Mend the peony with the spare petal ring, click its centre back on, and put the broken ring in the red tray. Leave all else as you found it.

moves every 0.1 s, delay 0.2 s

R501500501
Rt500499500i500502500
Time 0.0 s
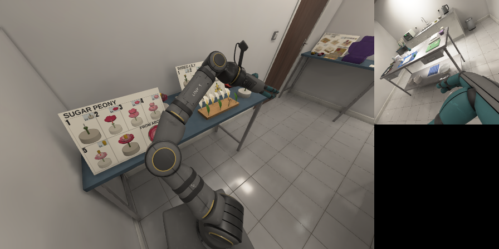C543 R571555361577525559550534420080t513490603i518589604m503590605e483576298

Rt500493497i500508496m500505498
Rt499487492i500515491m500512493
R500500500t500483489i500518488m500514491
Rt499486489i500516488m500513490
Rt499491492i500508493m500511491
Ri500505494
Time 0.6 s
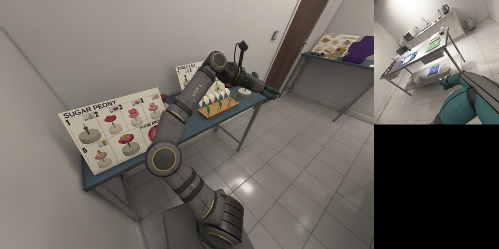C543 R571555361577525559550534420080t512480599i518597601m503597601e483576298

Rt501498498
hold
B502498501
B508492505
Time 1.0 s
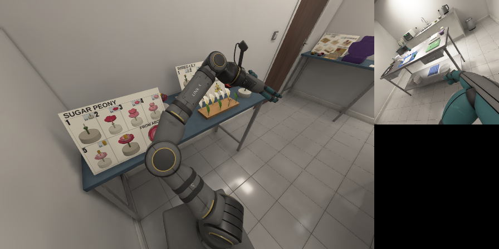C543 R571555361577525559550534420080t511469589i518610591m503610591e483576298

B517484511
B526477516
B534470521
B540464525
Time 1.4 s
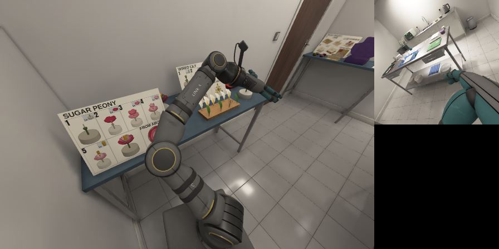C543 R571554361577524559550534420080t512469589i518610590m503611591e483576299

B545459528
B549456530
B552454532
B553454532
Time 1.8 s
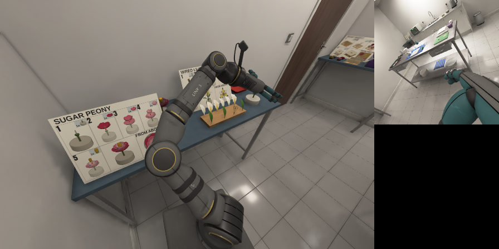C543 R571555361577525559550534420080t512469589i518610590m503611591e483576299

B552455532
B549457530
B544460527
B538465524
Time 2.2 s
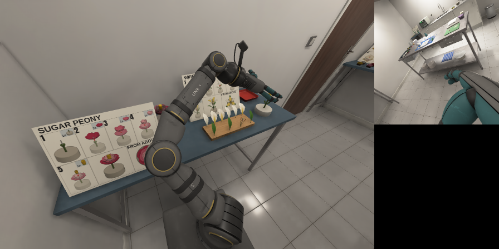C543 R571555361577525559550534420080t512469589i518610590m503611591e483576298

B532472520
B524479515
B515486509
B507493504
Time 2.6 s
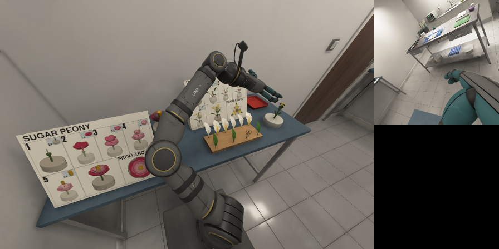C543 R571555361577525559550534420080t512469589i518610590m503611591e483576298

hold
hold
hold
hold
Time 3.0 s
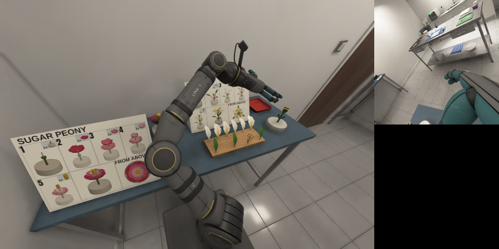C543 R571555361577525559550534420080t512469589i518610590m503611591e483576298

hold
R500501502499499501500
R500503505495497502500
R500505510490495503500
R499508515484491505500
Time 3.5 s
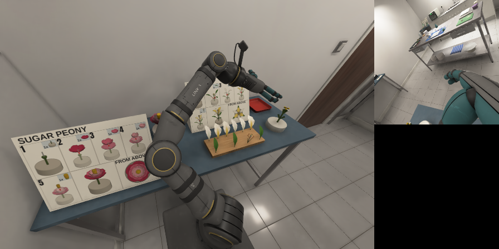C543 R571555361577525559550533420080t512469589i518610590m503611591e483576298

R497511520479487507500
R494513523474482509500
R490513525469477510500
R486511526466472511500
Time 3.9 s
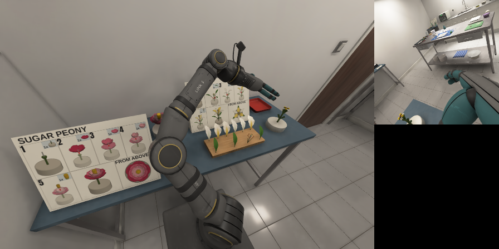C543 R569558366568541561557521421080t512469589i518610590m503611591e486573299

R481507525464466512500
R477500521464461512500
R473491514465455511500e539475488
R469488508467450510500e540476485
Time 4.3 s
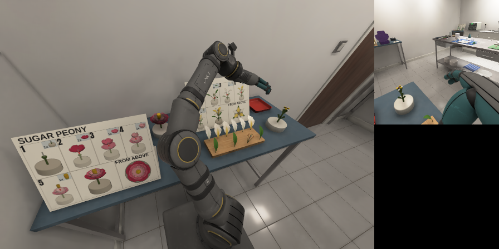C543 R563563375541572556580501440080t512469589i518610590m503611591e494567298

R463495506469444512500e537480486
R454508506470438514500e531486489
R446516505473433516500e526490492
R439515501477428516500e523492492
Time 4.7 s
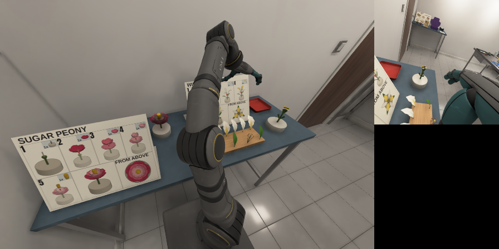C543 R551562377502594534600499495080t512469589i518610590m503611591e507559294

R436509495483425515500e521493492
R434501490490422513500e519494492
R433496487498421512500e516496492
R433491484505422512500
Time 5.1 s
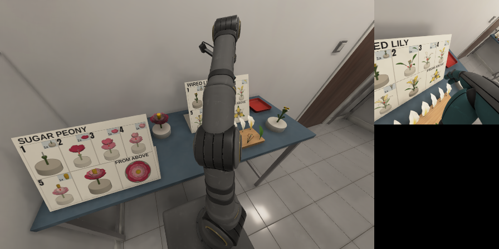C543 R530566376472596496570523568080t512469589i518610590m503611591e515556292

R436487481512425512500
R440482479517429512500
R446478477521434512500
R451476476524440512500
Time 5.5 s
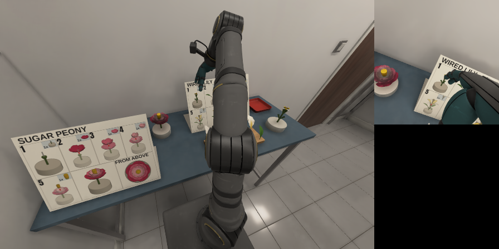C543 R508563369475594476487521597080t512469589i518610590m503611591e520555289

R457475476526447512500
R462475476526453512500
R467476477525460512500
R473478480523466511500
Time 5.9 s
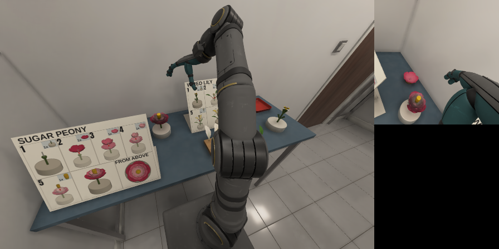C543 R491555361477596487426491566080t512469589i518610590m503611591e523554286

R478481483520473510500
R483485486516479508500
R488489490511485506500
R493493494507491504500
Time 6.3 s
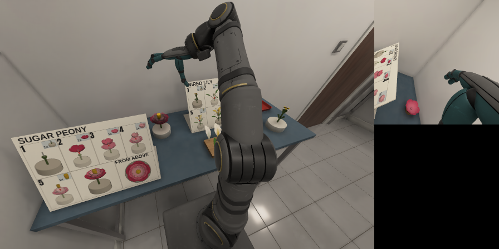C543 R483548355469595501410470531080t512469589i518610590m503611591e524553284

hold
hold
hold
hold
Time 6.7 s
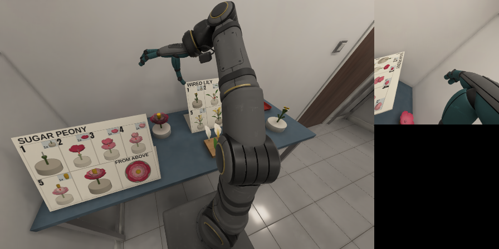C543 R479545353463593506409462515080t512469589i518610590m503611591e525553283

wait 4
R500500502
R499502503499501499500
R498506506498502498500
R496510508497503498500
R495513510497504497500
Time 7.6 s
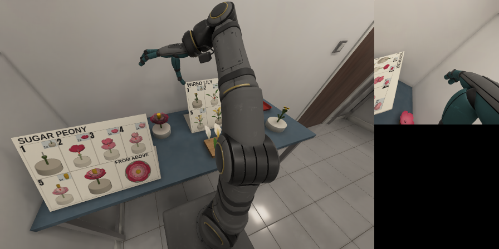C543 R479545353463593506408463516080t512469589i518610590m503611591e525553283

R494516512497505497500
R493518514497506496500e502500503
R493521515496507495500e503500503
R493523516496508495500e503501504
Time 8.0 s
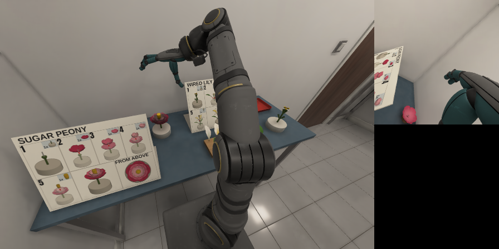C543 R477550356467594504408467521080t512469589i518610590m503611591e524553284

R492524516496508495500e502501503
R492524515497508495500e502501503
R493523514498508495500e502500503
R493522513499507495500e503500503
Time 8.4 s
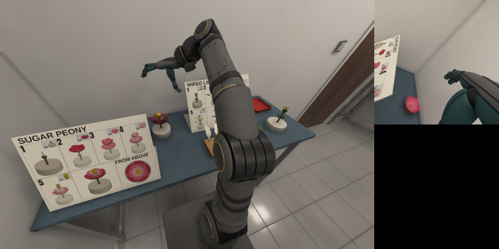C543 R475558361473596502409473531080t512469589i518610590m503611591e524553285

R493520512499506495500e503500503
R494518511500506496500e504500502
R494515509501506496500e504500501
R495513507502505497500e504500499
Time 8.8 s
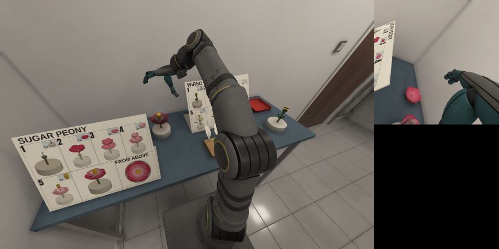C543 R473565366479598502410480539080t512469589i518610590m503611591e525554287

R495510506502504497500e504500499
R496507505502503498500e504500499
R496505504502503498500e503500499
R497503503502502499500e503500499
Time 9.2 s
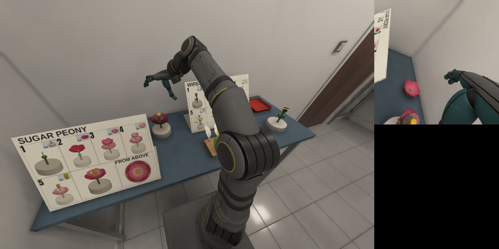C543 R471570368483598505412482544080t512469589i518610590m503611591e527554287

R498502502e502500499
R499501501501501500500e501500499
hold
hold
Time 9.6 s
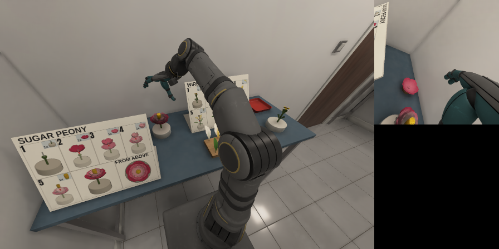C543 R470571369484598508413483546080t512469589i518610590m503611591e528554287

hold
R500502502500500499500i500498501
R497511508499502498500t500506505i500493506m500494505
R492522515498505496500t500511508i500487509m500488509
R487534522496509495500t500511508i500488509m500488509
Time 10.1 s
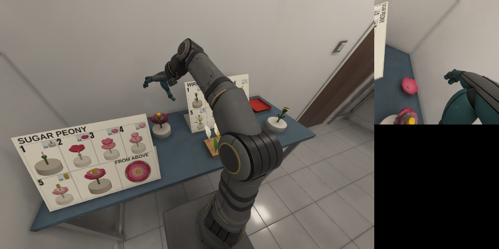C543 R470571369485598508413483546080t512469589i518610590m503611591e528554286

R484542528495511493500t500508506i500487508m500488508
R483546530495512493500i500488507m500488507
R483546531496511493500t500503502i500488505m500488505
R484541527497510494500t500504502i500487503m500488502
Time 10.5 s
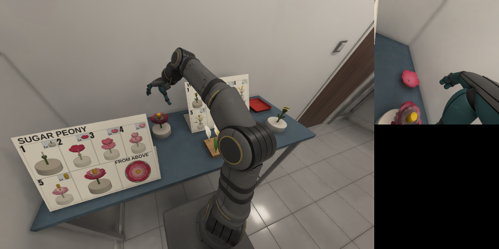C543 R467581375491599505416489554080t513480597i518597600m503598600e529556294

R487533522497508495500t500506503i500490501m500489500
R492521513498505496500t500508504i500490500m500488500
Rt500509504i500488500m500487501
Rt500512502i500488500m500487500
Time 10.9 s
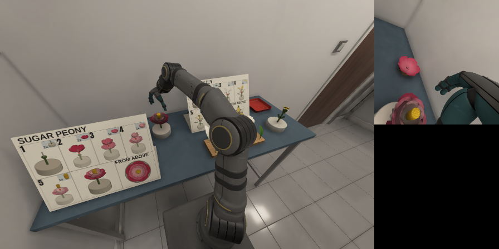C543 R461595384499600500423499563080t513485601i518581605m503583605e526560304

R501500501t500510501i500488500m500488500
Rt500510500i500490500m500489500
Rt500511500i500495500m500495500
Rt500512500i500496500m500496500
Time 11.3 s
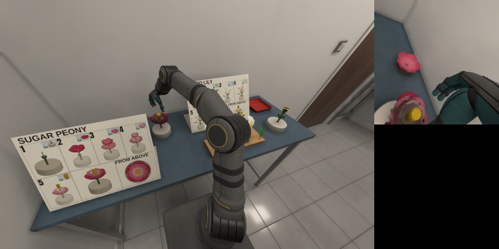C543 R460598386501600500424501565057t513498605i517567605m503567605e525562306

Rt500512500
Rt500511500i500499500
Rt501507499i500494499m500496499
Rt500501500i501500500m500499500
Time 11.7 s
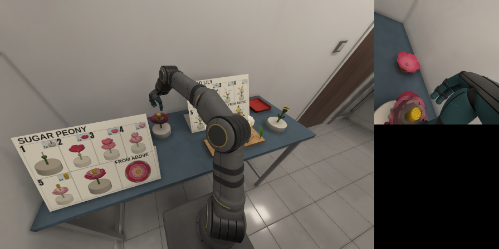C543 R460598386501600500424501565037t512510605i517560605m503561605e525562306

R500501500t500502500i500499500
R501510500t501513497i500494498m500497499
R501520500t500502500i500502500m500501500
R501527500
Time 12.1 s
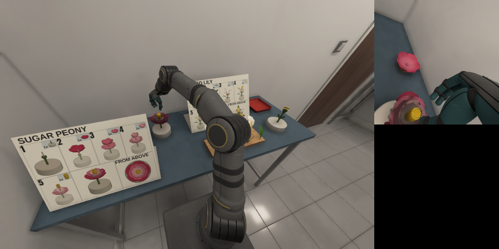C543 R460598386501600500424501565030t513516604i518558605m503559605e525562306

R500526500
R500522501
R501518501
R501511500
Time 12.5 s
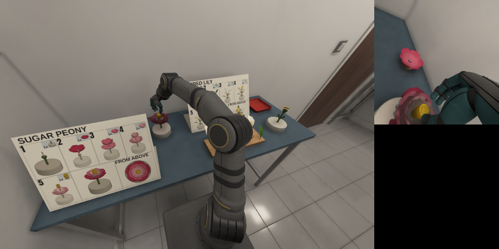C543 R460605386501600500424501565028t513519604i518560605m503559605e526561306

R501506500
R500501500
hold
hold
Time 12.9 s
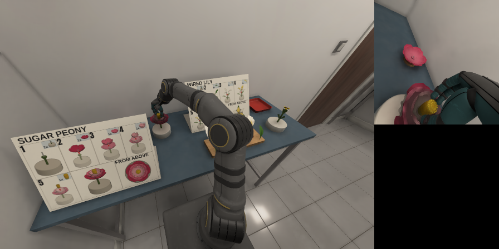C543 R461610386501600500424501565029t513519604i518560605m503560605e526561306

hold
Rt500504500i500496500m500496500
hold
Rt500504500i500496500m500495500
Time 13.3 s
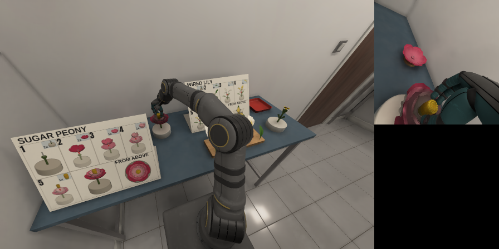C543 R461610386501600500424501565029t513519604i518560605m503560605e526561306

Rt500504500i500496500m500495500
Rt500504500i500496500m500496500
Ri500496500m500495500
Rt500499500i500501500m500495500
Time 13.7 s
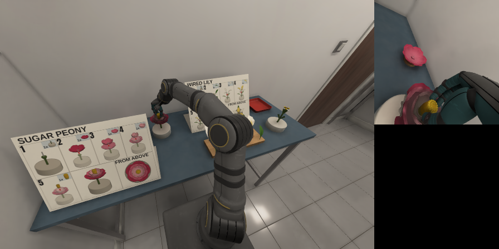C543 R461610386501600500424501565019t513523604i518556605m503554605e526561306

Rt500502500i500498500m500499500
Rt501510497i499494498m500498498
Rt501515496i499491497m500497498
Rt501513496
Rt501513496i500491497m500496498
R501498500
R501496500
R500493500t501513496m501496499
R500491500t501515495i499490497m501495498
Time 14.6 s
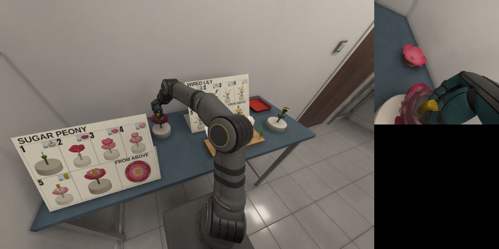C543 R461610386501600500424501565013t513526604i518553605m503551605e526561306

R500489500t502516495i499489497
R501488501
R501484501t502517494i499488496
R501479500
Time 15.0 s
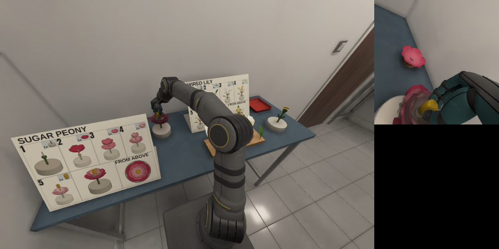C543 R460608386501600500424500565013t513526604i518553605m504551605e526561306

R500479500
R500486500m500494498
hold
hold
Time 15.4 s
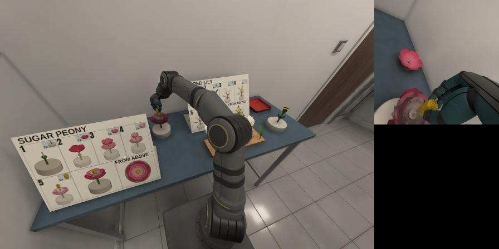C543 R461602386501600500424500565013t513527604i518553605m504551605e525561306

hold
R507489504500502500500t501515495i499489496m501495498
R515480509500504500500t501513496i499490497m501496499
R527477516500506500500t501511497i499492498m500497499
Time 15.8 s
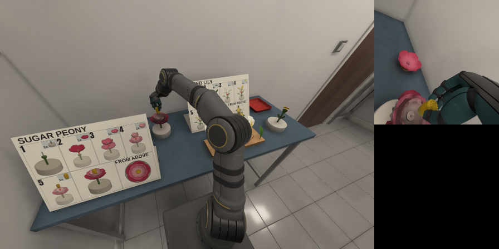C543 R460600386501600500424501565012t513527604i518553605m503551605e525561306

R536483522500507500500t501509498i499493498
R542495525501508500500t501508498i499493498m500497499
R541509524501508500500t501508498i499494498m500498499
R533527519501509500500t501508498
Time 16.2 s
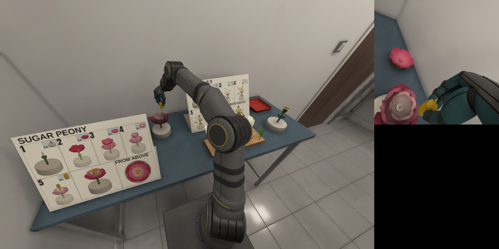C543 R468594390501600500428501569013t513526604i518553606m503551605e526562307

R523543513500509499500t501507498
R514554508500509499500
R510560506500509499500t500507498i500495498
R508561505500509499500m501499499e505502503
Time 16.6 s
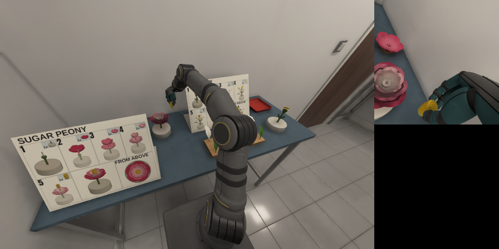C543 R479601397501600501435500576014t513526604i518553605m503551605e529562307

R508560504501508500500
R506554503501506500500i499495499
R505546502501504500500t501506498
R502535501
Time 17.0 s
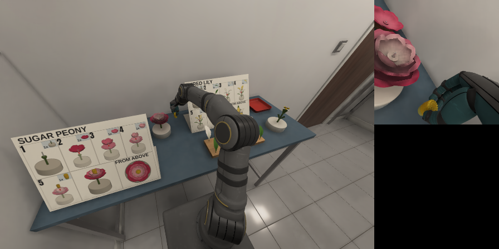C543 R482621399502600500443501582014t513525604i518553605m504551605e531563308

R501526501500501500500
R500518501
R500514500
hold
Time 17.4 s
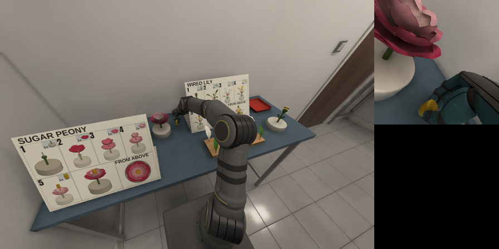C543 R484635399502600501446500584014t513525604i518554605m504551605e531564311

R501504500
hold
hold
R500501500t500503499i500498499m500499500
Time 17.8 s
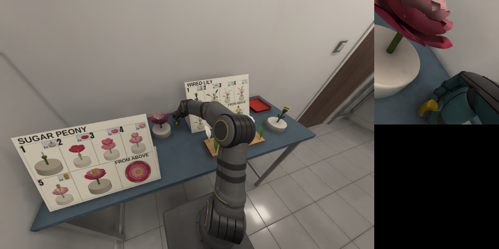C543 R483639399502600501446500584014t513525604i518553605m504551605e531565312

Rt500501500i500501500m500500501
Rt500499500m500501500
Rt500498500i500502500m500502500
R500499500t500498500i500502500m500503499
R500497500t500497500i500503500m500503500
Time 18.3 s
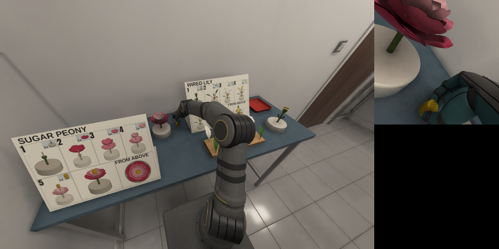C543 R484639399502600501446500584016t513524604i518555605m504552605e531565312

R500489500t500492500i500508500m500510500
R500481501t500486500i500513500m500515501
R500470500500502501500t500483500i500517500m500518500
R498461499500503503500t500481500i500518500m500518500
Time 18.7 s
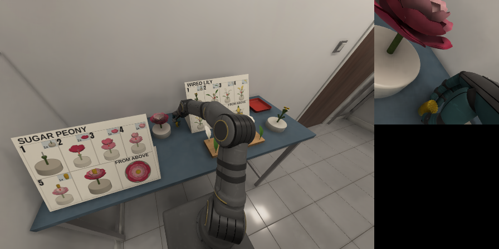C543 R483638399502600501446500584024t513521604i518558605m504557605e531565311

R496451497499506506500t500481500i500518500m500518500
R493445496499509508500t500481497i500517497m500518499
R492442494499511510500t500483494i500516494m500518496
R489444493499512511500t500489495m500512496
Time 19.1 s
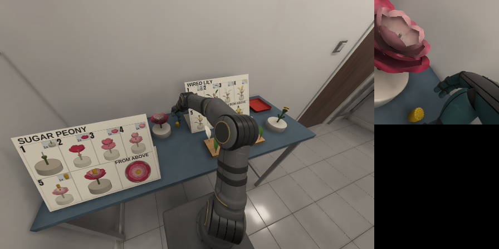C543 R483628399500600501448499586062t513502605i518577606m503576605e530562308

R481453489499512511500i500506497
R473466484498512511500t501498499
R464480479499511511500t501499500
R460491477499511510500
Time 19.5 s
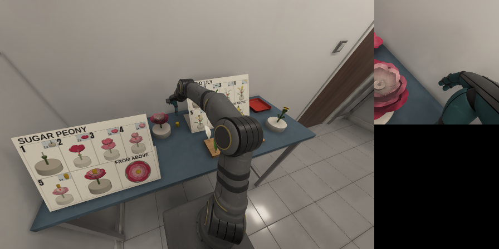C543 R479607396487599501462494592080t513482600i518596600m503596602e528559301

R462498478499509509500t499500500
R468500482499507507500
R480500489499504505500
hold
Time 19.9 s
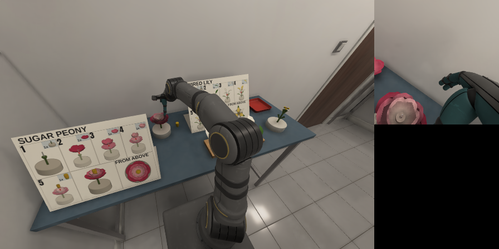C543 R466602389475597502475492596080t513482600i518596600m503597601e524556295

R498500499500501501500
hold
hold
hold
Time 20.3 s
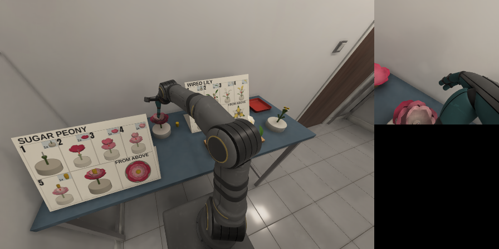C543 R460602386471596502479491597080t513482600i518596600m503597601e523556294

R500512501
R500524500
R500532500
R501530500
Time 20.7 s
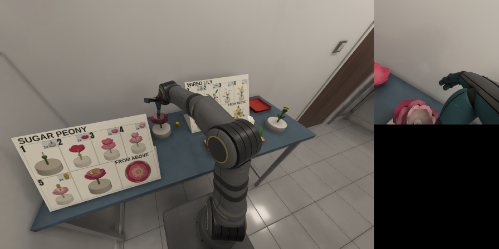C543 R460604386471596502479491597080t512482600i518596600m503597601e523556294

R501524500
R501519500
hold
R501505501
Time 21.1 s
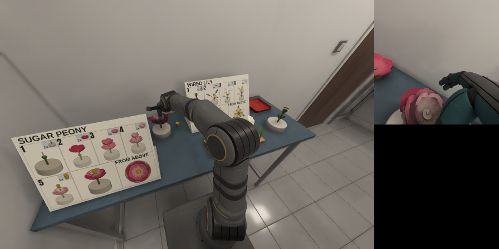C543 R460614386471596502479491597080t512482600i518596600m503597601e523556295

hold
hold
hold
Rt500505503i500497502m500497502
R500500500t500510505i500491505m500491504
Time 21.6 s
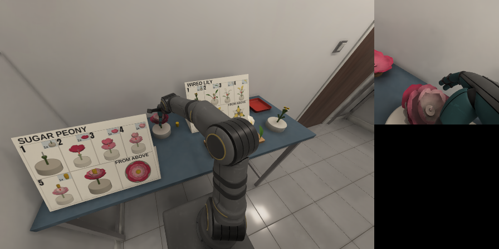C543 R460616386471596502479491597080t512482600i518596600m503597601e523556296

Rt500514504i500487504m500488503
Rt500514502i500487503m500488502
Rt500499500i500491501m500490501
Rt500492497i500493500
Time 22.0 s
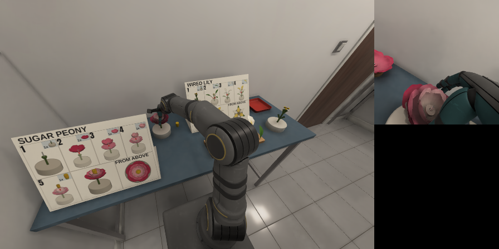C543 R460616386471596502479491597080t513492604i518586605m503587605e523556296

Rt500491497i500499500m500495500
Rt500502501i500498501m500500499
Rt500511503i500496501m500499500
Ri500496501
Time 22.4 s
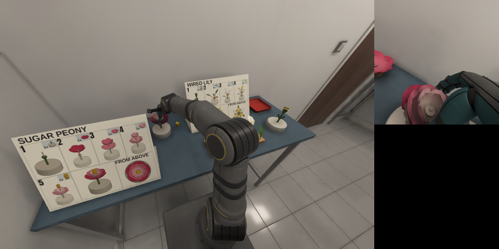C543 R460616386471596503479491597080t513485601i518580605m503579605e523556296

Rt500511503i500494500m500496500
hold
hold
hold
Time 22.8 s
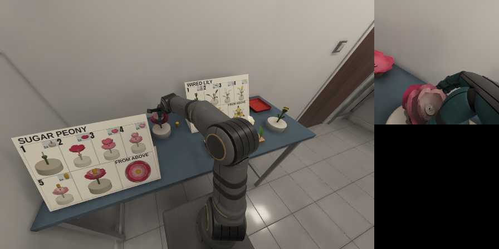C543 R460616386471596502479491597079t513489602i518581605m503579605e523556296

Rt500509503
R501500500
hold
hold
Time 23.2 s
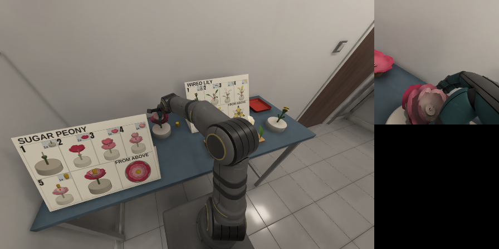C543 R460616386471596502479491597076t513491604i518580605m503578605e523556296

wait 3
R500496500
R500492500
R500488500
R500487501
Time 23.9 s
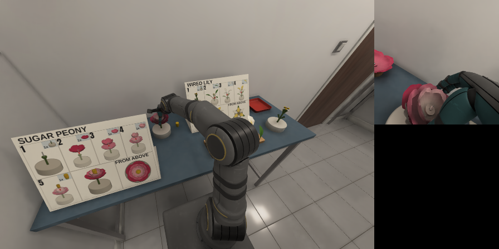C543 R460616386471596502479491597076t513491604i518580605m503579605e523556295

R500486501
R500485501
R501483500
R501481500
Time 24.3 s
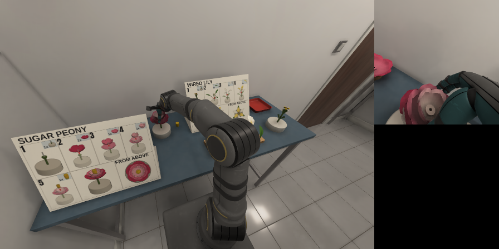C543 R460612386471596503479491597076t513491604i518580605m503579605e523556295

R501485500
hold
hold
hold
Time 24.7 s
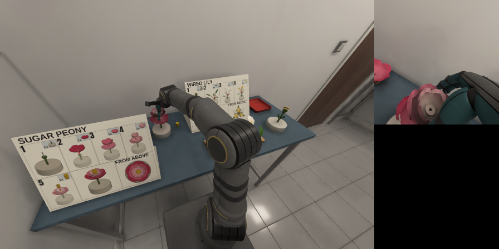C543 R460606386471596503479491597076t513491604i518580605m503579605e523556293

hold
R506493498
R512485495500499500500
R521479490
R529479486499498500500
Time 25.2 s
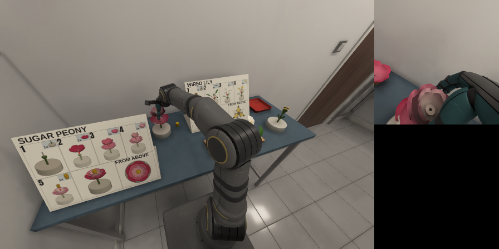C543 R461605386471596502479491597076t513491604i518580605m503579605e523556293

R537486482
R541495479498498501500
R540507480
R535517482499498501500
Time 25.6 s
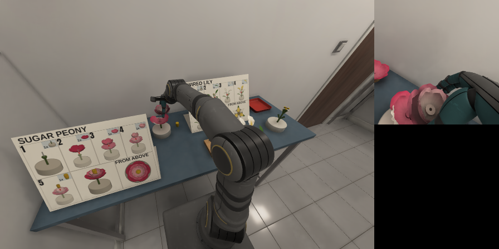C543 R469599381471596502478492597076t513491604i518580605m503579605e524553285

R526530487499498500500
R519540491499498500500
R513548495498498500500
R511552496498498500500
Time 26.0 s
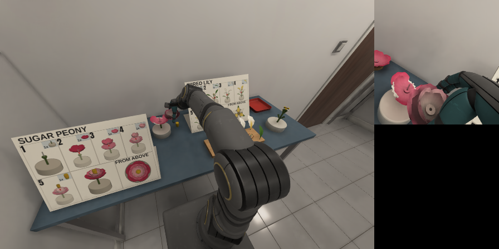C543 R481603375470595500476492597076t513491604i518580605m503579605e523552275

R509553496
R509552496499498500500
R507547497
R506542498
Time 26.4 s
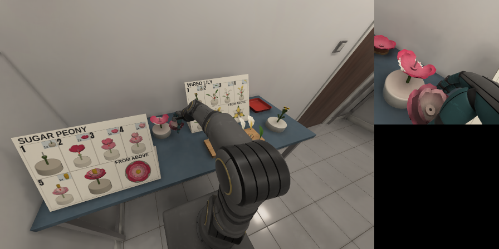C543 R485620373470595498473494596076t513491604i518580605m503579605e524552277

R503533499
R501525500
R501518501
R500514500
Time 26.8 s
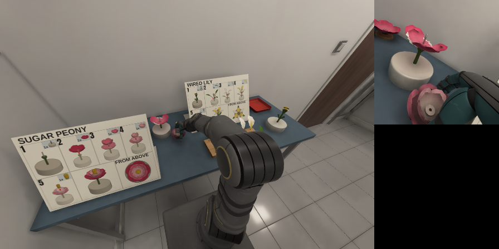C543 R487635372470595497472494596076t513491604i518580605m503579605e526553283

R501509500
hold
hold
hold
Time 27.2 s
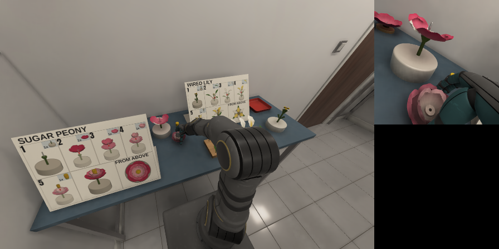C543 R487641372470595497472494596076t513491604i518580605m503579605e526554287

R500499501t500505501i499495500
Rt500502500i500498500m500499500
R500498501t500499500i500501500m500501500
R500497501t500498499i500502500m500502500
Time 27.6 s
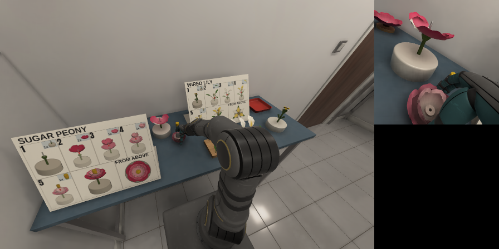C543 R487641372470595497472494596076t513491604i518580604m503578605e526554287

R500492501t500498499i500503500m500503500
R500487500t500497499i500503500m500503500
R500480500t500494497i500507500m500508500
R500475500t500491495i500512496m500514497
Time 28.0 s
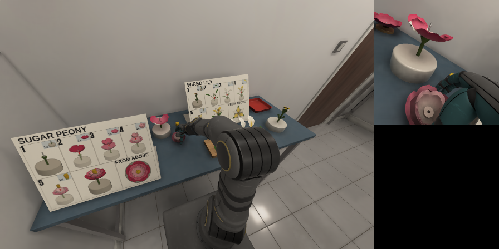C543 R487639372470595497472494596080t513489603i518583604m503581605e526554286

R500471500t500494496i500509496
R501472501t500498499i500504498m500507498
R501480500t501502501
Rt502503502
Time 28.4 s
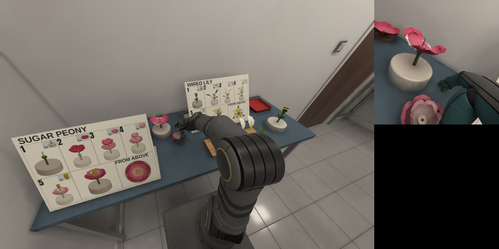C543 R487631372470595497472494596080t513481598i518592603m503594603e525553282

Ri500503498
Ri500503498
R500500501t498501500i500503498
Ri500503498
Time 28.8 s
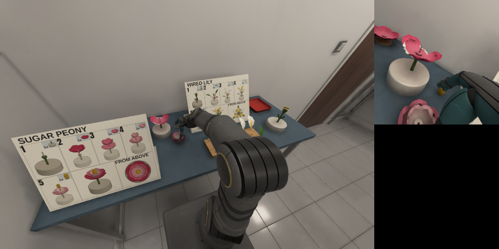C543 R487627372470595497472494596080t515484600i518591603m503595603e525552279

hold
R500498501t500502501i500496501m500497501
R499492500503498499500t500507504i500490502m500491503
R497483500506495499500t500510504i500487501m500488502
R495474500510492498500t500511503i500491500m500489502
R494467500512490497500t500509501m500490500
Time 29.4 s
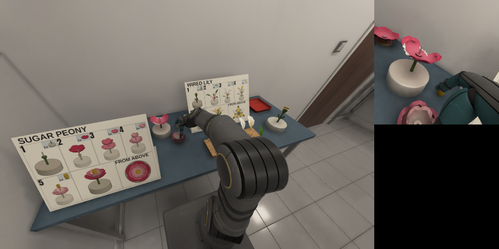C543 R487626372470595498471493595080t513488602i518582606m503590604e525552279

R493463500514489496500i500494499m500488500
R491463500515489496500t500508500i500491499m500488500e493501482
R485470501515489496500t500512500i500490499m500488500
R478478501515489496500t500513500i500488500m500488500
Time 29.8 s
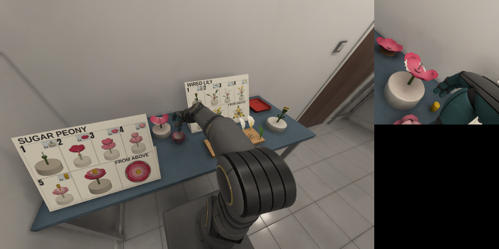C543 R485615372474596509460481590062t513499604i517572606m503575605e524552273

R472488502514489496500t500512500i500495500m500488500
R470495502512490497500t500511500i500496500m500495500
R473499502510492498500t500503500i500499500m501500500
R478500502508494498500t500502500i500495500m500499500
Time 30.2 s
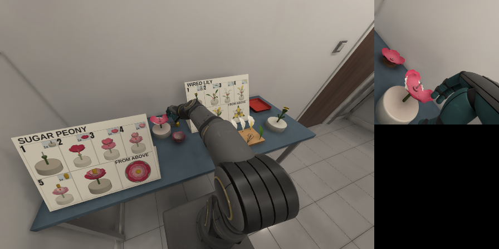C543 R478608373476595522448468579035t513513605i517561605m503561605e522552270

R487500502505496499500t500501500i500499500m500497500
Rt500501500m500499500
R499500501t500506499i500498499m500498499
Rt500502500i500499500m500499500
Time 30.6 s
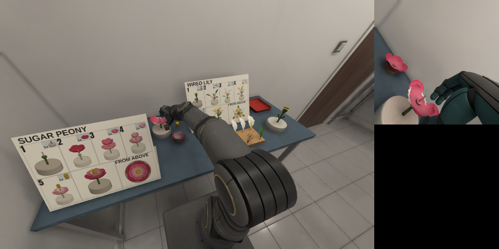C543 R471608373477593529442463572029t513517605i517559605m504559605e523552271

R500500500500500500500t500502500
Rt500505499i500497500m500498500
R500505503500499500500t500502500i501500500m500499500
R499514507500496500500t500501500i500501500m500501500
R497521510500495500500m500501500
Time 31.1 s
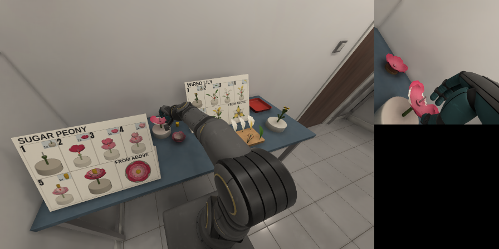C543 R470608373476593529441463572023t513521604i517557605m504557605e523552272

R496522510t500499500
R496519507
R497516506
R497512504
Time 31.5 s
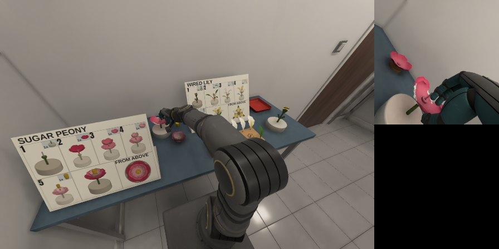C543 R469614376475593528438463569024t513521604i517558605m504558605e524552277

hold
hold
hold
hold
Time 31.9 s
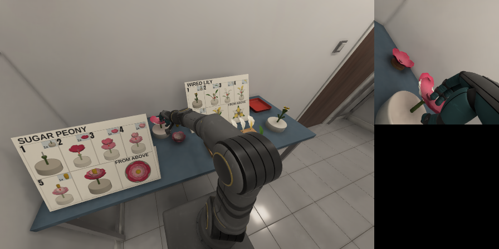C543 R468618377475593528438463569025t513521604i517558605m504558605e524553281

Rt500504500i500496500m500495500
hold
Rt500504500i500496500
Rt500503500i500496500m500495500
Rt500503500i500496500m500495500
Rt500503500i500496500m500495500
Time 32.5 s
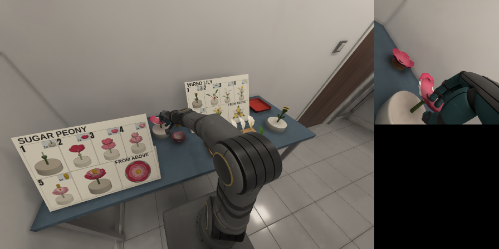C543 R468618377475593528438463569017t513524604i517555605m504553605e524553281

Rt500503500i500496500m500495500
Rt500503500i500496500m500495500
Rt500504500i500496500m500495500
Ri500495500m500495500
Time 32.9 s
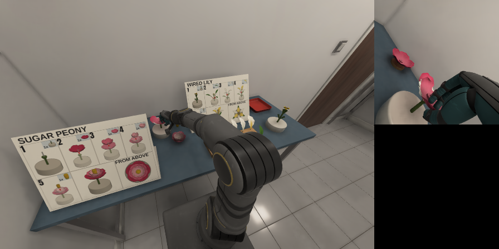C543 R468618377475593528438463569009t513528604i517550605m504548605e524553281

Rt500504500i500495500m500499500
Rt499500500m500499499
Rt500504499i500499499m500498499
Rm500497499
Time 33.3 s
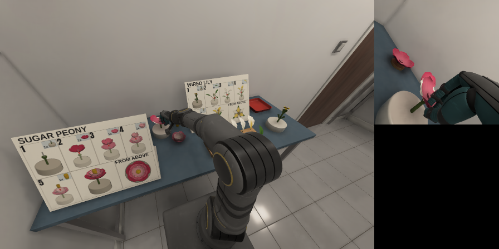C543 R468618377475593528438463569002t513530605i517546605m504544606e524553281

Rt500506498i500499499m500496499
hold
Rt500505499
hold
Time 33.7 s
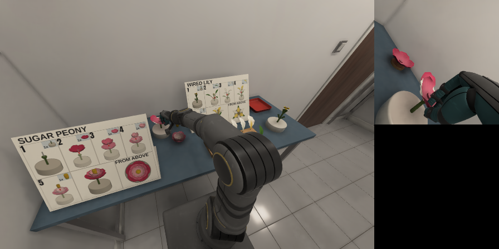C543 R468618377475593528438463569001t513530604i518545605m503544606e524553281

hold
R502500503500493500500
R504500505500487500500
R506500507500482500500
R507500508500480500500
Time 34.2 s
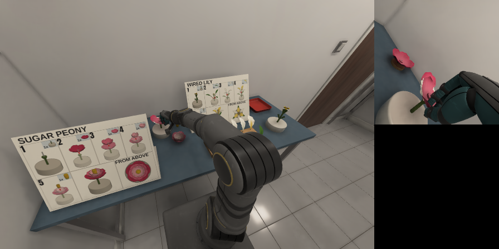C543 R468618377475593528438463569001t513530605i518545605m503543606e524553281

R506501508500480500500
R506501508499480500500
R505501508500480500500
R505500509500480500500
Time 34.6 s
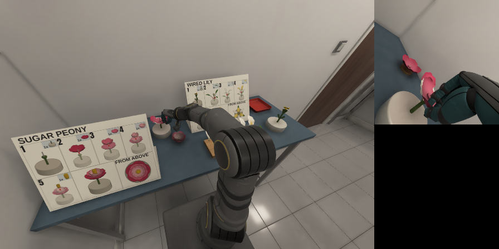C543 R470618379469593522424463552001t513530605i518545605m503543606e526554288

R504500509500480500500
R504500509499480500500
R503500509499480500500
R503500509500480501500
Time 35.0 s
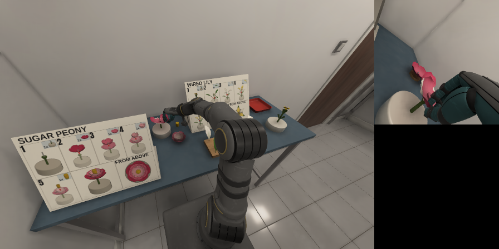C543 R471618382465593514413463533001t513530605i518545605m503543606e528557298

R502500509500480501500
R502501509500481500500
R501501510500481500500
R500501509500482500500
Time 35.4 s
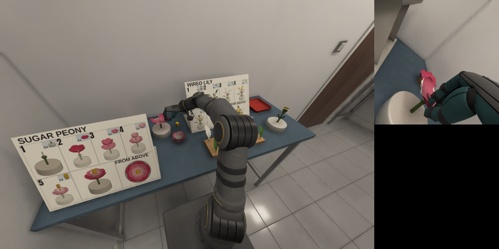C543 R472618384463593505408462512001t513531605i518545605m503543606e529563308

R500500506500487500500
R500500503500493500500
hold
hold
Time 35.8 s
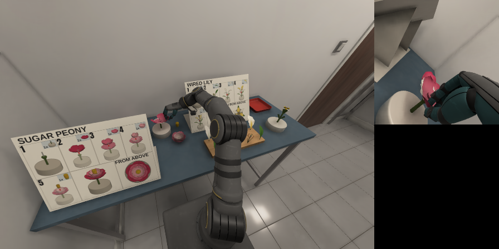C543 R472618387463593497408462492001t513531605i518545605m503543606e529570318

hold
Rt501504499m500498499
Rt500501500i500499500m500499500
Rt500499500i500501500m500501500
Rt500499500i500502500m500502500
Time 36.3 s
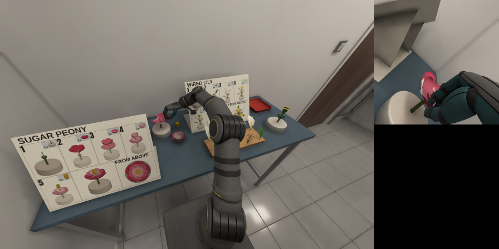C543 R472618387463593496408462490001t513530605i518545605m503543606e529571319

Rt500498500i500503500m500503500
Rt500497500i500503500m500504500
Rt500492499i500508500m500511499
Rt500488499i500513500m500515499
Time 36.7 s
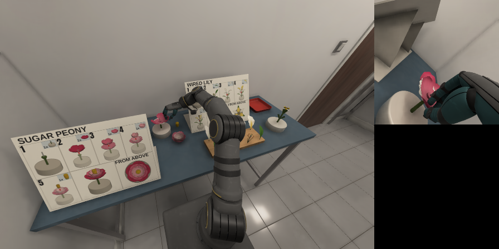C543 R472618387463593496408462490005t513529605i518547605m503546606e529571319

Rt500484499i500517500m500514499
Rt500482500i500518500m500516500
Rt500482500i500518500m500518500
Rt500482500i500518500m500520500
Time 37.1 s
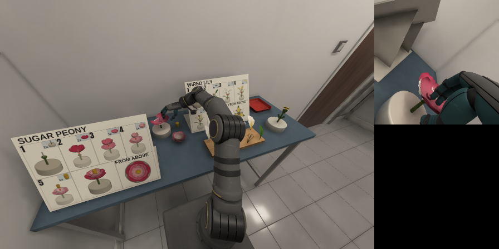C543 R472618387463593496408462490033t513515604i518562605m503561605e529571319

Rt500483499i500518499m500520500
Rt500487499m500514500
Ri500507499
hold
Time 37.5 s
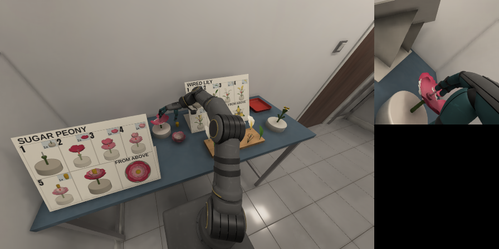C543 R472618387463593496408462490079t513493604i518585605m503585606e529571319

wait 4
R501498500
R504492501
R507484501
R511474501
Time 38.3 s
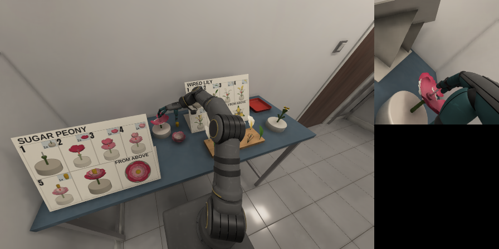C543 R472618387463593496408462490080t513489603i518588605m503589605e529571319

R512469501
R508472501499503498500
R502478500499507496500
R496482499498512494500
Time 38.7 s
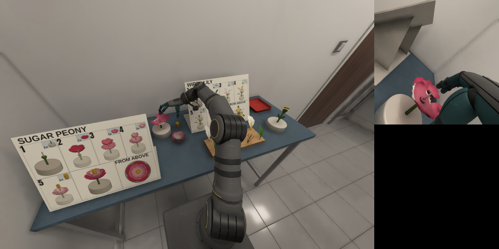C543 R475611387463593496408462490080t513489603i518588605m503589605e530570318

R493482498498515493500
R490483498497517492500
R487485497497518491500
R484489497498519491500
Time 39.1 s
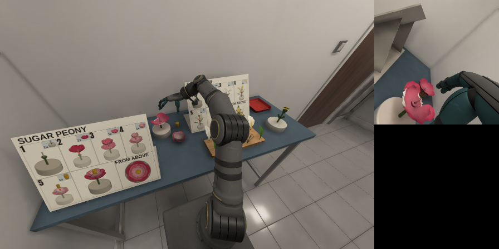C543 R475604387468595499405468502080t513489603i518588605m503589605e528567314

R481493496498519491500
R479497496498519491500
R479501496497518491500
R481505497497518491500
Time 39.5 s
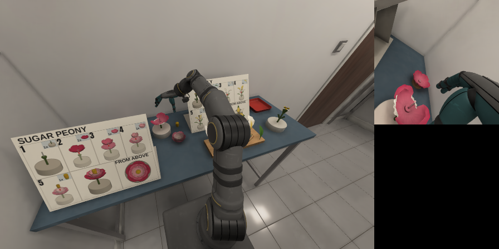C543 R470600386478598501405478523080t513489603i518588605m503589605e525562307

R484509498498518491500
R487513498498518491500
R489514499498517491500
R492514499498515493500
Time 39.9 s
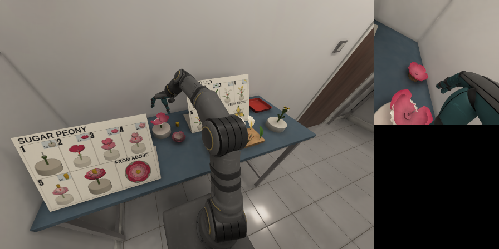C543 R464601385489599501411490544080t513489603i518588605m503589605e520560302

R494512499499512494500
R497508500
hold
hold
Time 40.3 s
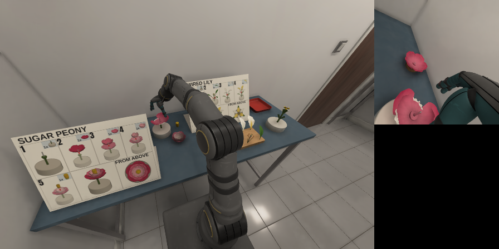C543 R461606384498600500420498560080t513489603i518588605m503589605e517559300

hold
R500513500
R500527500
R500536500499501500500
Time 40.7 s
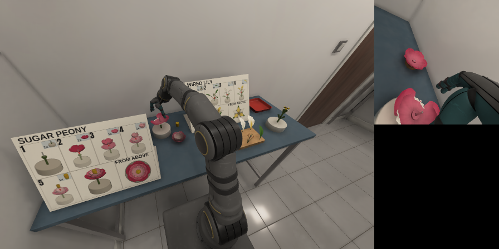C543 R460607384500600500421500562080t513489603i518588605m503589605e517559300

R501534500
R501528500
R501521500
R500512500
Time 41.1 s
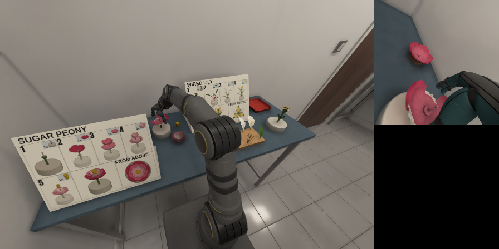C543 R460618384500600500422500562080t513489603i518588605m503589605e517559301

R500506500
hold
hold
hold
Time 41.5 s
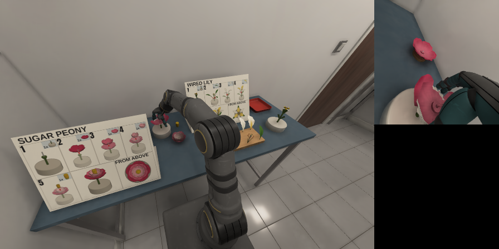C543 R460623384500600500422500562080t513489603i518588605m503589605e517560302

Rt500502501i500497501m500498500
Rt500508502i500491501m500492500
Rt500511502i500488501m500488500
Rt500512501i500490500m500488500
Rt500510500i500491499m500488500
Rt500498500i500503499m500488500
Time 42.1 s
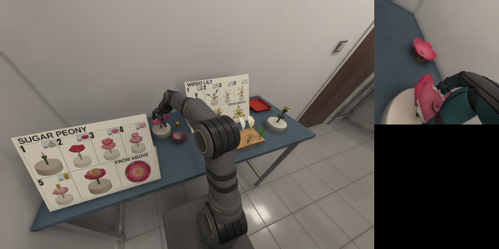C543 R460623384500600500422500562074t513494604i518579606m503582605e517560302

Rt500498500i500501500m500501500
Rt499500500i500498501m500504500
Rt500508500i500492500m500501499
hold
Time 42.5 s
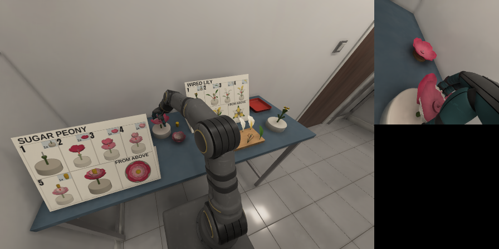C543 R460623384500600500422500562063t513498605i518577605m503570606e517560302

Rt500495499i500503500m500495500
Ri500504500m500495500
hold
Rt500503500i500498500m500501500
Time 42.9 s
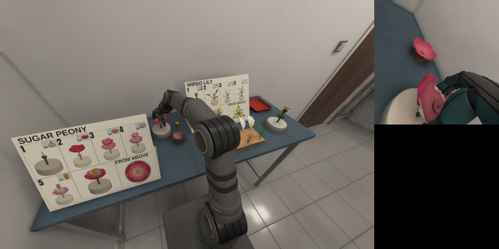C543 R460623384500600500422500562059t513500605i518573605m503571605e517560302

Rt500509501i500494500m500501500
Rt500504500i500495500m500498500
Rt500506499i500501500
Rt501500500i500499500m500499500
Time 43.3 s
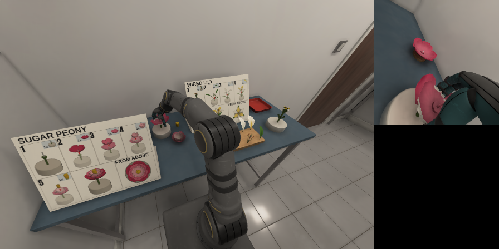C543 R460623384500600500422500562060t512499605i518574605m503569605e517560302

Rt500504501i500495500m500499500
Rt500504501i500493500
Rt500507501i500493500m500497500
Ri500495500
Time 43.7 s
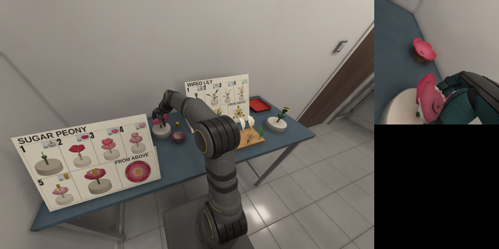C543 R460623384500600500422500562057t513501605i518574605m503567605e517560302

hold
hold
R501499500
R501498501
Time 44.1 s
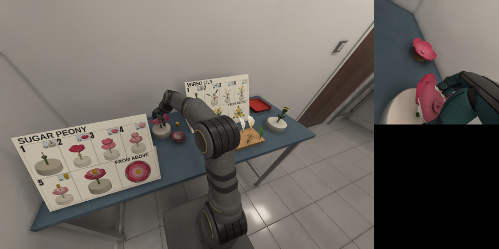C543 R460623384500600500422500562055t512501605i518572605m503566605e517560302

R500495501
R500491501
R500484500
R501478500
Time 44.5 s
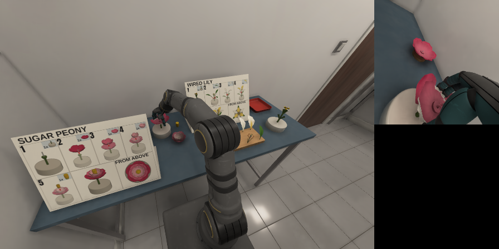C543 R460622384500600500422500562054t512501605i518572605m503565605e517560302

R501471500
R501468500
R500475500
hold
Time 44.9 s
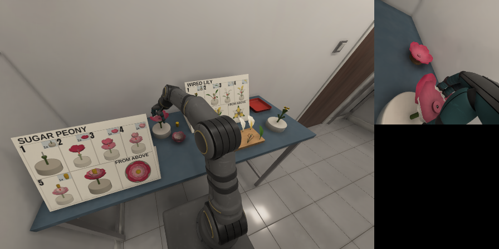C543 R460616384500600500422500562054t512501605i518572605m503565605e517559301

hold
hold
hold
R507500488500496500500
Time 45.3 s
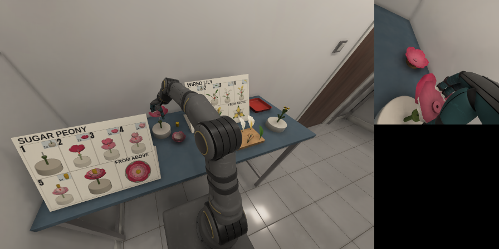C543 R460609384500600500422500562054t512501605i518572605m503565605e517559300

R515500474500492499500
R524499458501487499500
R529499449500484499500
R532499443500482498500
R532500441500481498500
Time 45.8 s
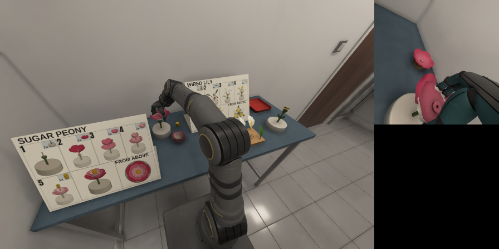C543 R464610377501600500417500556054t512501605i518572605m503565605e520556294

R532502440500481498500
R532506443499481498500
R529517449499481498500
R524530456499481498500
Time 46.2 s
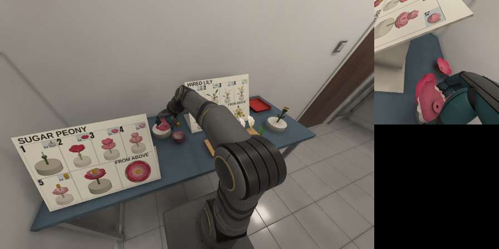C543 R475610358502600502407501538054t512501605i518572605m503565605e525552277

R520545464499481498500
R516554470499481498500
R513555477499484498500
R510551483499487498500
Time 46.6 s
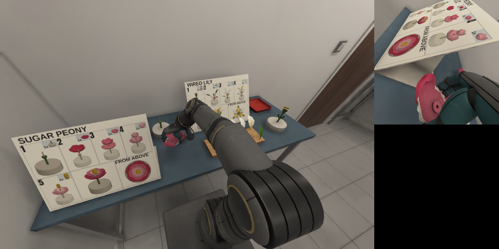C543 R483618342504600503401503517054t512501605i518572605m503565605e527552266

R506541490
R503532496
R501522499500499500500
R500516501
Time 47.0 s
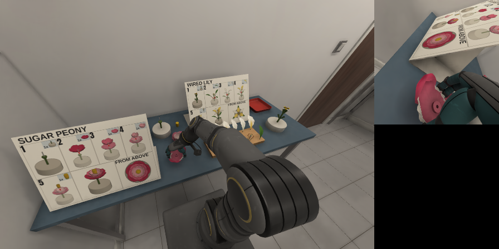C543 R487636335505600502400505500054t512501605i518572605m503565605e527552270

R500510500
hold
hold
hold
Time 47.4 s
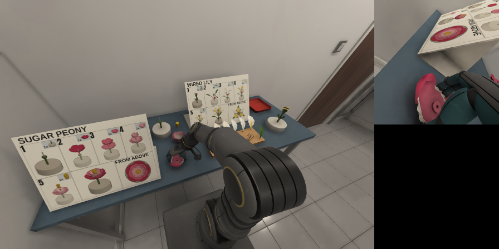C543 R487643335505600502400505499054t512501605i518572605m503565605e527552273

R500499501t501504500
R500498501t500501500i500499500m500499500
Rt500499500i500501500m500501500
R501496501t500499500i500502500m500502500
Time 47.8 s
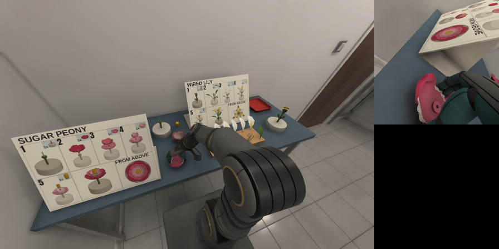C543 R487643335505600502400505500054t513501605i518571605m503565605e527552273

R501488501t500499501i500502500m500503500
R501479502t500498500i500502500m500503500
R499470507499502501500t500494499i500507500m500507500
R498466515497505503500t500488496i500512500m500518500
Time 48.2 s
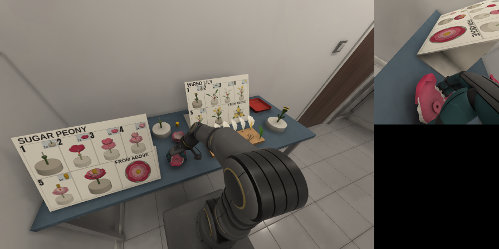C543 R487640335505600503400505500060t512498605i518574605m503567605e527552272

R497468527494510506500t500483493i500517497m500523498
R496473538491515508500t500481491i500518493m500521496
R495477545490518510500t500484490i500515492m500518493
R494478547490519511500t498491494
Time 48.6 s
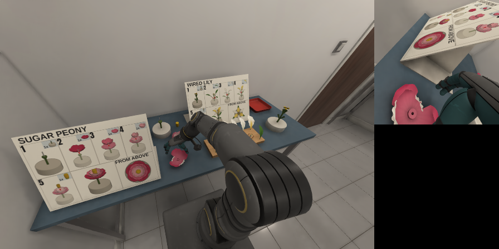C543 R486630340501600498400501507080t513485601i518589604m503587605e527552271

R495478547490518511500t499498498
R495479545491518511500t501502501
R496481540492516509500
R496485533494513508500t501503502
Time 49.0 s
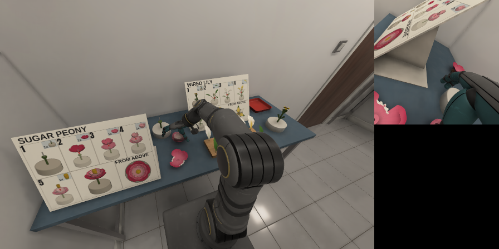C543 R484622355487598487404491528080t512474594i518601597m503601599e525553282

R497490521496508505500t500502501
hold
hold
hold
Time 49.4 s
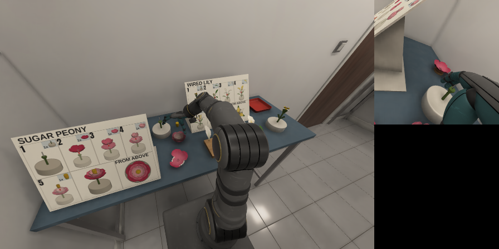C543 R482617365478596483410487541080t513477596i518601597m503601598e525555291

hold
R501500501
R501499501
R501495501e501495500
R500487500e500487500
R500477500e500479499
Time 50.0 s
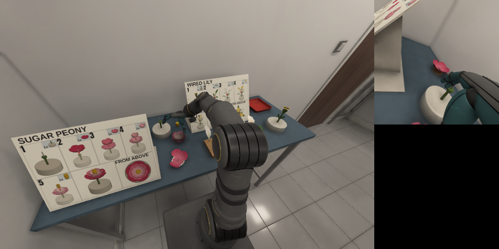C543 R482617366477596483411486543080t513477596i518601597m503601598e525555291

R500470500e500474498
R500468501e500473499
R500471501e500473499
R501473501e500474500
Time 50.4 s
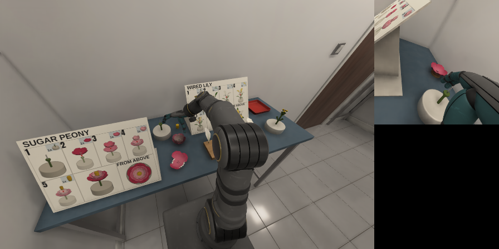C543 R482616366477596483411486543080t513477596i518601597m503601598e525555291

R501478500e500474501
R500486500e500480501
R500494500
hold
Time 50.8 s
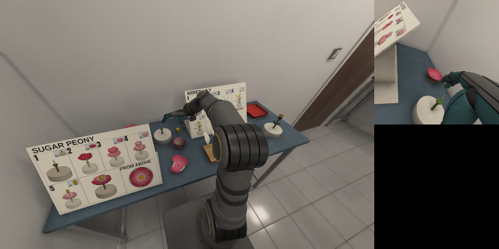C543 R482615366477596483411486543080t513477596i518601597m503601598e525555291

hold
hold
B508500500
B521499500
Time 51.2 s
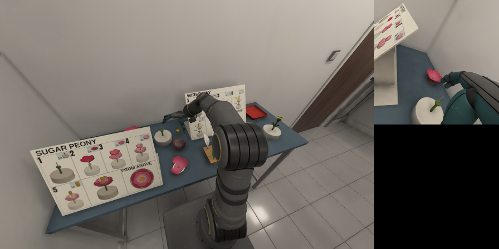C543 R482617366477596483411486543080t513477596i518601597m503601598e525555291

B535499500
B540499500
B534500500
B519500500
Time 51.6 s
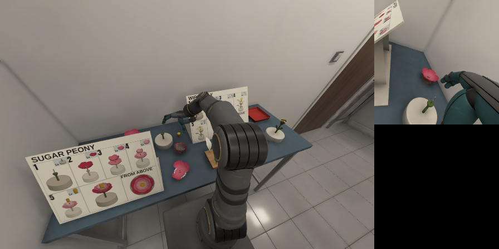C543 R482617366477596483411486543080t513477596i518601597m503601598e525555289

hold
hold
hold
hold
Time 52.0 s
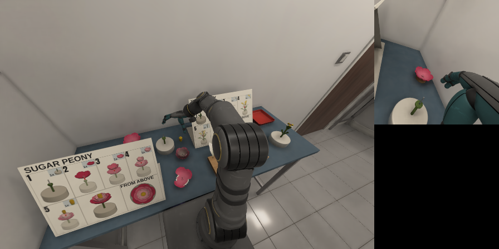C543 R482617366477596482411486542080t513477596i518601597m503601598e525555291

R488504503499500500500t500499499i500501499m500502498
R475508504498500500500t500497498i500503498m500503497
R459513507496499501500
R450516509495500501500
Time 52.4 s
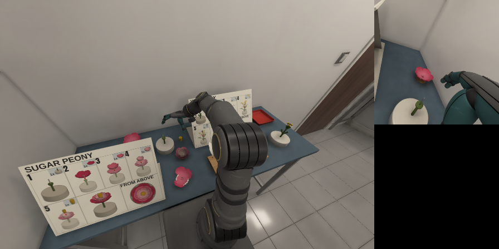C543 R482617366477596482411486543080t513477596i518602597m503602598e525555291

R444518510495500501500
R442519510495500501500
R440519509495499501500
R440519509495500501500
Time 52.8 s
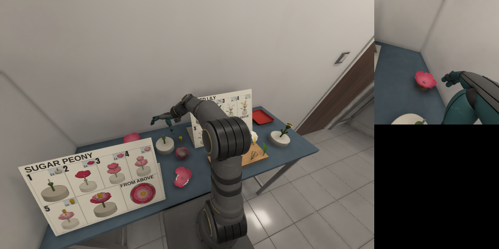C543 R464623369477594476410488543080t513474594i518604595m503604595e521558299

R439519510495500501500
R440519510495500501500
R440520510495500501500
R440519510496500502500
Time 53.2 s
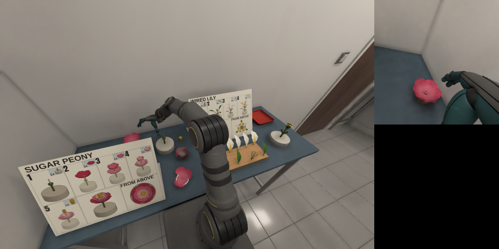C543 R443629372476592470410491543080t513474594i518604595m503604595e513565309

R443519509496500502500
R446517509496500502500
R455515508496500501500
R465511507
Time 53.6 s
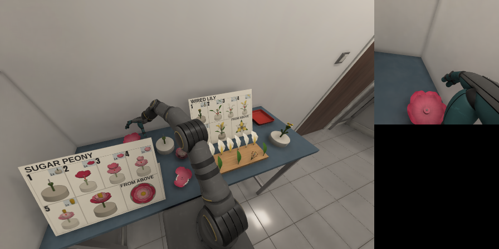C543 R423636375476590465410492543080t513474594i518604595m503604595e502577318

R479507504
hold
R498500500500500501500
R500499500
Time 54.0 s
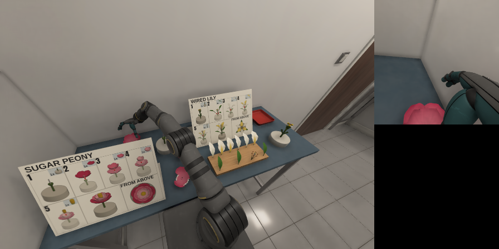C543 R412639376475589462410493543080t513474594i518604595m503604595e494591322

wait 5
R501499500
hold
hold
R500512502t500499500i500501499m500501500
R499525504t500499500
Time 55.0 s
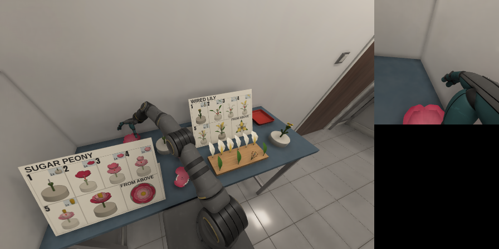C543 R411640376475589462410493543080t513474594i518604595m503604595e494592323

R499534504t500499499
R500533503
R501527501
R501520501
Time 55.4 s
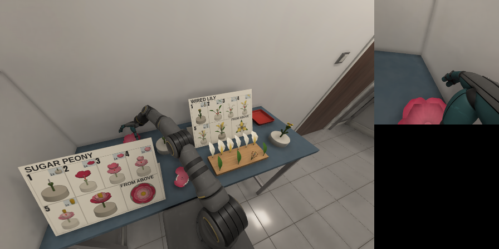C543 R411647377475589462410493542080t513473594i518605594m503605595e493595324

R501512500
hold
R501501500
hold
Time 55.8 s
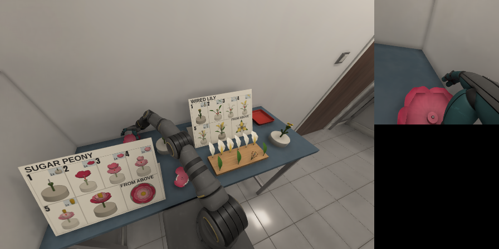C543 R411654377475589462410493542080t513473593i518605594m503605595e493599325

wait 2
Rt500505504i499493505m500494504
Rt500511507i499487508m500489508
Rt500511507i500486509m500488508
Rt500508505i500487507m500487506
Rt500505503i500487504m500487503
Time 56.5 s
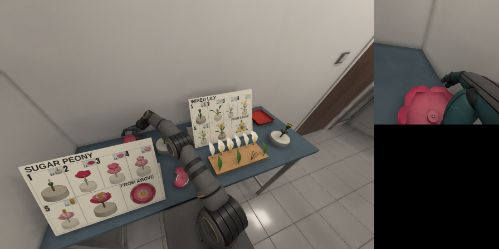C543 R411654378475589462410493543080t513477596i518599598m503600599e493599325

Rt500497498i500498501m500492501
Ri500498501m500502500
Rt499503500i499497501
Rt500503501i499494502m500502500
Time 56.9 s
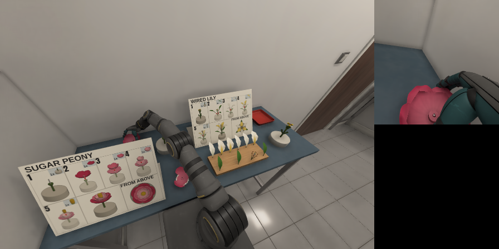C543 R411654378475589462410493543080t513481600i518589604m503586605e493599325

Rt500506502i499492502m500496501
Ri500493502
Rt499505502
hold
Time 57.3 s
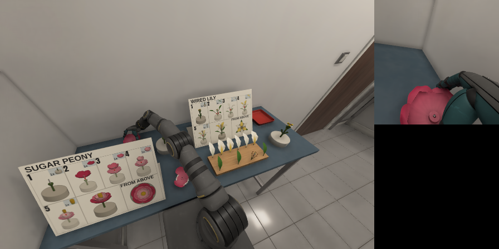C543 R411654378475589462410493543080t513482599i518588605m503589605e493599325

hold
R500497500
R501493500
R501488500
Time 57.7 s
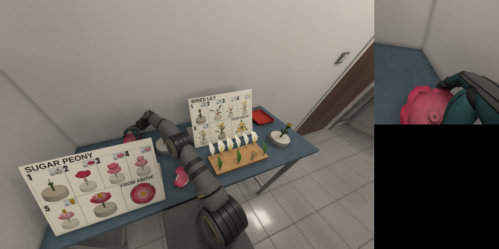C543 R411654378475589462410493543080t513482599i519587605m503588605e493599325

R501482500
R501477500
R500475500
R501481500
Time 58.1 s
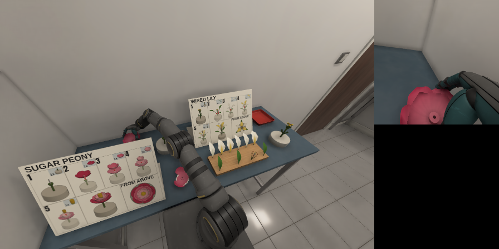C543 R411651377475589462410493543080t512481598i518586605m503587606e493597325

R501489500t501506503i499496501m501499500
hold
hold
hold
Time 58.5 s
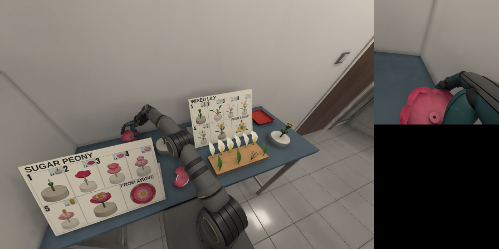C543 R411645377475589462410493543080t512481599i518586605m503587605e493595324

R501503500499500501500
R501507500
R501510500498500502500
R501511499498500502500
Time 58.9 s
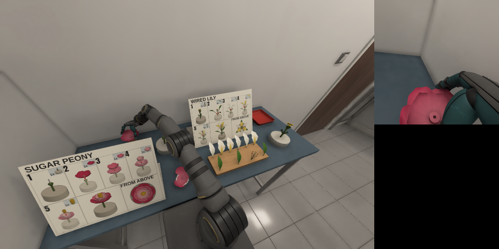C543 R411645377475589462410493543080t513482599i518586605m503587605e493595324

R501511499498500502500
R501511499498500502500
R501508499
hold
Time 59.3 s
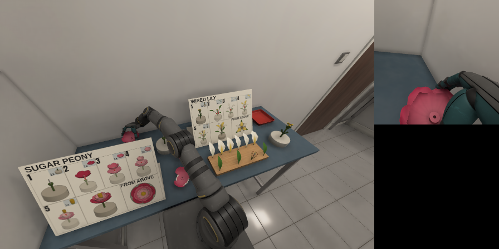C543 R411648377473587460410492543080t513482599i518586605m503588605e494596325

hold
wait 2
R501500500
R502502500
R502504500t502505502m500498500
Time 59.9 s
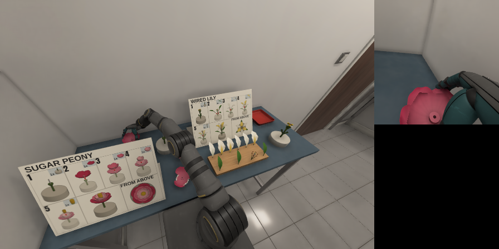C543 R411650377472587459410491543080t513482599i518586605m503588605e494597325

R502506501
R501506500
R501507500
R501498500t498505502
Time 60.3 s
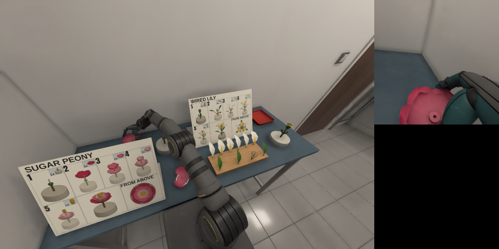C543 R411652377472587459410491543080t515482599i518586605m503587605e494597326

hold
hold
hold
hold
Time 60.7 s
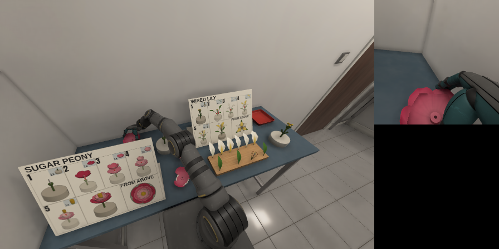C543 R411652377472587459410491543080t513482599i518586605m503587605e494597326

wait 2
R501500501498500501500
R501500501496500502500
R501501502494500502500
R501502501495500502500
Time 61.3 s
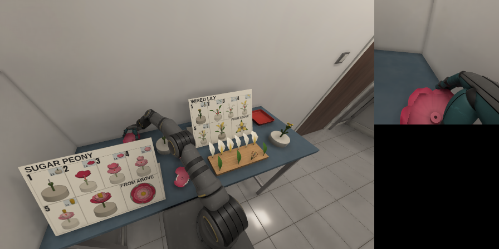C543 R411652377472586458410491543080t513482599i518586605m503587605e494598326

R501503501
R501504500
R501504500
hold
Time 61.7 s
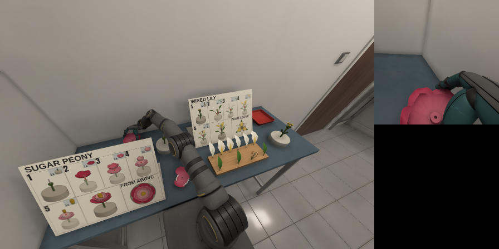C543 R411652377470583453410492543080t513482599i518586605m503587605e494601327

hold
R501500500
hold
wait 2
Rt500503502i499498501
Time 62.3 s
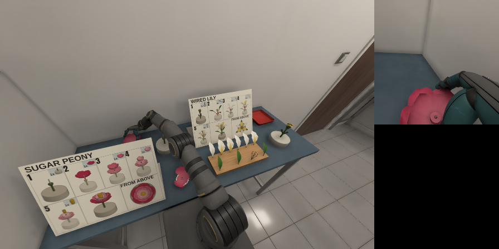C543 R412654377470583453410492543080t513482599i518586605m503587605e494602327

Rt500501500i500499500m500499500
Rt500499499i500501500m500501500
Rt500499499m500502500
Rt500498499i500503499m500503500
Ri500504499m500503500
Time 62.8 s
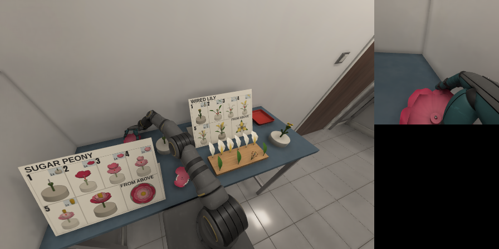C543 R412654377470583453410492543080t513480598i518585606m503588605e494602327

Rt501493495i500509495m500508496
Rt500492494i500515492m500513492
Ri500513492m501511493
hold
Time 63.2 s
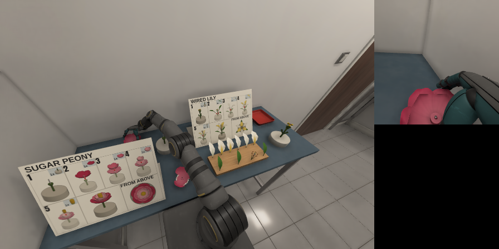C543 R412654377470583453410492543080t513476595i518591603m503594603e494602327

R500500501501501500500t499500500
R500501502504503498500t500502501
R500501503507505497500t500503503
R500501503508505496500t500504503
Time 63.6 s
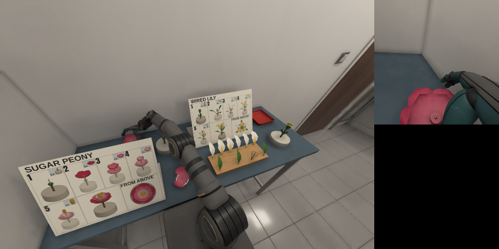C543 R411654377470583454411492544080t513472592i518602596m504603598e494602327

R500501503507505497500
R501501502505503498500
R501500501
hold
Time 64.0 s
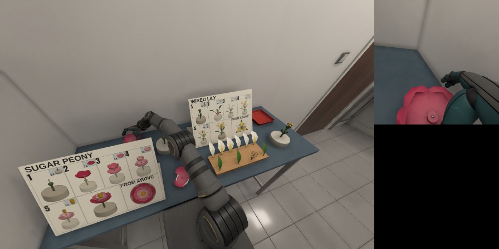C543 R411655379471588463413491548080t513476595i518602596m504603597e494597325

hold
Ri500499501m500499501
Rt500505504i500493505m500493505
Rt500511507i500487508m500488508
Rt500511506i500486507m500487506
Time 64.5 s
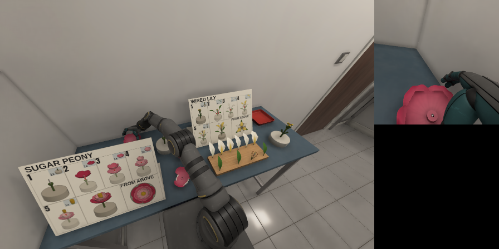C543 R411655379471589465413491549080t513476595i518602596m504602598e494595325

Rt500508504i499485505m500486503
Rt500507503i499496501m500499500
Rt500512504i499496501m500502499
Rt500516505i499496502m500503500
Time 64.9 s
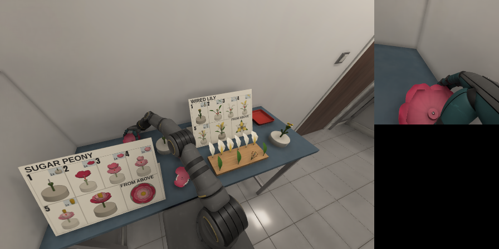C543 R411654379471589464413491549080t513483600i519592603m504588605e494595325

Rt499513504i500493503
Rt499510503i500490504m500498501
hold
hold
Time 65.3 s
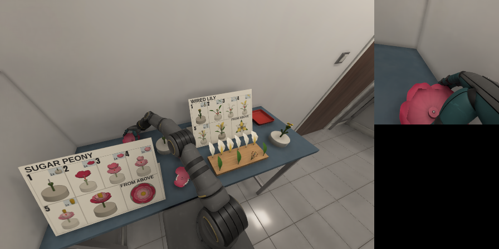C543 R411654379471589464413491549080t513487602i518595602m504591604e494595325

hold
R500499500
R500497500
R500493500
R501488501
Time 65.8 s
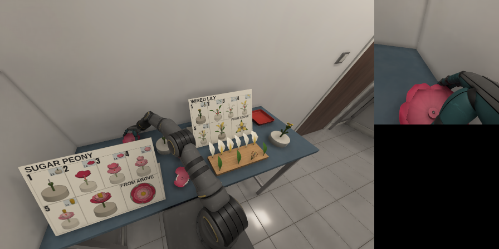C543 R411654379471589464413491549080t513486602i519594602m504590605e494595325

R501483501
R501477500t501509503i498495502m501497501
R500475500
R501480500
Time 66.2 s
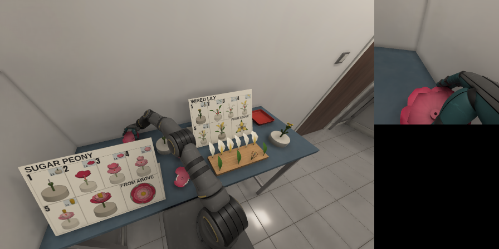C543 R411651379471589464413491549080t512487602i519591604m503591605e494594324

hold
R501496500
Ri498496501m502495501
hold
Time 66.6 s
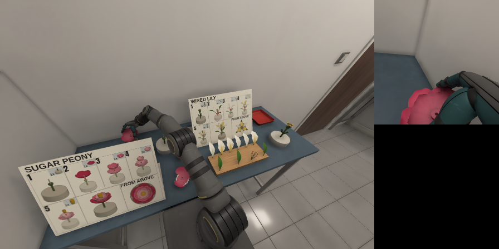C543 R411645379471589465413491549080t513487602i519589604m503592605e494592323

Ri498500499m502495500
R504493499499501501500
R509481499497504502500
R516467498496508504500
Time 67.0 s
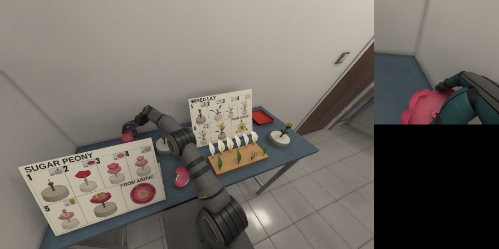C543 R411645379471589464413491549080t513488603i518584606m503592604e494592323

R523454497494511505500t500507502i500504498
R529450495493513506500
R536453494492513507500
R543464492492513507500
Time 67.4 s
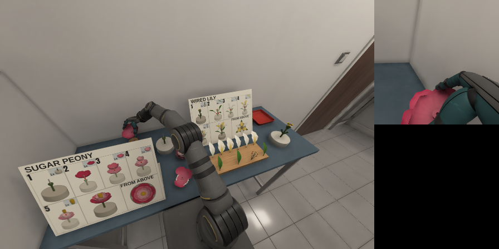C543 R416634378463586463419490557080t513488603i518585605m504592604e499583321

R552477492492513507500
R559488490491514506500
R564495489491514506500
R566499488491514506500
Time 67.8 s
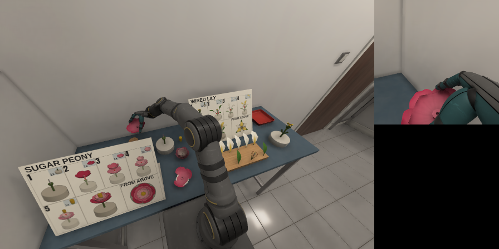C543 R430622375450578463430489570080t513488603i518585605m504592604e510569313

R566501488492513507500
R561502490493512506500
R552501491493510505500t499507502m500495502
R538504493495507504500
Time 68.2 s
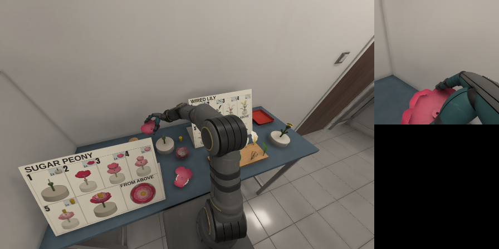C543 R452621372438570465444491582080t513488603i518585605m504592604e521560303

R524509496497504502500
R512511499498502501500
hold
hold
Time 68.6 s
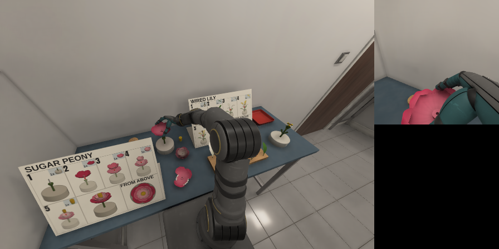C543 R464623369432566467451493587080t512489603i518586605m503593604e525557297

hold
R500500500
hold
R500501500
R501504500499500501500
R501508500498500503500
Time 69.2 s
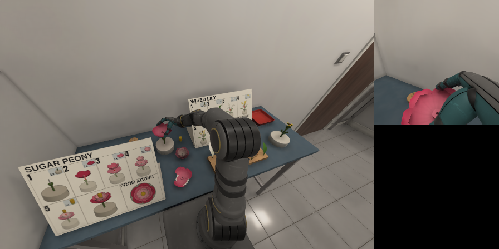C543 R465624369432566467451494587080t512489603i518586605m503593604e525557297

R501508500
hold
hold
hold
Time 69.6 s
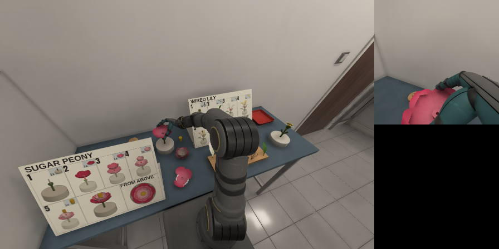C543 R465626369431563466452494587080t512489603i518586605m503593604e525558299

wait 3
R500500501
hold
hold
R500500500
hold
hold
R500500500499500500500
R501501500
R501503500
R501505500
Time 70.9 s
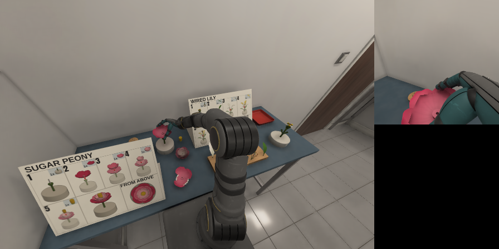C543 R465627369431563465452495587080t512489603i518586605m503593604e525558299

R500506500
R500506501
R500506501
R500507501
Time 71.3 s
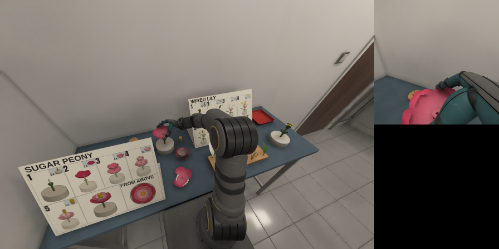C543 R465628369431563465452495587080t512489603i518586605m503593604e525558300

R500507500
R501507500
R501506500
R501506500
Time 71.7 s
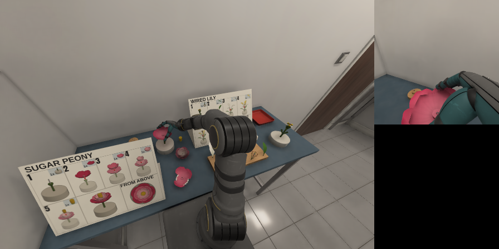C543 R464630369431563465452495587080t512489603i518586605m503593604e525559301

R500507500
R500507500
R500507501
R500506501
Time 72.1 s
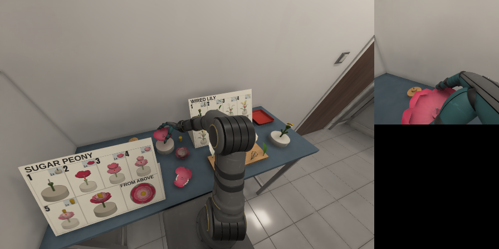C543 R465632369431563465452495587080t512489603i518586605m503593604e525559303

R501505501
hold
R501501500
hold
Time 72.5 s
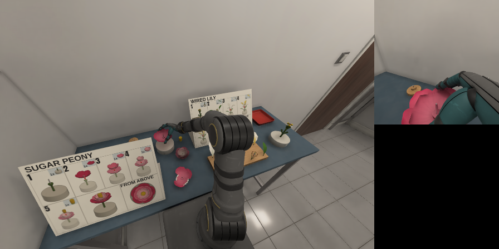C543 R464635369431563465452495587080t512489603i518586605m503593604e525560304

R500500500
hold
Rt499505501i500502499m500496501
Rt500502501i500501500m500498501
R500499501t500499500m500501500
R500498501t500499499i500502499m500501499
R500496500t500498499i500503499m500502499
R500492500t500498498i500504498m500502498
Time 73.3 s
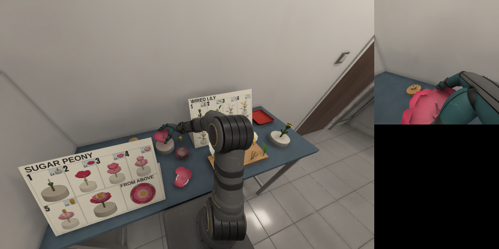C543 R465635369431563465452495587080t512488603i518586605m503594604e525560304

R501486500t500494497i500509495m500505496
R501476501t502491495i500511493m501508494
R501467500i500512493m501505496
R500460500500504500500t500495496i500509494
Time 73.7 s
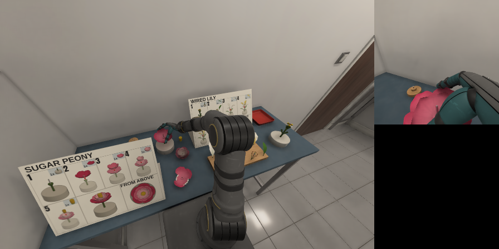C543 R465633369431563465452495587080t512484600i518589604m503597602e525560303

R500457499500507500500t499498498i500505496
R500460499500510500500i500504496
R501467499500510500500i500503497
R501479500i500503497
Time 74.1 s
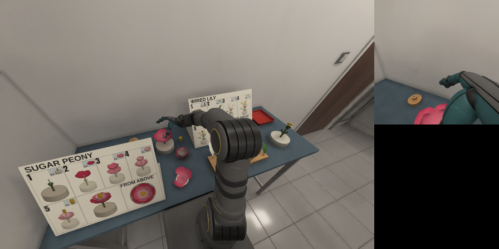C543 R465621369429563468455495589080t513477596i518598600m504602598e525556295

Ri500503497
R500497501500501501500i500503497
Ri500503497
Ri501503497
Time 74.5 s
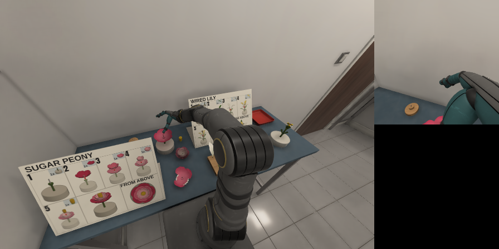C543 R465612369427563474463495593080t513477596i517599600m504602598e525554288

Ri501503497
Ri501503497 B496500500
Ri500503497 B486500500
R501499499i500503497 B470500500
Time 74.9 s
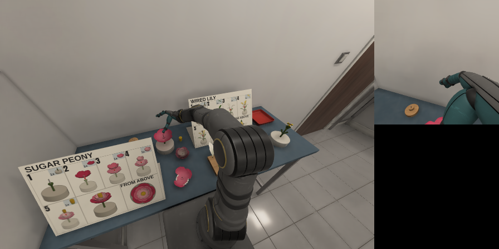C543 R465612369426563474463495593080t513477596i518599600m504602598e525554288

Ri500503497 B456500500
Ri500503497 B446500500
Ri500503497 B441500501
Ri500503497 B441500501
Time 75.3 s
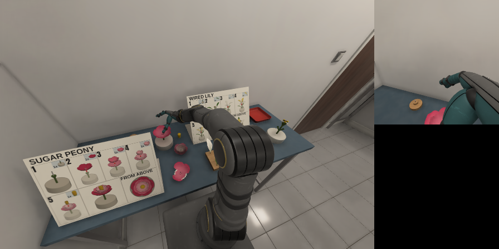C543 R465612369426563474463495593080t513477596i518599600m504602598e525554287

Ri500503497 B446500500
Ri500503497 B456500500
Ri500503497 B469500500
Ri500503497 B485500500
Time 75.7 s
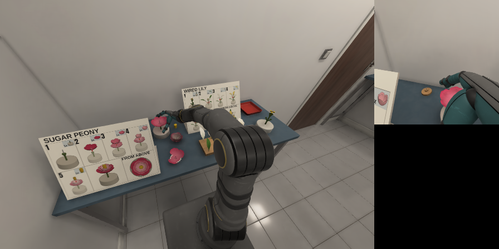C543 R464612369426563474463495593080t513477596i517599600m504602598e525554288

Ri500503497
Ri501503497
Ri501503497
Ri501503497
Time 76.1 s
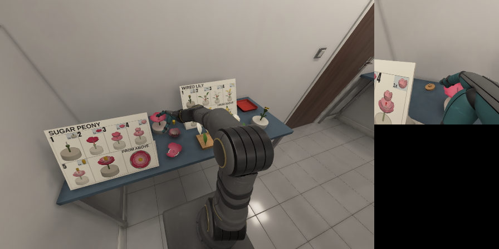C543 R464612369426563474463495593080t513477596i517599600m504602598e525554289

Ri500503497
Ri500503497
Ri500503497
Ri500503497
Ri500503497
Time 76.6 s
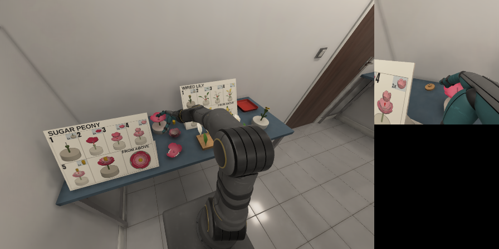C543 R465612369426563474463495593080t513477596i517599600m504602598e525554288

Ri500503497
Ri500503497
Ri500503497
R503500506501501499500i500503497
R509499518502502496500i500503497
R516499532503503492500i500503497
R522499544505504488500i501503497
R525505549506505486500i501503497
R523515546507506485500i501503497
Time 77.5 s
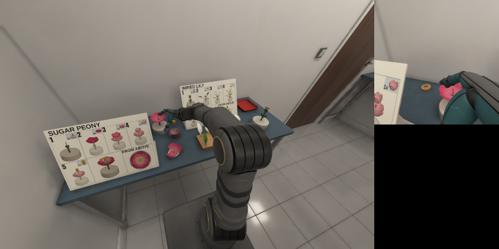C543 R467612374428566477464495593080t513477596i517599600m504602598e525555290

R518529537507506484500i500503497
R512544525507506484500i500503497
R507555516507506484500i500503497
R505561511507506485500i500503497
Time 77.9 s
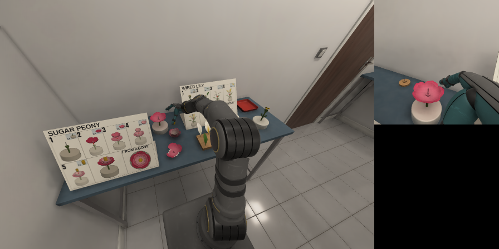C543 R475617389440578486469494595080t513477596i518599600m504602598e525558299

R504558509507505486500i500503497
R503550507505504488500i500503497
R503536505504503491500i500503497
R502520502i500503497
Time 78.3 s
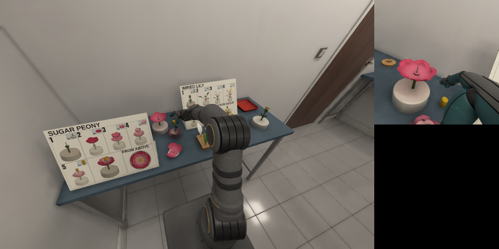C543 R477636394454589496474491596080t513477596i517599600m504602598e524561305

R501508501i500503497
Ri500503497
Ri501503497
Ri501503497
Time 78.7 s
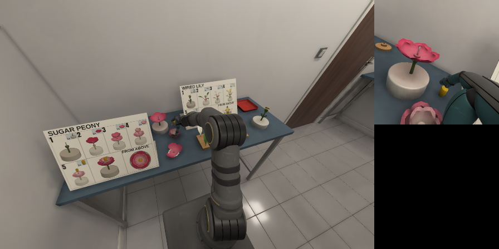C543 R478645396461592500475490596080t513477596i517599600m504602598e524563308

R500501500t500502501i500497500m500498501
R500510501t500505503m500495503
R501521501500500499500i500498500m500497502
R501527501i500499500m500499500
R501526501t500499500i501502499m500498502
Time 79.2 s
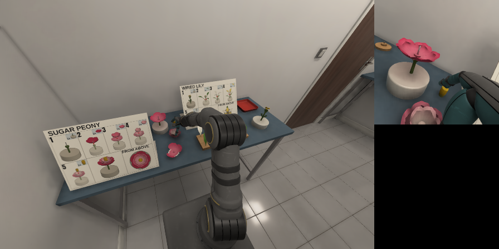C543 R478646396461592500475489596080t513479597i517595602m504600599e524563309

R500522501t501501500i501504497
R500517500t500501500i500504498
R501511500i500504497m500499500
Ri500503498
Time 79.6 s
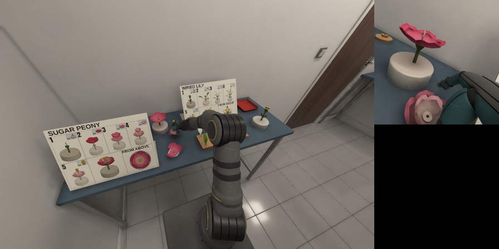C543 R478654396462592500475490596080t513481599i518592603m504598600e527567314

Ri500504497
R500500500i500503498
Ri500504497
Ri500503498
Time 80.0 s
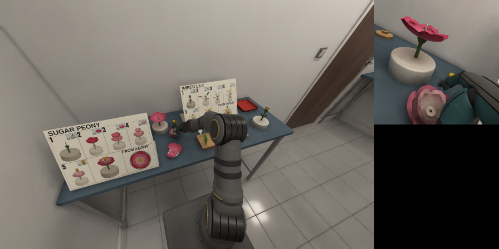C543 R478658396462592500475490596080t513483599i517593603m504597601e528568316

Ri500504497
Rt500504503i500491503m500496503
Rt500510505i500486503m500490504
Rt500511505i501487502m500488504
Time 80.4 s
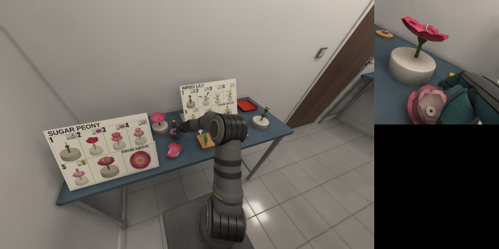C543 R478658396462592500475490596080t513483599i517593603m504596601e528568316

Rt500513503i501492500m500488502
Rt500499500i500504500m500489501
Rt501500500i500498501m500501500
Rt501502501i499493501m500502500
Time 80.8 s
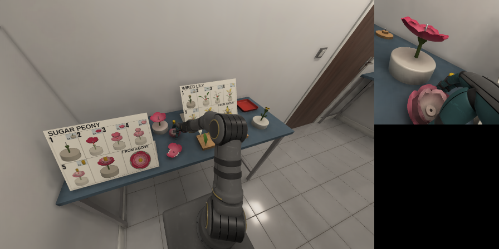C543 R478658396462592500475490596077t512492604i518582605m504583605e528568316

Rt500506502i500494500
Rt500507502
Rt500508502
Ri500494501m500499500
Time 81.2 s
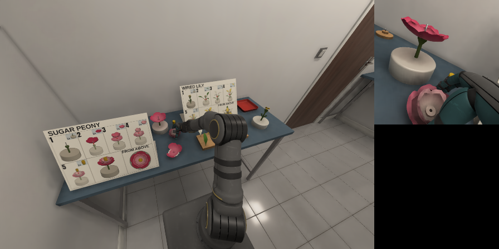C543 R478658396462592500475490596079t513491604i518581605m504583606e528568316

hold
hold
R500497500
R500493501
R500487500
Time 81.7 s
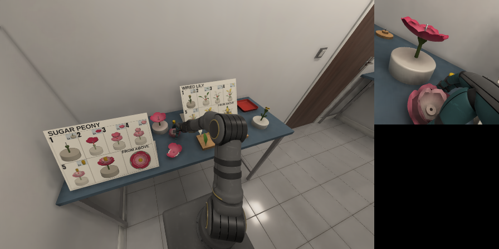C543 R478658396462592500475490596077t513493604i518582605m504583606e528568316

R500482501
R500477500
R500475500
R501481500
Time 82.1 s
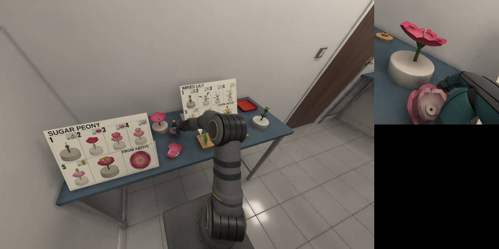C543 R478655396462592500475490596077t513493604i518582605m504583606e527567314

hold
Rt500504501i499492501
hold
R500500500
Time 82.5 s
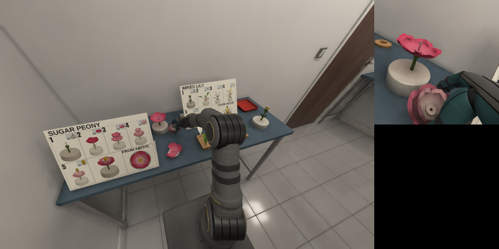C543 R478648396462592500475490596077t513493604i518582605m504583606e524564310

hold
R500495500500499500500
R500485501
R500472501499497500500
R499460501499496500500
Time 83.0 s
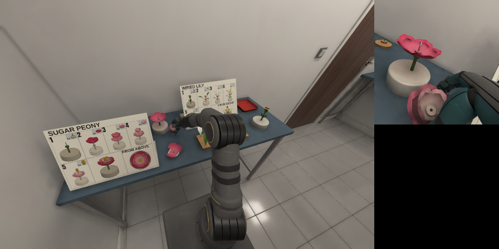C543 R478647396462592500475490596077t513492604i518581605m504583606e524564310

R498454502499495500500
R496451503499495500500
R492454505499495500500
R486459508498494500500
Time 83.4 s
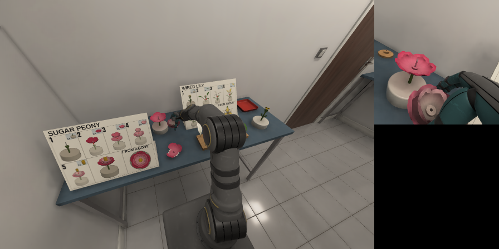C543 R478634396462592498471490595077t513492604i518581605m504583606e522561305

R478468512498494500500
R470477517499494500500
R463486520499495500500
R457493523499495500500
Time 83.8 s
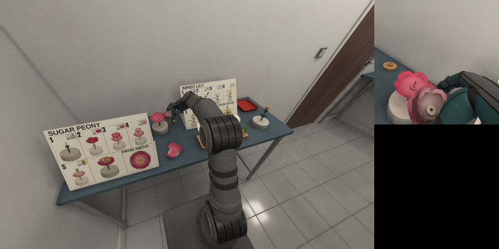C543 R472621399462592493464492593077t513492604i518581605m504583606e519561305

R456498523499495500500
R460500522500495500500
R470503516
R482509510500498501500
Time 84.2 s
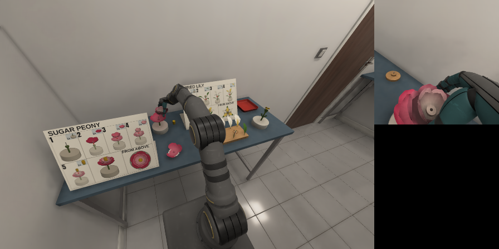C543 R458619406463592489458494591077t513492604i518581605m504583606e513568313

R492511504
R498508502
hold
hold
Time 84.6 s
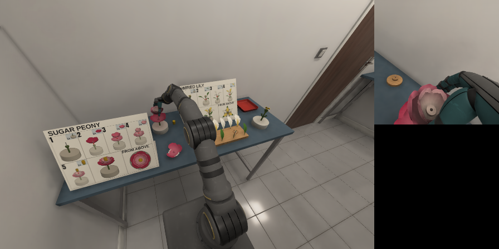C543 R452621410463592488456494590077t513492604i518581605m504583606e509575319

hold
R500500500
R500502500
R500504500
R501506500
R501506500
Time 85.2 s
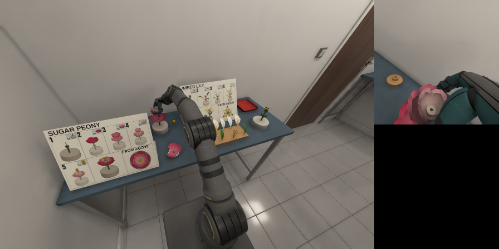C543 R452622410463592488456494590077t513492604i518581605m504583606e509575319

R501506500500500499500
R500506500
R500507500
R500507500
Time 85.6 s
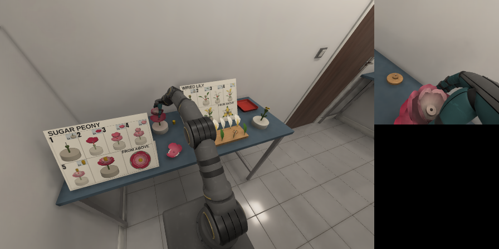C543 R452624410463592488456494590077t513492604i518581605m504583606e509576320

R501506501
R501506501
R501506500
R500506500
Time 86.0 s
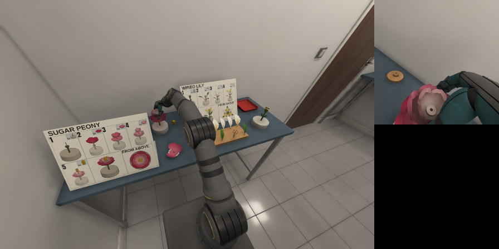C543 R452627410464593488456494590077t513492604i518581605m504583606e509576320

R500506500
R500506500
R501506500
R501506500
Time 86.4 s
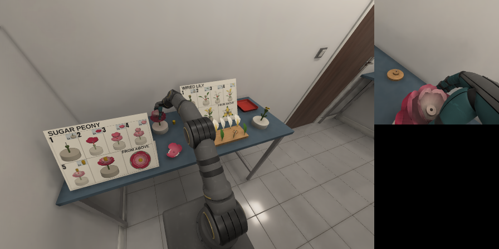C543 R452629410464593488456494590077t513492604i518581605m504583606e509577320

R501507500
R500506500
R500504500
R501502500
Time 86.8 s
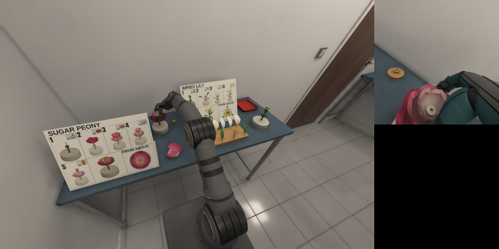C543 R452631410464593488456494590077t513492604i518581605m504583606e509577321

hold
hold
hold
R500499500t499503501i500495501
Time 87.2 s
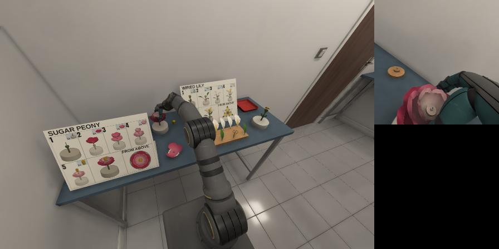C543 R452632410464593488456494590077t513492604i518581605m504583606e509577321

R500498500t500501500i500498500
Rt501500500i500501500m500501500
R501496500t501500500i500501500m500502500
R501489500t500499500i500502500m500503500
R502481501501500499500t500498499i500502500m500503500
R508475504501500498500t500495498i500507499m500506499
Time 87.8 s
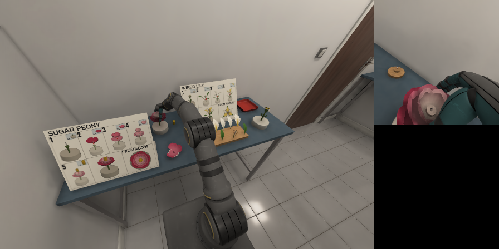C543 R452632410464593488456494590079t513491604i518583605m504583606e509577321

R516475509502500495500t500496498i500507498m500506499
R531482518503499491500t500498499
R542492525504499487500
R545507527505498485500
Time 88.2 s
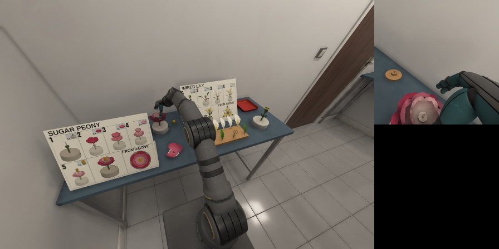C543 R454625411466593489456494590080t513487602i518589604m504589605e509576320

R540520524505499484500
R529535517505499485500
R520544512505499485500
R513545508505499487500
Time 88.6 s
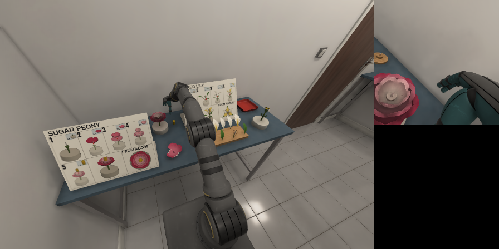C543 R466625418479598493454496589080t513487602i518591603m504591605e511581324

R509538505504499489500
R505525503
R503512501
hold
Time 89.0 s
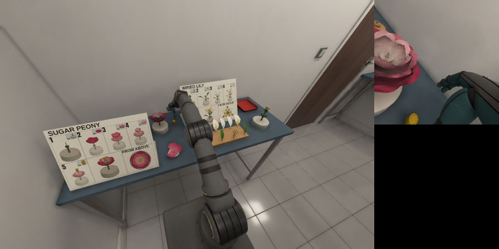C543 R474639423496600499452499588080t513487602i518591603m504591605e509585326

hold
hold
R501511499t500505502i500496502m500494501
R501521499t500510502i500490502m500489500
R501528499t500511502i500489502m500488500
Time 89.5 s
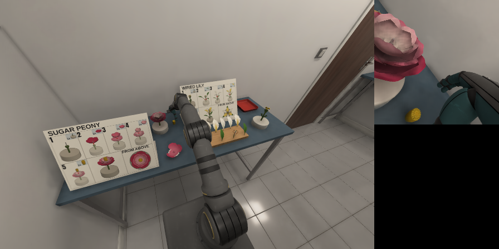C543 R475643423500600500452500588080t513487602i518591603m504591605e508585326

R500526500i500491501m500488500
R500522500t500508500i500490500m500487500
R500516500t500512500i500489500m500488500
R501510500t500513500i500489500m500488500
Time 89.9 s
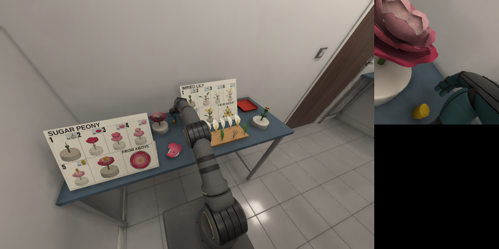C543 R475651423500600500452500588069t513498604i518580605m504578605e508587327

Rt500513500i500489500m500495500
R501501500t500504500i500495500m500495500
Rt500503500i500495500
Rt500503500
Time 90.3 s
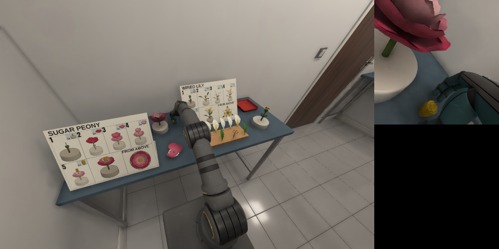C543 R475655423500600500452500588042t513511604i518567606m504564605e508588328

Rt500503500i500496499
Rt500503500i500495500m500496500
Rt500508500i500495500m500490500
Rt500511500i500496500m500493500
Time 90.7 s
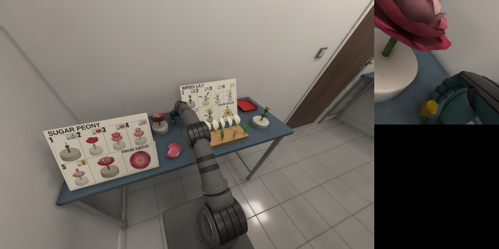C543 R475656423500600500452500588034t513515604i518562605m504562605e508588328

Ri500495500m500495500
Rt500504500i500495500m500497500
Rt500499500i500499500m499500500
Rt501507498i500496499m500498499
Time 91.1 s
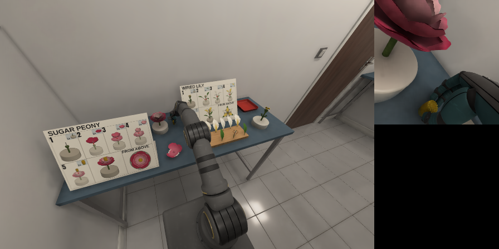C543 R475656423500600500452500588018t513524604i518556605m504554605e508588328

Rt502516495i500492497m500495498
Rt502520492i499488495m500494497
Rt502518493m500494497
R500495500t501518493i499487495m500492497
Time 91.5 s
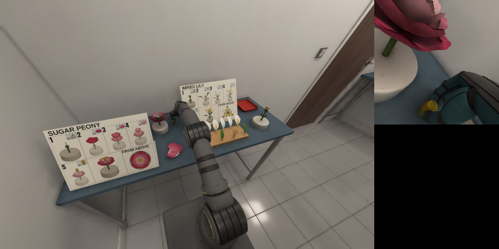C543 R475656423500600500452500588014t513526604i518554605m503553605e508588328

R500487500
R500478500
R501471500
R501474500
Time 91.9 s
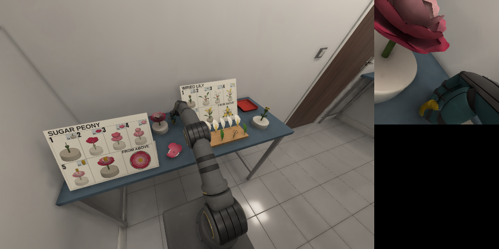C543 R475655423500600500452500588013t513528604i517554605m503552604e508588328

R501482500
hold
hold
hold
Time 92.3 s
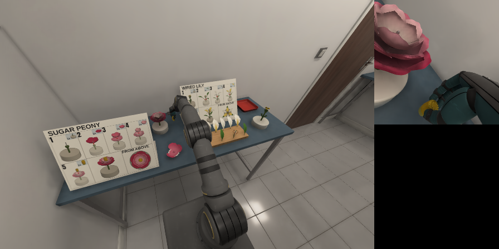C543 R475646423500600500452500588012t513527604i518553605m503552605e509585327

R498486499500497500500
R495470497500494500500
R493452495501491500500
R491442494500489500500
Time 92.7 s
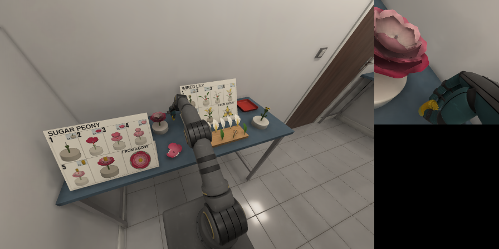C543 R475644423500600500451500587012t513527604i518553605m503552605e509585326

R487440491500487500500
R481445488500486500500
R470460481500486500500
R460476475500487500500
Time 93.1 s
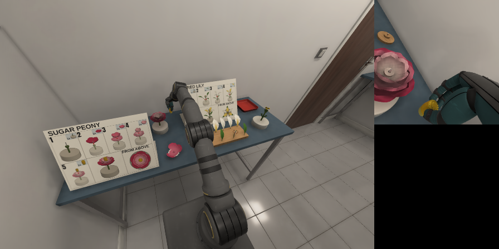C543 R471625421500600500440500580012t513527604i518553605m503552605e510584326

R456489473500489501500
R459497475500491501500
R472505483500493501500
R484510490500496500500
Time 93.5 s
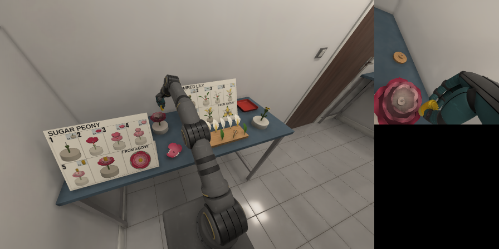C543 R458617413500600501429499570012t513527604i518553605m503552605e507583324

R494510496
hold
hold
hold
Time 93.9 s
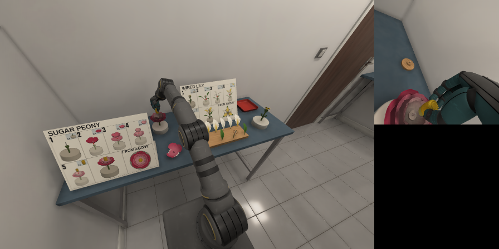C543 R452619409500600501426499567012t513527604i518553605m503552605e505581322

hold
R501501500
R501503501
R501505501t500518493i499487496m501492497
R500506501500500499500
R500507500
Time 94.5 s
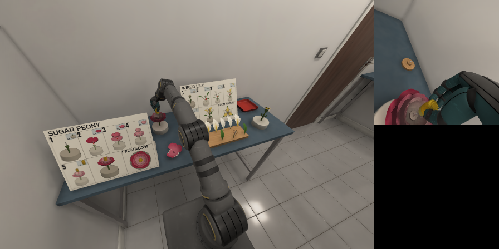C543 R452620409500600501426499567012t513527604i518553605m503552605e505581322

R500507500
R501507500500500499500t501516494i500488496m501493497
R501506500i500489496
R500506500t500515495
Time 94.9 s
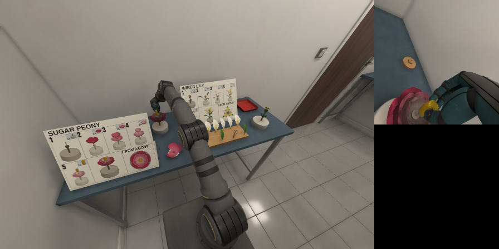C543 R452622409501600501426500567012t512527604i517553605m503552605e504581322

R500506500
R500506500i499490497e496500498
R501506500
R501506500
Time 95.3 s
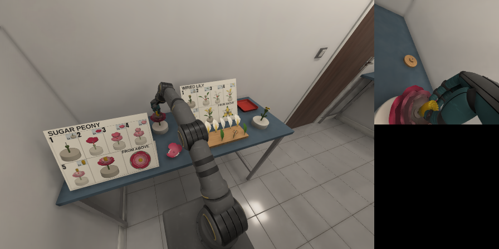C543 R452625409501600501426500567013t512527604i518553605m503552605e504581322

R501505500
R501504500t502515495i500491497
R501503500m501494497
R501504500
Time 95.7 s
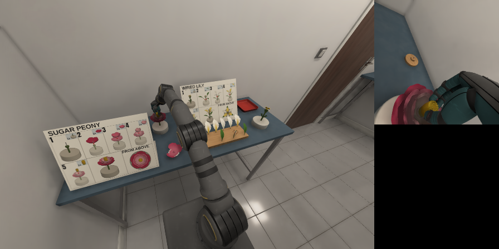C543 R452627409501600501426500567013t511527604i517553605m503552605e503581322

R501505500t502515495
R501506500t502516495m500493498
R500506500500500499500t503518494i499490497
R500508501i499489496
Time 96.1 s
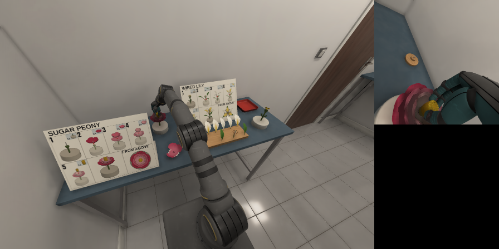C543 R452627410501600501426500567013t512527604i518552605m504552604e503581322

R500509501m501493497
R501510501t503517494i499490496
R501511501
R501509500
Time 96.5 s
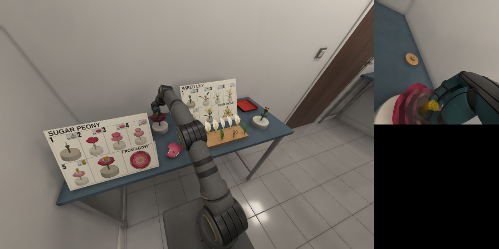C543 R452628410501600502426500567012t512527604i518552605m503552605e503581322

R501507500t503519493i499489496
R501504500
R501502500m500492497
R501500500
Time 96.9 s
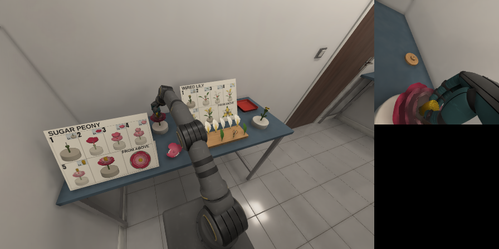C543 R452628410501600502426499567013t512527604i517553604m504552604e503581322

R501499500
R501498500
R501498500
hold
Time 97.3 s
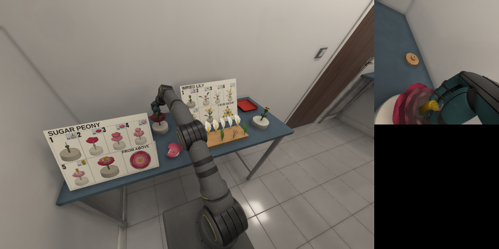C543 R452628409502600501426500567013t512527604i517553604m503552604e503581321

R501498500
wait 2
R501497500t502510497i500494498m501496498
Rt499500500i500499500m500500501
R501496500t500499500i500501500m500501500
R501494500t500499500i500502500m500502500
R501487500t500499500i500502500m500502499
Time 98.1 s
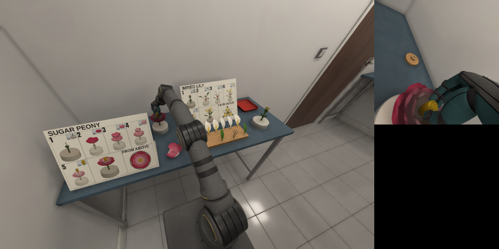C543 R452627409502600501426501567015t512525604i518554605m503553605e503581321

R501479498t500498500i500502500m500503500
R504470491500503501500t500494500i500505500m500505500
R508465480501507501500i500504500m500505500
R514466465502513501500t501495500m500504500
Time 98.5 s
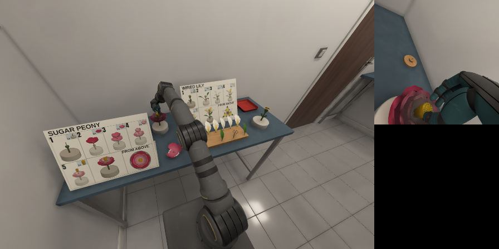C543 R452623409502600501426501567019t512524604i518556605m503556605e503581321

R519471451503517501500
R524481441502519501500i500501500
R526489436502520501500
R527496435502521501500
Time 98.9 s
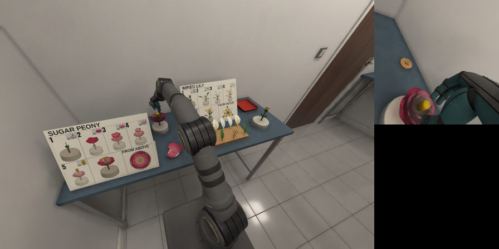C543 R456612397501600504437497577029t512518604i518560605m503560605e506567309

R526500435502521501500
R525503437502521502500
R523508440502520501500
R520520449502520501500
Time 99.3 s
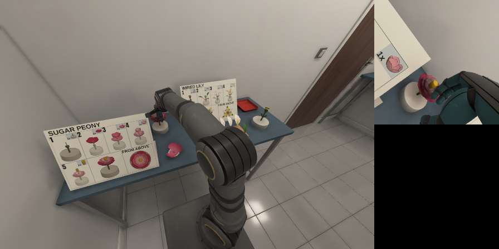C543 R465610375500600507457494590030t513518604i518560605m503561605e517554286

R516534458502521501500
R513549468502521501500
R511558474503521501500
R509562478502520501500
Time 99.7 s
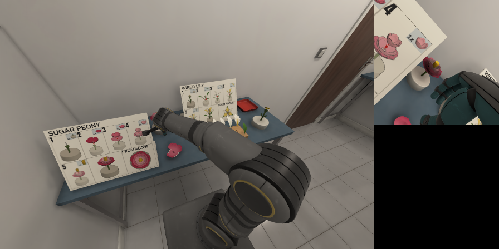C543 R472618358499600510480490598030t513518604i518560605m503561605e530552273

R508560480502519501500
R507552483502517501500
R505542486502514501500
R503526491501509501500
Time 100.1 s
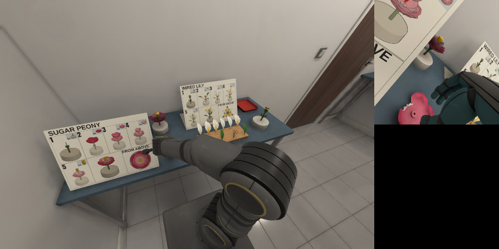C543 R475638350501599513503487599030t513518604i518560605m503561605e526552274

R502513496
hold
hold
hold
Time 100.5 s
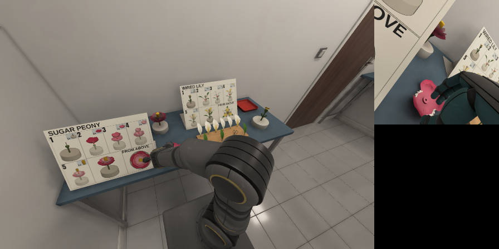C543 R476647347502599514513486598030t513518604i518560605m503561605e521553278

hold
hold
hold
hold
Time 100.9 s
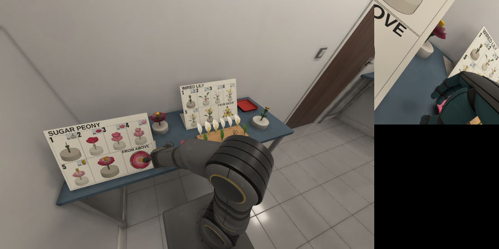C543 R476647347502599514513486598030t513518604i518560605m503561605e521553278

R507500504502503500500
R514500507504506499500
R523501510506510498500
R528501512507512498500
R531501513507514498500
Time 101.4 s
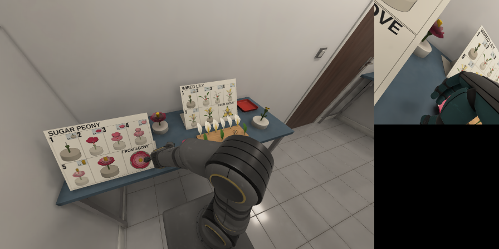C543 R478647348502599516516484597030t513518604i518560605m503561605e521553278

R530501513508514498500
R527501512507512498500
R521501509506509498500
R514500506503506499500
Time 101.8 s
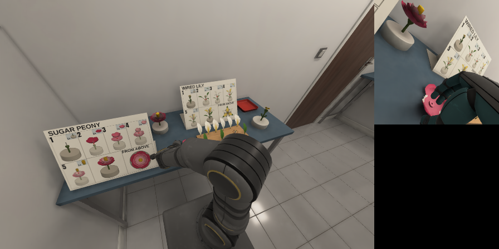C543 R487647353508597523530476592030t513518604i518560605m503561605e520553279

R507500503
hold
hold
hold
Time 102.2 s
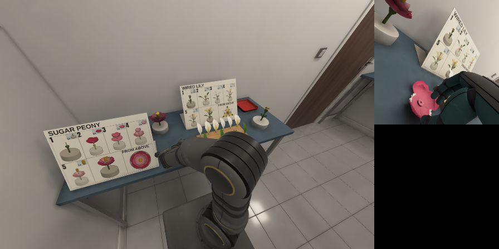C543 R493647355511596527537471588030t513518604i518560605m503561605e519553280

R501510503500502500500i500501500
R503520505500504500500t500506499i500497500m500499500
R503525506t500502500i500499500
R503523506t500504500i500498500
R503518505t501510498i500494499m501496499
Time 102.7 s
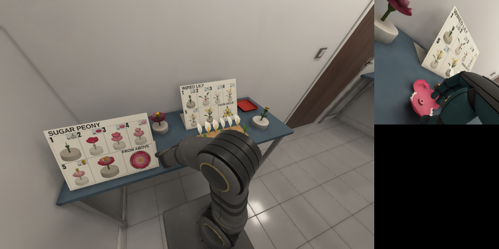C543 R493650356512596527539471587029t513519604i518560605m503560605e516554283

R503515504t500501500i500500501m501500500
R502509503t501507498i500495499m500497499
Rt499494502i500502501m500500501
hold
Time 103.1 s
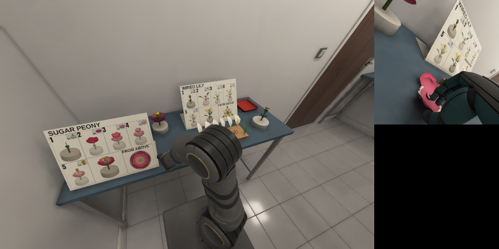C543 R494657357512596526540471587019t513526603i518556605m504558604e511556288

hold
Ri500501500
Rt500499500
Rt500507500i500494500m500495500
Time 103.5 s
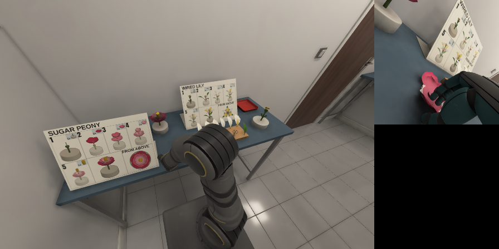C543 R495658358512596527540471587024t512521605i518558605m504558605e511556289

hold
Rt500507500i500494500m500495500
Rt500507500i500494500m500495500
Rt500506500i500494500m500495500
Rt500506500i500494500m500495500
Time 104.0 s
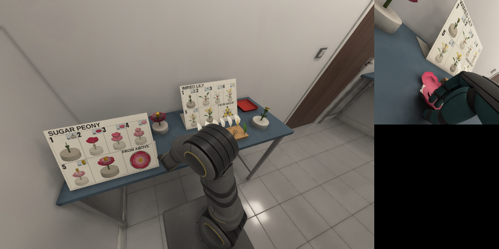C543 R495658358512596527540471587012t512528605i518552606m504553605e511556289

Rt500507500i500493500m500495500
Rm500495500
Rt501505499i500497499m500499500
Rt501509496i499494497m500499498
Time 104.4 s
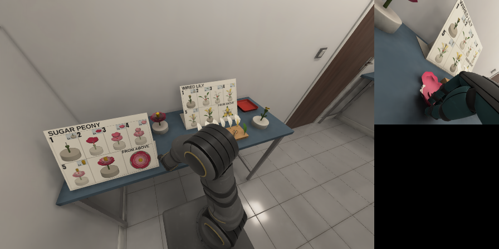C543 R495658358512596527540471587002t512532606i518546606m504547606e511556289

Rt502513495i499492497m500498498
Rm500497498
Rt501510496
hold
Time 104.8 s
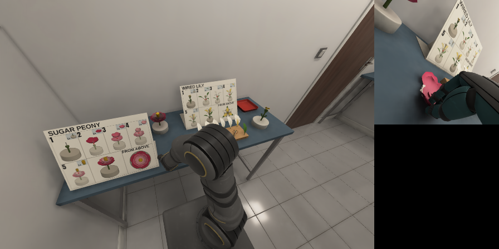C543 R495658358512596527540471587000t513534605i518546606m504547605e511556289

hold
R500497501
R500493501
R500487501
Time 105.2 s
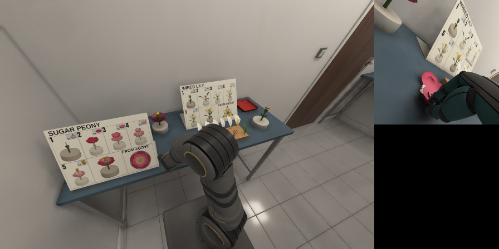C543 R495658358512596527540471587000t512533605i518545606m504547605e511556289

R501481500500499500500
R501472500500498500500
R501462501500497500500
R500452502500496500500
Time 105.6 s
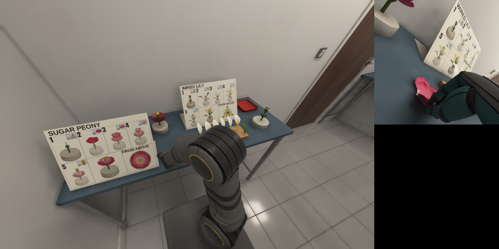C543 R495654358512596527540471587000t512535604i518545606m504546605e513555286

R500445504500495500500
R498443509501493500500
R496444516503489499500
R493447524505485499500
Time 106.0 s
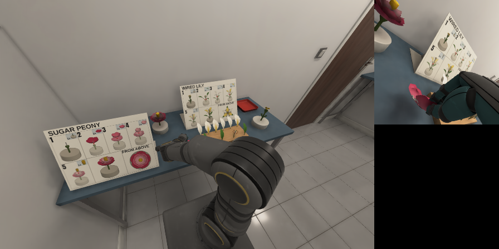C543 R494637358511596528536470589000t512535604i518545606m504547605e523552277

R490450530507482498500
R490453532507482498500
R490456532507482498500
R492463528506485499500
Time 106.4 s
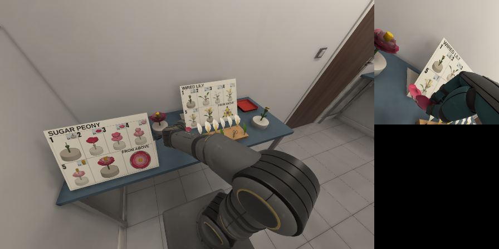C543 R491619366507594534519465592000t512535604i518545606m504547605e530552270

R493470523506488500500
R496482514504492500500
R498491507
hold
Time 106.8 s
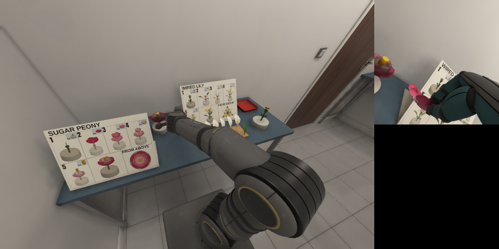C543 R488607375501591541503459591000t512535604i518545606m504547605e531552270

hold
R501500501
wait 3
B500496500
B501490500
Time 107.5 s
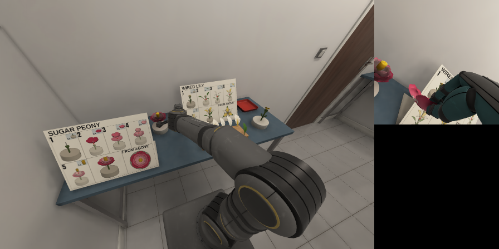C543 R488606376500591542501458591000t512535604i518545606m504547605e531552270

Rt501508498i500492497 B501483500
B502476500
B502468499
B503461499
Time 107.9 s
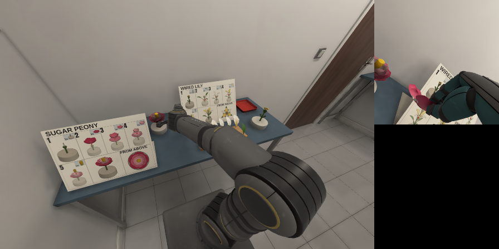C543 R488606376501591542501458591000t512535604i518545606m504547605e532552270

B503455499
B504450500
B504444500
B505439499
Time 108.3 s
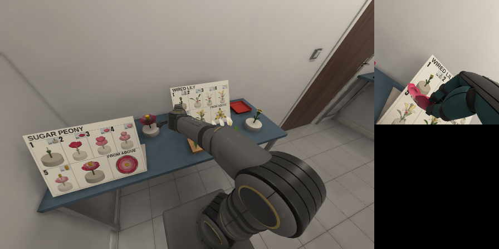C543 R488606376501591542501458591000t512535605i519544606m504547605e532552270

B505435499
B505432499
B505428499
B506426499
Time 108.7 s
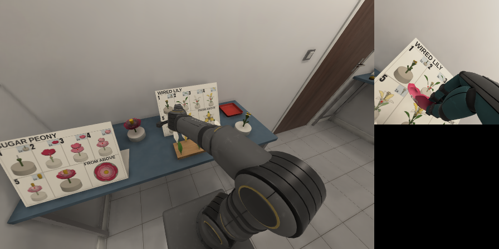C543 R488606376501591542501458591000t512535605i519544606m504547605e532552270

B506424499
B506424499
B505423499
B505424500
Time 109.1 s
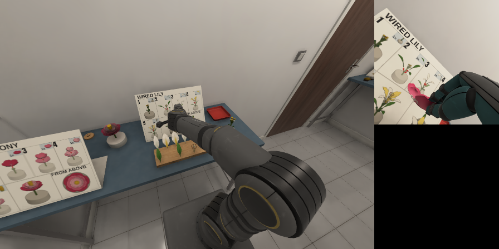C543 R488606376501591542501458591000t512535605i519544606m504547605e532552270

B505425500
B506428499
B506431499
Rt502508497 B505434499
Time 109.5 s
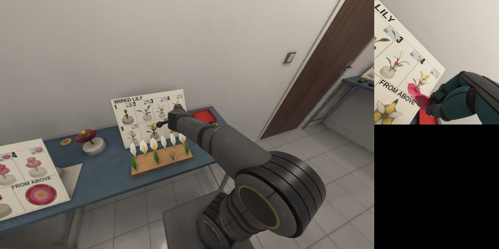C543 R488606376500591542501458591000t512535605i519544606m504547605e535552271

B504438499
B504443499
B504448500
B504454500
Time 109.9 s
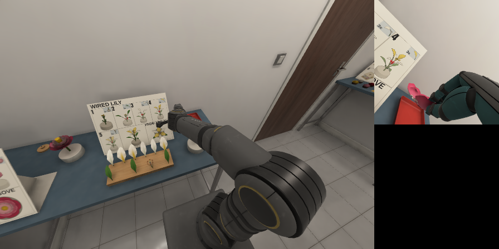C543 R488606376500591542501458591000t512535605i519544606m504547605e531552270

B503460499
B502467499
B502473500
B502481500
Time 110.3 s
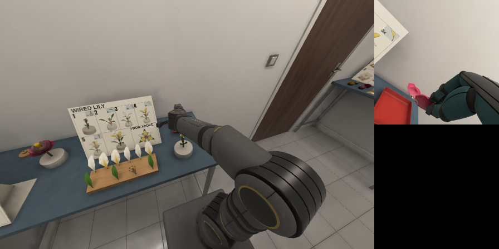C543 R488606376500591542501458591000t512535604i519544606m504547605e533552270

B501488500
hold
hold
hold
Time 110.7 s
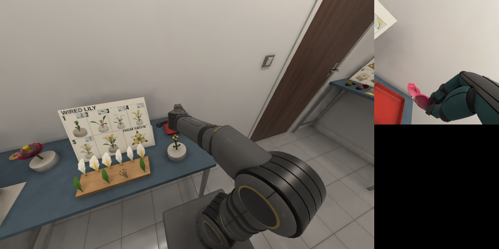C543 R488606376500591542501458591000t512535604i519544606m504547605e531552269

hold
hold
R500493508500495500500
R499486515500490500500
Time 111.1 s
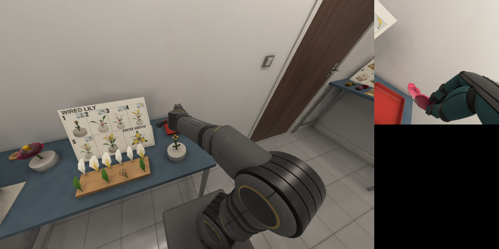C543 R488606376500591542501458591000t512535604i519544606m504547605e531552270

R499481525499485500500
R498480531500482500500
R499485531500483500500
R499491526501486500500
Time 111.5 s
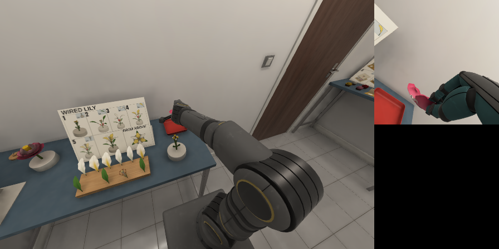C543 R488602381496591541491459591000t513535604i519544606m504547605e531552271

R499496522501489500500
R500499520500491501500
R500500520500491500500
R501501519500492500500
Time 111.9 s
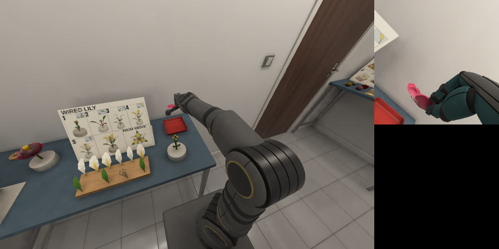C543 R487599390489591540476459588000t513535604i519544606m504547605e529552277

R499499518501492500500
R499498517501492500500e475503511
R499498517502491500500e476504513
R498499516501491500500e479505515
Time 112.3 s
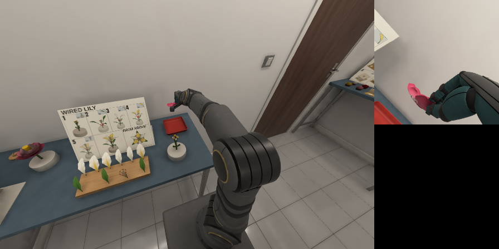C543 R486599396485591538468459585000t513535604i519544606m504547605e524553281

R498503518501490501500
R498512520500486501500
R498522522500481501500
R500533519501478501500
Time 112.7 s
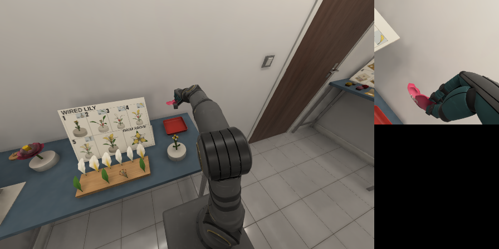C543 R486600402481591537459458581000t513535604i519544606m504547605e516555287

R501541515501477501500
R501545511501477501500
R501547510500477501500
R501548510500477500500
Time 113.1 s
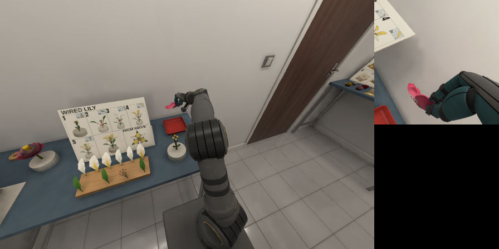C543 R485611407472591532440458568000t513535604i519544606m504547605e511560299

R501548510500478500500
R501546509500478500500
R500543508500480501500
R500536507500482501500
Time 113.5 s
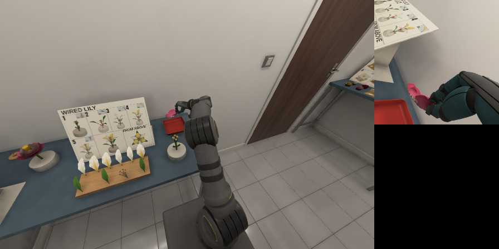C543 R485627410465591523424458550000t513535604i519544606m504547605e510570314

R500528505500486501500
R501516503
R501507501
hold
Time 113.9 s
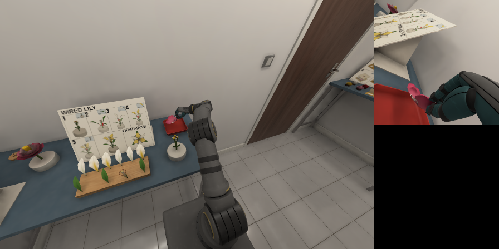C543 R484639412461591515416458533000t513535604i519544606m504547605e512582326

hold
R500513501e496508504
R500526502
R500534502
R500531502
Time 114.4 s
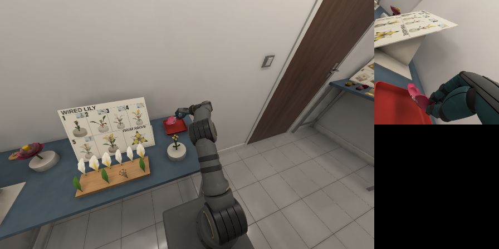C543 R485641413460590515416457532000t513535604i519544606m504547605e513584327

R501525501
R500521500
R500518500
R500516500
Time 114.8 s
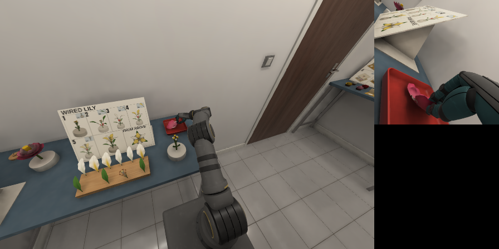C543 R485651413460590515416457532000t513535604i519544606m504547605e512590330

R501510500
hold
hold
hold
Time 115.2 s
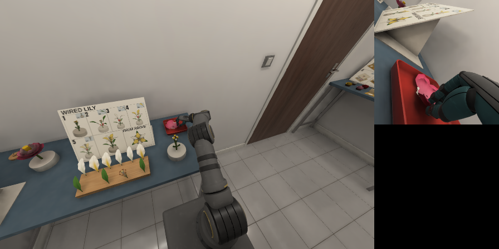C543 R485657413460590515416457532000t513534605i519544606m504547605e513592331

Rt502507498i499495498
Rt501502499i499498499m500499500
Rt500499500i500501500m500501500
R500500500t500499500i500502500m500502500
Rt500498500i501502500m500503500
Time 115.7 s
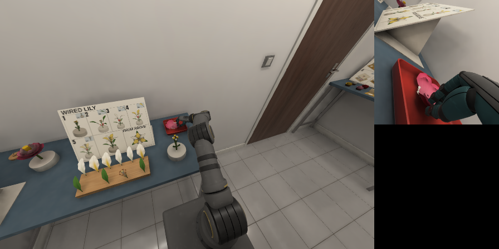C543 R485657413460590515416457532000t513533605i518544606m504547605e513592331

Rt500498500i500503500m500503500
Rt500494500i500507500m500506500
Rt500491500i500511500m500510501
Ri499509500m500507501
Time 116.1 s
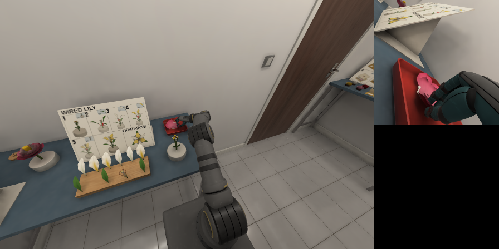C543 R485657413460591515415457532004t513531605i519547606m504549605e513593331

Rm500503500
Ri499501500
hold
hold
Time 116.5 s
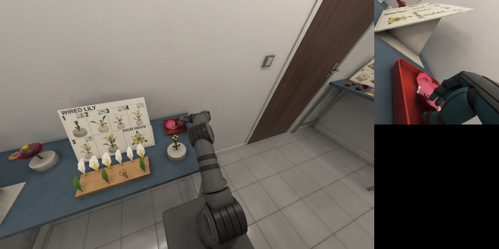C543 R485657413460591515415457532022t513523605i518557606m504557605e513592331

hold
R501499500
R503494499
R505488498
R508483497
R509480497
R510479497
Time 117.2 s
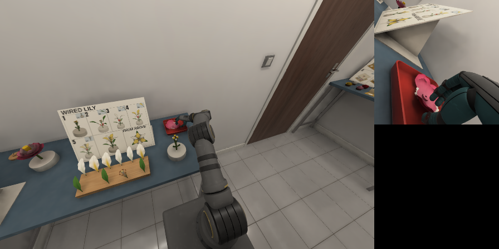C543 R486655413460590515416457532022t513522605i518556606m504557605e513591331

R509479497
R507485498
hold
R501498500
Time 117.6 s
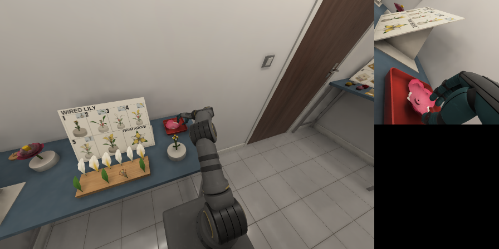C543 R489648412460590515416457532022t513522605i518556606m504557605e514587329

hold
hold
R500490493500500499500t500495500i500504500m500504501
R501479485499500498500t500490500i500510500m500510501
R501466476499500496500t500485499i500515499m500515500e491469476
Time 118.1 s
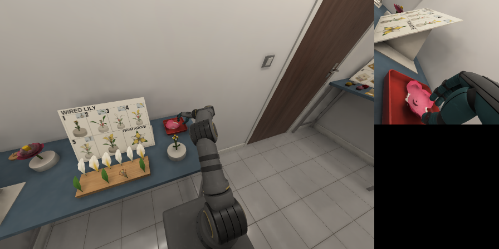C543 R489647412460591515415457532022t513522605i518556606m504557605e514586329

R502459471498500496500t500483500i500517500m500517500e492465470
R502455469498500496500t500484500i500515500m500515500e494464467
R503455470498500496500
R502461473498499496500
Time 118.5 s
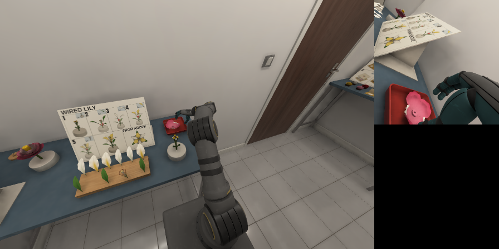C543 R489636404464592514414461533055t512506605i518574606m504574606e512577322

R502469478
R501481487
R501490494499500499500
hold
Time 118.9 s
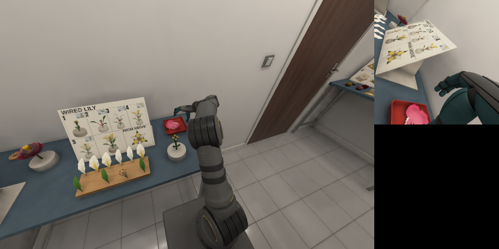C543 R490624395467594513412465533070t512498605i518580606m504580606e512567312

hold
hold
hold
hold
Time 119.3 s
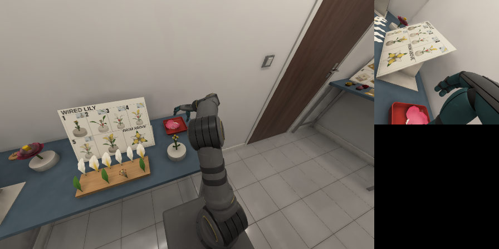C543 R490622394468594512412466534070t512498605i518580606m504580606e512565309

hold
hold
hold
hold
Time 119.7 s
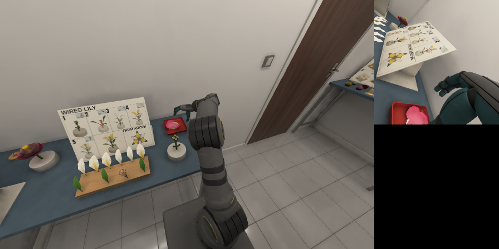C543 R490622394468594512412466534070t512498605i518580606m504580606e512566310

hold
hold
hold
hold
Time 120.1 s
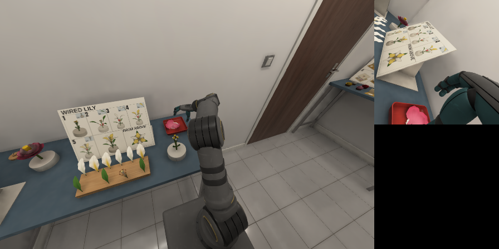C543 R490622394468594512412466534070t512498605i518580606m504580606e512566310

done
